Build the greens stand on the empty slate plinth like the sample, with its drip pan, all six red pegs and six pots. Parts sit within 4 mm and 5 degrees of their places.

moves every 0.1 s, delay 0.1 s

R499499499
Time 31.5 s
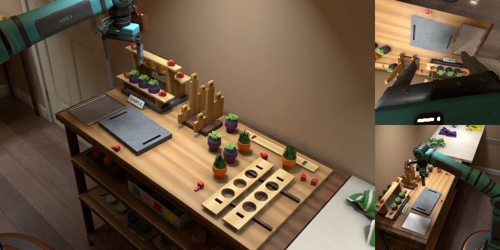C535 R446645558500600500406500534110

B499496500
B497485500
B495470500
R501499498 B493456500
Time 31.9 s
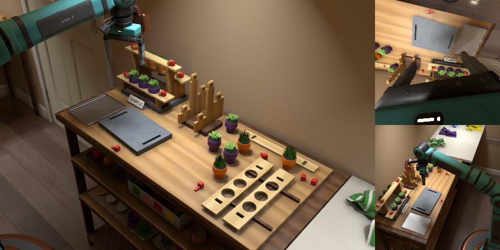C535 R449645556500600500406501534110

B492447500
B491442500
B490442500
B490445500
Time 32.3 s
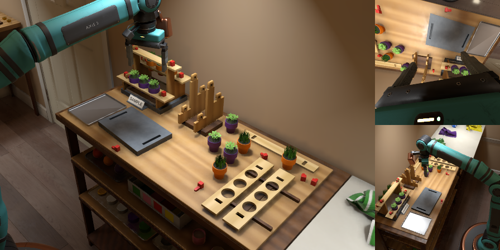C535 R470645545500600500406500534110

B492453499
B494465499
B497480500
hold
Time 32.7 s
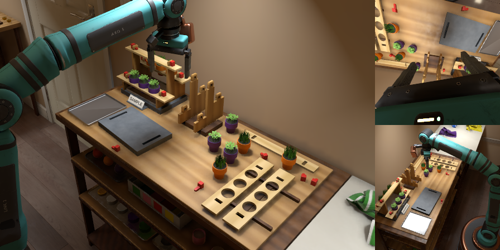C535 R487645535500600500406500534110

hold
hold
hold
hold
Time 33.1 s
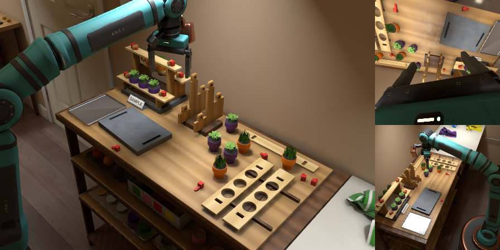C535 R486645536500600500406500534110

hold
hold
R492505503500501500500
R484513508500503500500
R472524516500505500500
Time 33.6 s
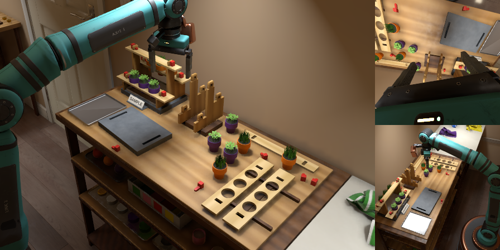C535 R486646536500600500406500535110

R462533523500507500500
R455541527500508500500
R450546530500509500460
R448548531501509500460
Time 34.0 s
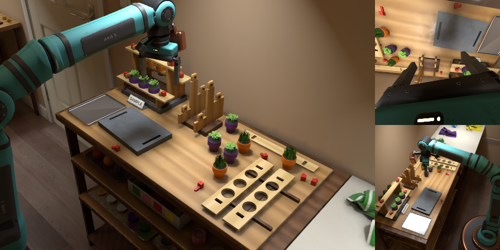C535 R476656542500600500409500541110

R447548532501510500460
R447548532501510500460
R447548532500510500460
R447549532500509500472
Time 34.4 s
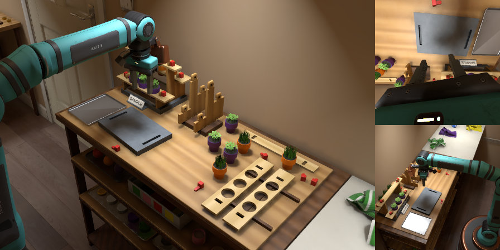C535 R459672553500600500414500551043

R448549532500509500500
R448549532501510500500
R448548531501510500500
R450546530501509500500
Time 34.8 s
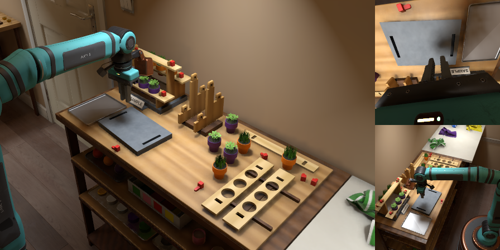C535 R442689564501600499420501560015

R454543528501508500500
R463534522501507501500
R473525516501505501500
R484514509500503501500
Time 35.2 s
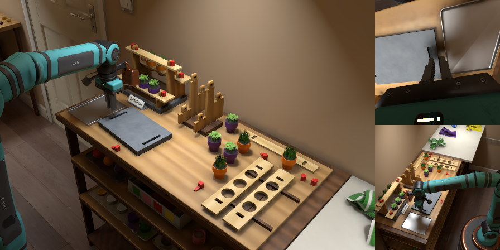C535 R426704573501600500426501567015

hold
hold
hold
hold
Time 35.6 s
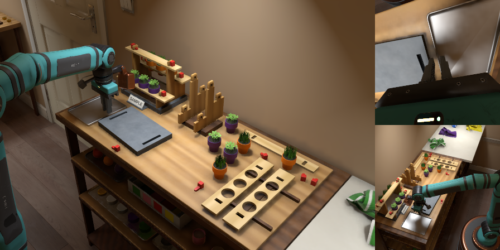C535 R422708576500600500428500569015

hold
hold
R500497498
hold
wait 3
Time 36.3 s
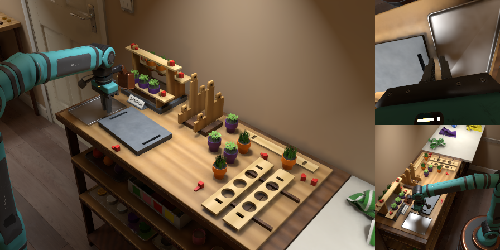C535 R423707576500600500428500569015

R501508501
R502515502501501499500
R502519502
R501516501
R500510500
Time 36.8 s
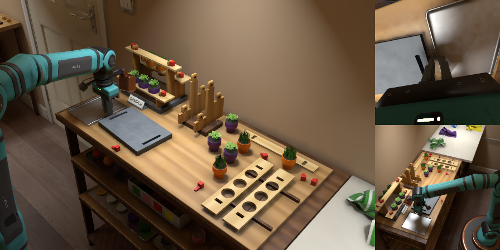C535 R423711576500600500428500570015

hold
hold
R499499499
R499499499500500500485
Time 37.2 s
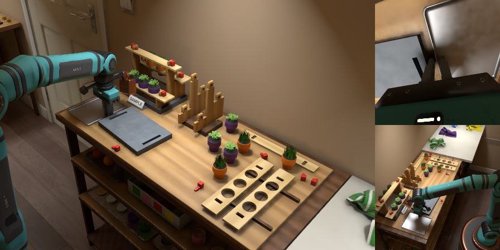C535 R423714577501600500429500570015

hold
hold
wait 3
R500489499
R501478499500499500500
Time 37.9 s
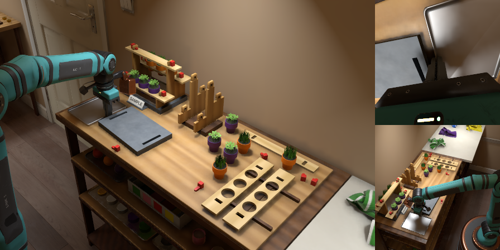C535 R423714577501600500428500570003

R504467498500495500500
R509462496501489501500
R516469494501482501500
R523480492501477501500
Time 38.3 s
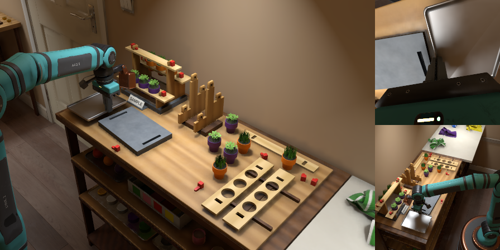C535 R425704576501600500423500564003

R529491491501470501500
R534496490501465501500
R538498488501461501500
R540498487500459501500
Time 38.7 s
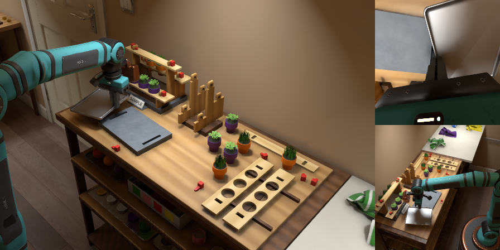C535 R433701574500600501408499539003

R540499487500458501500
R540499488500458501500
R539500488500459501500
R539502488500459501500
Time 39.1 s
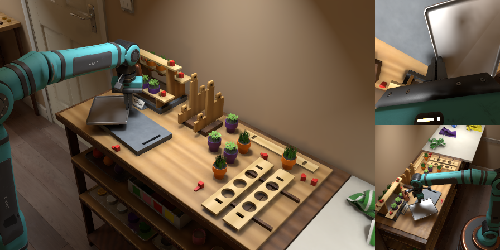C535 R447702570499600500400499492003

R537505488500461501500
R534507488500464501500
R527507490500471501500
R520506493500478501500
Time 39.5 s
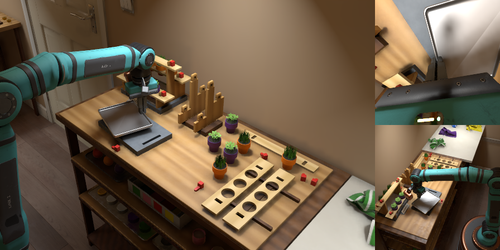C535 R459703566498600500414498448003

R511503496
R505500498499494500500
hold
hold
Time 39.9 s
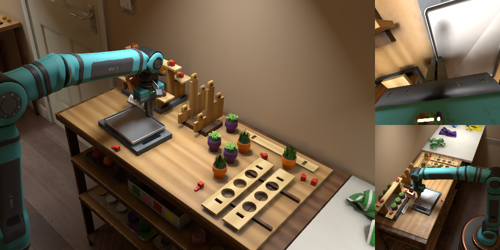C535 R465706564498600500426498433003

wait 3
R498498499
R497498499
hold
hold
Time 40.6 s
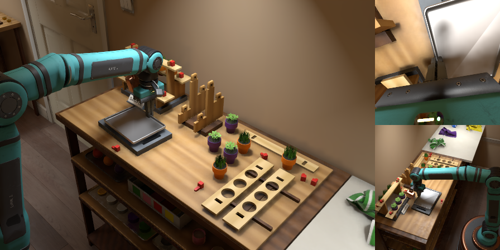C535 R465705564498600499426498432003

hold
R498502501499500501500
R498506502498500502500
R498508502
R498507501
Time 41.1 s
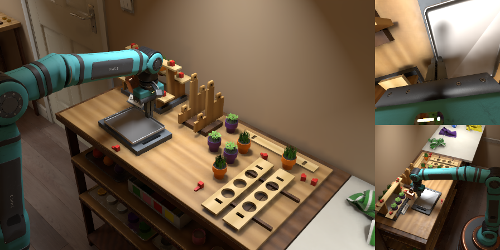C535 R464707565497600498426496432003

R498504500
hold
hold
R499500499500499500512
hold
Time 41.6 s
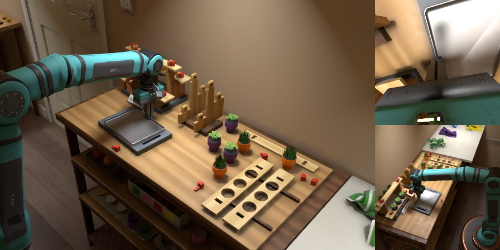C535 R464709565497600498426496432003

hold
R499499499500500500500
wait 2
R499489500
R500478500500501500500
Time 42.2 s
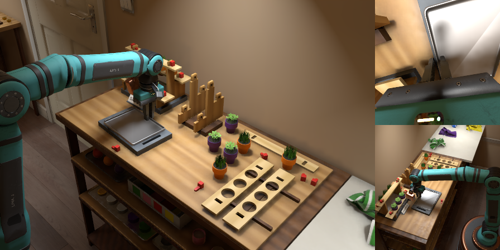C535 R464709565497600498427496432015

R506462501501507500500
R512452502502514501500
R522441504503523501500
R528435505504530501514
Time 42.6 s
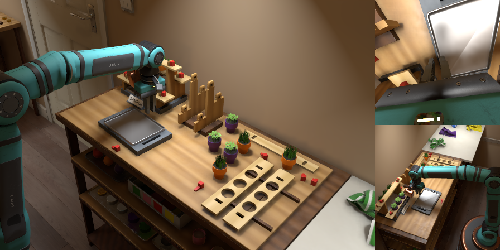C535 R466699565496600499423496437015

R533430506505535501500
R535429506505537501500
R535433506505537500500
R534439506505536499500
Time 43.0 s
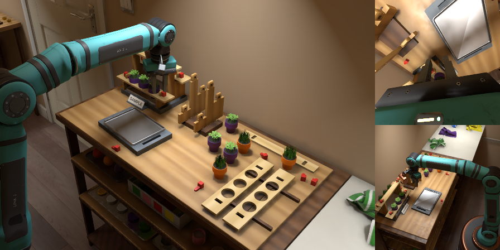C535 R476677568495600506405497469029

R535452507505536499500
R537464507505538498500
R539479507505539498500
R540489506505540497500
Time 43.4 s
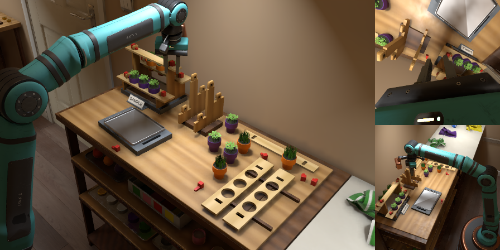C535 R488660570500599512401498510029

R539498505505539496500
R537504505504537496500
R530506504503530496500
R522506503502522497500
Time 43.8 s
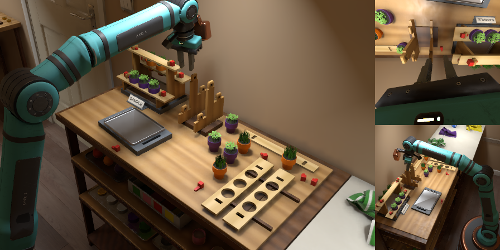C535 R502658572509598516415499553029

R512503502501513498500
R505500500
hold
R499498499
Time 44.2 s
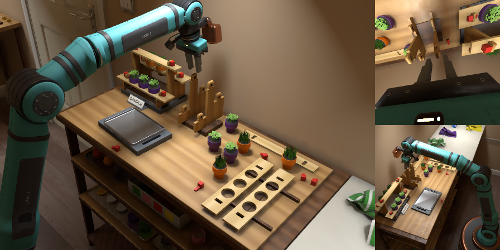C535 R508660573514598515427500569029

hold
hold
R498507500
R498516500501500500500
R498526500
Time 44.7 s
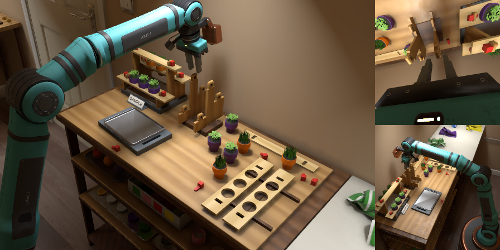C535 R508662573514598515428500569029

R498532500
R498535500
R499534500
R499527499
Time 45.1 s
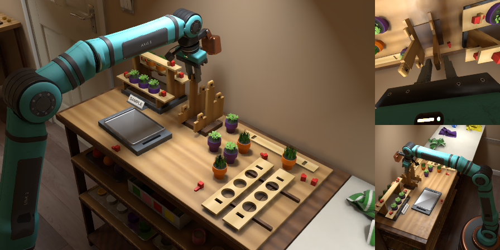C535 R508672574514598516428500569029

R499518499
R498509499
hold
hold
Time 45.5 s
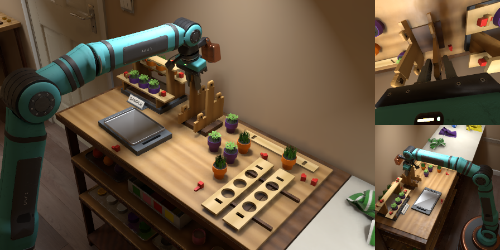C535 R508679573514598516428500569029

R499499499
R499499499500500500471
hold
hold
hold
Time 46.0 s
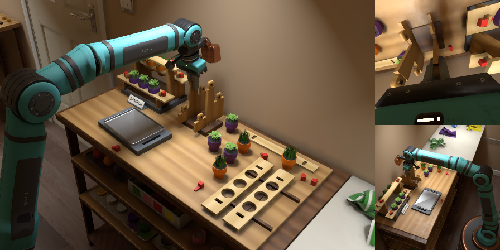C535 R508679573514598516428500569010

hold
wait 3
R499487500
R498476499
R495464496
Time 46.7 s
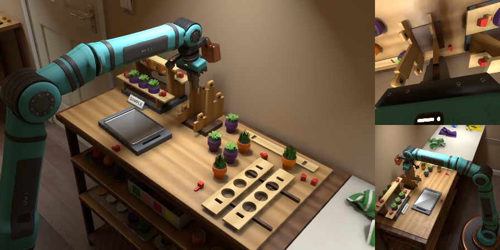C535 R508678573514598515428500569010

R491459491
R483463482
R474472473500501499500
R463481461500502499500
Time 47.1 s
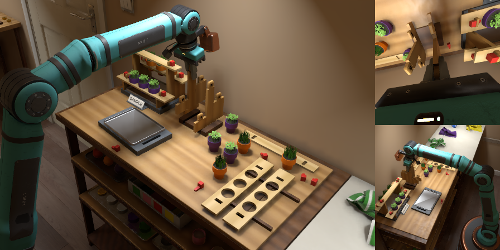C535 R503665569514598516428500569010

R453489452500503500500
R447493445500503500500
R444495443500503500500
R446496444
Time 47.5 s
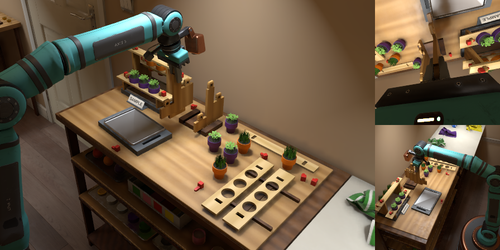C535 R488662552515598515430500571010

R450498449500502500500
R458506457
R467515466500502500500
R478523477
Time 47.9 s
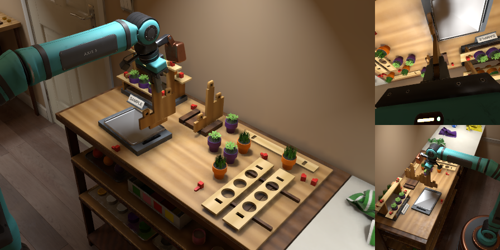C535 R474663538516598515431500573010

R487524487
R493518494
hold
hold
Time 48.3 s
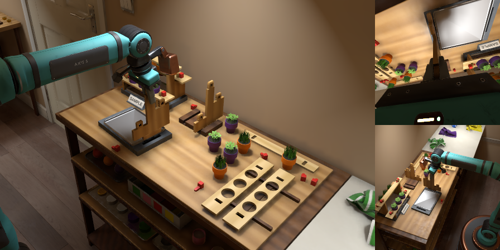C535 R470671534516598515432500573010

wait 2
R500499499
R500502499500500501500
R500504498
R500506498
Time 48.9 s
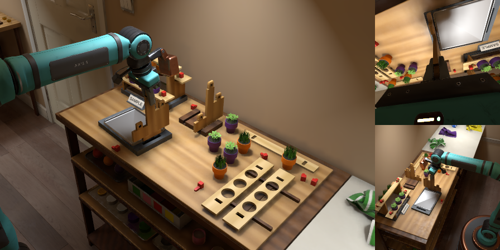C535 R470672534515598515432500573010

R499506498
R499506499
R499506499
R499506499
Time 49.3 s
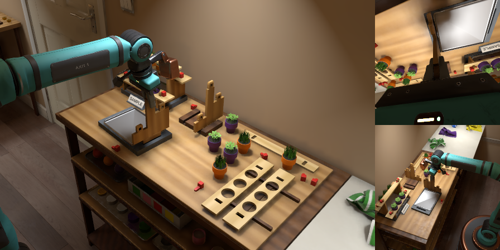C535 R470674533515598515432499573010

R499506499
R499505499
R499505500
R499505500
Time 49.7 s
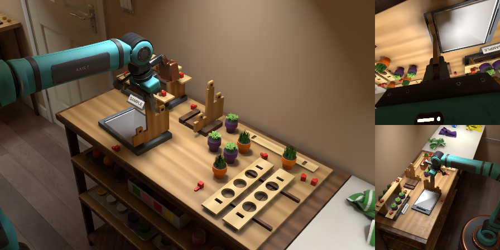C535 R470677533515598515432499573010

R499506500
R499504499
R499502499
hold
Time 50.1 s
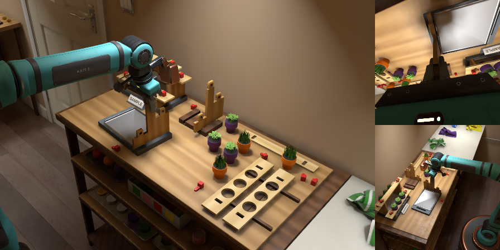C535 R470679533515598515432499573010

hold
R499499499500500500512
hold
hold
hold
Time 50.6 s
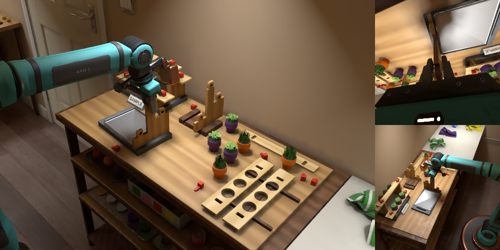C535 R470679533515598515432499573022

hold
hold
hold
hold
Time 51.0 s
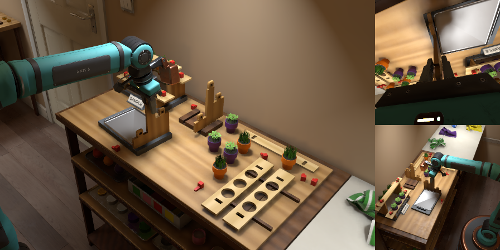C535 R470679533515598515432499573022

hold
hold
hold
hold
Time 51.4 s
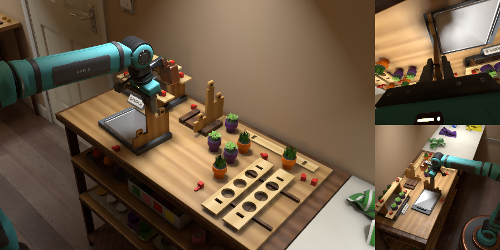C535 R470679533515598515432499573022

hold
R499487500
R499474500
R499456500
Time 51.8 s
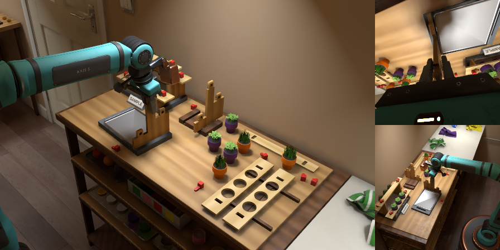C535 R470678533515598515432499573022

R500444500
R506443503
R514451507
R526466513499499500500
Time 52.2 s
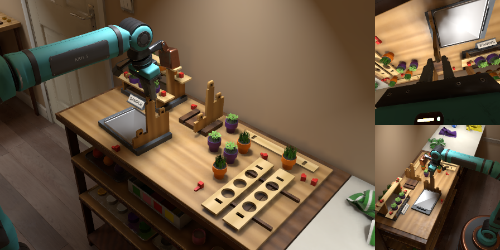C535 R471663534515598515432499573022

R538481518
R552495525500498500500
R563504531500497500507
R570509535
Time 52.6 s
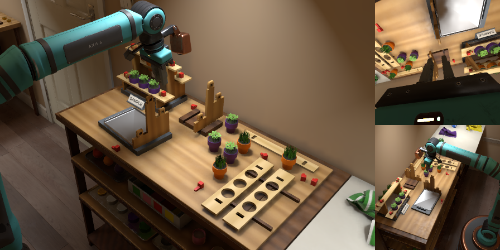C535 R482654539515598514431500573022

R573510536500497499500
R572510535
R567509533500497499500
R554508527
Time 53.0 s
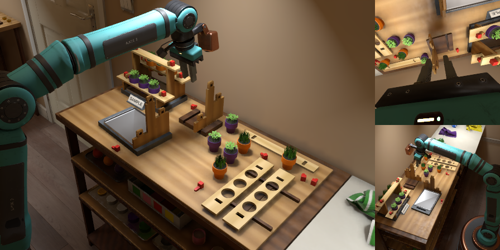C535 R506657551514598515429500570029

R540505520
R522502511
hold
R502499501
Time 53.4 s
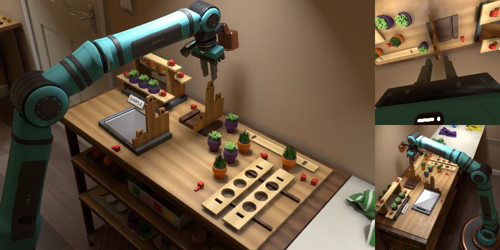C535 R522660559514598515428500569029

hold
hold
R499507500
R499516500500499500500
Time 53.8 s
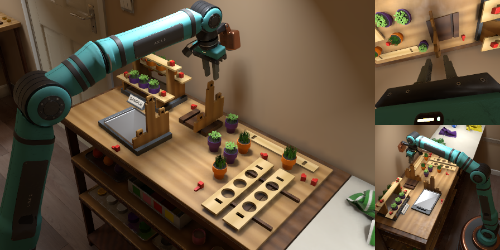C535 R522660560514598515428500569029

R499527500
R499533500
R498535499
R498533499
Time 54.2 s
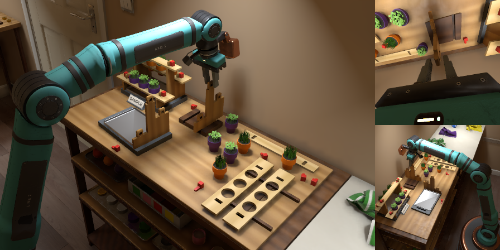C535 R523669560514598515427500568029

R498526499
R499518499
R499509499
hold
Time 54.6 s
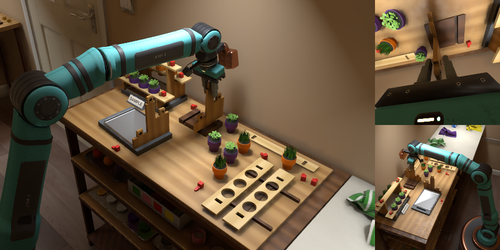C535 R523678560514598515427500568029

hold
hold
R498499500501500500471
hold
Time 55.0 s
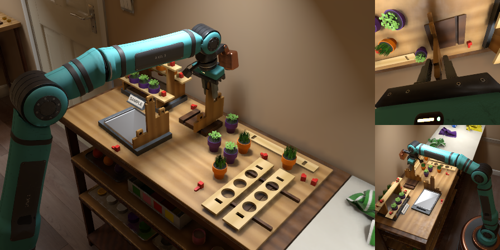C535 R523679560514598515427500568028

hold
R499498499
hold
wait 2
R499488500
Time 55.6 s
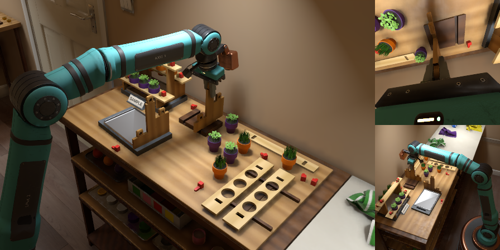C535 R522679560514598516427500568010

R498478500
R494465500
R489456500
R478447502500501499500
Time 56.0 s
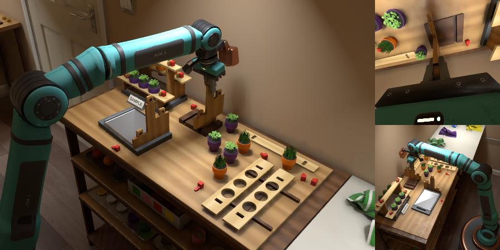C535 R522674560514598515427500568010

R466443504
R451447506
R440455508500501500500
R432468509
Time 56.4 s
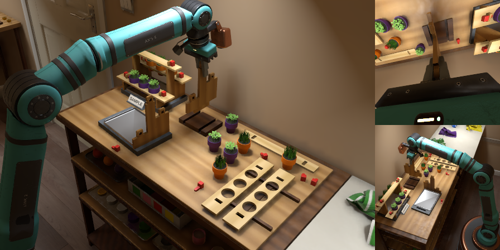C535 R513657561515598515428500569010

R427478510500502500500
R425491510
R424502510500502500500
R424513510
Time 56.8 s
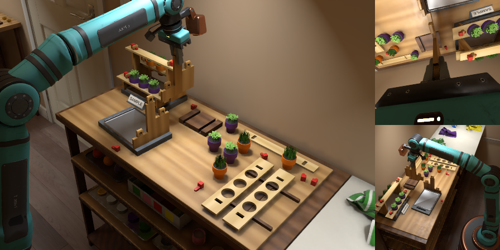C535 R487649565516598515429501570010

R425519509500502501500
R425522509
R426522509
R428522509500501500500
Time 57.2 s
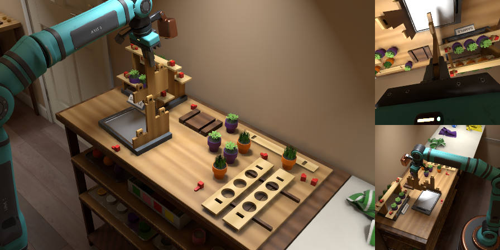C535 R462655568515598514431501572010

R432522509500501500500
R442523508
R454525506501501501500
R470525503
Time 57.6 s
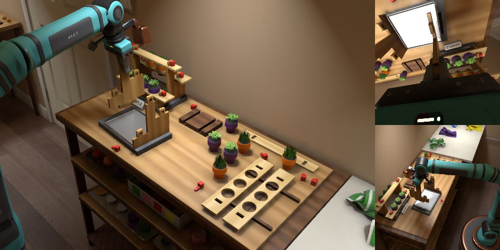C535 R443662571516598514431501573010

R483524501
R492516500
R497508499500500500500
hold
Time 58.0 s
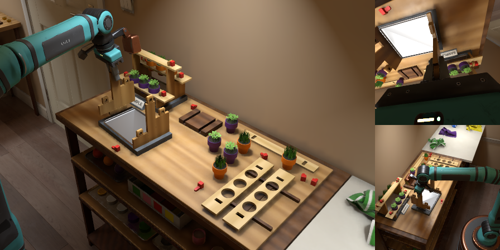C535 R435671572515598515432500573010

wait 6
R500498499
hold
hold
R500500500
R500502500500501500500
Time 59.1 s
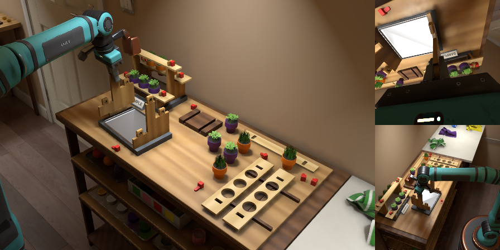C535 R435671572515598514432500573010

R500505500
R500506499
R499506499
R499505499
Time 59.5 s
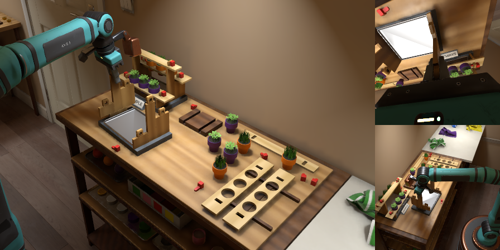C535 R435673572515598514432500574010

R499505499
R500506499
R500506499
R500506499
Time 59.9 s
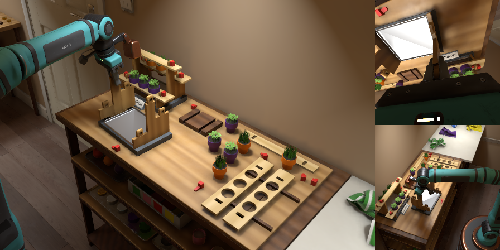C535 R435675572515598514432500574010

R500507499
R499506499
R499506499
hold
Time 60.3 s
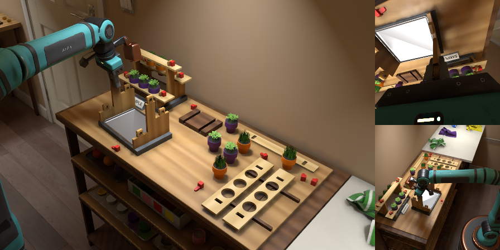C535 R435678572515598514432500574010

hold
R500500499
hold
hold
R500499499500500500512
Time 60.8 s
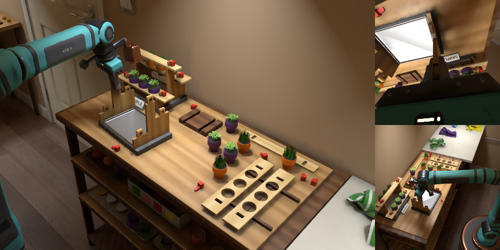C535 R435679572515598514432500574010

hold
hold
hold
hold
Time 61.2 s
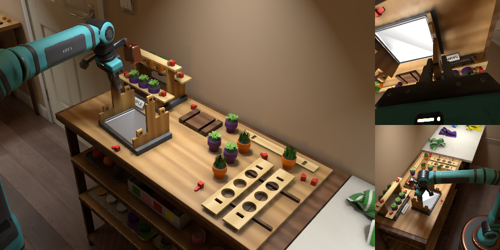C535 R435679572515598514432500574022

hold
hold
hold
R499488499
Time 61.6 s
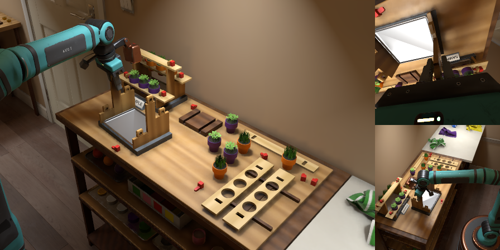C535 R435679572515598514432500574022

R499475499
R499456499
R500445499
R505444495
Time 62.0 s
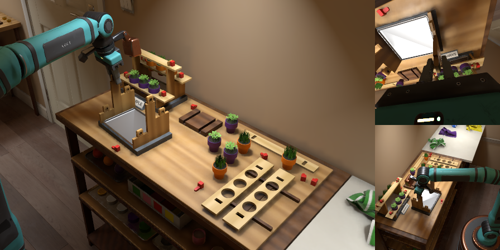C535 R435668572515598514432500574022

R511451489
R521465480
R530478471
R542491460500499500500
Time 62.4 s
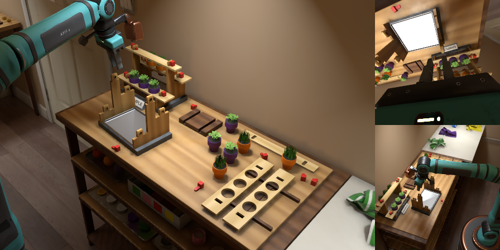C535 R439656568515598514432500574022

R551499452500499500540
R557504446500499500540
R560506444499499500540
R561507443499499500540
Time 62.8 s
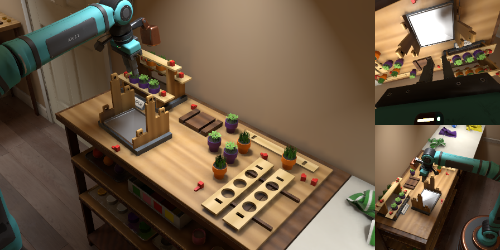C535 R456655553514598515431499573022

R561508442499499500540
R561508442499499500537
R561510442
R561516443499499499500
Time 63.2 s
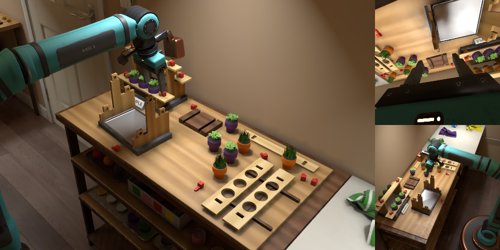C535 R479658532513598514430499572071

R560523444499499499500
R558528446
R557530446499499500500
R557531446499499500500
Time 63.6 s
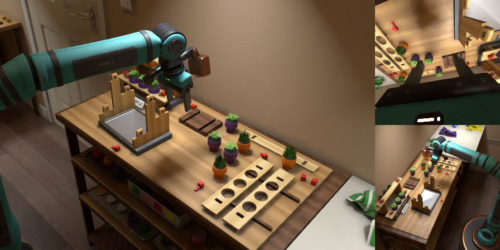C535 R497665516513598514430499571071

R557532446
R557532446499499500500
R557532447
R557531447499499500500
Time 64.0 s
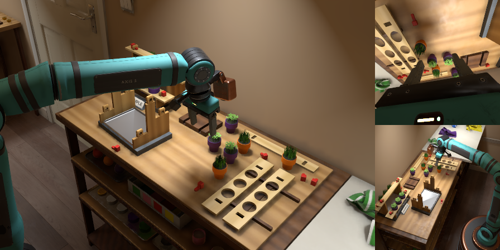C535 R516676499512598514429499570071

R556531448
R550531452499499499500
R542532459499499499500
R530538471
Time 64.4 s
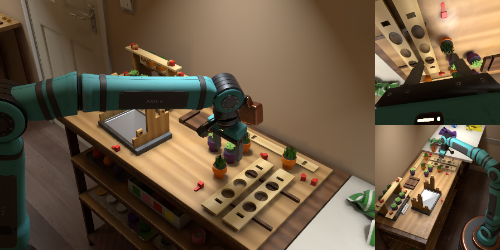C535 R534687482512598513428499569071

R520544481
R510543490
R503537495
R500522498
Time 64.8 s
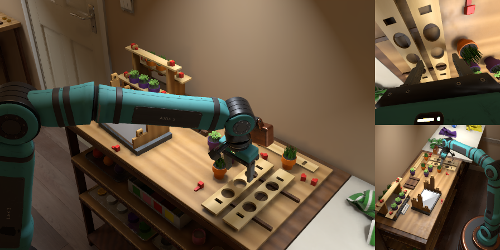C535 R541701476512598513428500569071

R499510499
R499502500
hold
hold
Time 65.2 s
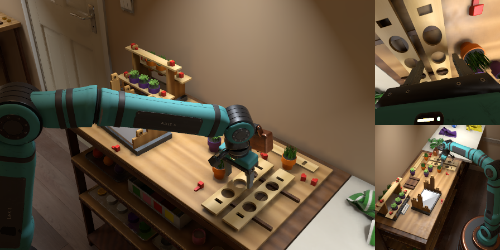C535 R541705476513598513428500569071

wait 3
R498498499
hold
hold
R498508500500499501500
R498518500
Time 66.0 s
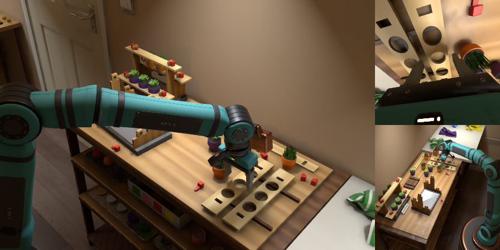C535 R541705476513598513428500569071

R498522500
R498519500
R499510500
R499505500
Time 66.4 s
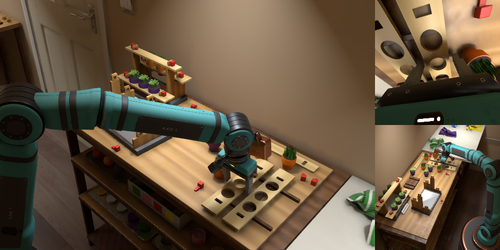C535 R541712476512599513427500568071

hold
hold
R499498499500500500460
R499498499500500500460
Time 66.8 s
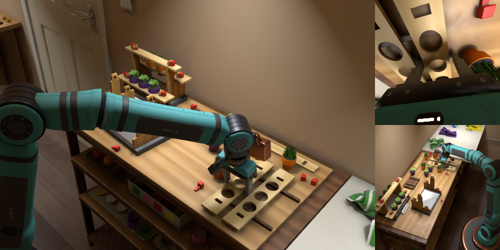C535 R541713476512599513427500568070

R499498499500500500460
R499498500500500500490
R499498500500500500490
R499498500500500500490
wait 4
R499488499
R498475499
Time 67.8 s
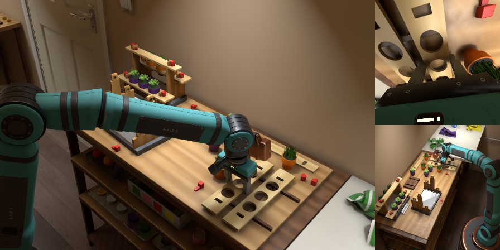C535 R541713476511599513427500568058

R496458501500499499500
R493447503500498499500
R484444510500494500500
R474447516500489500500
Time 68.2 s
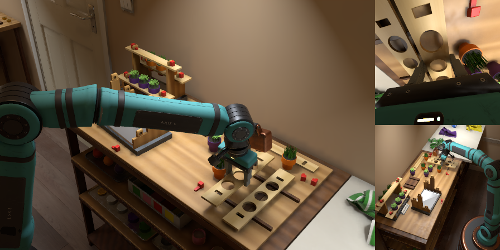C535 R540702477512599513426500568058

R461454525500483500500
R450458532501478500500
R442461538501475500500
R438462540501473501500
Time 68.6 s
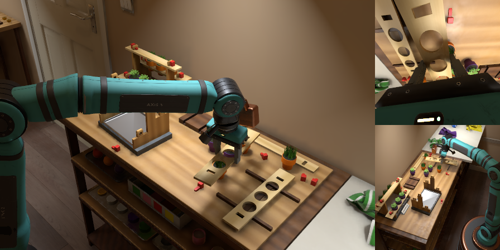C535 R530686484510599514416500555058

R436462542500473501500
R435461542500472501500
R435461542500472500500
R435461542501472500500
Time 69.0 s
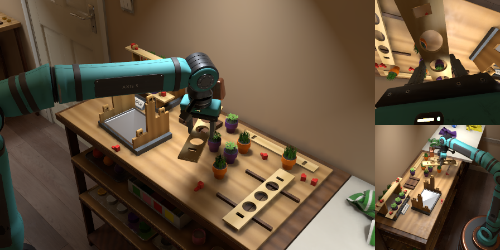C535 R509674498505599516404500526058

R435463542501472501500
R434466542501471501500
R432473544500470501500
R430480545500470501500
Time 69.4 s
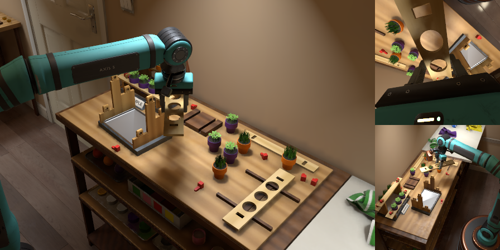C535 R485661513499599517401500490058

R428486546501470501500
R428491545501470501500
R432495542501471501500
R438500539500473501500
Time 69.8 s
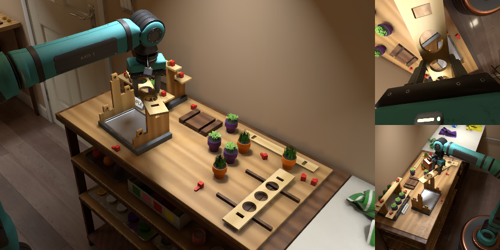C535 R462657528493599515410500456058

R448511533501477501500
R458524527501482501500
R472540518501488501500
R483552510
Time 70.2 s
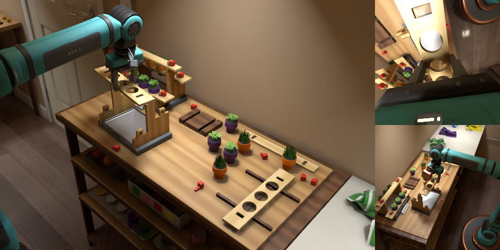C535 R447660538490599513423500437058

R492562504500497500500
R497566501
R499557500
R499544499
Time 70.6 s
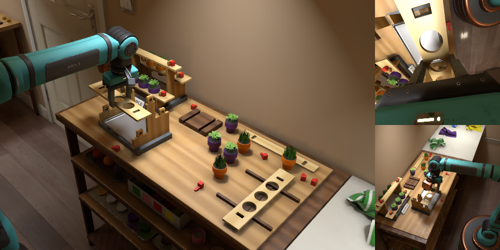C535 R443679541488599512427500432058

R499525499
hold
hold
hold
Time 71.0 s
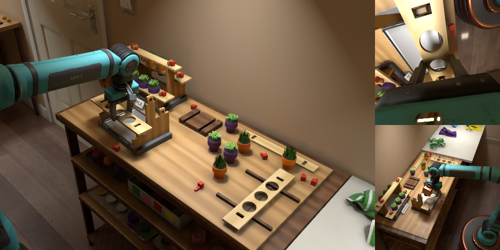C535 R443691541489599512427500432058

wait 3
R501501500
R502503501501500500500
R503504501
R502504501
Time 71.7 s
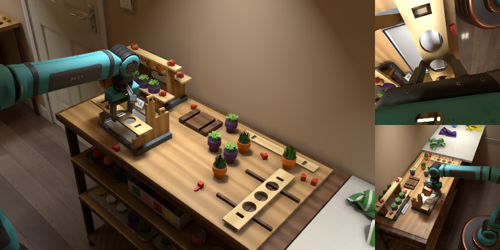C535 R443692541488599513427500432058

R501505501
R500506500
R500506500
R500506499
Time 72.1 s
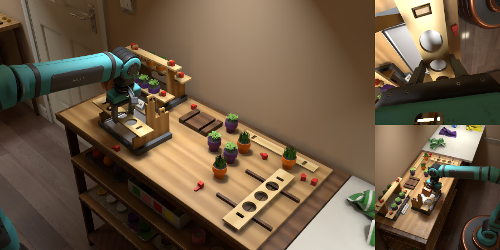C535 R444693542488599513427500432058

R499506499
R499506499
R499506500
R499506500
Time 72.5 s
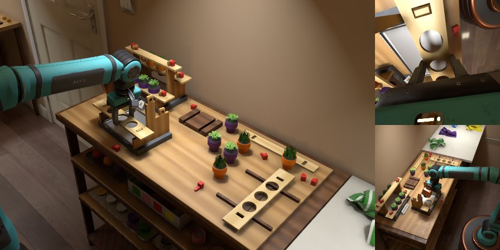C535 R444696542489598513427500432058

R499506500
R499506499
R500506499
R500505499
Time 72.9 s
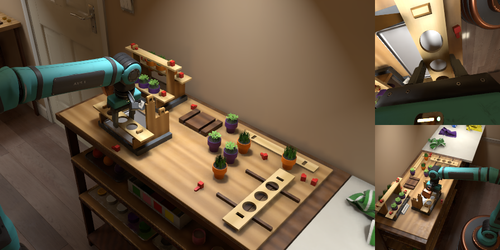C535 R444698542488599513427500432058

R499503499
hold
hold
hold
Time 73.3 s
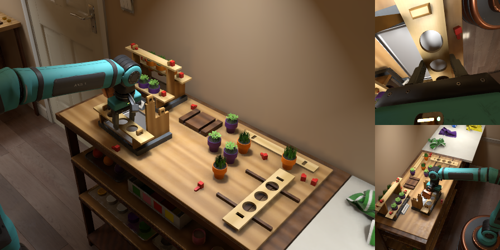C535 R444700542489599513427500432058

R500499499500500500513
hold
hold
R499499500
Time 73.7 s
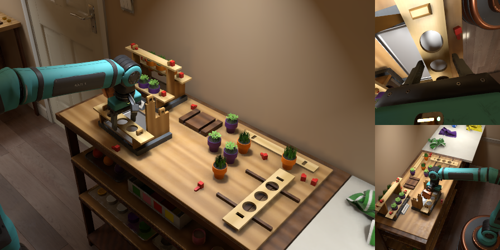C535 R444700542488599513427500432071

hold
hold
R499499499
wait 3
R499488499
R499476499
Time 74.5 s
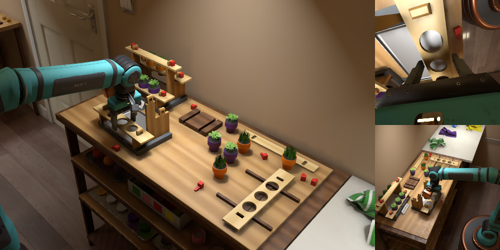C535 R444700542488599513427500432071

R500456499
R501441499
R506430495500502500500
R514427490500506500500
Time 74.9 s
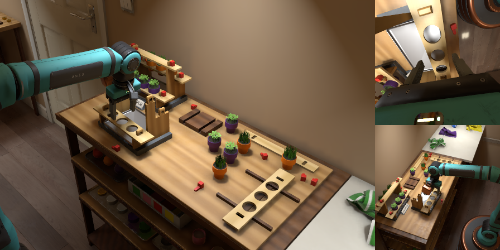C535 R444686542489599513427500432071

R527430482500511500500
R538437474500515500507
R548446467500518500500
R554455463500520500500
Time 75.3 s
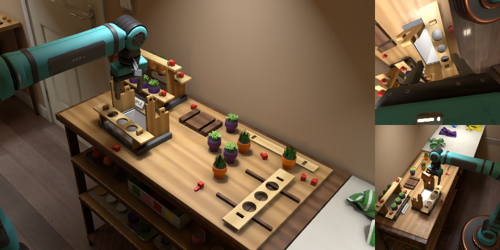C535 R453663536490598514419500442078

R559468459500522500500
R563483457500524500500
R564502457499525500500
R564517457499524500500
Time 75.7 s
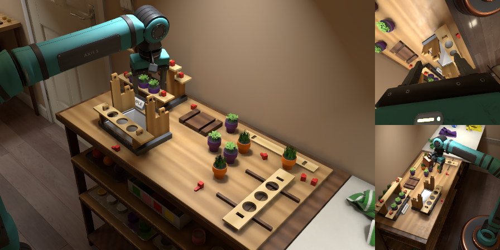C535 R473653523493598517407500464078

R563528458499524499500
R562534457500524499500
R561537457500524499500
R561538457499523500500
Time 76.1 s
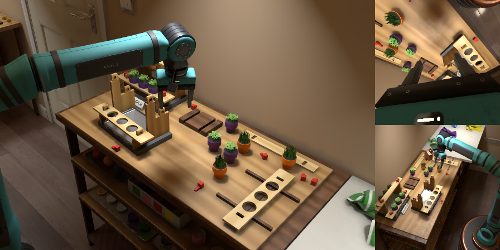C535 R494662509498598518400500490078

R561538458499523500500
R561538458499523499500
R561537458500523499500
R561537458500523499500
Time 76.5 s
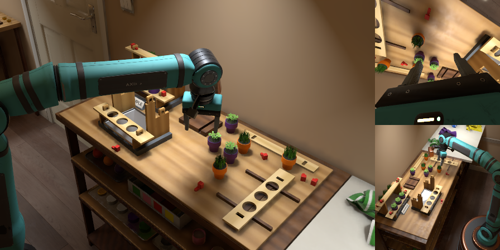C535 R514675496502598518401499517078

R561537457500524499500
R561538457499524499500
R560540458499523499500
R559541459499523499500
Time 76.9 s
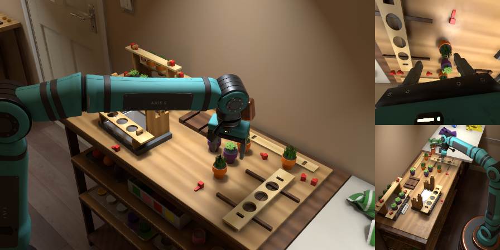C535 R537689481507598516411499545078

R556541461500521499500
R551539464500520499500
R541533470500516500500
R530525478499512500500
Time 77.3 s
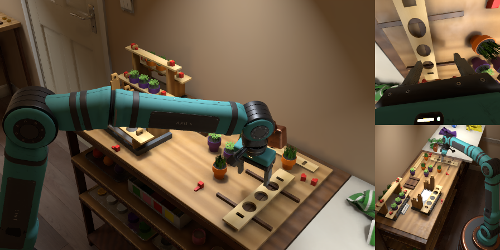C535 R553700470511598514422499562078

R517515487
R508506494
R502501497500501499500
hold
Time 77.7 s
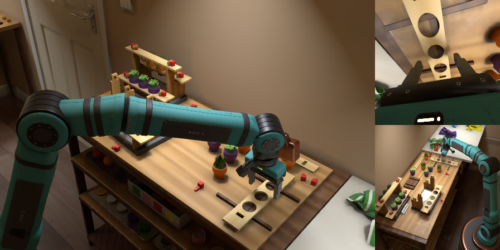C535 R559705466511599513427500568078

R499499499
hold
R499504500
R498514500
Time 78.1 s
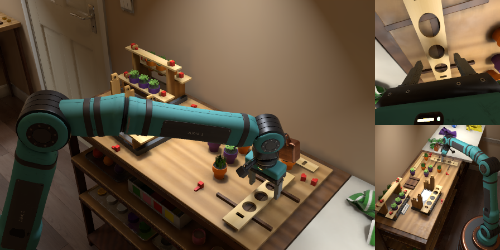C535 R559705466512598513427500569078

R498520500
R498520500
R498514500
hold
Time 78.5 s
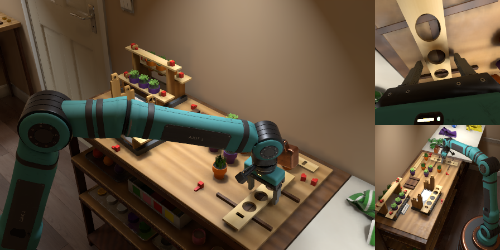C535 R559712466512598513427500569078

hold
R499499499
R499499499500501500460
R499499499500501500460
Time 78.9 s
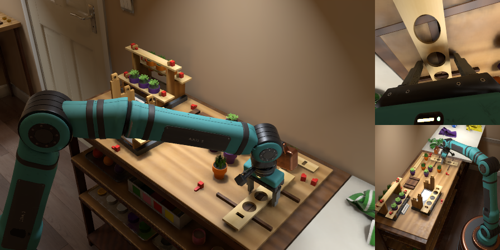C535 R559713466512598513427500569076

R499498499500500500460
R499498500500500499490
R499498500500500499490
R499498500500500500490
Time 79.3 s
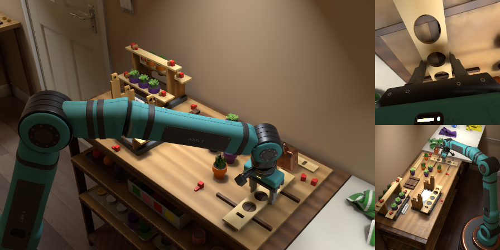C535 R559713466512598513428500569057

R499499499500500500500
hold
hold
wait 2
R499487500
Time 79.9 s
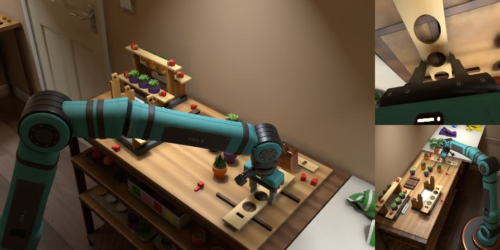C535 R559713466512598513428500569057

R498474501
R495457508
R490446517
R484445530
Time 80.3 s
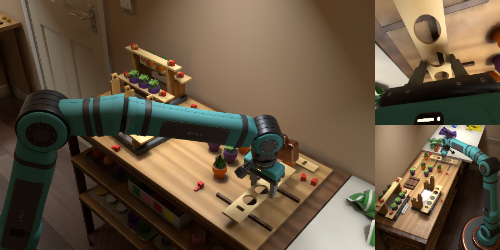C535 R558702468512598513428500569057

R478450541
R471462551500498500500
R465474559500495500500
R459483565500487500500
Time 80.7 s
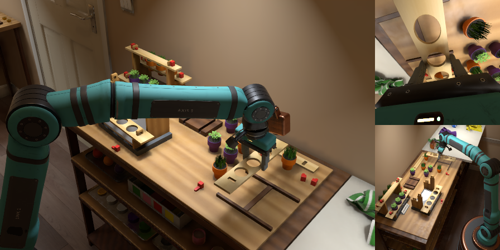C535 R551690481512598512427500568057

R454486567500478500500
R450487568501468501500
R447487567501462501500
R444487565501458501500
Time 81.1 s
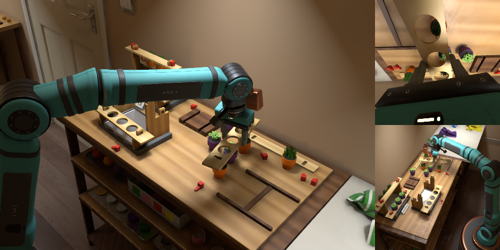C535 R534685506508599515409501542057

R442487563501457501500
R439487561501456500500
R437487559501456500500
R435488556501456501500
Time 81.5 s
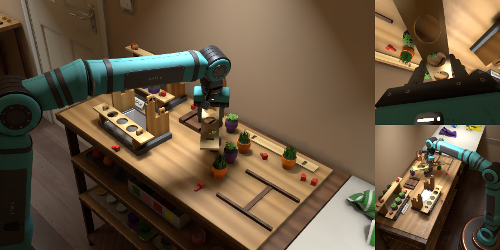C535 R515681527500599517400501493057

R433487554500456501500
R431487551500458501500
R430488549500461501500
R429491546501470501500
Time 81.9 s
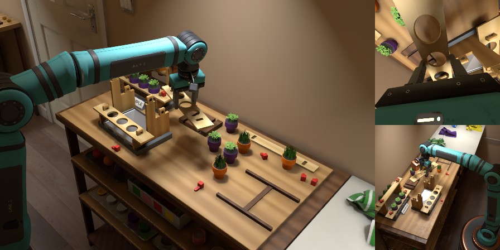C535 R496678542493599515412501452057

R430495543501479501500
R431503539
R435509535
R446512528500498501500
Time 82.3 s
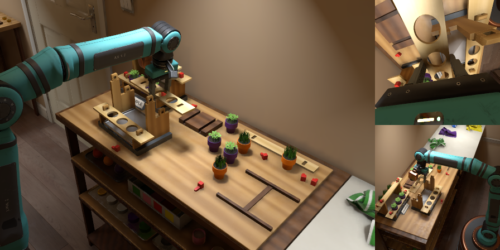C535 R473677557489599513425500434057

R459510520
R475506511
hold
hold
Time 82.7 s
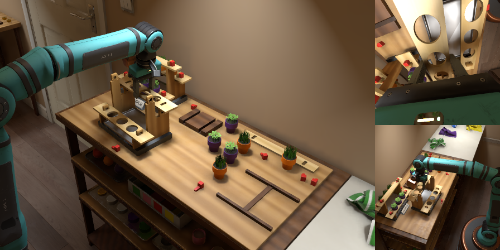C535 R460681563488599512426500433057

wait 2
R499499498
R497500497501500499500
R496501495
R496503496
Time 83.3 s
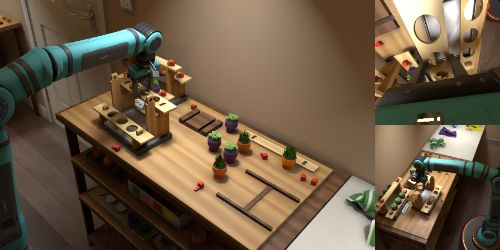C535 R459681563488598513426500433057

R497504497
R499506499
R499506499
R499506499
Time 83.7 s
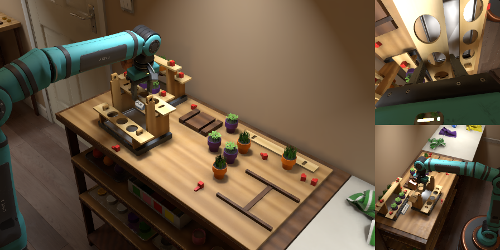C535 R459683562489598513426501433057

R499506499
R499506499
R499506500
R499506499
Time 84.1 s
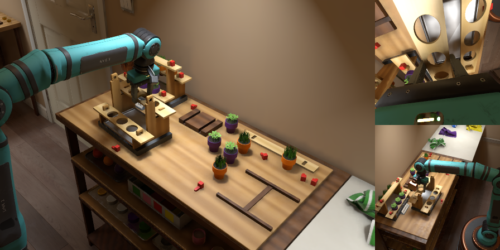C535 R459686562489598513426501433057

R499506499
R499506499
R499506500
R499504500
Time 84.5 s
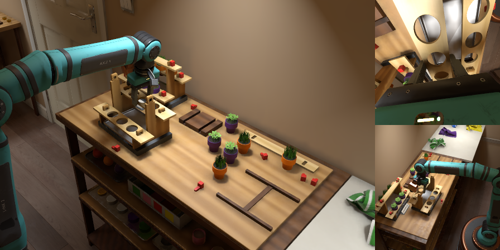C535 R459688562489598513426501433057

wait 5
R499500499
hold
hold
R499500499500500500513
hold
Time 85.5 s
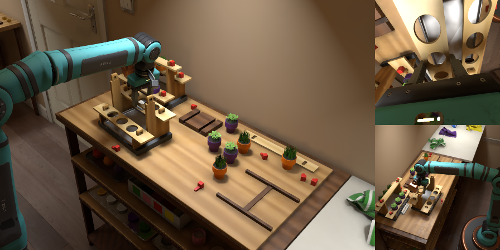C535 R459689562489598513426500433058

hold
hold
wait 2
R499488500
R499476499
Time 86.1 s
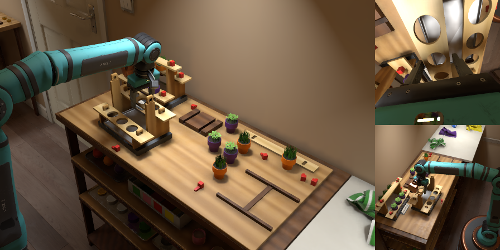C535 R459689562489598513426500433070

R501463497501504499500
R503456494501508500500
R506462490501516500500
R509471486500523500500
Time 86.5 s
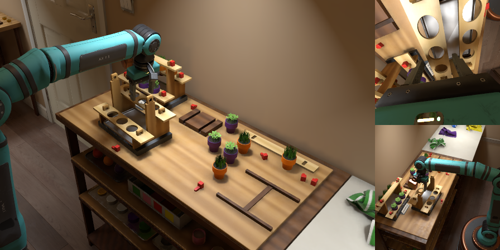C535 R459680562489598514424501435070

R513480482500531500500
R515483477501537500465
R517483474501542500500
R518482473501544500500
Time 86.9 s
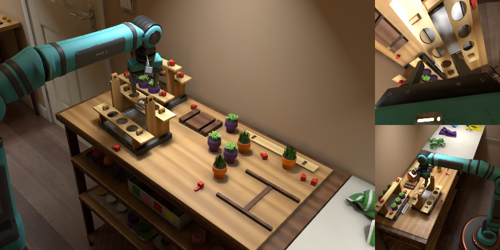C535 R463672557494598517407501462063

R519483473501544500500
R519483473501544500500
R519483472501544499500
R519483472501544499500
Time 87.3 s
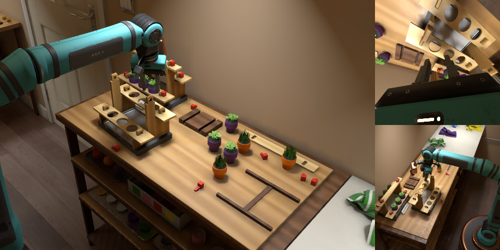C535 R470666548503598519401500512035

R519484472501544499500
R519486472501544499500
R519493471501545499500
R518502471501545499500
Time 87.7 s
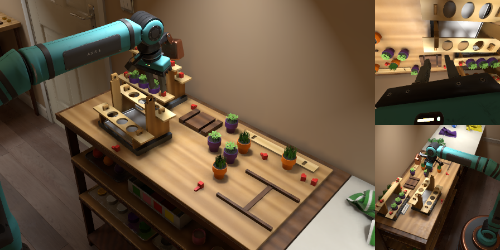C535 R477661539512598517419500559035

R518510471500544499500
R518515470500544499500
R518517470500544498500
R518519470500544498500
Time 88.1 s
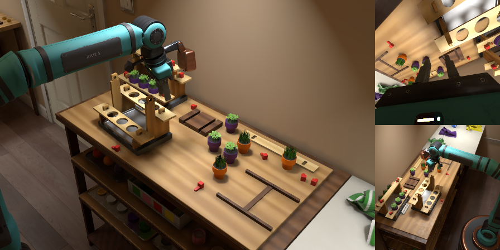C535 R483664529519598509459499591035

R517519470500544498500
R517519470500544499500
R516519470499545499500
R517518470499545499500
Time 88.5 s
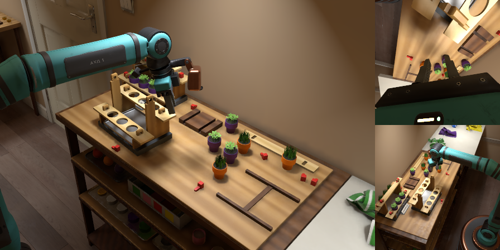C535 R490670519523597499509499600035

R516518470499545499500
R515518470499544499500
R515518470499544499500
R515519471499544499500
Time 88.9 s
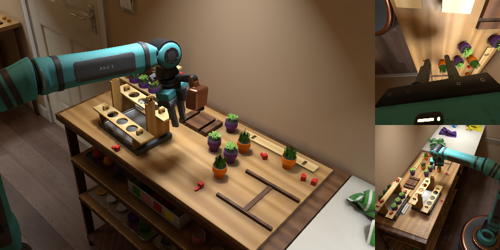C535 R495677509520597487557499582035

R515519471499544499500
R515518471499544500500
R514518471499544500500
R514519472499545500500
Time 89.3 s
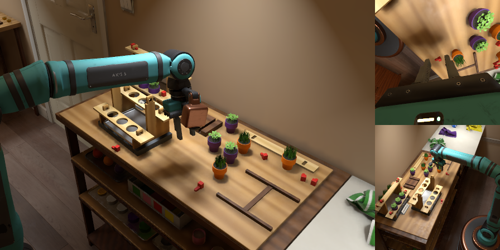C535 R501684500511597479590499544035

R513519472498545500500
R514519472498544500500
R514522473498544500500
R514526474499543500500
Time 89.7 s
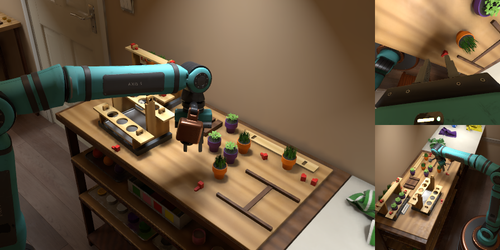C535 R506690491499597475600500493035

R513529475499542501500
R512530476499539501500
R510525481499532501500
R507518486500524500500
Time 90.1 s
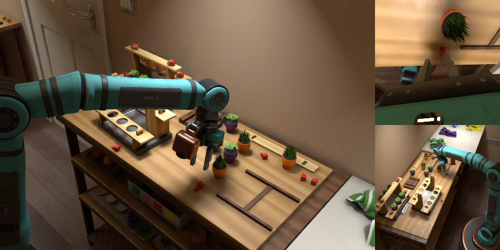C535 R511700483486596477585500447035

R503510492500514500500
hold
hold
hold
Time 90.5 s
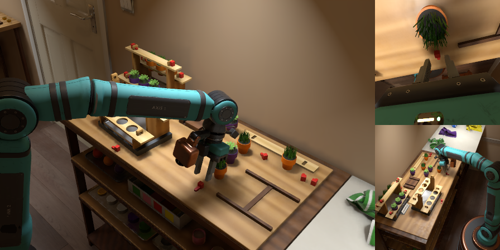C535 R513705479481596481572500430035

hold
R499510499500501500500
R499521498
R499526498
R499522499
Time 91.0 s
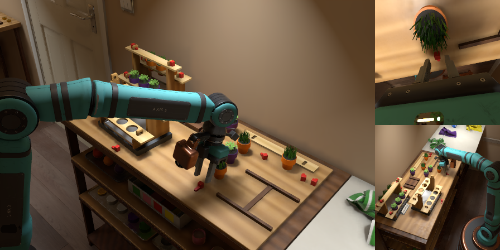C535 R513708479481596481571500429035

R498513500
hold
hold
R499499499
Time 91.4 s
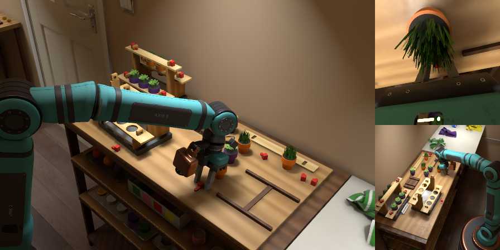C535 R513714479481596481571500429035

R499499499500500500465
hold
hold
hold
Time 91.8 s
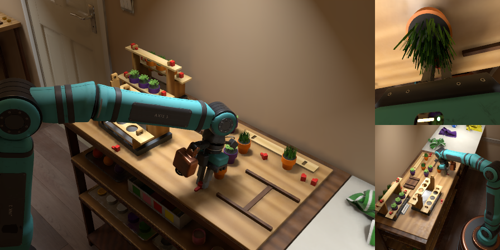C535 R513714479481596481571500429015

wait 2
R499488500
R498477503500499500500
R496468511500497500500
R492465522500493500500
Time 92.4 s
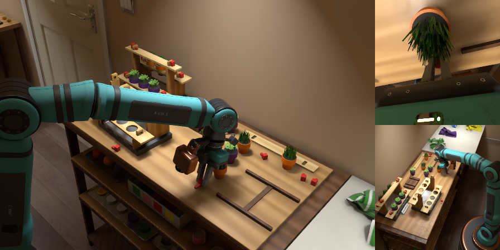C535 R513710479481596481571500430015

R487465537500488500500
R482465551500483500500
R477466561500479500500
R474466566500477500500
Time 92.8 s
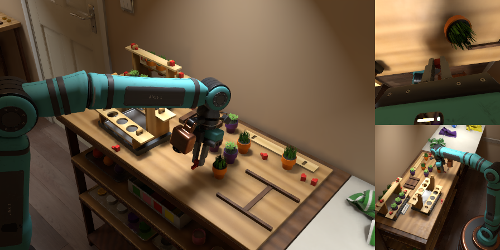C535 R508698495484596477582500443015

R471465567501476500500
R469465567501476500500
R466465566501476500500
R464465566501476500500
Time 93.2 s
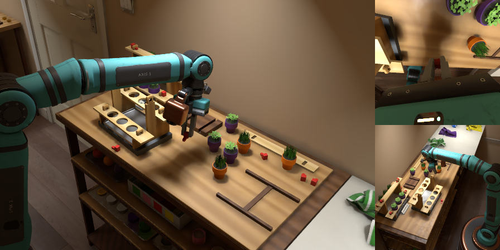C535 R499688514491596474594500465015

R461466565501476500500
R459469564500475500500
R455476564500474500500
R452483564500474500500
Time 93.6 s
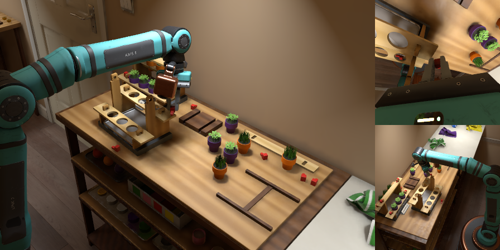C535 R487677536498596472600499493015

R449489563501474500500
R447491562501474501500
R444493560501473501500
R442493558501473501500
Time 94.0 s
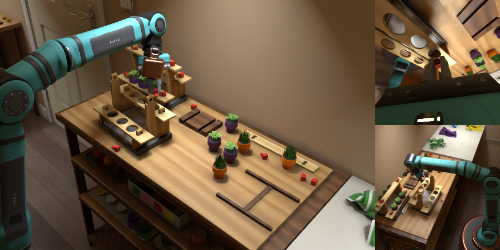C535 R470673557507596473597500523015

R440493556501474500500
R439493553501475500500
R443497548500477500500
R449502540500480500500
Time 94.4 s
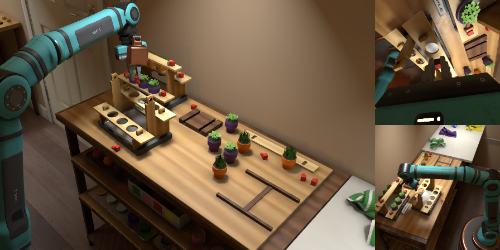C535 R451671576515596476586499551015

R459514531500484501500
R468525523501487501500
R479531514
R489530507501496500500
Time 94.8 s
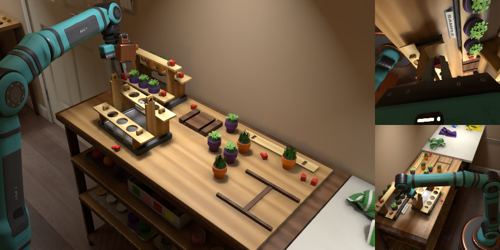C535 R437677587518596479575500566015

R495520502
R499510499
hold
hold
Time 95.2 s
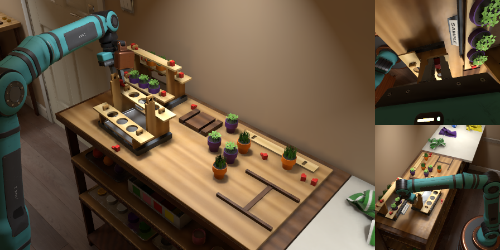C535 R435683588519596480574499568015

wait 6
R500500499
R501502498
R502503497
R503502496
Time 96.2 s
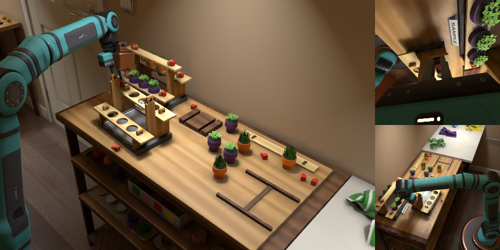C535 R436684588519596480574499567015

R504500495500499500500
R504499494
R505499494
R505499493499500500500
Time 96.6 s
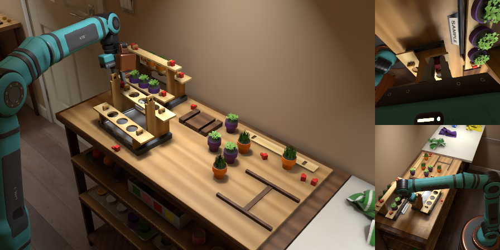C535 R437684586519596480573500568015

R505499493
R505499493
R505499493499500499500
R506499493
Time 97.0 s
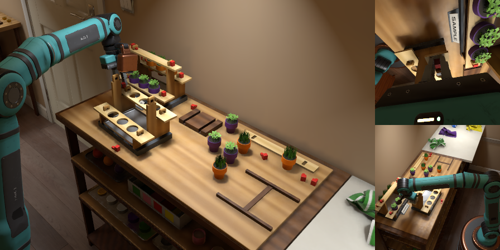C535 R438685585519596479573500568015

R506499493
R506498492499500498500
R506498492
R506498493
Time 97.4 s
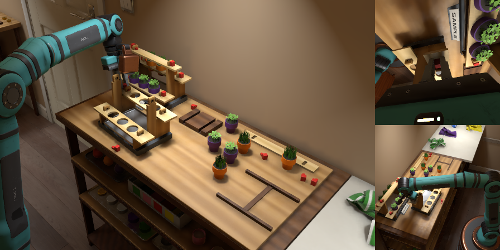C535 R440685583519596479573500568015

R506498493498500499500
hold
R504499495
hold
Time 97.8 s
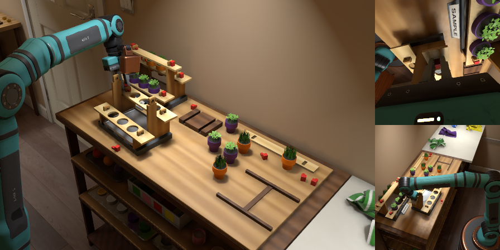C535 R441685581520596478573500568015

hold
R503499496
hold
R503499496
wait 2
R499499500500500500500
R495498504501500500500
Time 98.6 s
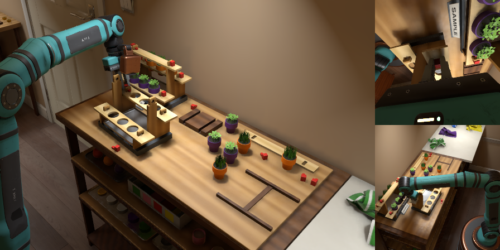C535 R441685581519596478573500568015

R495498505
R496498504501500500500
hold
hold
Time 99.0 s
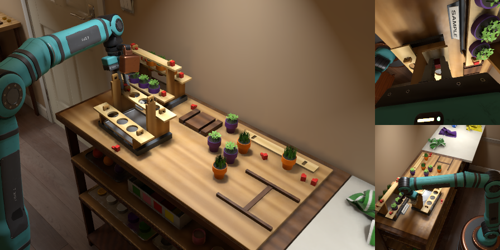C535 R441685582519596479573500568015

hold
hold
R500498499500500500513
hold
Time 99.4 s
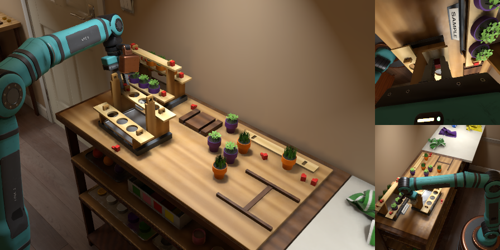C535 R440685583519596479573500568018

hold
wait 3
R499489499
R500478499
R503466496501501500500
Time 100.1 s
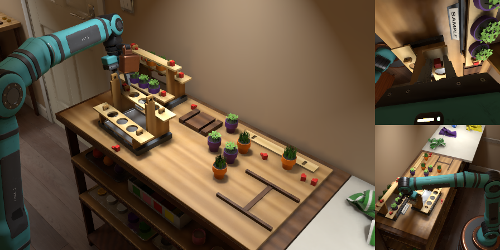C535 R440684583519596479573500568028

R509461493501503501500
R518465487502505502500
R528475481502507502500
R540489472503510502500
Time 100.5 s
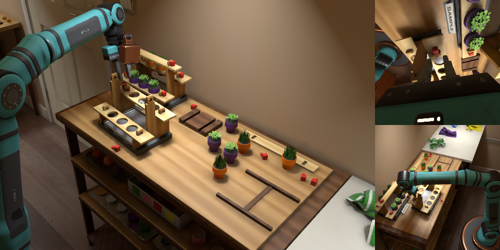C535 R443673581518596480575500566028

R549499466504513503494
R557505461505515503500
R562508458505517503500
R564509456506517503500
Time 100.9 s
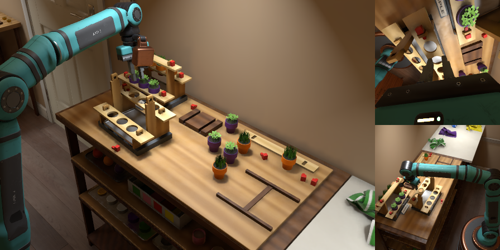C535 R458671571512598482583500555022

R565509456506517503500
R565509456506517502500
R565509457506517502500
R565510457506518501500
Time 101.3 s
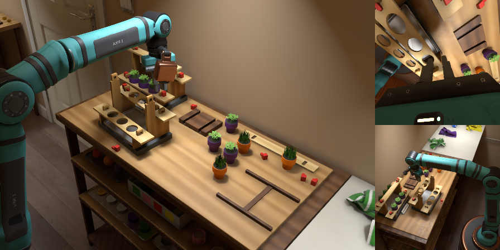C535 R480674557504599487592501538022

R565510457506518501500
R566509457506517501500
R566509457506517500500
R566509457506517500500
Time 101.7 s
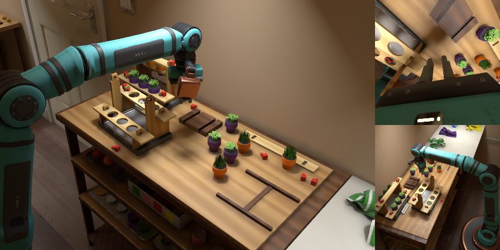C535 R502678543500600494598501519022

R566509457506517500500
R566509457506517499500
R566509457507517499500
R566509457507518498500
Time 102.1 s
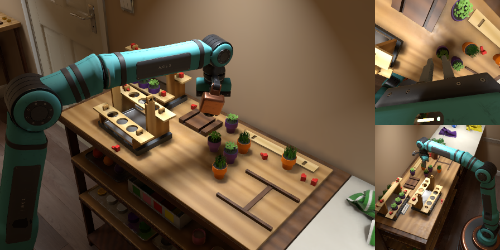C535 R524682529499600502600501499022

R566509457507518499500
R566509457506517498500
R567509457506517498500
R567509457506517497500
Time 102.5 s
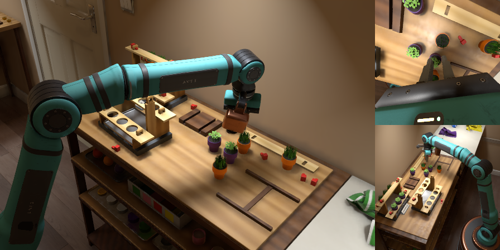C535 R547685515501600510598501479022

R567509457506517497500
R567509457506517497500
R567510457506517497500
R565514458506517496500
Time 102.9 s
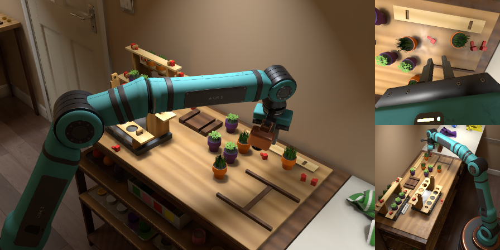C535 R570688501506599516592501460022

R562520460505516496500
R555529464504515496500
R547536468503513497500
R536534476503510497500
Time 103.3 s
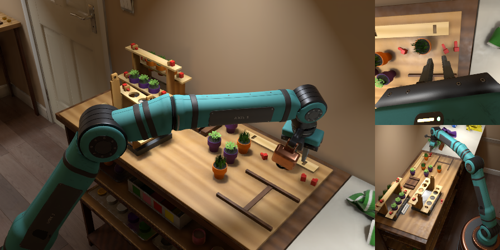C535 R591695488513597520583501444022

R525527482502507498500
R514515490
hold
hold
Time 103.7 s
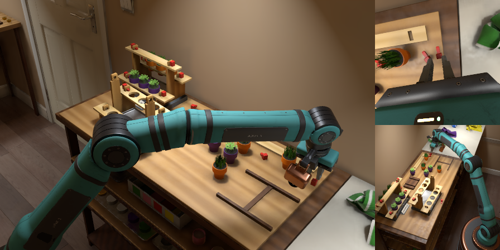C535 R601705482517596522577501436022

hold
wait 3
R498498500
hold
hold
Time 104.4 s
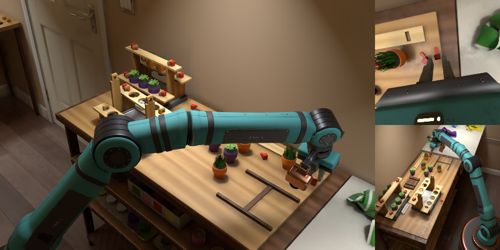C535 R602706481517596521577501436022

hold
R498508500500500499503
R499518500
R499522500500499499500
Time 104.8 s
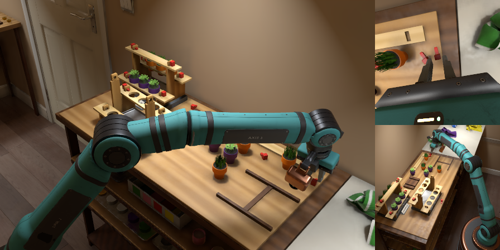C535 R602708481518596521577500436025

R499519500
R498511500
hold
hold
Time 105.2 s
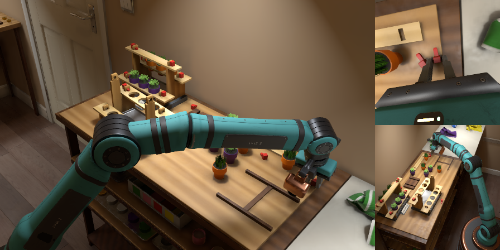C535 R602714482518596521578500437025

hold
R499498499500500500475
hold
hold
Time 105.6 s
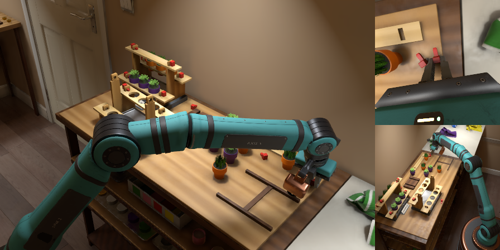C535 R602714482518596521578500437015

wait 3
R498488500
R496476501
R488459504500497500500
R478448509500493500500
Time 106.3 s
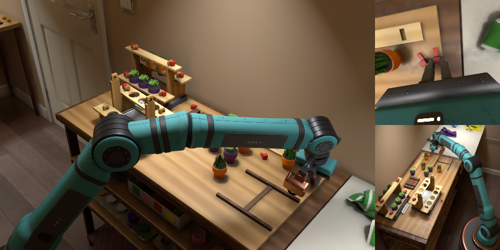C535 R602711482518596521578500437015

R464444516501487500500
R451446522501483500500
R440454527500479500500
R433463530500477500500
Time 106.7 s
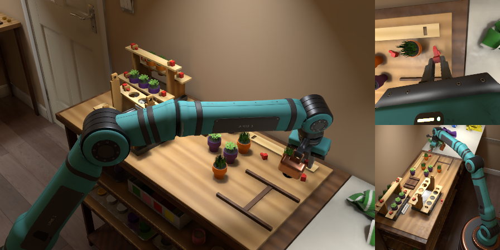C535 R592695486515596524584500446015

R429475531500475500500
R426484532500474500500
R424489533500473500500
R423490534500473500500
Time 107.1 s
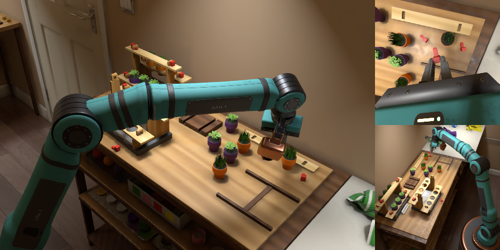C535 R569685496509596526596499472015

R423490534500473500500
R423490533500473501500
R422491533500473501500
R422491533500473501500
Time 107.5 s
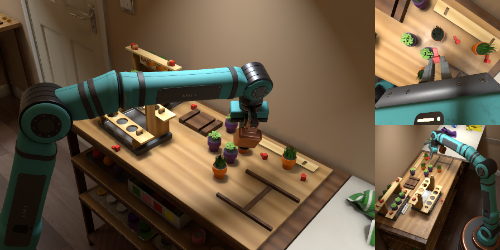C535 R544682508501596528600499502015

R422491533500473500500
R423491532500473500500
R425492531500474500500
R427495531500475501500
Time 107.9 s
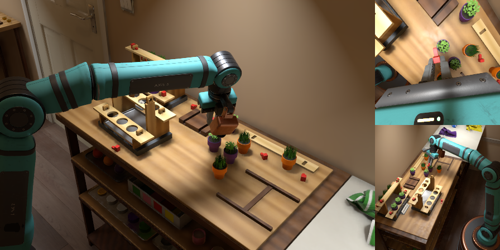C535 R519680519492596526594499533015

R431502529500476501500
R437509527501478501500
R449511521501482500500
R462510516500486500500
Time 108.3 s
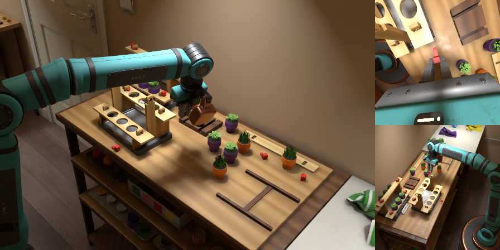C535 R495680529485596523582499558015

R477505509500492500500
hold
hold
R498499500
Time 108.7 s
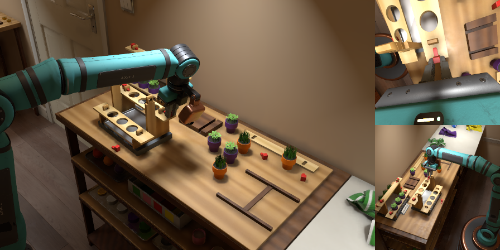C535 R486683533482596521574499567015

hold
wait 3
R498500500
R497502501500500501500
R495502503
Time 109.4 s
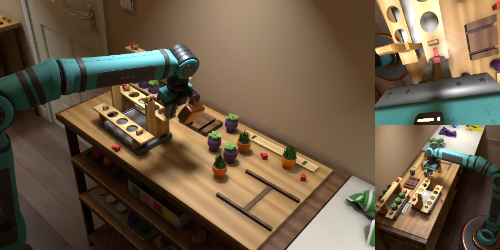C535 R486684533482596521574499567015

R495501504
R494499505
R494499505
R493498505
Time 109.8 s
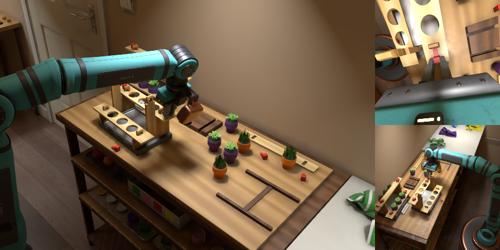C535 R484684535481596521574500567015

R493499505
R493498505
R493499506501499501500
R493498506
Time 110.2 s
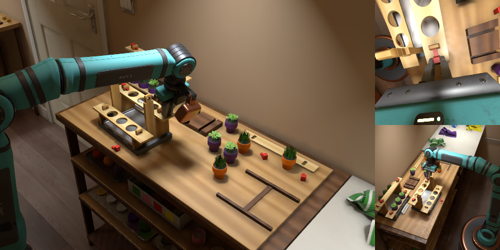C535 R483684536481596520574500567015

R492499507
R492498507502500501500
R491498508
R491498507
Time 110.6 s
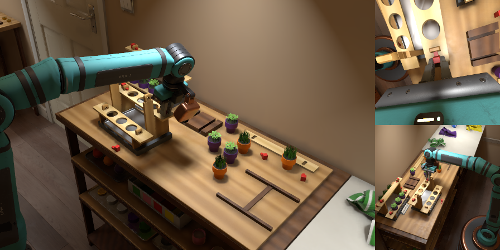C535 R481685538481596520573500568015

R492498507502500502500
R493498506
R494498505
hold
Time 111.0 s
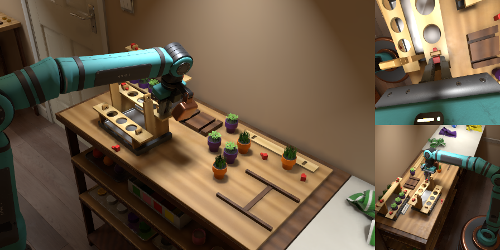C535 R480685539480596521573500568015

R495499503
hold
hold
R500498498500500500500
R503498494499500499500
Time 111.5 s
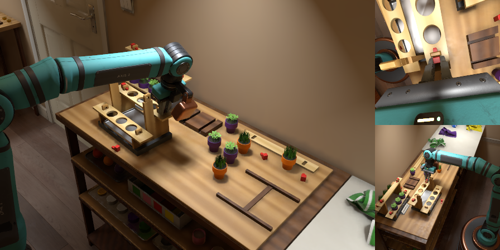C535 R480685540480596521574500568015

R504498494
hold
hold
hold
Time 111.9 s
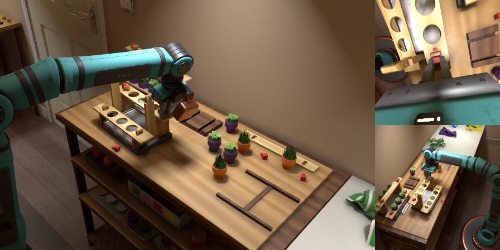C535 R481685539481596520573500568015

hold
hold
hold
R499498499500500500513
hold
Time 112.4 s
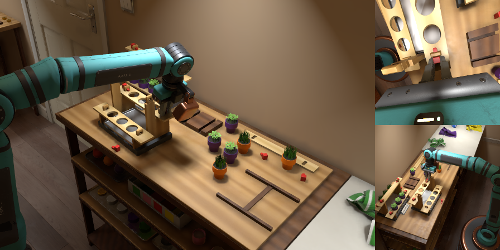C535 R481685538481596520573500568015

hold
hold
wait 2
R498489499
R498476499
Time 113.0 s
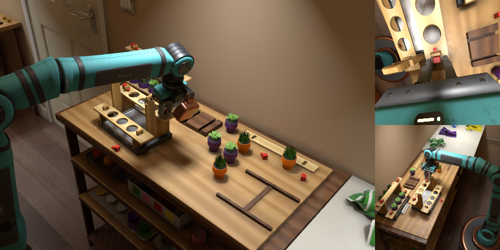C535 R481684538481596520573500568028

R498459499
R500448499
R505447497500502499500
R512453493500504500500
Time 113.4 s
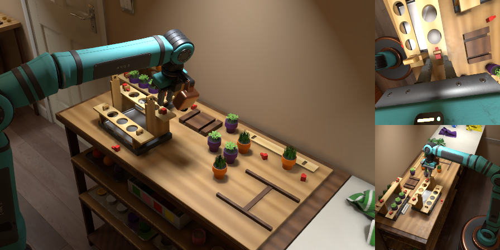C535 R481672538481596520574500568028

R523466488500507500500
R533479484500509500500
R544496480500512500500
R553509475500514500507
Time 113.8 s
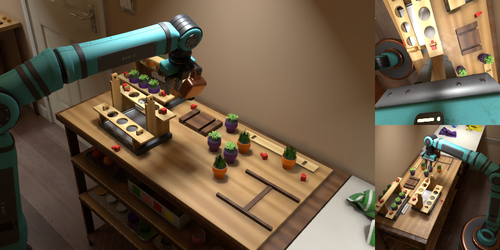C535 R489661534483596522579500562028

R560518471500516500500
R565522469500517500500
R568523467500518499500
R570524467500519499500
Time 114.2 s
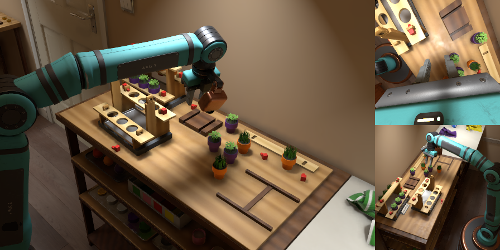C535 R510667525487596524589501546035

R570524466500519499500
R570524467500519499500
R570524467500519499500
R569524467500519499500
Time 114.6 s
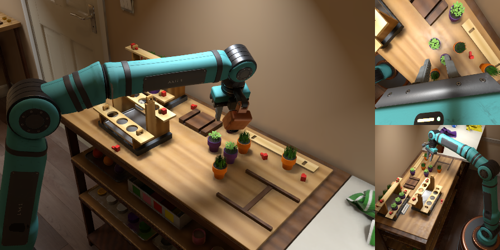C535 R537676513493596527597500523035

R569524466500519499500
R570523466500519499500
R570524466500519499500
R570524467500519499500
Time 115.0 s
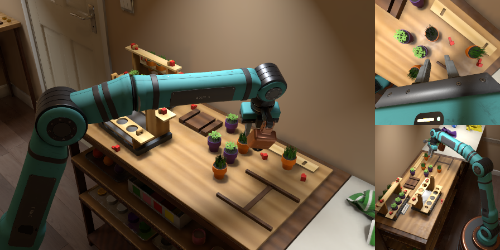C535 R557683504499596528600500504035

R569525467500519500500
R567527467500518500500
R560533470500516500500
R552537474500514499500
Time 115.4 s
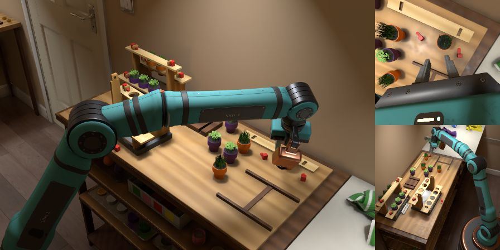C535 R581692493504596528599500483035

R539533481499511499500
R528526486499508499500
R515515492
R506506496500502499500
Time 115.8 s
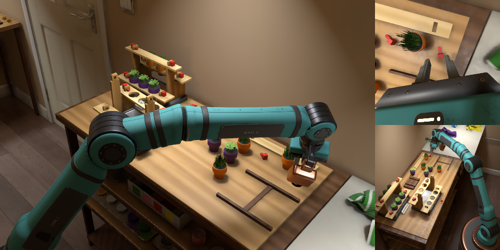C535 R594704487508596526596500471035

hold
hold
hold
R499505500
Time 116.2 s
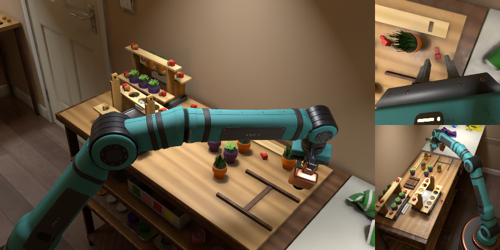C535 R595705486509596526596499470035

R499512500
R499519500
R499521500
R499518500
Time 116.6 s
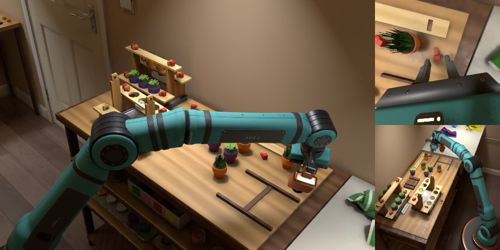C535 R595709486509596526596499470035

R499512499
R499506499
R499502499
hold
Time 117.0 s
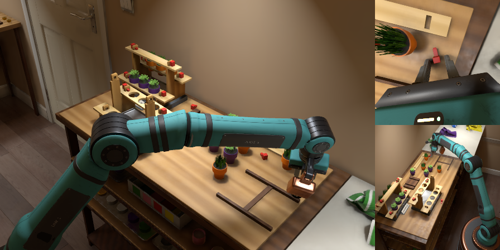C535 R595714486509596526596499470035

R499499500500500500465
hold
hold
hold
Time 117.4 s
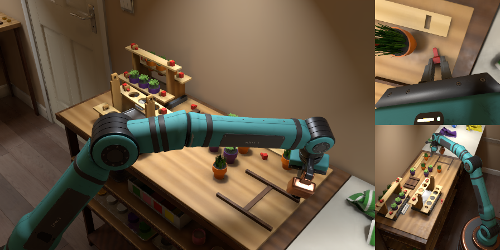C535 R595714486509596526596500470015

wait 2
R498487499
R498475499
R494457500500499500500
R489446502500498500500
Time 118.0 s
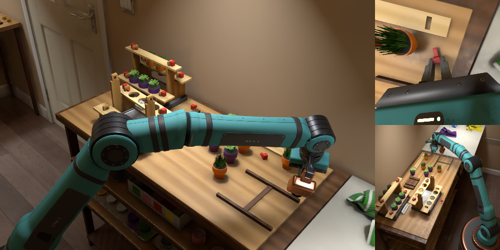C535 R595711486509596526596500470015

R477442505500495500500
R464444508500492500500
R452455511501489500500
R443467513501487500500
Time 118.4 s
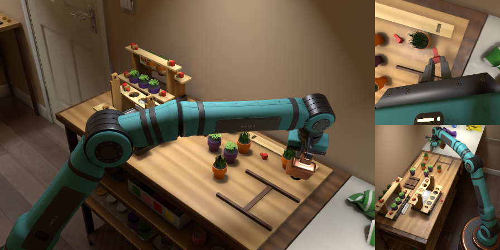C535 R589694488507596526597499475015

R435482515500485500500
R428492517500483500500
R423498518500482501500
R420500519500481501500
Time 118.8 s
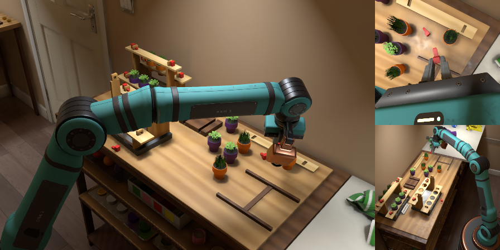C535 R569686493503596528600499491015

R419501518500481501500
R418502519500481500500
R418502519500481500500
R418502519500481500500
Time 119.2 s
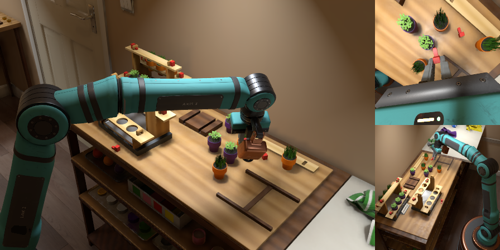C535 R543687499497596528599500513015

R419501518500481500500
R419501518500481500500
R419501518500481501500
R419502518500481501500
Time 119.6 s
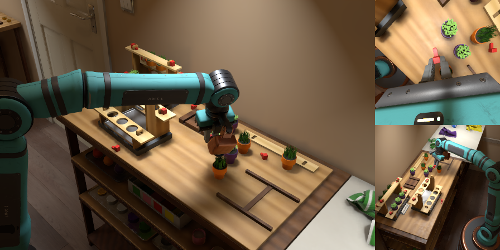C535 R516688505492596526594499534015

R419502518500481501500
R421503518500482500500
R426507517500483500500
R433512515500485500500
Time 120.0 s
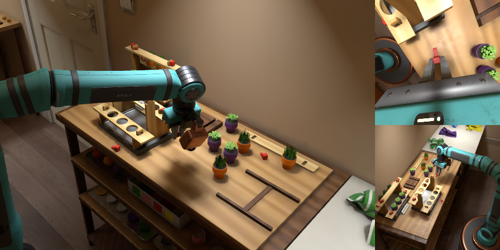C535 R489689512486596523585499553015

R446513511500487501500
R460511508500491501500
R476506505500494500500
hold
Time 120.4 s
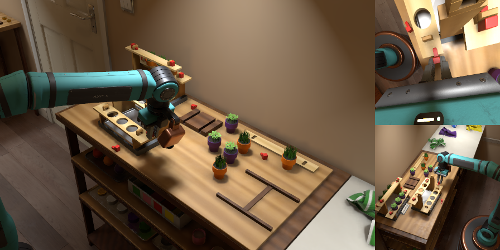C535 R470694516482596521575500566015

R495500501500499500500
hold
R499499499
hold
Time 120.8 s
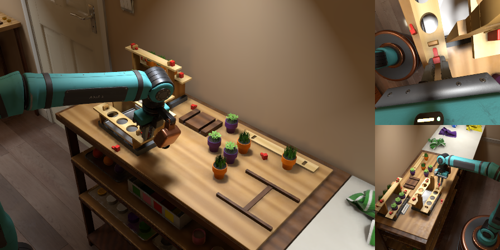C535 R467695517482596520574500568015

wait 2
R499501500
R498503501
R496503502
R495501503
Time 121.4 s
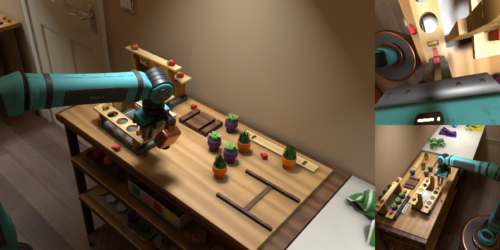C535 R467695517482596520574500568015

R494499504
R494499505
R494499505
R493499505501500500500
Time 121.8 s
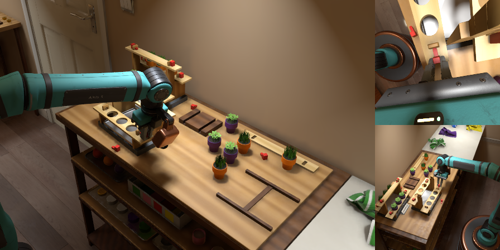C535 R466696518482596520574500568015

R493498505
R493498506502500501500
R493498507
R492498507502500502500
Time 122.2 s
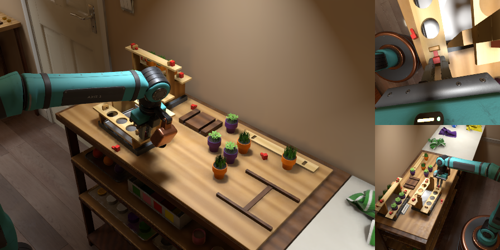C535 R464696520482596520574500568015

R492498507
R493498506
R494498506502500501500
R495498505
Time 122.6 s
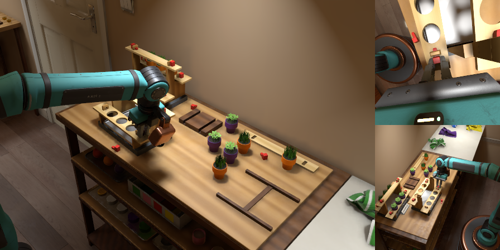C535 R463696522481596521574500568015

R495498504
hold
hold
R496499503
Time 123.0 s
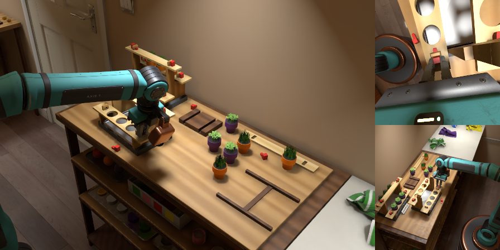C535 R462696522481596521574500568015

hold
hold
R499499500500500500500
R502498497499500499500
R502498497
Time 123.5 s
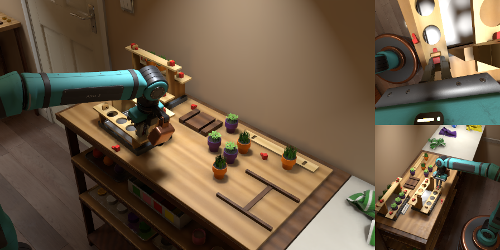C535 R462696522481596521574500568015

hold
hold
hold
hold
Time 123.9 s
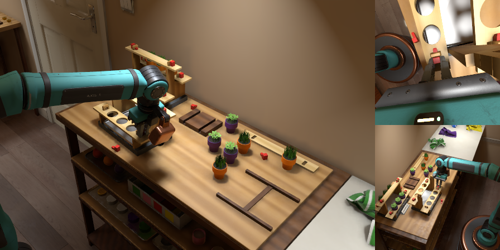C535 R463696522481596520573500568015

hold
R499499499500500500513
hold
hold
hold
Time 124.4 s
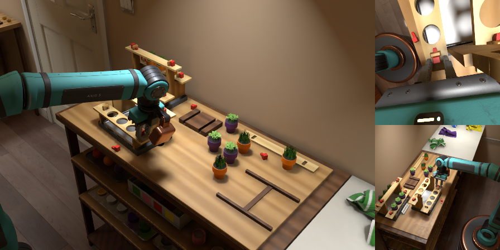C535 R463696521481596520573500568028

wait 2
R499487499
R499474499
R499454499
R499439499
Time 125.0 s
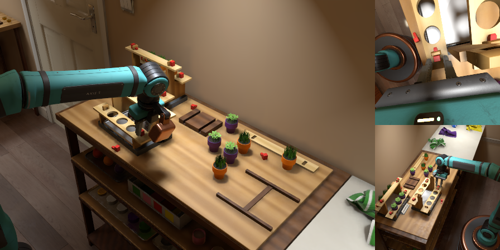C535 R463689521481596520574500568028

R499431500
R500432502
R504440509500499500500
R510450519500498500500
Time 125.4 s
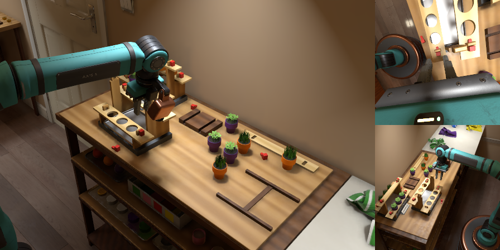C535 R463670522482596520574500568028

R519463533500497499500
R527475545500496499505
R534486557499494499500
R538495565499493499500
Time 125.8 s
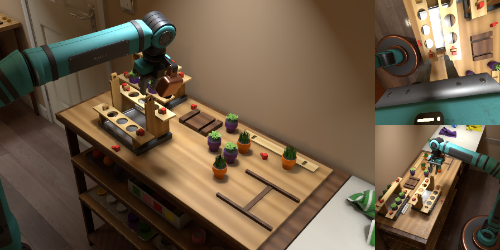C535 R470658533482597519571499570033

R540507568499493499500
R540520567500494499500
R537535562500494499500
R533547557500495499500
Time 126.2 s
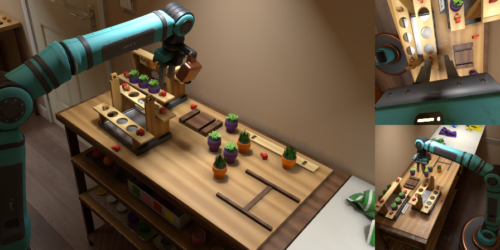C535 R483661555482597516565500576033

R530554552500495499500
R529558550500495499500
R529559549500495499500
R529559549500495499500
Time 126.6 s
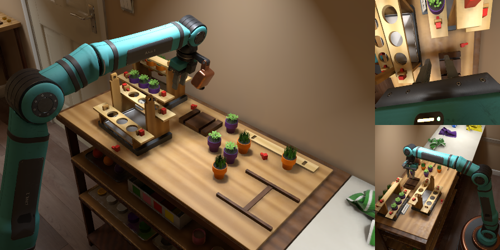C535 R495681575481597514560500580033

R528557547500496499500
R525554544500496499500
R520544534
R514533524500498499500
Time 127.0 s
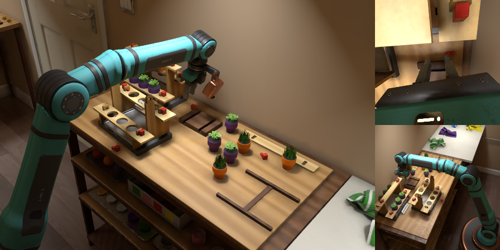C535 R503698588481597513556500583033

R507518513
hold
R500501502
hold
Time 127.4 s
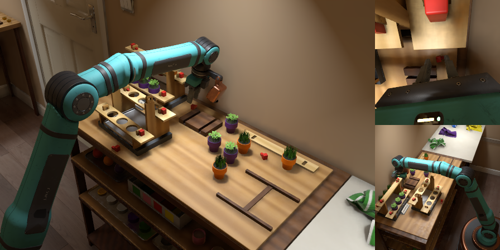C535 R506705593482598512555500583033

hold
R498507501501501500500
R497516501501502500500
R497519501
R498517501
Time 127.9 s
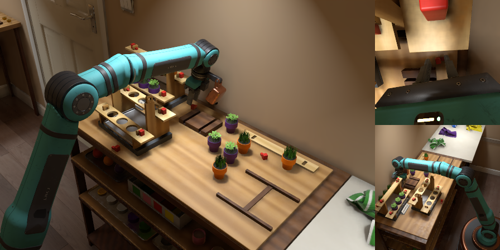C535 R506708594482597513556499583033

hold
R499504500
hold
hold
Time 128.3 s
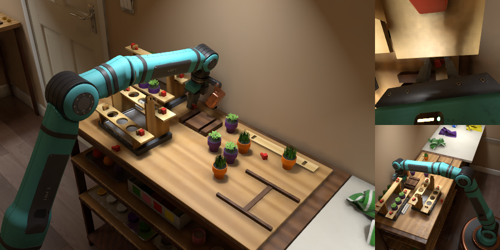C535 R506712594482597513557499582033

R499499499500500500467
hold
R499498499
hold
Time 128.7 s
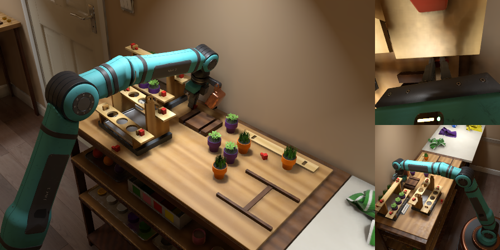C535 R506712594482597513557499582013

hold
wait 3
R499488499
R499477496500501500500
R499467487500503500500
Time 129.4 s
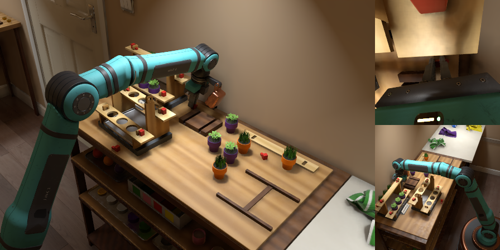C535 R506710594482597513557499582013

R498464475500506500500
R498467460500509500500
R499474448500512500500
R499484436500514500500
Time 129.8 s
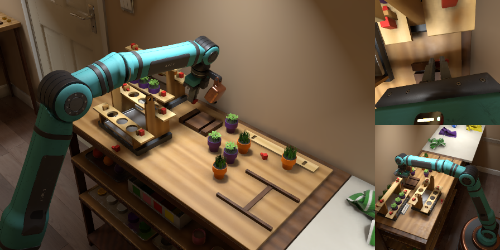C535 R506700585483597515563499578013

R499493427500516500500
R499499420500518500500
R499501417499519500500
R499502416499519500500
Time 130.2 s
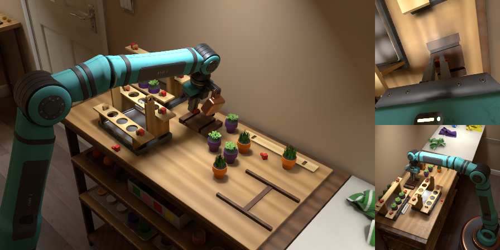C535 R506698561485597519576499565013

R498503417499519500500
R498504418499518500500
R498507420499518500500
R499514427499516500500
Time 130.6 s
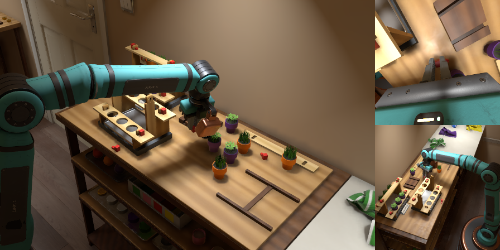C535 R506699534489597521588500547013

R499522436499514500500
R500524450499511499500
R499522464499508499500
R499514479
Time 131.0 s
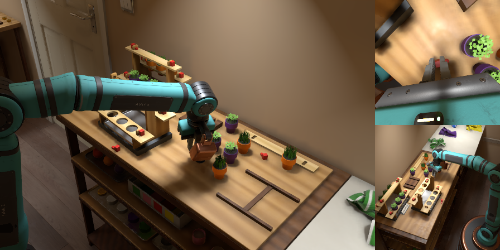C535 R506706513493597522595500532013

R499506490500502500500
R499501496500501500500
hold
hold
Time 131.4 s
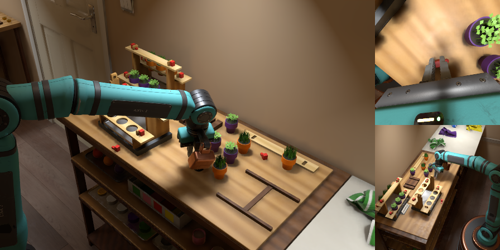C535 R506709510494597522596500529013

hold
R499503500
R498508500499500500500
R498508500
hold
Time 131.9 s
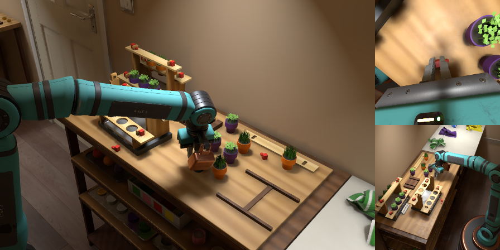C535 R506711510493597522596500529013

R499501499
hold
R499499499
hold
R499498499500500500513
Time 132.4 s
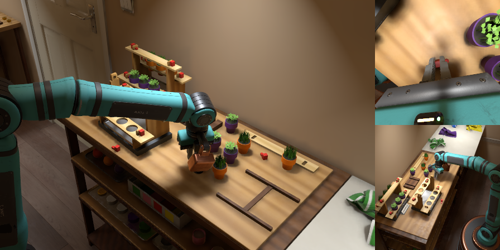C535 R506712510493597521596500529013

hold
hold
R499499500
hold
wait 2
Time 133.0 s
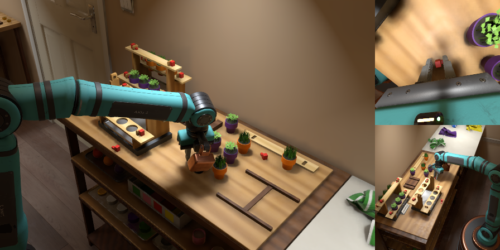C535 R506712510493597521596500529026

R499489499
R499478499
R498467498498496499500
R497464498496491498500
R497471497494484497500
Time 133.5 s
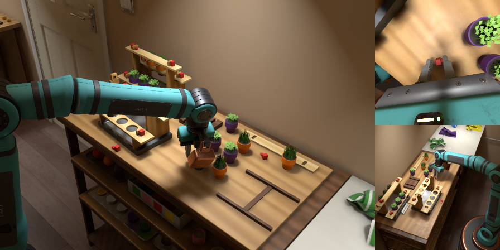C535 R506706510493598521595500530026

R497482497492479496509
R497493495490473494500
R498500495488468492500
R498502494487464490500
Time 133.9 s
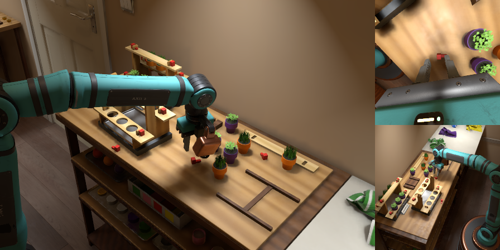C535 R505700509494599511587499550035

R498503495488462488500
R499503495489462486500
R500503496491462485500
R500503497492462484500
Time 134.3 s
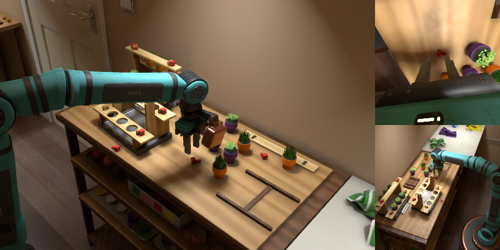C535 R505701507506600497558499581035

R500502498494462484500
R500503499496462483500
R500503500498462483500
R500504501500464483500
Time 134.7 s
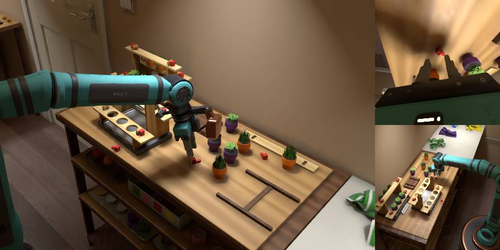C535 R506703506528596497512500599035

R499504502501467484500
R499503501502473487500
R498502501502480491500
R499500500502488494500
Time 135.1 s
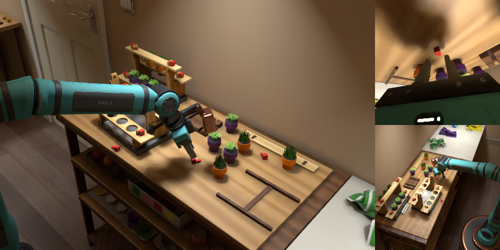C535 R506704507542590509478500598035

hold
R499499500
hold
hold
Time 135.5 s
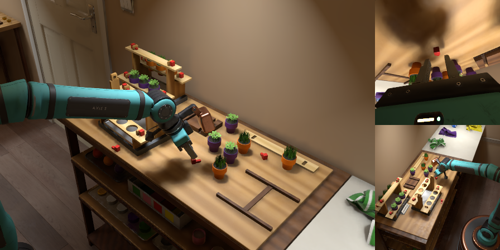C535 R506704507545588515468500595035

R499505500500502501500
R499512500500503501500
R499519500
R499522500
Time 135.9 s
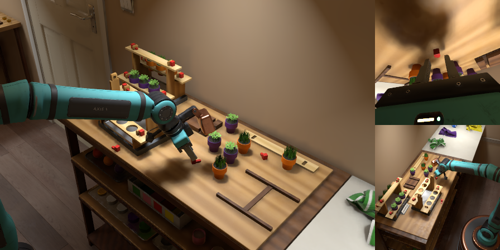C535 R506707507545588514470500595035

R498518500
R499512500
R498506499
R499502499
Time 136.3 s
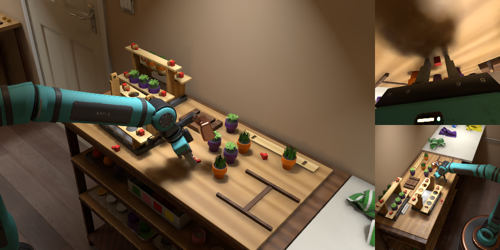C535 R506713508544588514471500596035

hold
hold
R499499500500500500465
hold
hold
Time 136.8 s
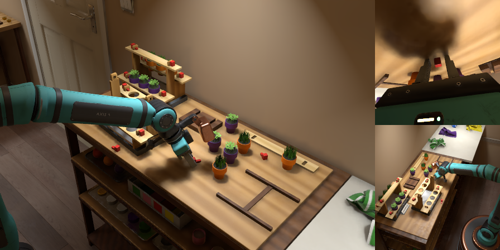C535 R506714507544589514471500596023

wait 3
R499498499
hold
hold
R498488500
R496476500500501499500
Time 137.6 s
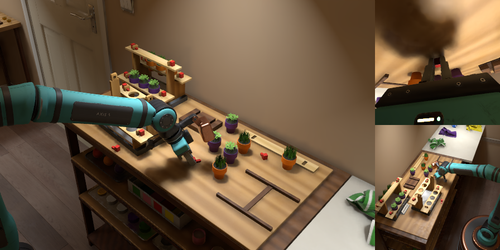C535 R506714507544589514471500596015

R486461502500504499500
R476451505500507500500
R465441508500510500500
R459435510500511500500
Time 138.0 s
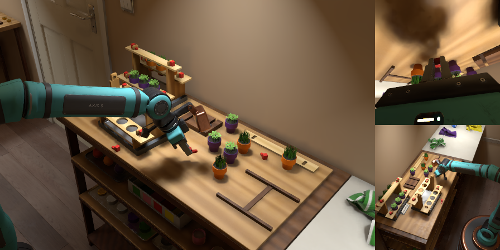C535 R501701509545588512476500597015

R456431512500512500500
R454431513500513500500
R452433516500514501500
R449436519500516501500
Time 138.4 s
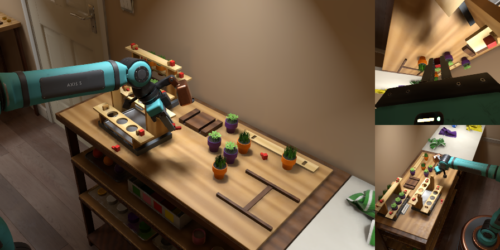C535 R487679513547588505489500599015

R444446524500518501500
R438458529500520500500
R433471536500522500500
R432481541500523500500
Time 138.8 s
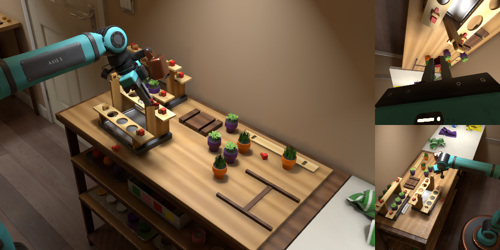C535 R468662521547588496510500599015

R433496545500524501500
R436511548500523501500
R440524550500523501500
R443532552500522501500
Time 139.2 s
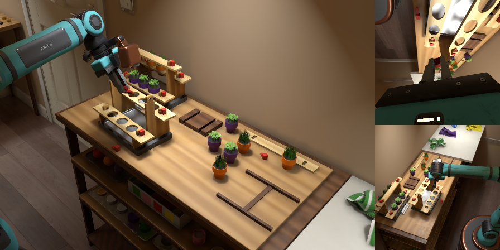C535 R446661536544588484536499593015

R447536554500522501500
R450538556500521502500
R454541557500520502500
R458542555500519501500
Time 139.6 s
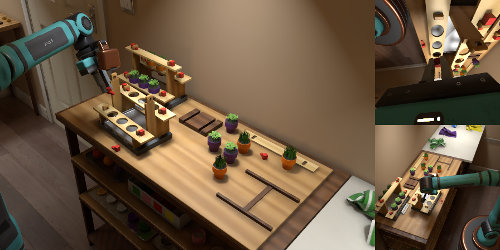C535 R429672553539588473558499581015

R466544548500516501500
R475543538500513501500
R485540524500508501500
R492534512
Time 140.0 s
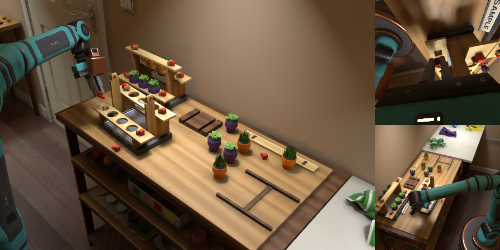C535 R418686569533588467572500570015

R497522503
R499511500
hold
hold
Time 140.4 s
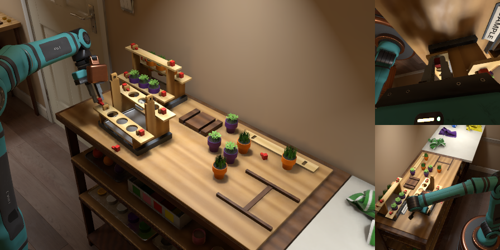C535 R417694571532589466573500568015

hold
hold
hold
R501499499
R502500499
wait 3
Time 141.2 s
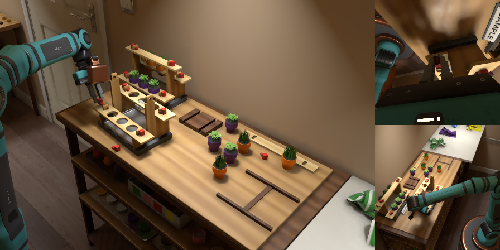C535 R417694571531589466573500568015

hold
R500501498
R500503497
R501503496
R503502495
R504500494
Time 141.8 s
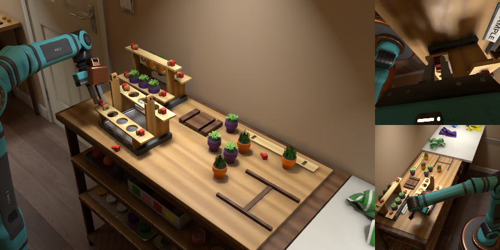C535 R418695570532589466573500568015

R505500493
R505499493
R505499493500500499500
R505499494499500499500
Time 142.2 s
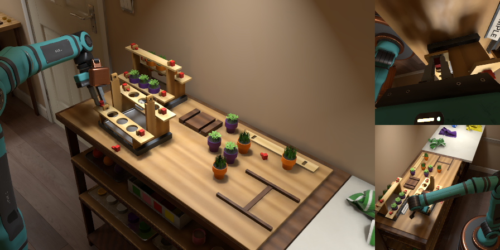C535 R419696568531589466573500568015

R505499493
R506499493498500499500
R506499492
R507498491498501498500
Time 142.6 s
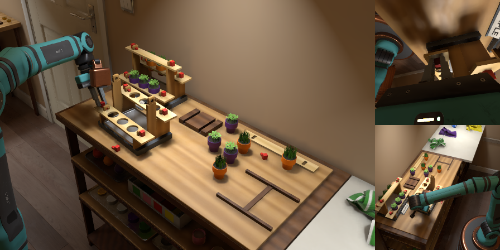C535 R420696567532588466573500568015

R507499491
R506499492
R505499493499500499500
R504499494
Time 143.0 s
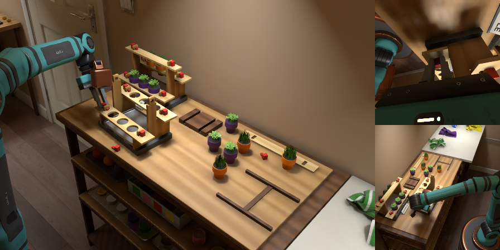C535 R422696565533588465574500568015

hold
R503499496
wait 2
R500499499500500500500
R497499502501500501500
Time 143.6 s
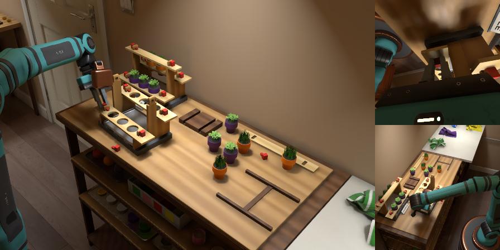C535 R422696565533588465573500568015

hold
R497499502
hold
hold
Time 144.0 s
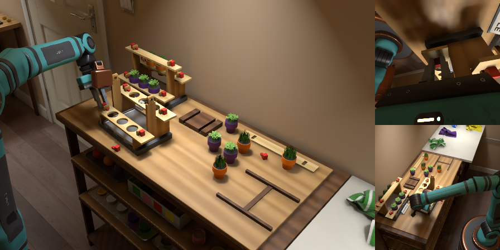C535 R422696565532588466573500568015

hold
hold
hold
R500498499501500500513
hold
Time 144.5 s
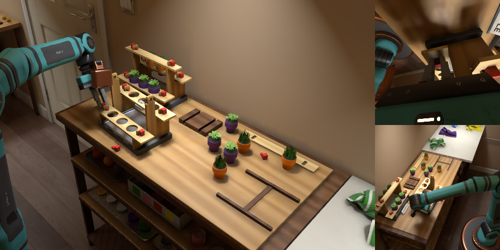C535 R422696566532588466573500568015

hold
hold
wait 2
R499488499
R500475499
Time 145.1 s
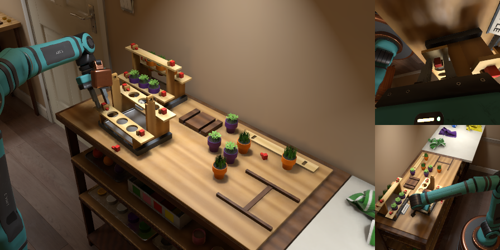C535 R422696566532588466573499568028

R500454499
R500438499
R500427499
R501424499
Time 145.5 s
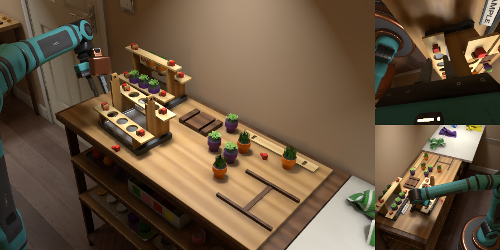C535 R422681566532589466573499568028

R505432498
R512444496500500501500
R523460493
R535475490501500501500
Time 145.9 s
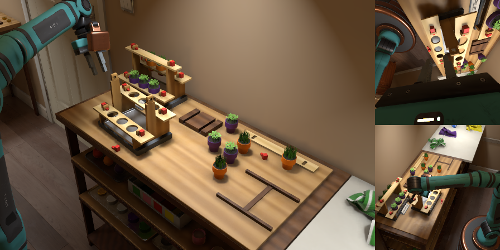C535 R424659565532589467573500568028

R549491486502500502500
R560503483502500502529
R570512480503499502500
R575517479503499502500
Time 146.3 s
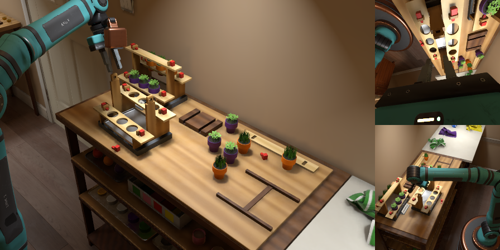C535 R443657560529590469573500568049

R577519478503499503500
R578520478503499503500
R579520478503499502500
R579520478503499502500
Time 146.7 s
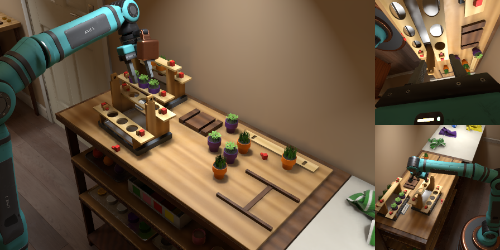C535 R466663554526592472572501569057

R578519478504499502500
R578520478503499502500
R578520478503499502500
R578521478503499502500
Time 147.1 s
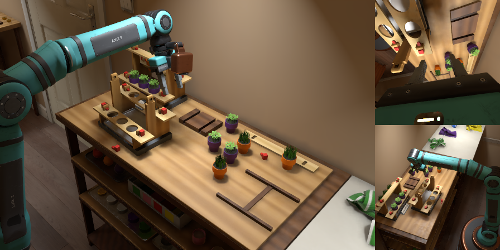C535 R495670547523594476572501570057

R578520478503499502500
R578520478503499502500
R578520478503499502500
R578520478503499502500
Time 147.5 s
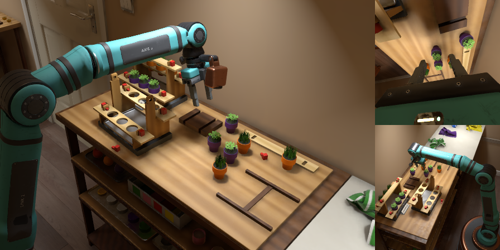C535 R518676541520596479571501571057

R578520478503499502500
R577520479503499503500
R577520479503499503500
R576521479503499502500
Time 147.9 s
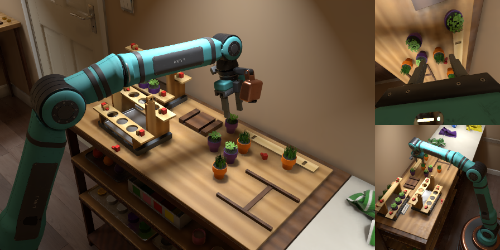C535 R544683534516597483570501571057

R573527479503499502500
R568535480503500502500
R559544483502500502500
R550549486502500501500
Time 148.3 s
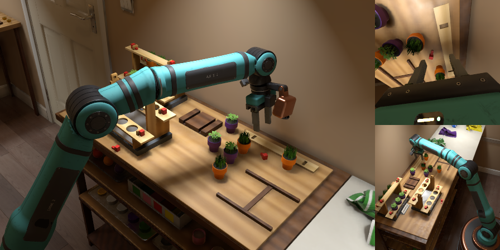C535 R569693527513598486569501572057

R537544489
R526534491501500500500
R514519495
hold
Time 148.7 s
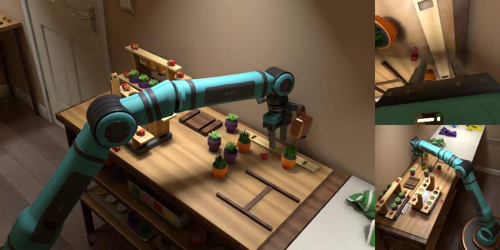C535 R581708524512598488569501572057

hold
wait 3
R498499500
hold
R498498500
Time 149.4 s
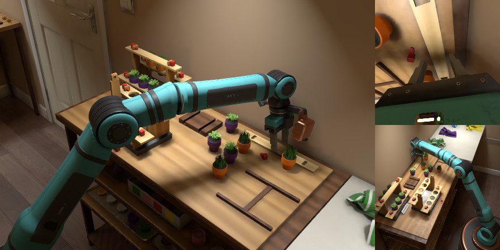C535 R582709524512598488569500572057

hold
hold
R498505500500499500500
R498511501501499500500
R499513501
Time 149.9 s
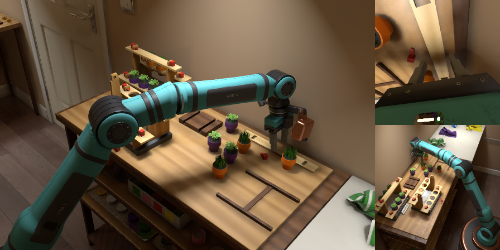C535 R582709524512598488569500572057

R499511501
hold
hold
hold
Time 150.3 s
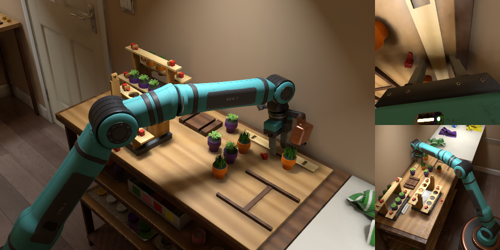C535 R582714524512599489569500573057

R499498499500500499460
R499499499500500499460
R499498499500500500460
R499499500500500500490
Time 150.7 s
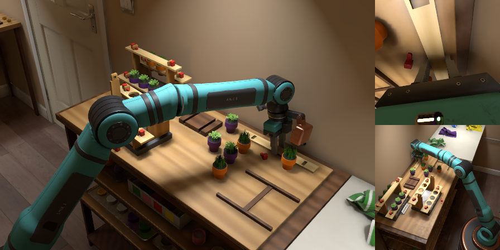C535 R582714524513599489569500573037

R499498500500500500490
R499498500500500500490
hold
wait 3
R498488499
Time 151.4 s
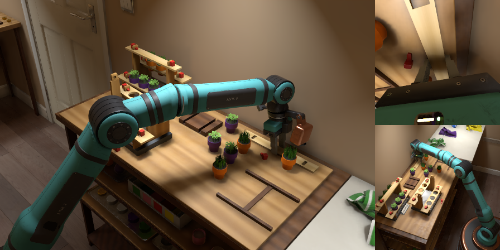C535 R582714524512599488569500573037

R498475499
R498458499
R497446500
R490443501
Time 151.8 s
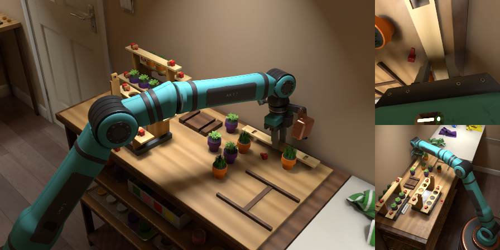C535 R582706524512599488569500573037

R480446503
R465455506
R453463509
R440469512500501500500
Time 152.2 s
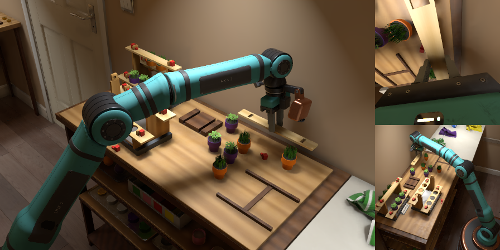C535 R575689526513599488569500572037

R431472514
R425473515
R423473515500501500500
R423473515
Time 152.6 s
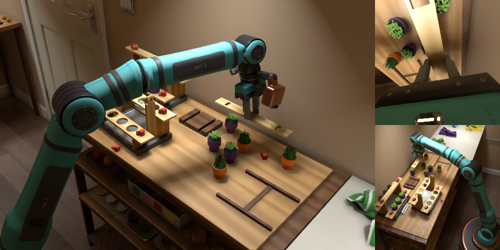C535 R553681530513598488570500572037

R423473515
R423473516500501501500
R423473515
R423473515500502501500
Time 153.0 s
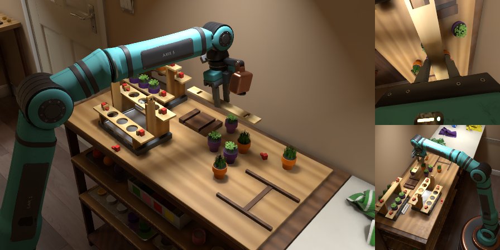C535 R527672536513598488570500571037

R422473515
R422473515
R423473516501501500500
R423473516
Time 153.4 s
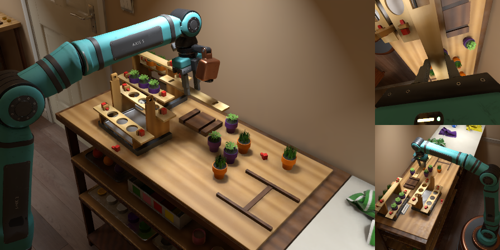C535 R502664541512598488571500570037

R423475516
R423481516500501501500
R424489515
R427500515500501501500
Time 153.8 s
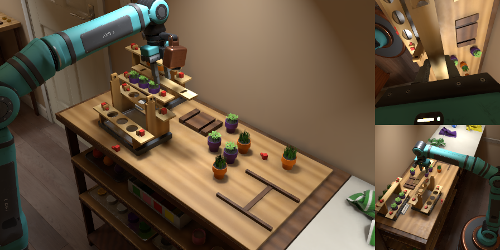C535 R477657546512599488572499569037

R432508513
R444511511500501500500
R459510508
R476506505
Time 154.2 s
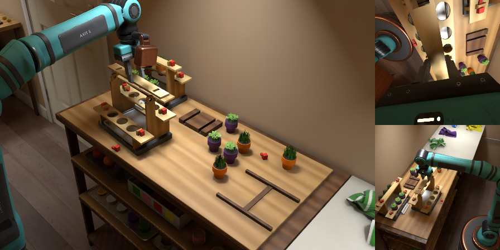C535 R455659550512598487573500568037

hold
R496500500
hold
hold
R499500500501500500500
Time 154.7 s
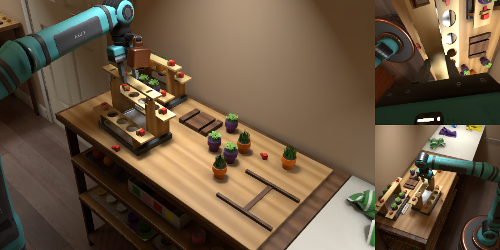C535 R451660551512599487573500568037

R499502501
R500504502
R500505502
R500505501
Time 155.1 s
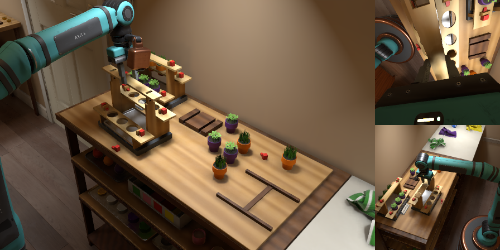C535 R451662552512599488573500568037

R499506500
R499506499
R499506499
R499506499
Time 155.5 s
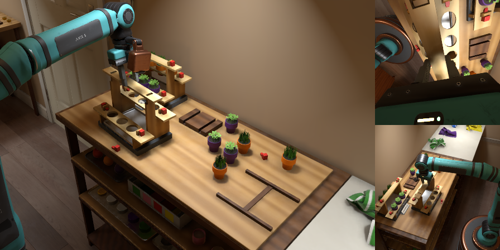C535 R451664552512599488573499568037

R499506499
R499506499
R499506500
R499506500
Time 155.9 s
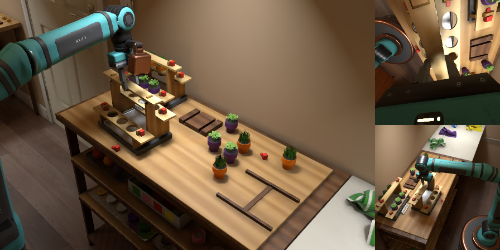C535 R451667552512599488573499568037

R499507500
R499507499
R499505499
hold
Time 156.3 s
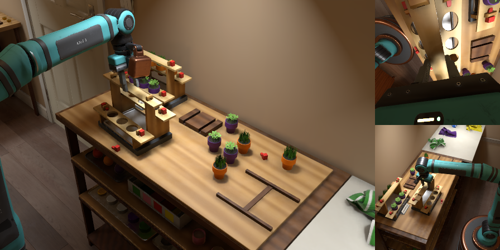C535 R451669552512599488573500568037

hold
R499499499501501500513
hold
hold
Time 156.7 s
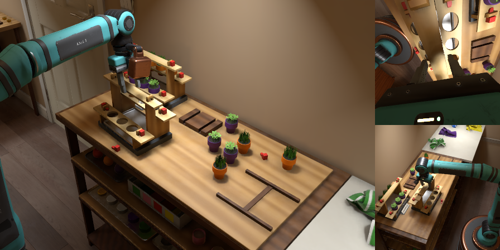C535 R451670552512599488574499568050

R499499499500500500500
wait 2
R499488500
R499477499500499500500
R499466498500495500500
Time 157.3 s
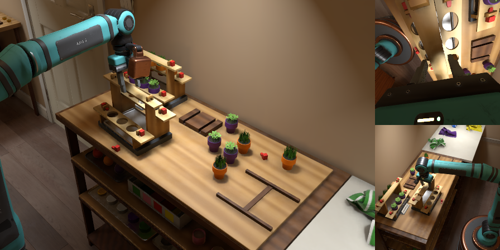C535 R451668552512599488574499568050

R499464496500489501500
R498471494501483501500
R497483493501477501475
R496495491501470501500
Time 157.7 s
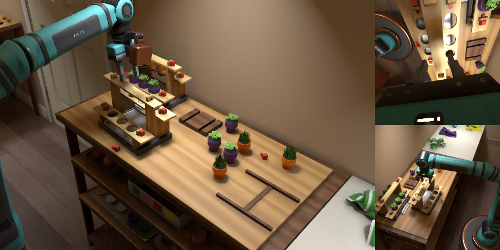C535 R451657551512599491561500579041

R496503489501463502500
R495508488501459502500
R495508487501457502500
R494509487501457502500
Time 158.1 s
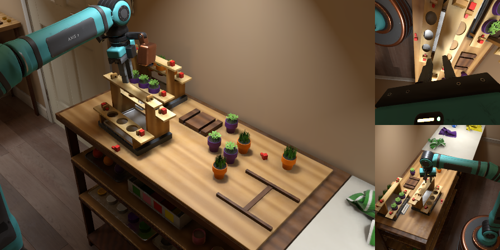C535 R450659548513599497527500596025

R494509487500457502500
R494509486500457502500
R494509486500457502500
R494509486500456502500
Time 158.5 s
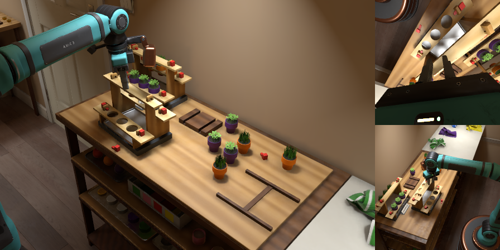C535 R448662544510599502478500598025

R493510486500456502500
R493512486499456502500
R493514486499457502500
R493515486499457501500
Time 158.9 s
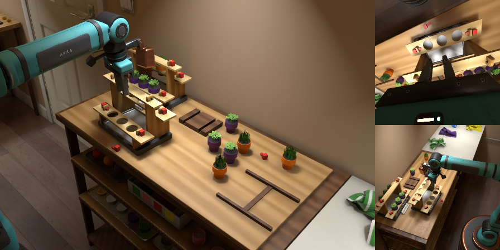C535 R446666539506600506433500574025

R494515486499457501500
R494516485498456501500
R494516485498456501500
R494515485498456501500
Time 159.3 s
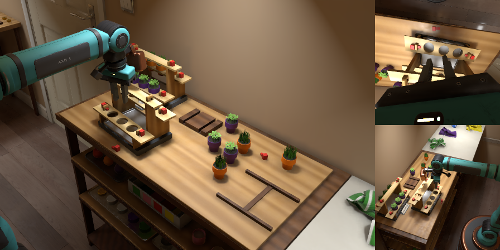C535 R444672535502600506406500533025

R494515485498457500500
R494515485498457500500
R494515485498457500500
R495515485498456500500
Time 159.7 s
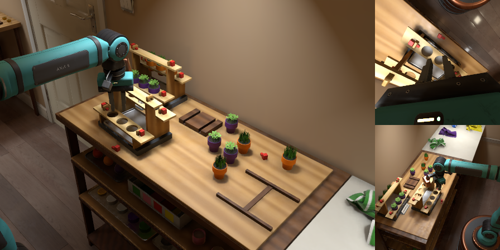C535 R443677530499600503401500483025

R495515485498457499500
R495515485499459499500
R495514487499463499500
R496519489499469499500
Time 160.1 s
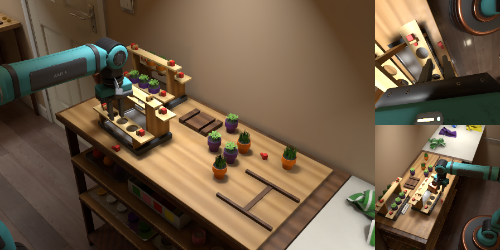C535 R441683525499600501421500439025

R497527492499476499500
R498541494499485500500
R499550496500492500500
R499548498
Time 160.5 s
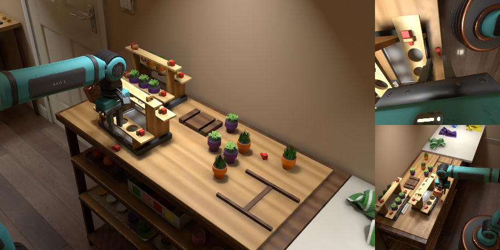C535 R440693523500600500440500420025

R499539499
R499523499
R499510499500500500500
R499502499
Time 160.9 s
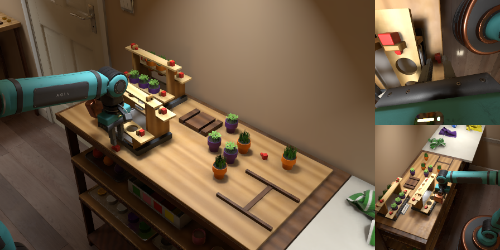C535 R440705523500600500441500419025

hold
hold
R499505500500499499500
R499512501501498499500
R499519500
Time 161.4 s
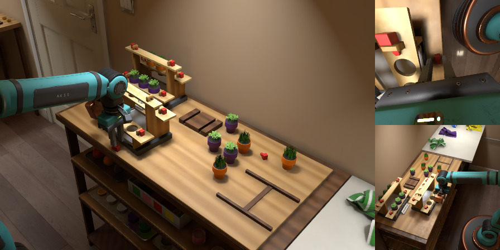C535 R440707523500600500441500419025

R499522500
R499518499
R499513499
R499507499
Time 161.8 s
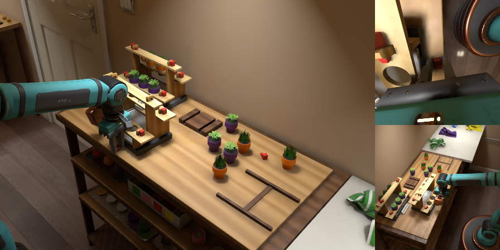C535 R440713523500600500442501418025

hold
hold
hold
R500499499500500500475
hold
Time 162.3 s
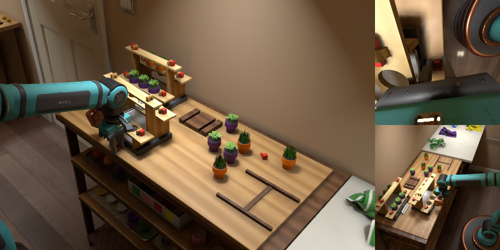C535 R440715523500600501442501418025

hold
hold
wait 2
R499487500
R499474500
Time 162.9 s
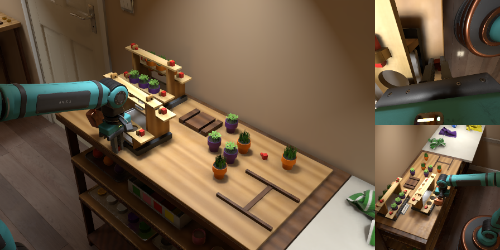C535 R440715523500600500442501418015

R499453500
R499437499
R499424499
R500419499
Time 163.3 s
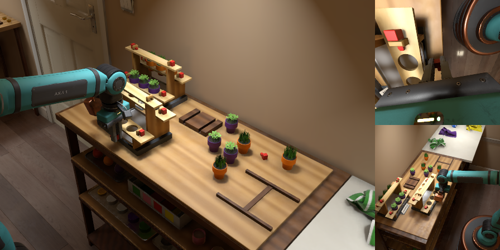C535 R440699523500600501442501418015

R503419499
R509423500499501500500
R522432500499504500500
R536441501499506500500
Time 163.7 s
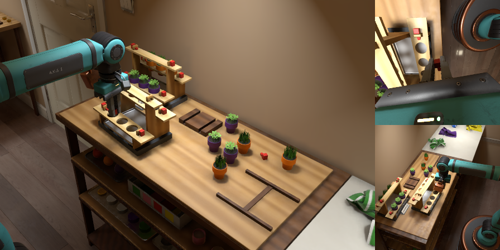C535 R442673523501600501442501419015

R550451501500509500500
R559459502500510500500
R562473501500510500500
R559488501500510500500
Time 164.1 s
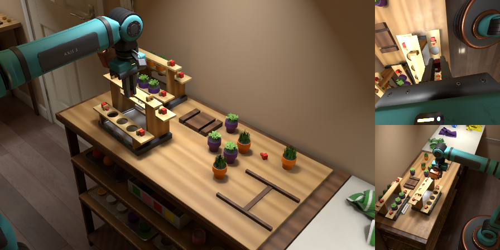C535 R458657524500600501434500425015

R551507501500509499500
R541522501500507499500
R527530500
R514530500
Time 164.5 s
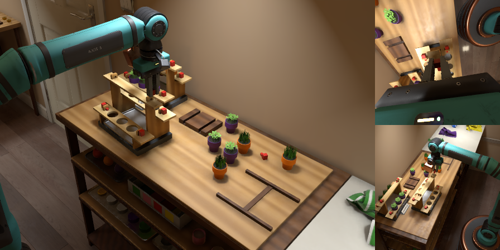C535 R474659525500600501427500431015

R505521499500501499500
hold
hold
hold
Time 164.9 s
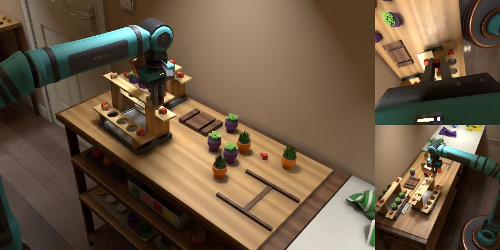C535 R477667524501600500427501432015

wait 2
R498500501
R496502502499500500500
R495502503
R494501504
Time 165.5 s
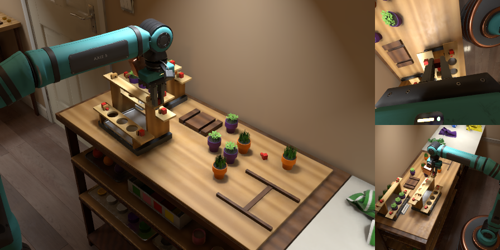C535 R477667525501600500427500432015

R494500504
R494499505
R494499505
R493499505
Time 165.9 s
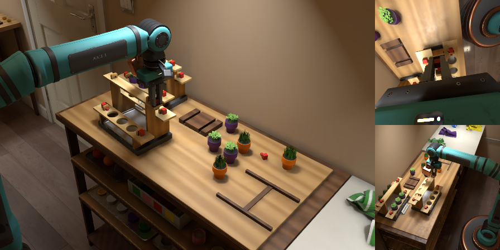C535 R475668527501600499426500432015

R493499505
R493499505501500501500
R494498505
R494498505
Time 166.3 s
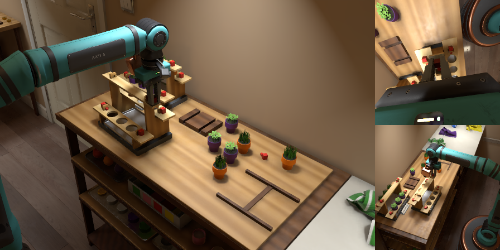C535 R473668528500600500427500432015

R493498506
R492498506501500501500
R492498507
R492498507
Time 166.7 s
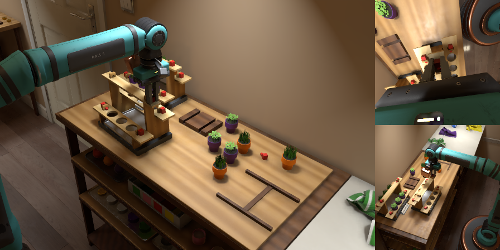C535 R472668530500600500426500432015

R492498507502500501500
R492498506
R493498506
R494498505
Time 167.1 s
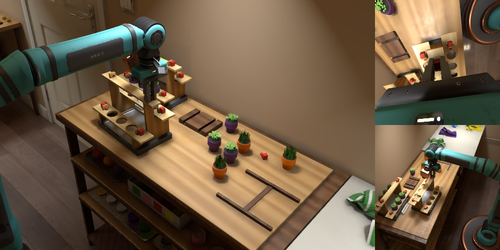C535 R470668532499600501427500432015

R495498504501500501500
R495498504
R495498504
hold
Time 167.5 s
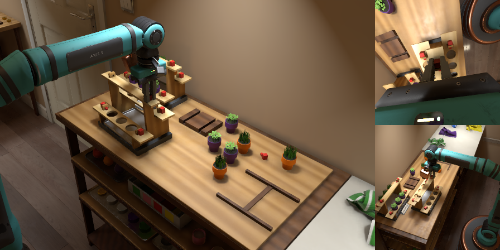C535 R469668533499600500427500432015

hold
hold
R499498499
R502498496501500501500
R506498492501500500500
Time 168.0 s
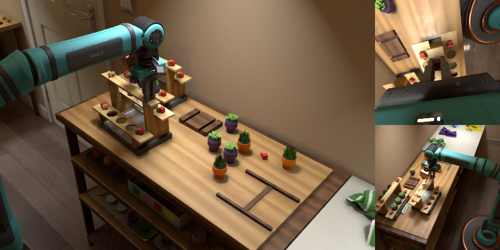C535 R469668533499600500427500432015

R508498490500500499500
R509498488
R509498489499500499500
R506498492
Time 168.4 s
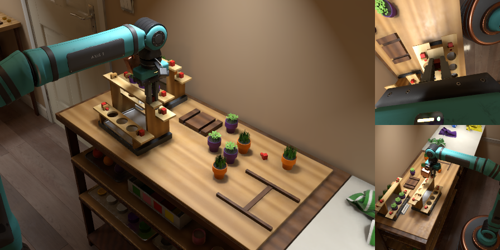C535 R472668530500600500427500432015

hold
R499498499
R497498501
R495498503
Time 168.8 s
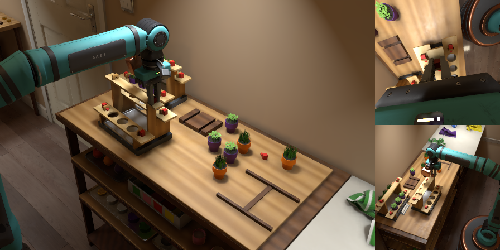C535 R473668529500600500427500432015

R495498504
hold
R497498501
hold
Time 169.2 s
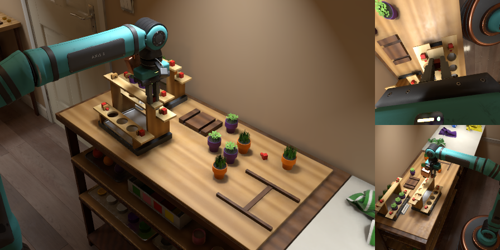C535 R472668530500600499427500432015

hold
R498498500500500500513
hold
hold
R499499499
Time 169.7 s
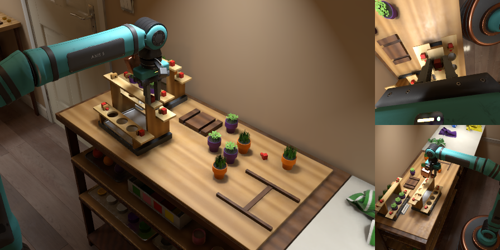C535 R472668530500600499427500432028

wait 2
R499488499
R500478499
R504466499
R510462498500501500500
R521466496500503500500
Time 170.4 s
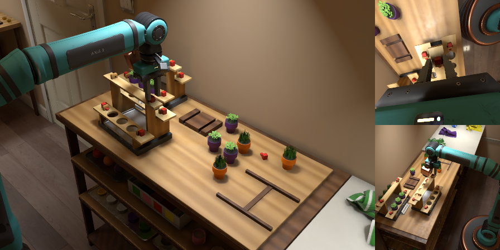C535 R472662530500600499427500432028

R531476493500505500500
R541493491500506500500
R548508490500507499507
R556522489500508499500
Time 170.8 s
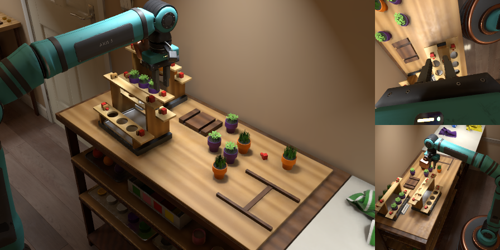C535 R484654528500600500423500436028

R562529488500509499500
R567534487500509500500
R569535487500509500500
R569535486500509500500
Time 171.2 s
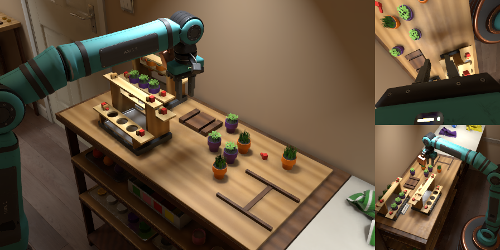C535 R502662525500600500418500443035

R569535486500509499500
R568535487500509499500
R569535487500509499500
R569535487500509499500
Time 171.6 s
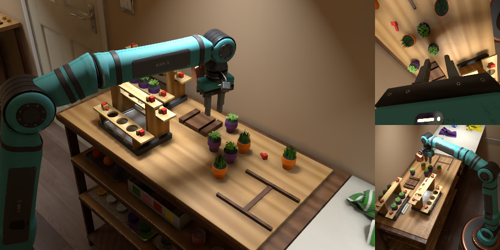C535 R525675521499600500412500452035

R569535487500510499500
R567535487500509499500
R563536488500509499500
R555540489500507499500
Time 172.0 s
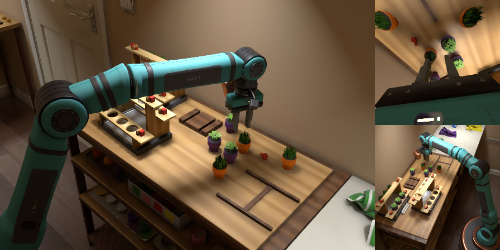C535 R549687517500600500407500462035

R546543491500506499500
R534539492500505499500
R523530495
R512517497
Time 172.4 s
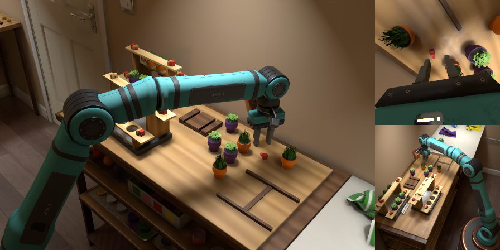C535 R566701514500600500405500469035

R505508498
hold
hold
hold
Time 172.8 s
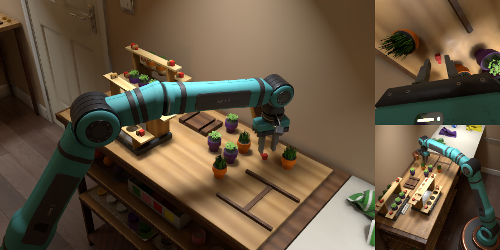C535 R569706513500600500404500471035

R498509500
R498520500
R498525500
R498521500
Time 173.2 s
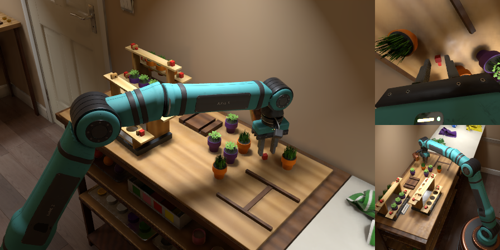C535 R569711513500600500404500471035

R498512500
hold
hold
R499499499
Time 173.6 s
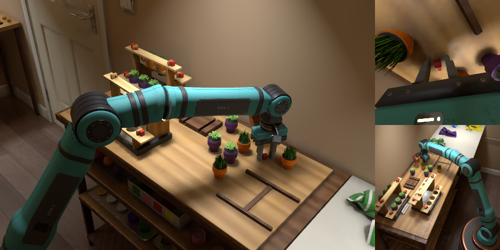C535 R569714513500600500404500471035

R499498499500499500465
hold
hold
hold
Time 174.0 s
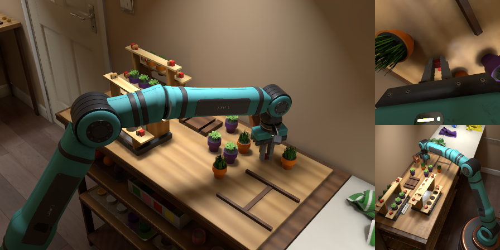C535 R569714513500600500405500470015

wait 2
R499488500
R498475500500501500500
R493457502500504500500
R486445505500507500500
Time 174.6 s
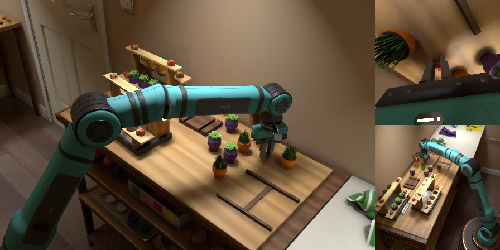C535 R569712513500600500405500470015

R474439511500513500500
R463442517500520500500
R452453522500526500500
R444463526500530500500
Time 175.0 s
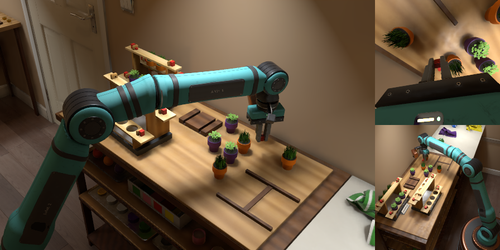C535 R562694516500600500401500483015

R436472529500534500500
R431476532500536500500
R428477533500538500500
R427477533501539500500
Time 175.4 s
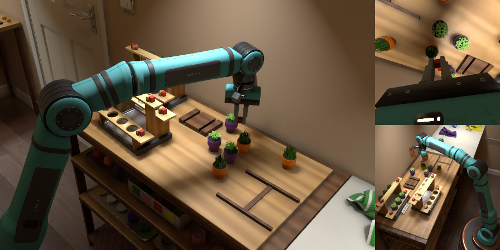C535 R542683526500600499402500520015

R427477533501540500500
R427477533501540500500
R427478533500540500500
R426478533500539500500
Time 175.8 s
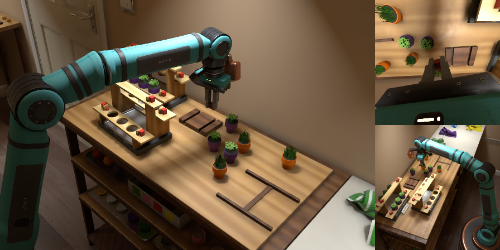C535 R518676537501600500421501561015

R426478534500539500500
R426478534501539501500
R427478533501540501500
R427478533500540501500
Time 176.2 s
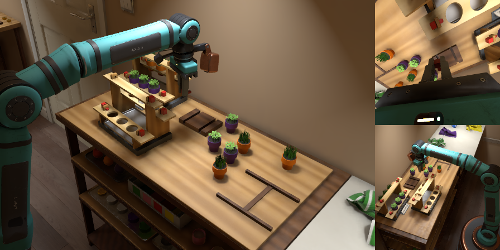C535 R494669548501600500455501590015

R427477533500540500500
R427478534500540500500
R427478534500540500500
R427478534501539500500
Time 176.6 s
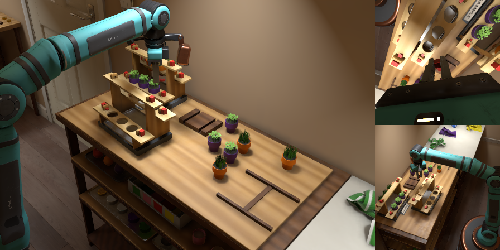C535 R470662559501600500500500600015

R427479533500539500500
R428480533501538500500
R434487530501535501500
R443496526500531501500
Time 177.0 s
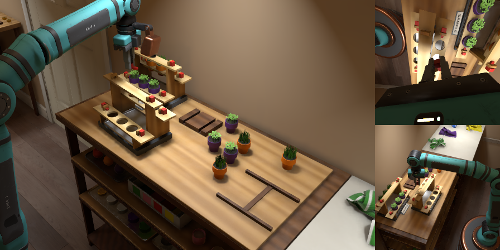C535 R443655572501600500548500587015

R454511521500525501500
R465523516500520501500
R477530510
R488529505500507500500
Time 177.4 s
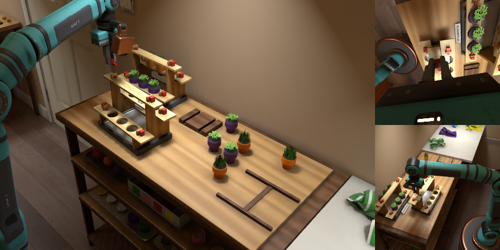C535 R429658578501600500570500572015

R495520502
hold
R500503499
hold
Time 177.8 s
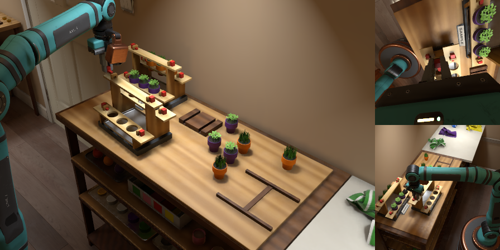C535 R426666580500600500574500567015

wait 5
R500499499
hold
hold
R500500498501500501500
R500501496
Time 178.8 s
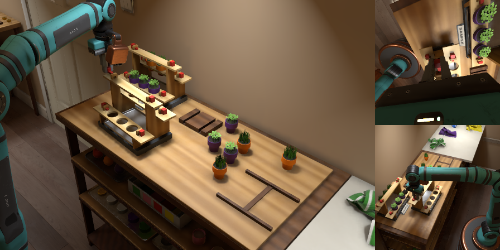C535 R427666580500600500574500567015

R500503495
R500503494
R502501494
R503499494
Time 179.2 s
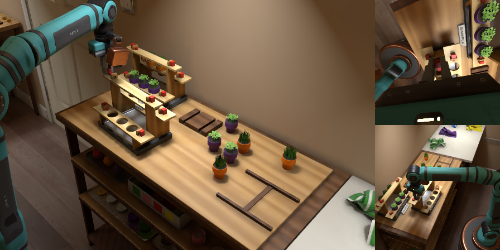C535 R427667579499600500574500567015

R504499494
R504499494
R505499493
R505499493
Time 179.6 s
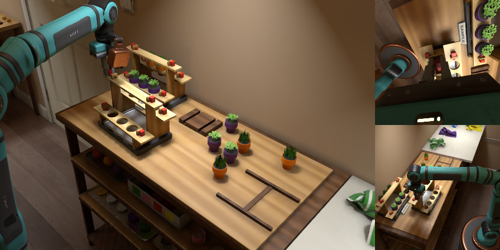C535 R428667577499600500574500567015

R505499493
R505499493499500499500
R505499493
R506499493
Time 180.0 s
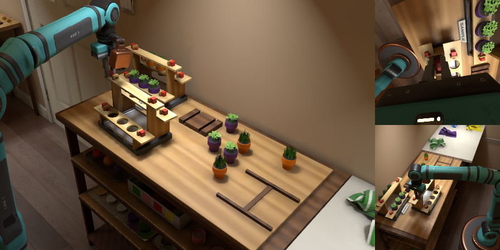C535 R430668575500600500574500568015

R506498492499500499500
R506498492
R506498491
R506498491
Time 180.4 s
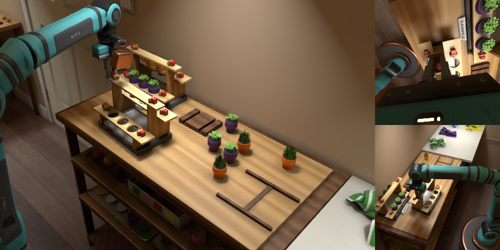C535 R431668574500600500574500568015

R507498491498500498500
R506498492
R506498493
R505498493
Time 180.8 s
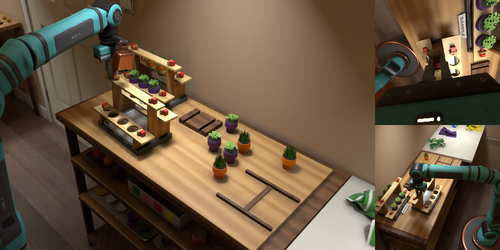C535 R433668572501600500574500568015

R505498493
hold
hold
R503499495
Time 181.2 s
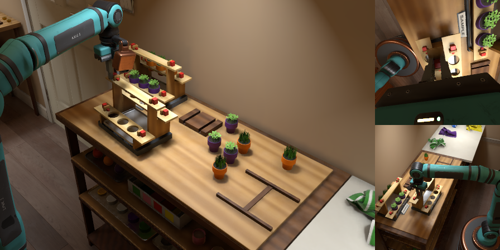C535 R434668571501600500573500568015

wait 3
R500498499499500499500
R496498503
R493498506500500500500
R491498508
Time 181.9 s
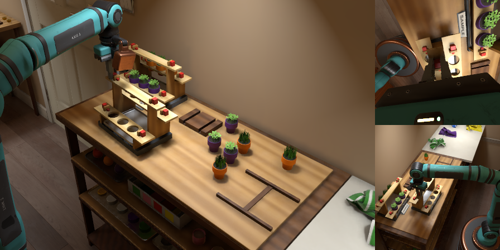C535 R433668572501600499573500568015

R490498509501500501500
R490498510501500501500
R493498507501500501500
hold
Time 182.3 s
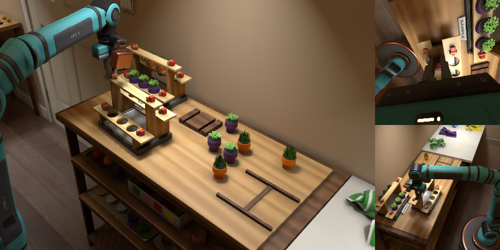C535 R431668574500600500574500568015

R499498499
R502498497
R503498495
R503498495
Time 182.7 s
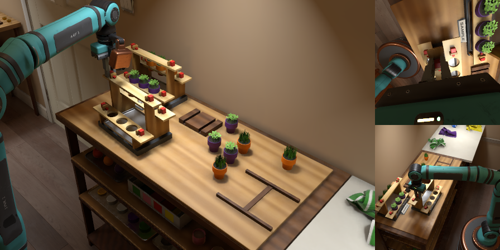C535 R430668575500600501574500568015

R502498496
hold
hold
hold
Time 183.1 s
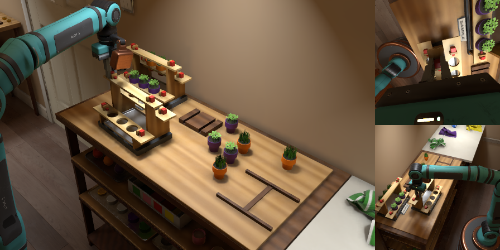C535 R431668574499600501574500568015

R500498499500500500513
hold
hold
hold
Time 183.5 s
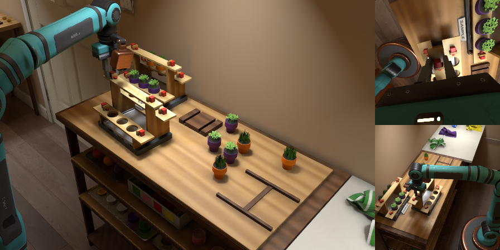C535 R431667574499600501574500568028

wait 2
R499489499
R500479499
R504468497501502500500
R509463494501504501500
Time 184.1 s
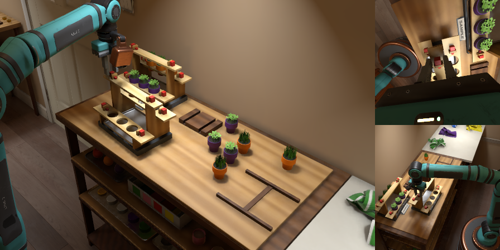C535 R431664574499600501574500568028

R519467488502508502500
R528477483503512503500
R539491478505517503500
R547504474506521504539
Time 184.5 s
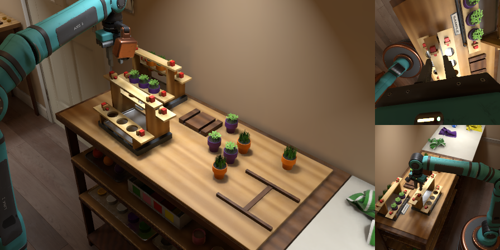C535 R439654570497600504581500558028

R556512470507524504500
R562517468508526503500
R565518466509527503500
R566518465509528502500
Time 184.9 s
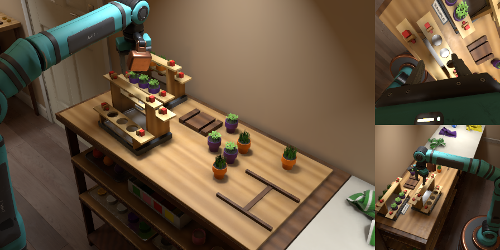C535 R457658561495599513593500536067

R566519465509528501500
R566522465509528500500
R564528466509527499500
R562533467509526499500
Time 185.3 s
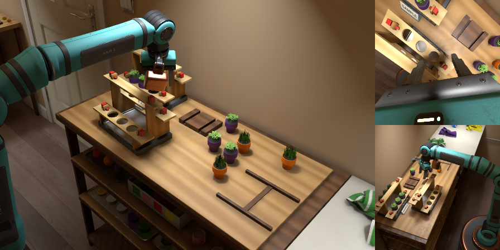C535 R479665550498597525600500505067

R561536468509525498500
R561538469508525498500
R561538469508525497500
R561538469508525497500
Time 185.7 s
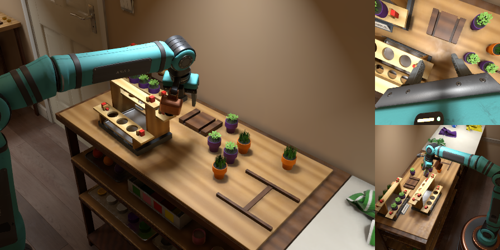C535 R500677540508594534597501476067

R558537469507524496500
R553534471506522496500
R543527477505518496500
R531519483503514497500
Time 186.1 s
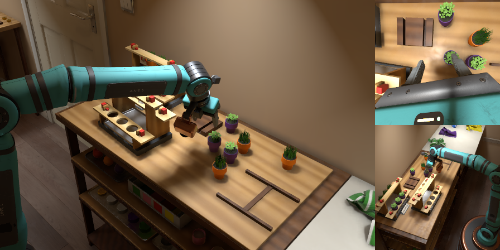C535 R519690530520590538587501451067

R518510490
R508504495501504498500
hold
hold
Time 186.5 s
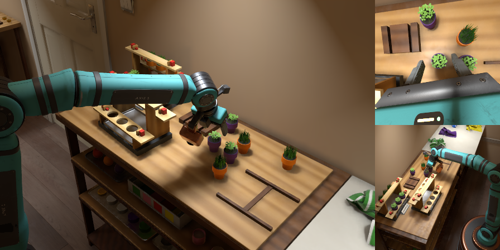C535 R526694527526589538582500443067

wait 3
R498498500
R497498501
hold
hold
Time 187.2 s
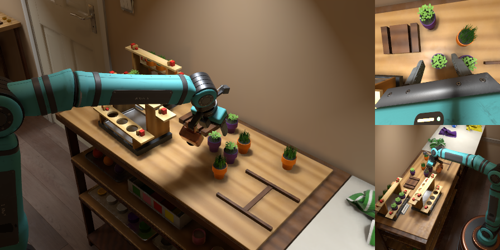C535 R525694527526589538582500443067

hold
hold
R499507499
R499516498500500501500
R499526498
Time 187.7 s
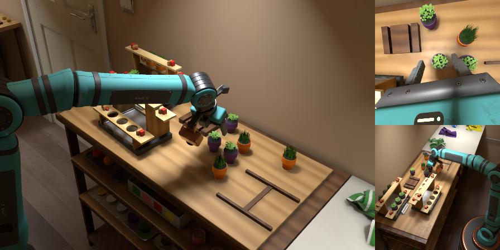C535 R525694527526589538582500443067

R499529498
R499525499
R499518499
hold
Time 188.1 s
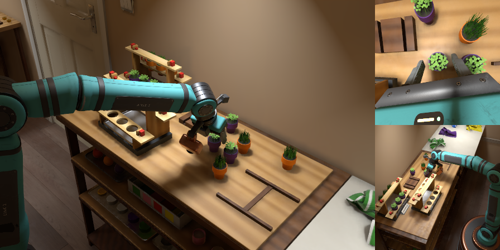C535 R525704527525589538582501443067

hold
hold
R498499500500500500475
hold
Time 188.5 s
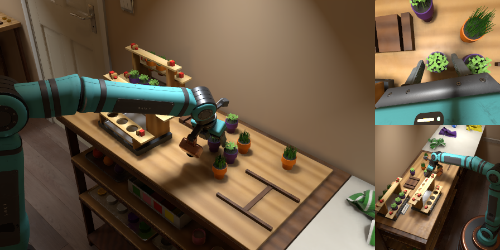C535 R526706526525589538582501443067

hold
hold
R499499499
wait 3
R499489499
R497479498
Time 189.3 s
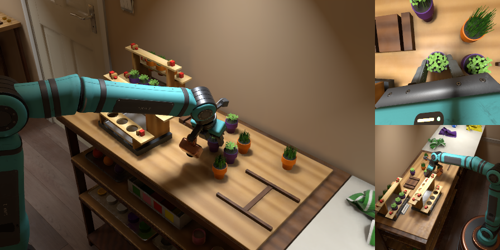C535 R525706527525589538582501443047

R492469493500499499500
R484466487
R472469479500498500500
R461474472500497500500
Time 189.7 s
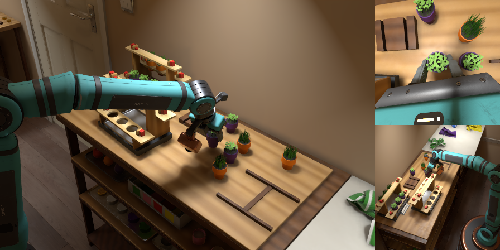C535 R524699525525589538582500443047

R449478466500495500500
R440479464500494500500
R433479468500494500500
R429479473499494500500
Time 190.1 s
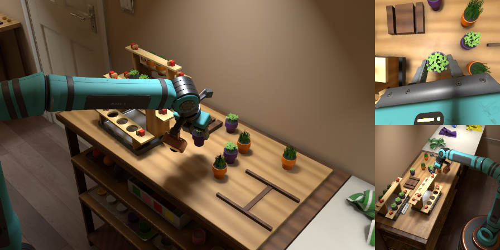C535 R509691515524589539585500447047

R427479483499493500500
R425479493499492500500
R426479506500492501500
R427479518500492501500
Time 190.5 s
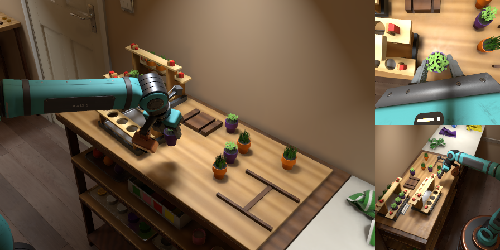C535 R485684508521589540589500454047

R432482530500492501500
R436487540500493501500
R443498549500493501500
R448507555501493500500
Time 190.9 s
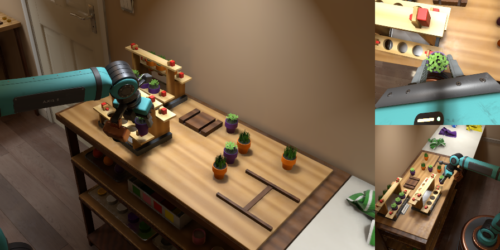C535 R462678516518589541592500461047

R455514557501494500500
R462515555501494500500
R471513546
R480510535501497501500
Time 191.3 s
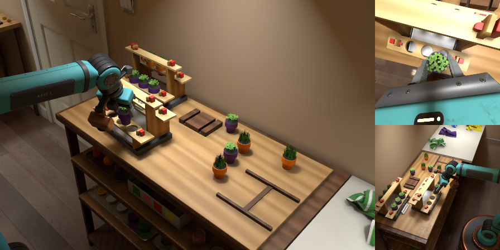C535 R445683536515589542595499468047

R488506521
R494502510
hold
hold
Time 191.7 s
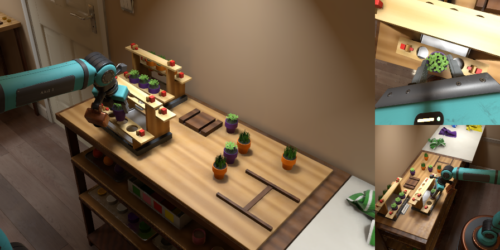C535 R441685543513589543595500470047

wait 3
R500499499
hold
hold
R502506501
R504512503501500499500
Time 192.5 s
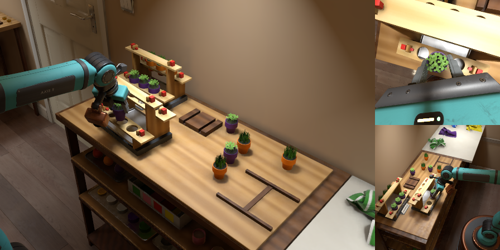C535 R442685543513589543595500470047

R504519503
R503522501
R501521499
R500518499
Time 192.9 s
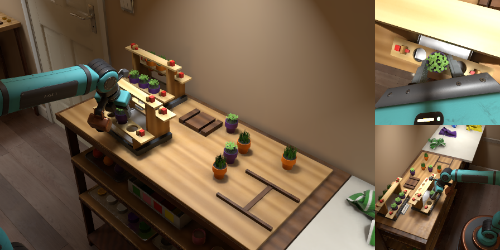C535 R443691544514589544595500470047

R499511499
hold
hold
hold
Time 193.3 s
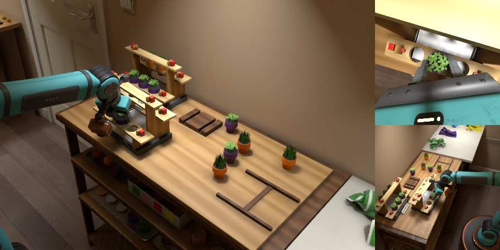C535 R443695544514589544595500470047

R500500499500500500514
hold
hold
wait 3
R498490495
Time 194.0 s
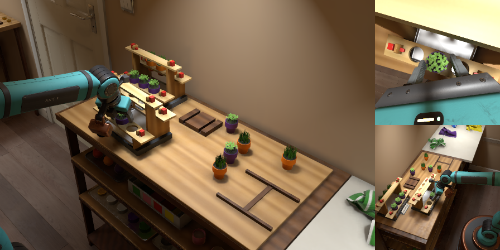C535 R443695544514589544595500470061

R497480491
R496467490
R497458493
R499447497
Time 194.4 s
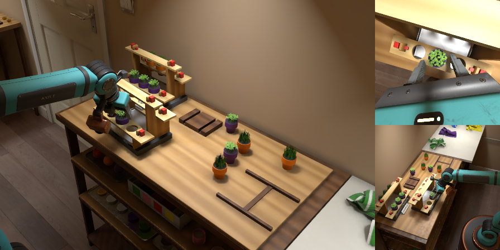C535 R442689542514589544595500470061

R501440499500500500507
R508441500
R518448502501501500500
R534460504502503499500
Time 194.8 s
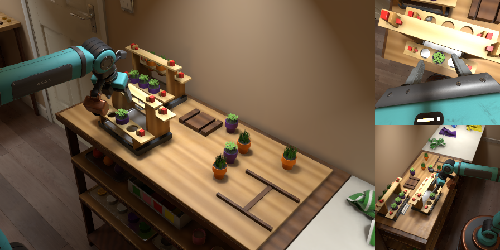C535 R443670541514589544595500470068

R549468507503504499500
R563475508504506498500
R573480509505506498500
R578489510505507497500
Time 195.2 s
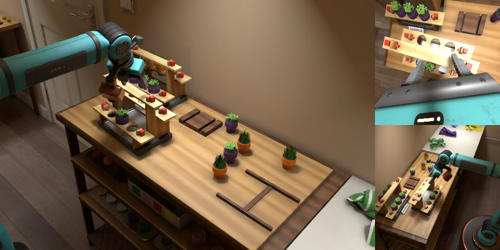C535 R460660544517587546594500466068

R581498510506507497500
R582504510506507497500
R582507510506508497500
R581512510505508497500
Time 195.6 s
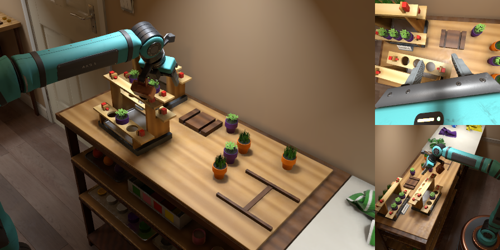C535 R487659548522584550591500459068

R579518510505508497500
R574529509504507497500
R569539508504506497500
R563548508504506497500
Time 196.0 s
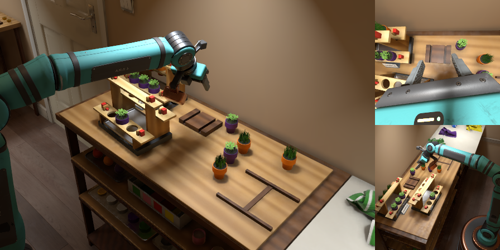C535 R513666551529580552587500451068

R560553508504505497500
R556553507504505497500
R552551506503505497500
R541541505
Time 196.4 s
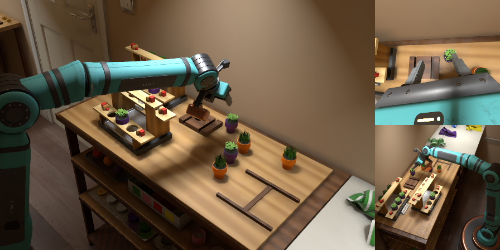C535 R533683554534577554584500446068

R530530503502503498500
R517516501
hold
hold
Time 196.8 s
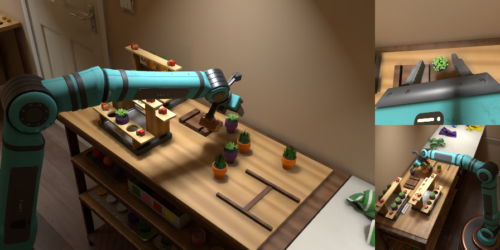C535 R543693555537576554583500444068

R499499500500501500500
hold
hold
hold
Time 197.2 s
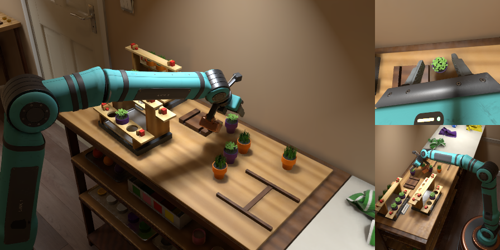C535 R544693555537576554582500443068

R498507499
R498516499
R498526499
R498529499
R498526499
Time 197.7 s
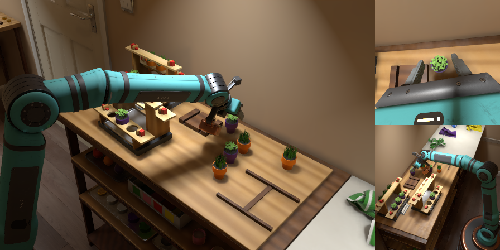C535 R543698555537576554582500443068

R498517499
R498509499
hold
hold
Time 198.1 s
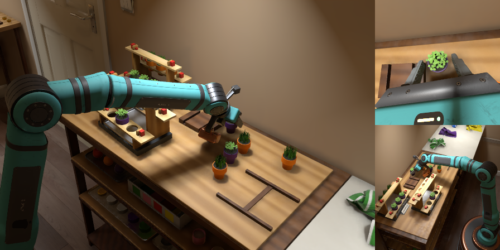C535 R543705555537576554582500443068

hold
R499498499500500500475
hold
hold
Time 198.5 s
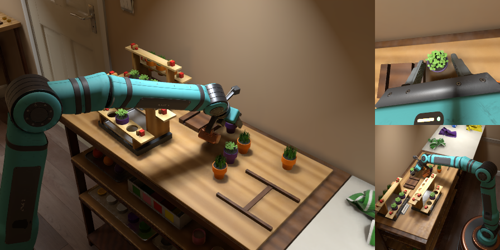C535 R543706555537576554582500443056

R499498500
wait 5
R498497499
hold
hold
hold
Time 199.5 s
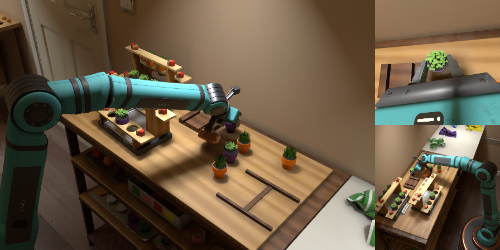C535 R543705555537576554582500443047

hold
R498488500
R496478499
R488467497500498499500
R477461494500496499500
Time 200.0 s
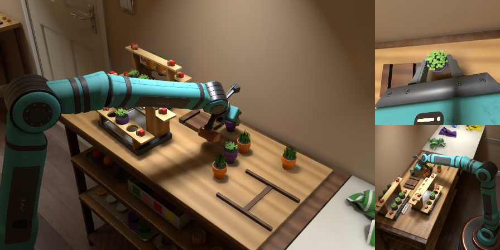C535 R543703555537576554582500443047

R463455490500494500500
R452450488500492500500
R444447486500491500500
R441446485500490500500
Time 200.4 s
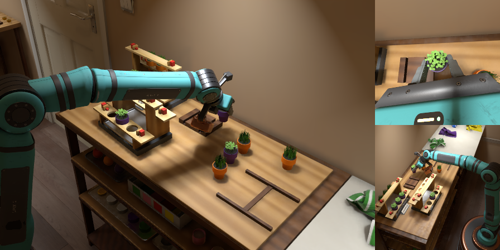C535 R533689553534575556585500448047

R440445485500489500500
R440445485500489500500
R440445485500489501500
R440445485500489501500
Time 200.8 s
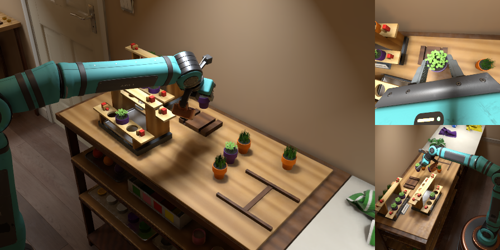C535 R514672548528575559591499458047

R438446484500489500500
R436450484500489500500
R431460483500488500500
R427472482500487500500
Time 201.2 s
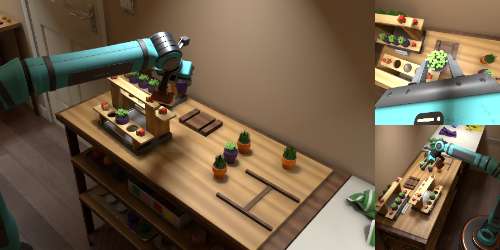C535 R493654543520576562595499469047

R425486481500487500500
R426499480500487501500
R432517482500488501500
R440533484500489501500
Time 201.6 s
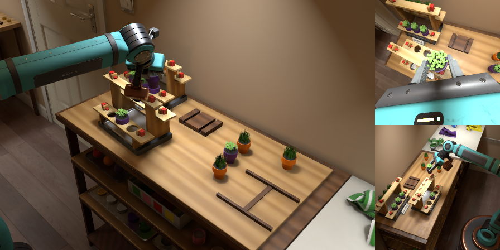C535 R470648537512576565599499483047

R452549487500491500500
R464560489500493500500
R477566493
R488565496
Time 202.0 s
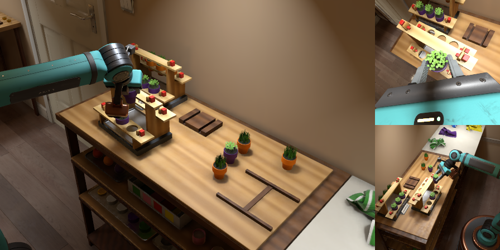C535 R452662532504575566600499494047

R495555498
R499541498
R499523498
hold
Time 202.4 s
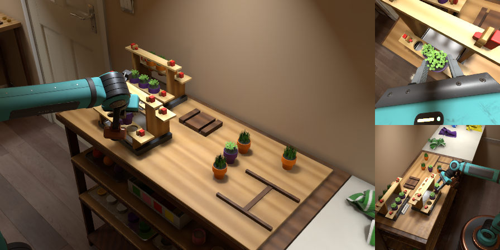C535 R449681531503575566600500496047

hold
hold
R500499499
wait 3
R500499499
hold
R500500499
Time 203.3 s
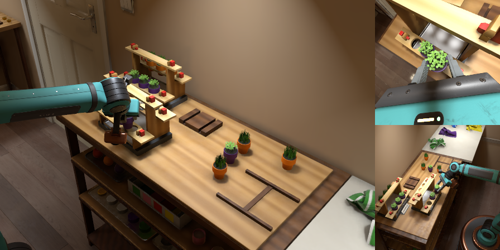C535 R450684531503576565600500496047

hold
R500499499
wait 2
R503502502499500500500
R506505505
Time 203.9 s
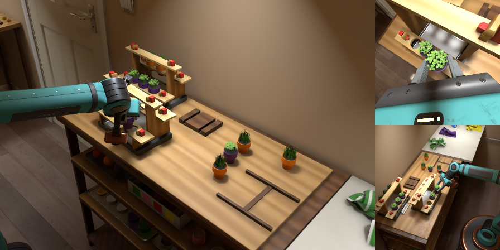C535 R450684531503576565600500496047

R508510506
R507513505
R504516503500499500500
R502519501
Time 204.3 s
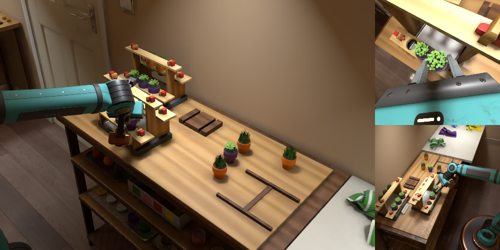C535 R452689533503576565600500496047

R501518499
R500515499
R499508499
hold
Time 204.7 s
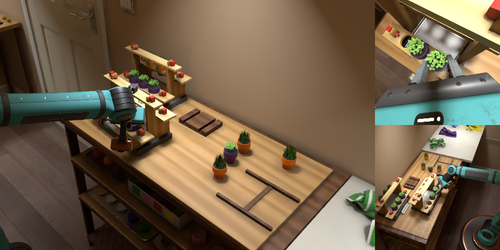C535 R453694533502576565600500497047

hold
hold
R500499499500500500513
hold
hold
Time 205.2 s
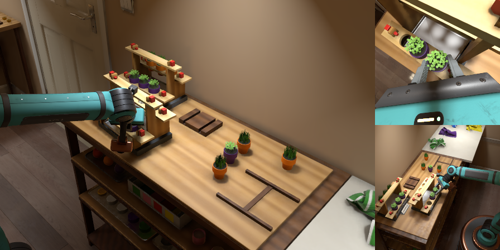C535 R453695533502576565600500497049

hold
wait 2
R499492493
R498484487
R498474483
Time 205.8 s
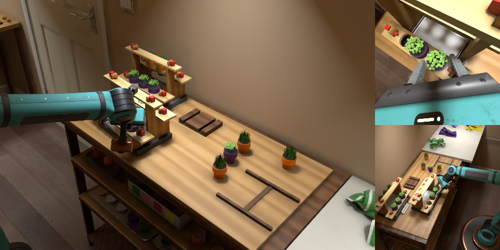C535 R453694532502576565600500497060

R498468484
R499457489
R500447494
R505440495499497500500
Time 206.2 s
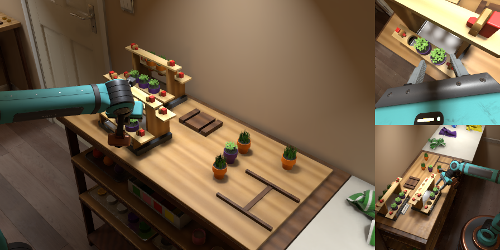C535 R452683528502576565600500497060

R511440494499493500508
R523446488498486500500
R533455483497480500500
R543470478496473500500
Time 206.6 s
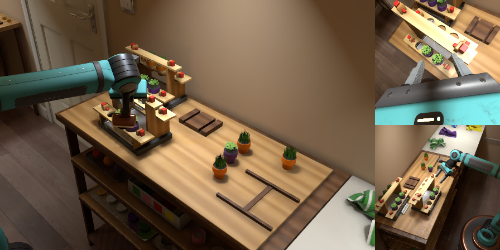C535 R457664526496578563600500506068

R550485474496469499500
R557501471496465499500
R561513468496463498500
R563525467496462498500
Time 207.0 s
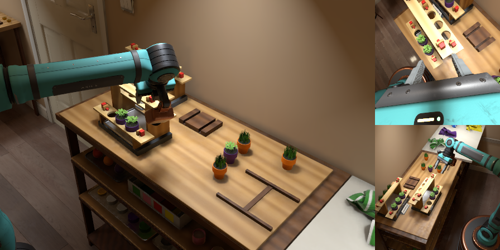C535 R474659517477581554592499540068

R562534467496462497500
R561539467496463497500
R561541467496463496500
R561542467496463496500
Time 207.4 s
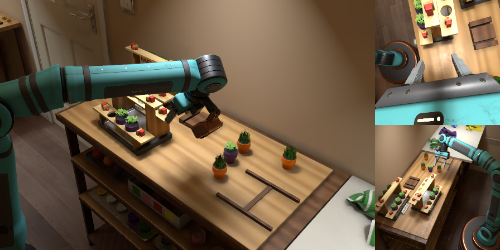C535 R497671505459585534563499578068

R561542467497463495500
R560540468498465495500
R555537471498467495500
R545530476499473496500
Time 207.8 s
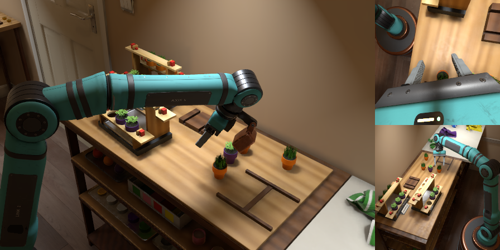C535 R515683496454587516531499595068

R533523483499480497500
R519513489499488498500
hold
hold
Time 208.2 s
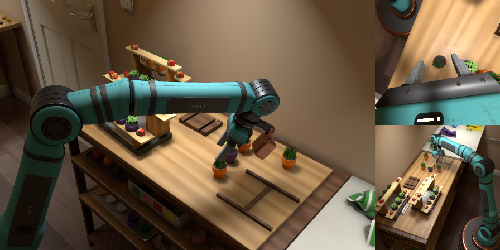C535 R526690491454589505510500600068

hold
hold
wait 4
R498509501
R499520501501500500500
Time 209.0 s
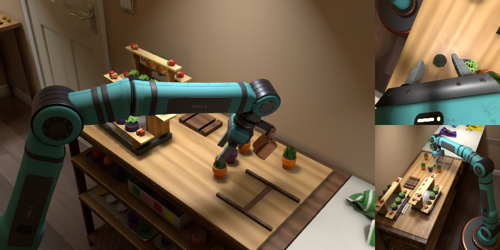C535 R526691491455589504509500600068

R499532501
R499537500
R499532500
R498523500
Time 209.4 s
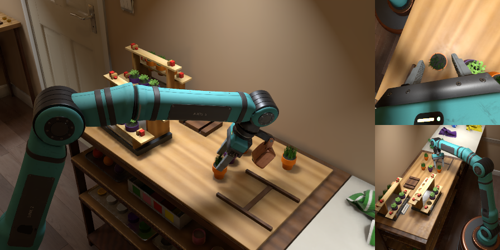C535 R526703491454589504509500600068

R499512500
hold
hold
hold
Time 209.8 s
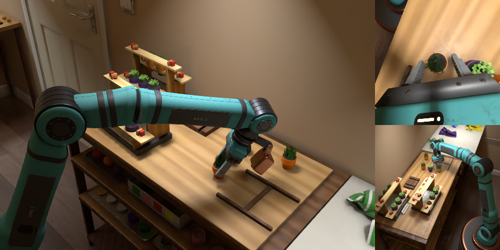C535 R526706491455589504509500600068

R499499499500500500475
hold
hold
hold
hold
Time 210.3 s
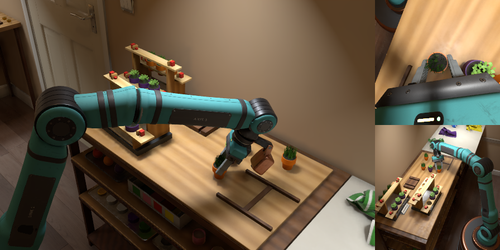C535 R526706491454589504509500600047

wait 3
R498488500
R497478501
R492468507500499499500
R485465514
R475463527
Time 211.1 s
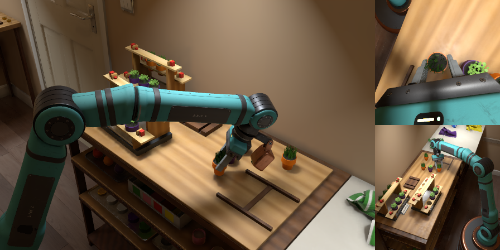C535 R526701492455589504509500600047

R466462537
R459460544
R455458547
R454458549500499501500
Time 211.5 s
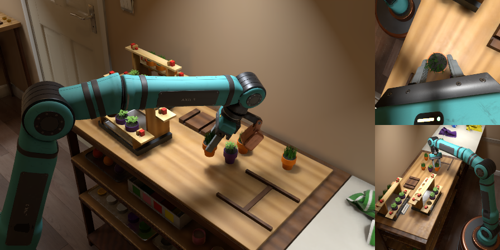C535 R516689503455589504508500600047

R454458549
R454458550
R454458550
R452461550501499500500
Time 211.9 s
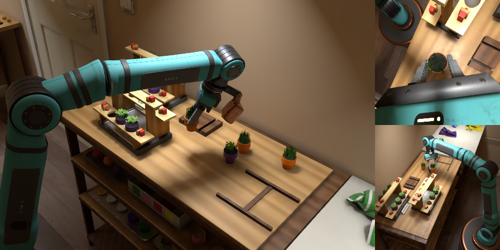C535 R500674521455589503507500600047

R451466552
R449476554
R447485556
R447494558501499501500
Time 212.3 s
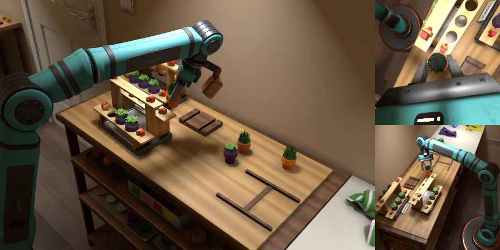C535 R486664536455589502506500600047

R447499558
R448504557
R449508555
R454515549500500500500
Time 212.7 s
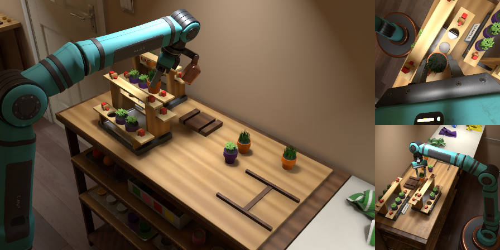C535 R468663556455589502504500600047

R461522542
R470525532
R479523523
R487515513
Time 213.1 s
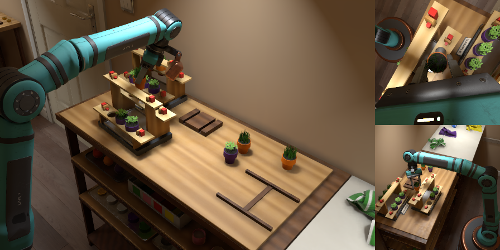C535 R455670570455589502504500600047

hold
hold
hold
hold
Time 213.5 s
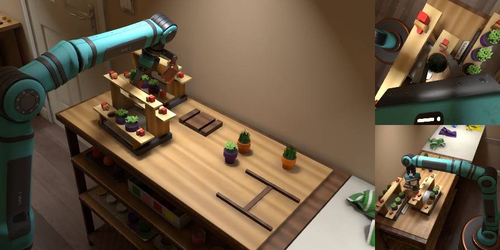C535 R452674574455589502504500600047

R496502496500499500500
R493505493
R492510492501499501500
R493513493
R495517495
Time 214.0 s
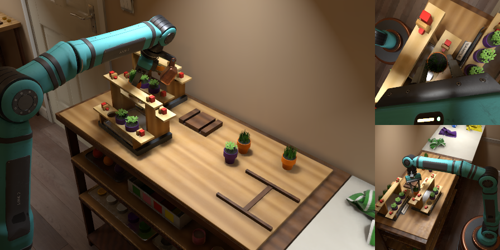C535 R450676572454589502503499600047

R497518497
R498517499
R499514499
hold
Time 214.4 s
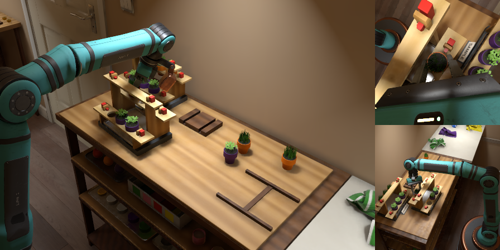C535 R449682571453588502503499600047

R499503499
hold
hold
R498499500500500500514
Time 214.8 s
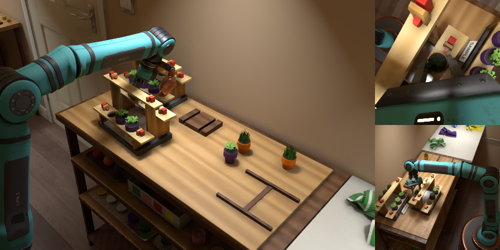C535 R450684571454589502503499600047

hold
hold
R499499499
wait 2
R503490499
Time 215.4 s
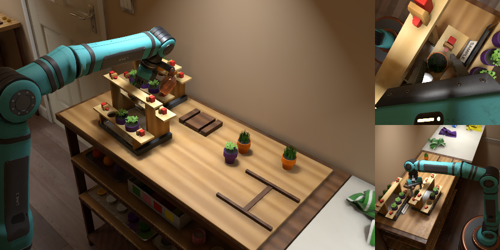C535 R449684571454589502503499600061

R508480499
R513471499
R514466499
R510460498
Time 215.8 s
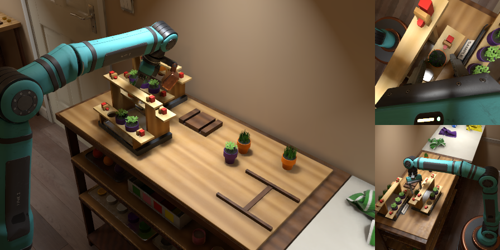C535 R452678571454589502503499600061

R507456498500499499500
R510456494500495497500
R517461489500491494500
R528474483500487492500
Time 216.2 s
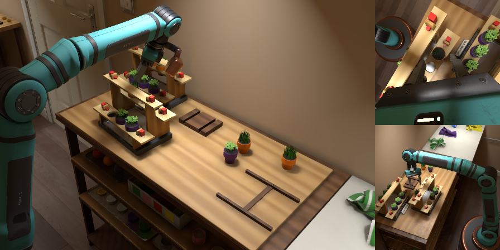C535 R456664570455589501501499600061

R538488478501483489507
R549504472502478486500
R559515468503474484500
R566522465505471482500
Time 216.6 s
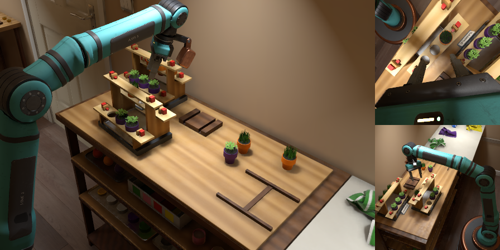C535 R470661563468595495480499598061

R570525464506469481500
R572526463508468481500
R572526463510468481500
R572525464512468482500
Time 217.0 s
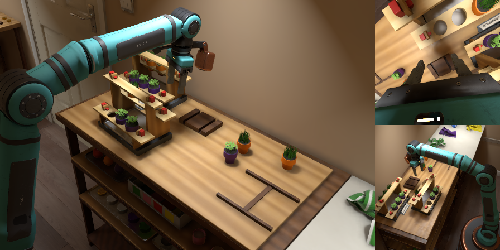C535 R496671550492600496444499583068

R571525465514468483500
R570524466515468484500
R570524467517468486500
R569524467518468488500
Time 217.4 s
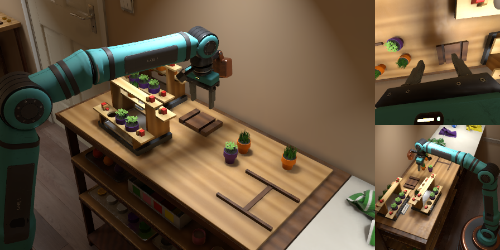C535 R517678541506599510420499560068

R568524467519468489500
R564523468519470491500
R559521471518472493500
R547516477515477495500
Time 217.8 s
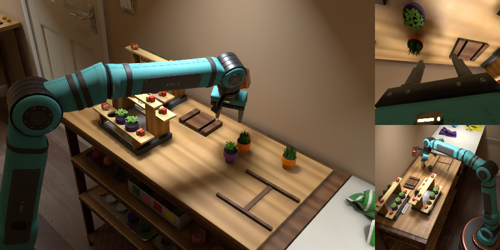C535 R539686530509594534404499527068

R534511483511483497500
R519505489507490498500
hold
hold
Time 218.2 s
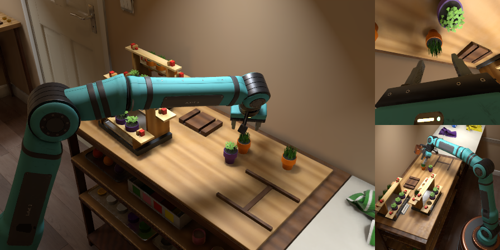C535 R551690525504588547400500509068

hold
hold
R499509500499500500500
R498520500
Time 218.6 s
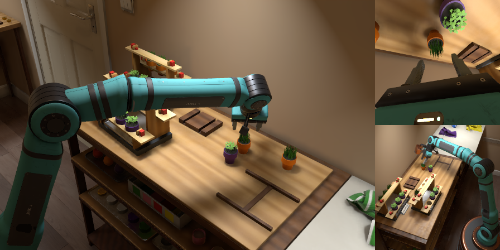C535 R551690525504588547400500508068

R498533500
R499537500
R499533499500501500500
R499524499
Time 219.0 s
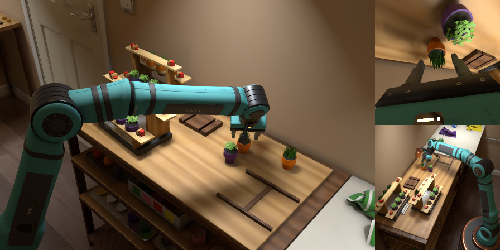C535 R551701525504588546400500508068

R498513499
hold
hold
hold
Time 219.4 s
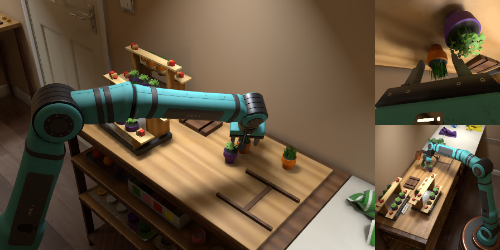C535 R551706525504589546400500509068

R499498499500500500475
hold
hold
hold
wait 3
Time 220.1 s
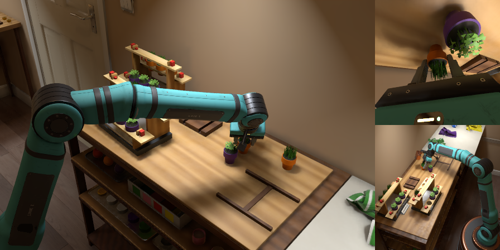C535 R551706525504589546400500509047

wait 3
R498488500
R496478501500498500500
R488469505500494500500
R478466509500489500500
R463466517500482500500
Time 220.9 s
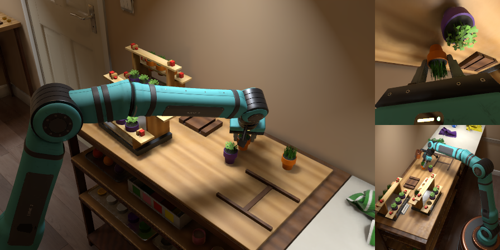C535 R550701525503589546400500507047

R449467522500475500500
R438467527500469500500
R432467530500465500500
R430467531500464501500
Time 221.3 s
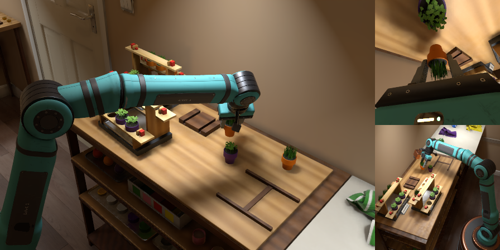C535 R536691532492589545402501482047

R429466531500463501500
R429466530500463501500
R428467530500463501500
R428469529500463501500
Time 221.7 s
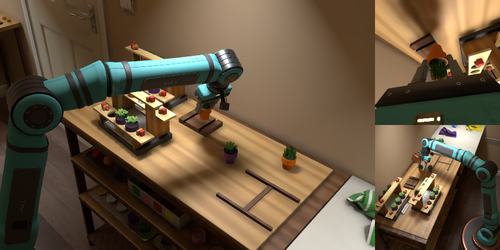C535 R513680542475589538417501444047

R428473530500463501500
R428482530500462502500
R428491530500462502500
R430501528500463501500
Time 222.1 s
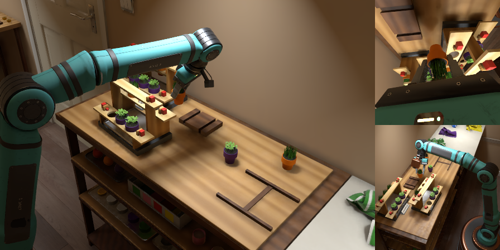C535 R489672552461589524448500415047

R435506526500466501500
R447508521500472501500
R461507515500479501500
R477504509
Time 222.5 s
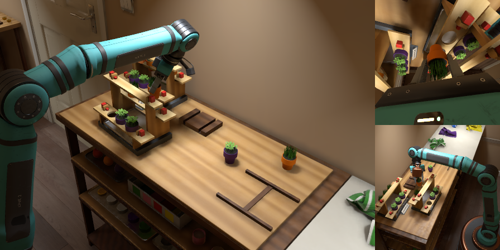C535 R468673561455589506485500401047

hold
R495499501500498500500
hold
hold
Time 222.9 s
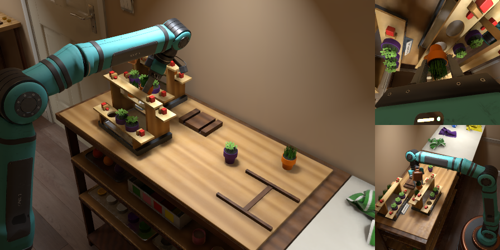C535 R463674563453589502496499400047

hold
R495502496
R492505493501500500500
R490509491
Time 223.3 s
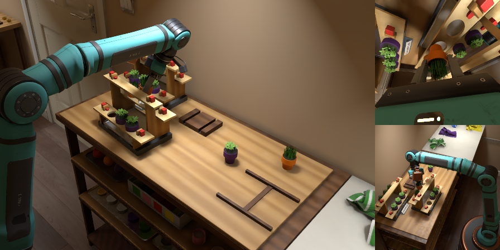C535 R462674563454589501496499400047

R491512492
R494516495
R497518497
R498517499
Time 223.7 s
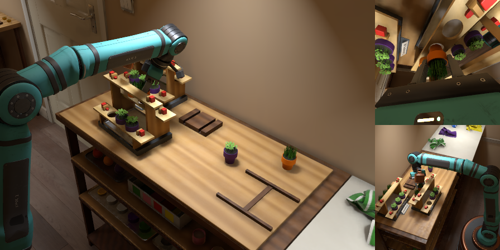C535 R460679561453588502496500400047

R499514499
hold
R499503499
hold
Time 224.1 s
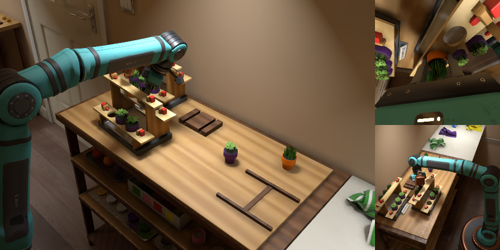C535 R460684560453588502496500400047

hold
R499500500500500500513
hold
hold
hold
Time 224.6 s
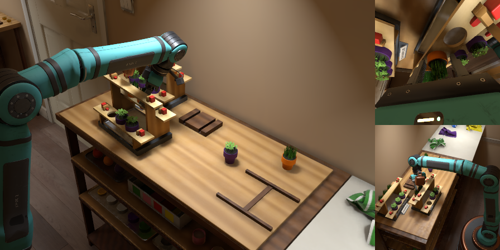C535 R460684561453588502496500400060

R498498499
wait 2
R503490499
R508481499
R513472499
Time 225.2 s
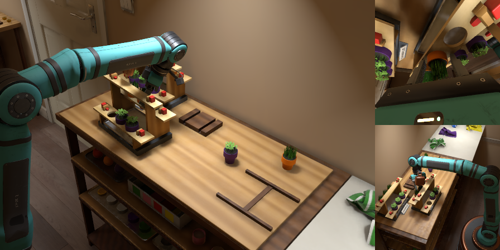C535 R460684560453588502496500400060

R515468498
R514466496500500498500
R515467492500500496507
R521470485500500491500
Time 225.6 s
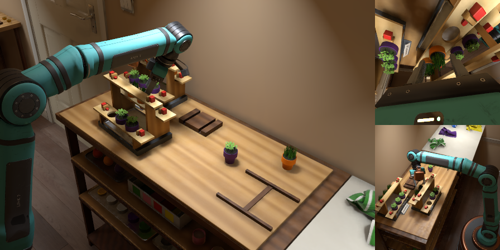C535 R465673560454589502496500400060

R530475478499501486500
R543483470499501479500
R553492463498501474500
R562501457498501470500
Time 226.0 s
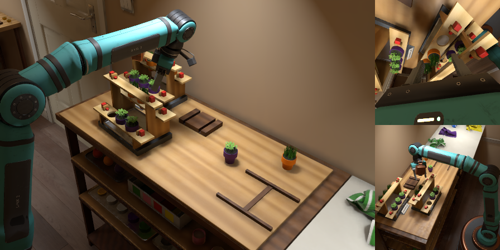C535 R474666554466594502495500400067

R566507453498501468500
R570511451498501466500
R571512450498501466500
R570515450497501466500
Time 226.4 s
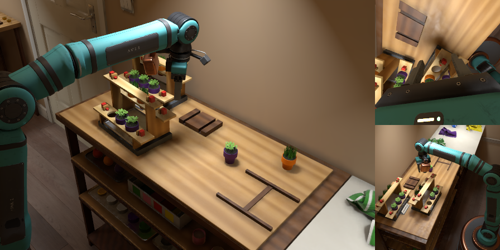C535 R499668538505600500494500400067

R568520452497501466500
R563530455497501468500
R557540459498501471500
R551545463498500474500
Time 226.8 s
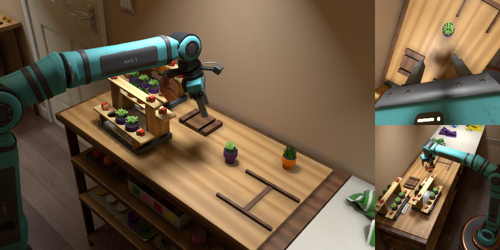C535 R519675524536593497492500400067

R545545467498500477500
R535537474498500481500
R525528480499500486500
R514516489
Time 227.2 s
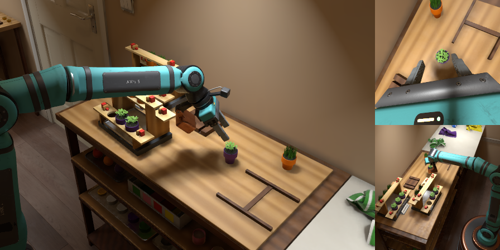C535 R535689513559580495492500400067

R506508494500500496500
R501502498
hold
hold
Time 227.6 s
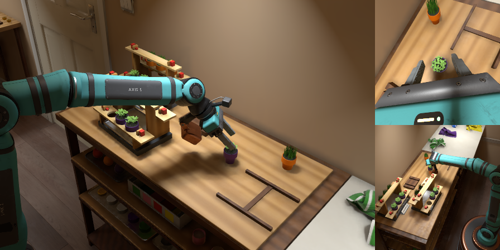C535 R539694510565576495492500400067

R499507499500500499500
R499516499
R499525500
R499528500
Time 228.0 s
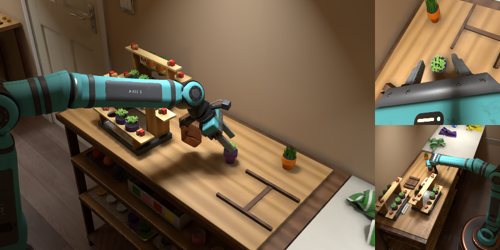C535 R539697510565575495492500400067

R498525499
R499518499
hold
hold
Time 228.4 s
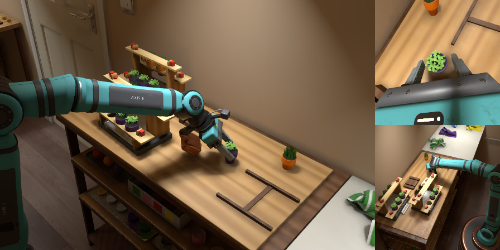C535 R539705510566575495492500400067

hold
R499499500500500500475
hold
hold
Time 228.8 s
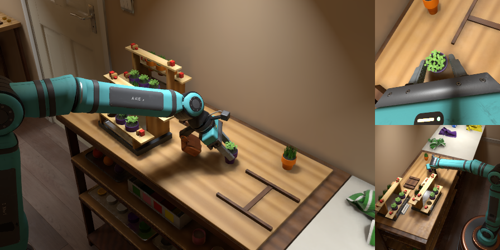C535 R539706510566575495492500400048

hold
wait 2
R498488500
R496475501
R489456503
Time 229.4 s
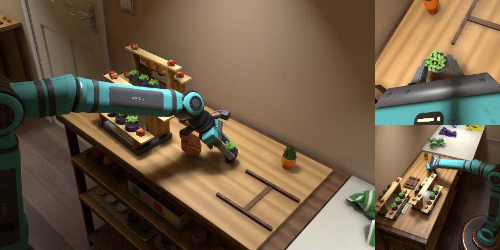C535 R539704510565575495492500400047

R481442506
R475430509
R470425511
R465426513
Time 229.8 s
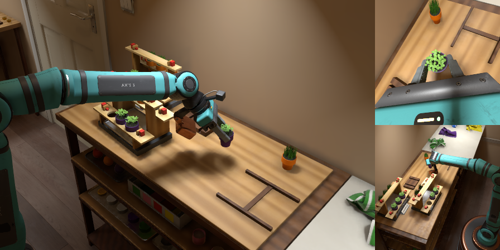C535 R533686512565575495492500400047

R460431514
R451437518500499499500
R444444521
R435454524
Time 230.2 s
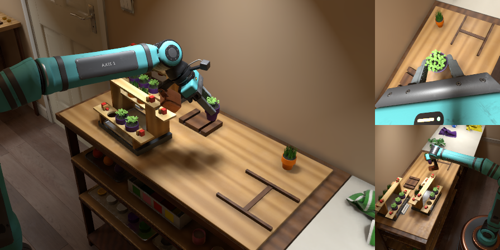C535 R517661519566575495492500400047

R430465527500499500500
R425475528
R423482529
R421487530500499500500
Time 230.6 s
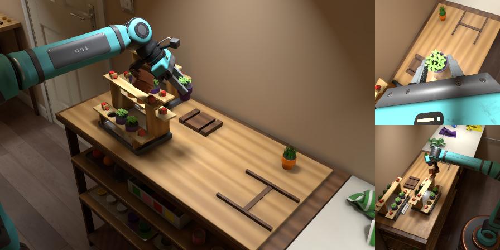C535 R497652527566575495493500400047

R421490530
R421496531
R421501531501499501500
R422506530
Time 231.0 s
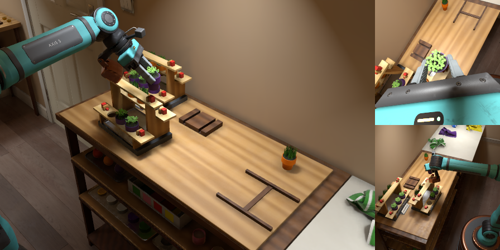C535 R471649537567575496494500400047

R423510529500498501500
R428518527
R434527525
R444542522
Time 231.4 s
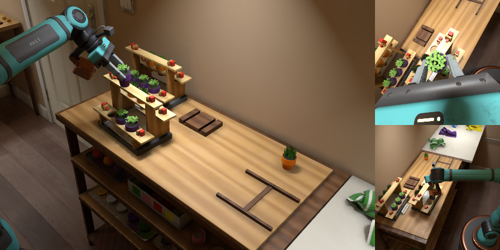C535 R443654547566575497495500400047

R455553517
R470563512
R483566506
R493558502
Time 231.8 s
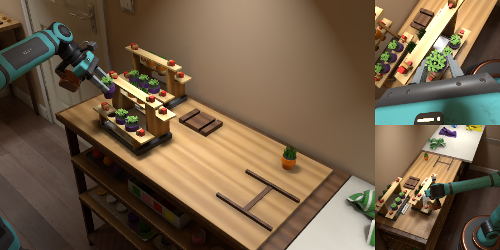C535 R431673552566575497495500400047

R497544500
R499526499501499500500
hold
hold
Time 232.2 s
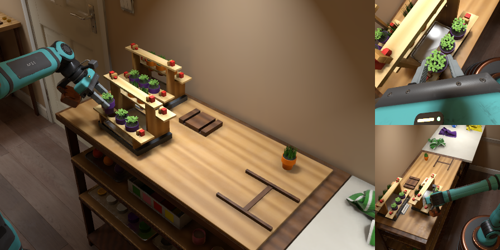C535 R431685552566575497496500400047

hold
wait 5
R504502502500500501500
R507505504500500502500
R508510506
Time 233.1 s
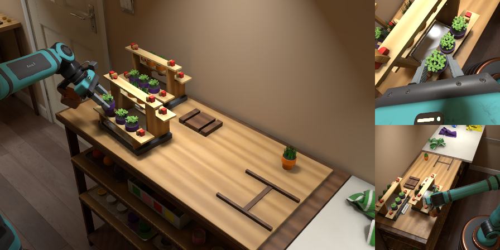C535 R431685552566575498496500400047

R507513505
R504517502
R502518500
R500517500
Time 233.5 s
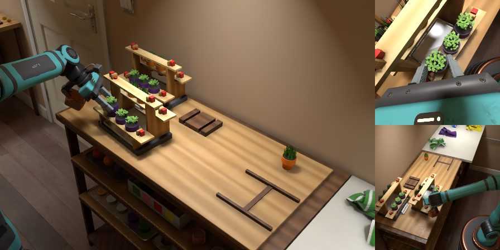C535 R434690554565576497496500400047

R499514499
hold
R500503499500500501500
hold
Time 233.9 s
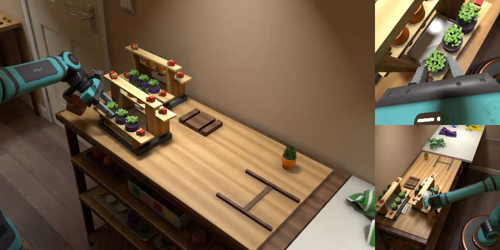C535 R434695554565576498496500400047

hold
hold
R500499499
hold
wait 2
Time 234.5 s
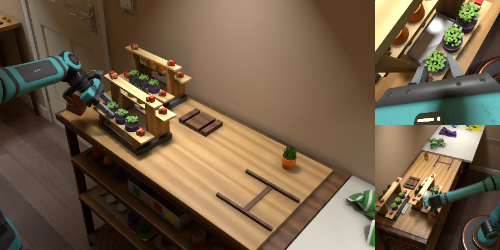C535 R434695554564577497496500400047

R500499499500500500513
hold
hold
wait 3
R493492500
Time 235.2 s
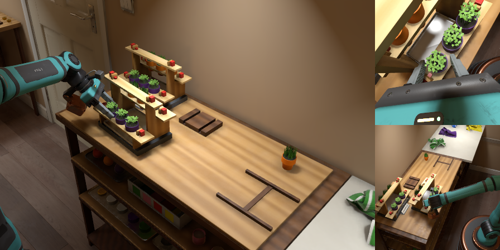C535 R434695554564577497496500400060

R487484500
R483475500
R485469500
R490458500
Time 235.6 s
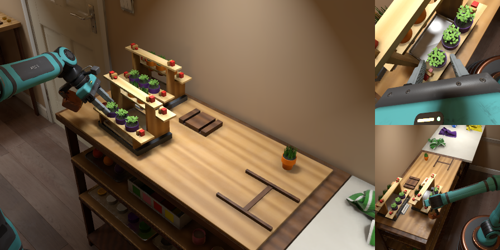C535 R430690555564576497496500400060

R495448499
R502443497500502501500
R510445494500503502507
R522454490500507504500
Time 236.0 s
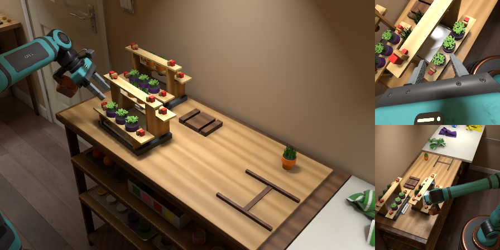C535 R428673554564577497495500400060

R534464485501510507500
R549474480502515510500
R560482476503518513500
R568488473503521514500
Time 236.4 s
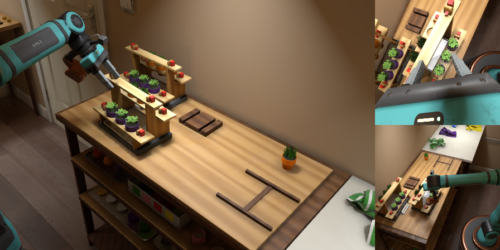C535 R443661549554584489480500402067

R571490471504522515500
R572491471505522515500
R573492472507522514500
R572497473508522513500
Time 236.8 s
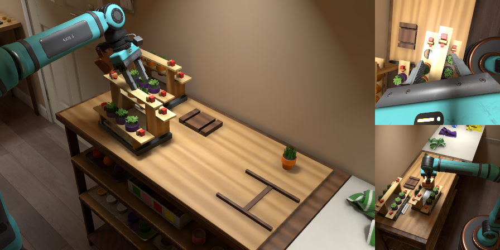C535 R464659541537592484460500409067

R572503473508522513500
R571511474509522512500
R571517474509522512500
R570521475510521511500
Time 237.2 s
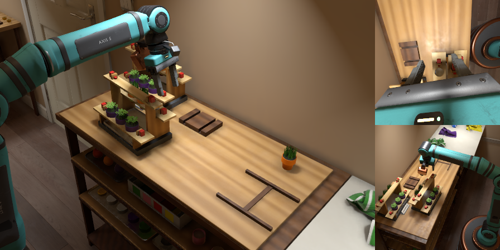C535 R488660533518597486438500422067

R570522476511521510500
R569523477511521509500
R569523477512521508500
R570522477512521508500
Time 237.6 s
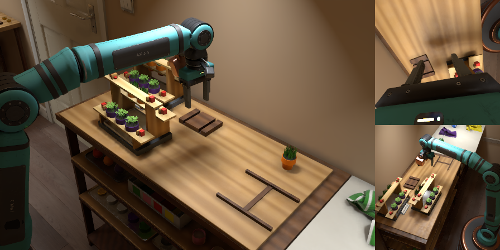C535 R512668525503600496421500439067

R571522477513521507500
R572522477514521506500
R572522478514521505500
R572521478515521504500
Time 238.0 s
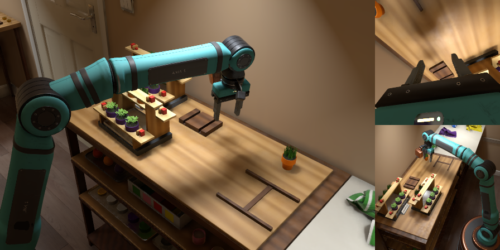C535 R536676518495599512408500460067

R572521478515521504500
R572521478515521503500
R573521478515521502500
R571520479515520501500
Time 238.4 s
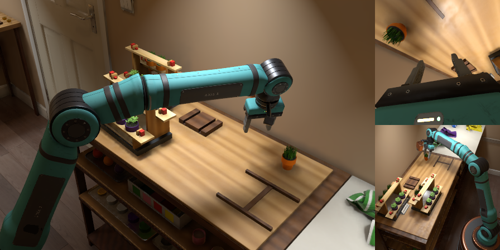C535 R561683511495595530401500484067

R566518481514519500500
R553514484511515499500
R539510488508511499500
R522504493505507499500
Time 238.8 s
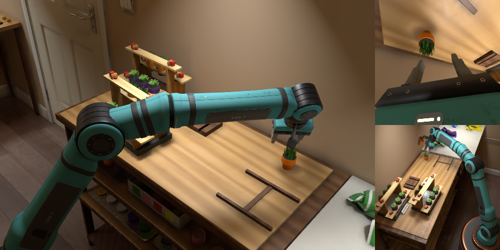C535 R582690505501590544400499504067

hold
R502499499501501499500
hold
hold
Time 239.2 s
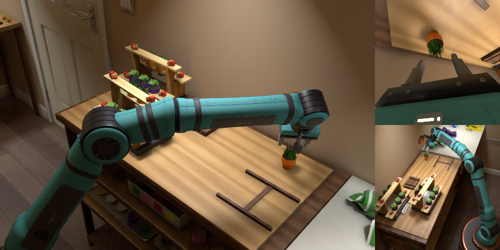C535 R586691504504588547400500509067

hold
hold
R498498500
R497497500
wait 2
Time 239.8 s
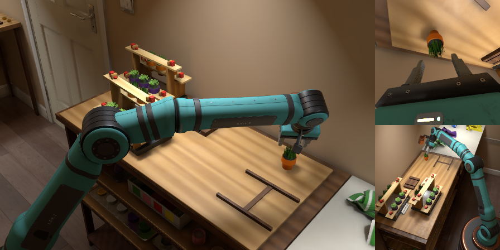C535 R586691504504588547400500508067

hold
hold
R499509500
R500520500
R500532500
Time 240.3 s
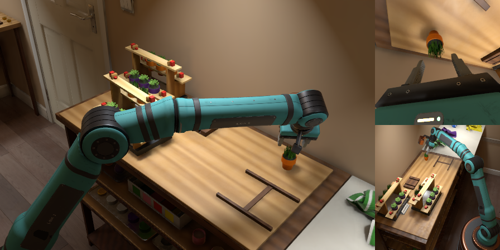C535 R586692504504588547400500508067

R499537500
R499532499
R498524499
R498513499
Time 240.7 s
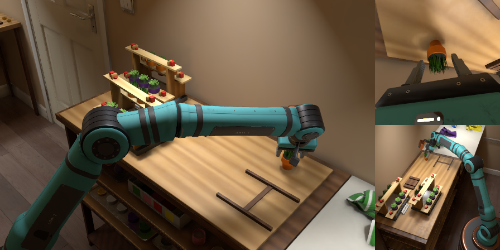C535 R586704504504588547400500508067

hold
hold
hold
R499498499500500500475
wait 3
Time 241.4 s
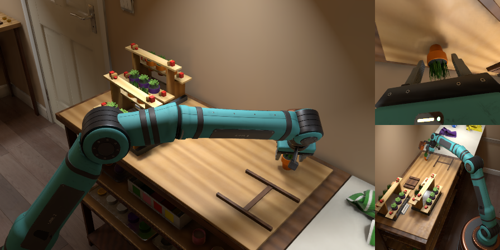C535 R586706504504588547400500508067

hold
hold
hold
hold
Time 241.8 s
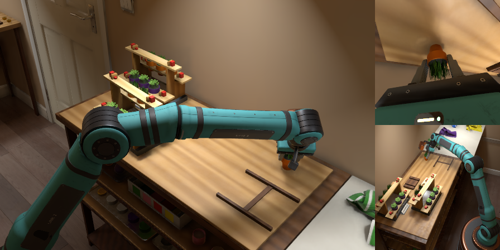C535 R586706504504588547400500508047

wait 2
R498488500
R496477501500499499500
R488468505500496499500
R478465509500492500500
R462467516500485500500
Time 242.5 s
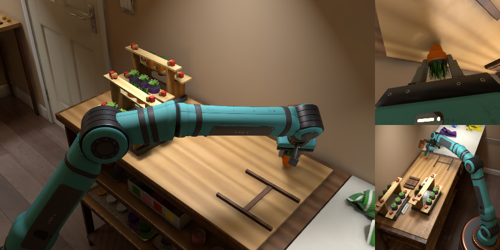C535 R584700505503588547400501506047

R448471522500479500500
R436474528500474500500
R429474530500472500500
R426474531500471501500
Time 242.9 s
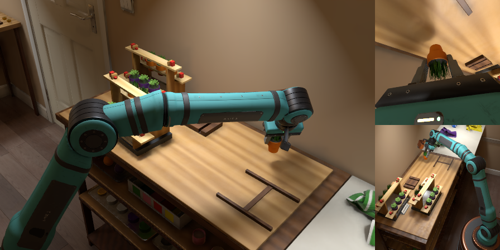C535 R567691513493589546402501482047

R425473531500470501500
R424473531500470501500
R424473531500469501500
R424473531500470501500
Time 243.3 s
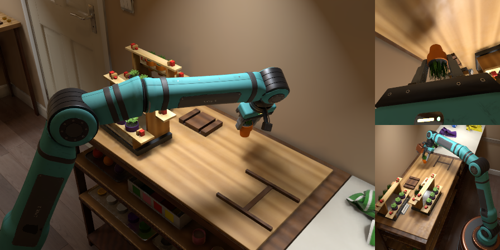C535 R546683522480589541411501454047

R425473531500470501500
R425474530500470501500
R425473530500469501500
R425473530500469501500
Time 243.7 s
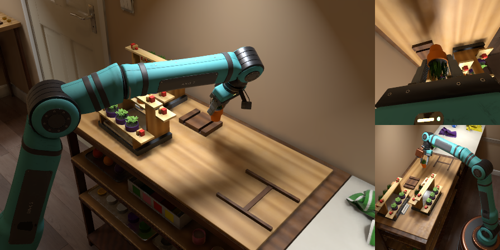C535 R518674533465589530435500424047

R426475530500470501500
R428482529500470501500
R430491528500471501500
R435504526500473501500
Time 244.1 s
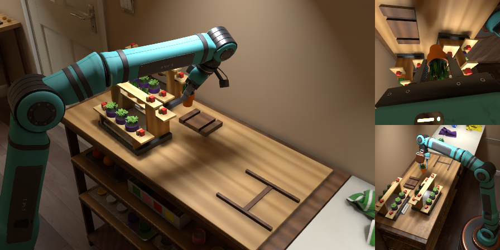C535 R497668542458589518461500408047

R441515524500476500500
R452519519501481500500
R465518513500486500500
R479511507
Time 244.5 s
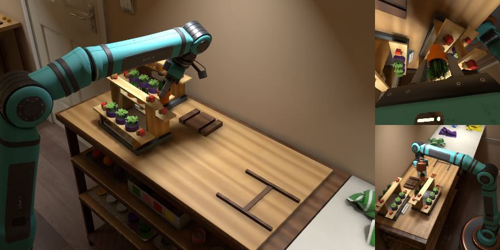C535 R478671550454589505489500401047

R490505503500496500500
hold
hold
hold
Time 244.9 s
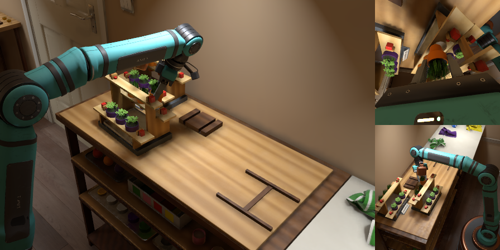C535 R473674552454589502496500400047

R495501496500500501500
R492504493
R491508492500500502500
R492512493
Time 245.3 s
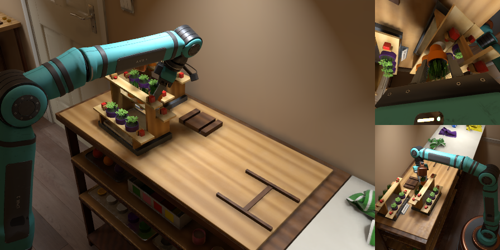C535 R471675551453588502496500400047

R494516496
R496518498
R498517499
R499513499
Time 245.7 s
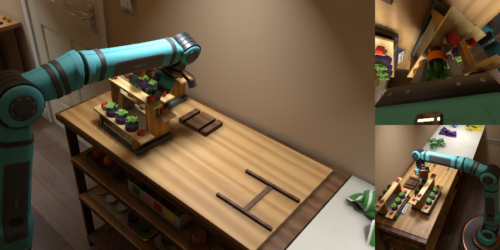C535 R470681550452588502496500400047

R499508499
hold
hold
hold
R499499499500500500514
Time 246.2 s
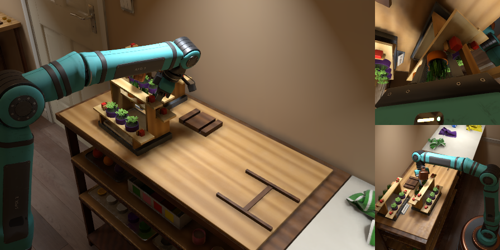C535 R470684549452588502496500400047

hold
hold
hold
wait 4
R503490500
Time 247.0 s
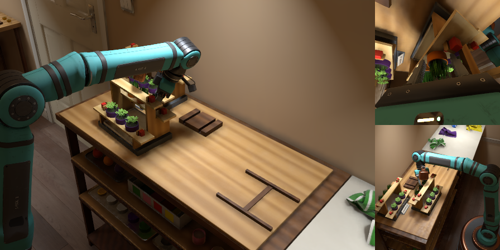C535 R470684549452588502496500400061

R508480500
R513469502
R513461506
R510454515
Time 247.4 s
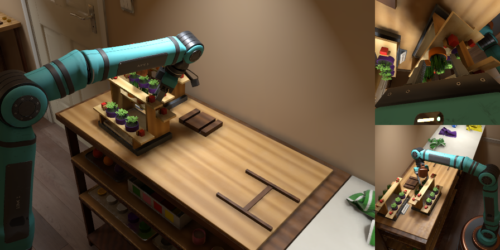C535 R474676550452588502496500400061

R505451523
R500456525
R498465521500500500540
R498479513500500500540
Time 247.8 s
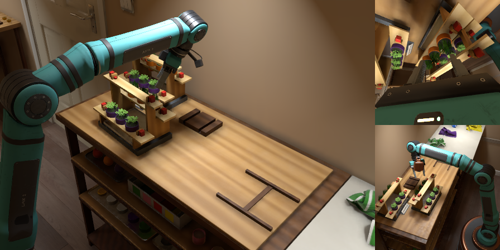C535 R475663557452588502496500400061

R498489506501500500540
R498496501501500500529
hold
R499498499500500500500
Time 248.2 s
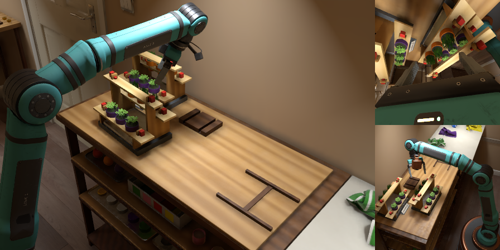C535 R475659559452588502496500400110

hold
R499499500
hold
hold
R505490498500504496500
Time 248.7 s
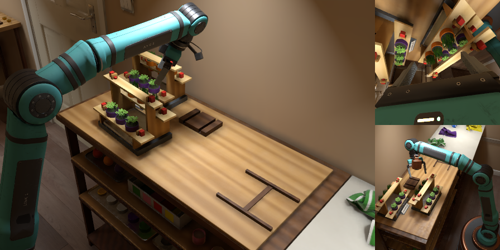C535 R475659559452588502496500400110

R514480495499508492500
R524467492498514486500
R530460490497517483500
R529460490497517483500
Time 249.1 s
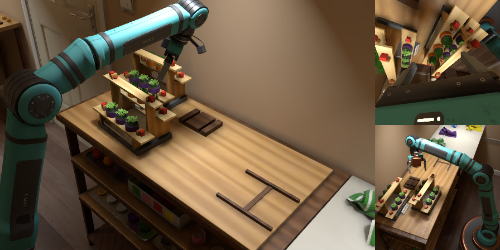C535 R480653558461592505486499401110

R524467491498514486500
R515479494498509491500
R507489497
hold
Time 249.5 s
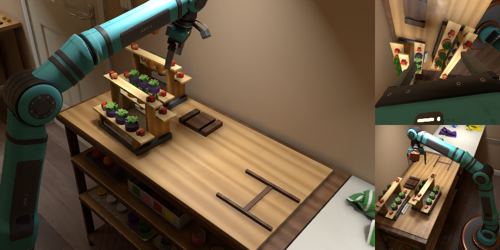C535 R488643555476597507471500404110

hold
hold
hold
hold
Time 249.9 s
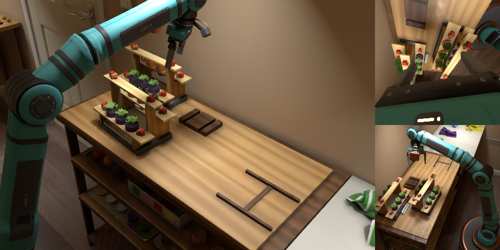C535 R489642555477597507471500404110

hold
hold
hold
hold
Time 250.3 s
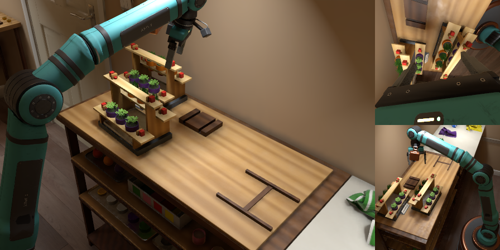C535 R489642555477597507471500404110

done
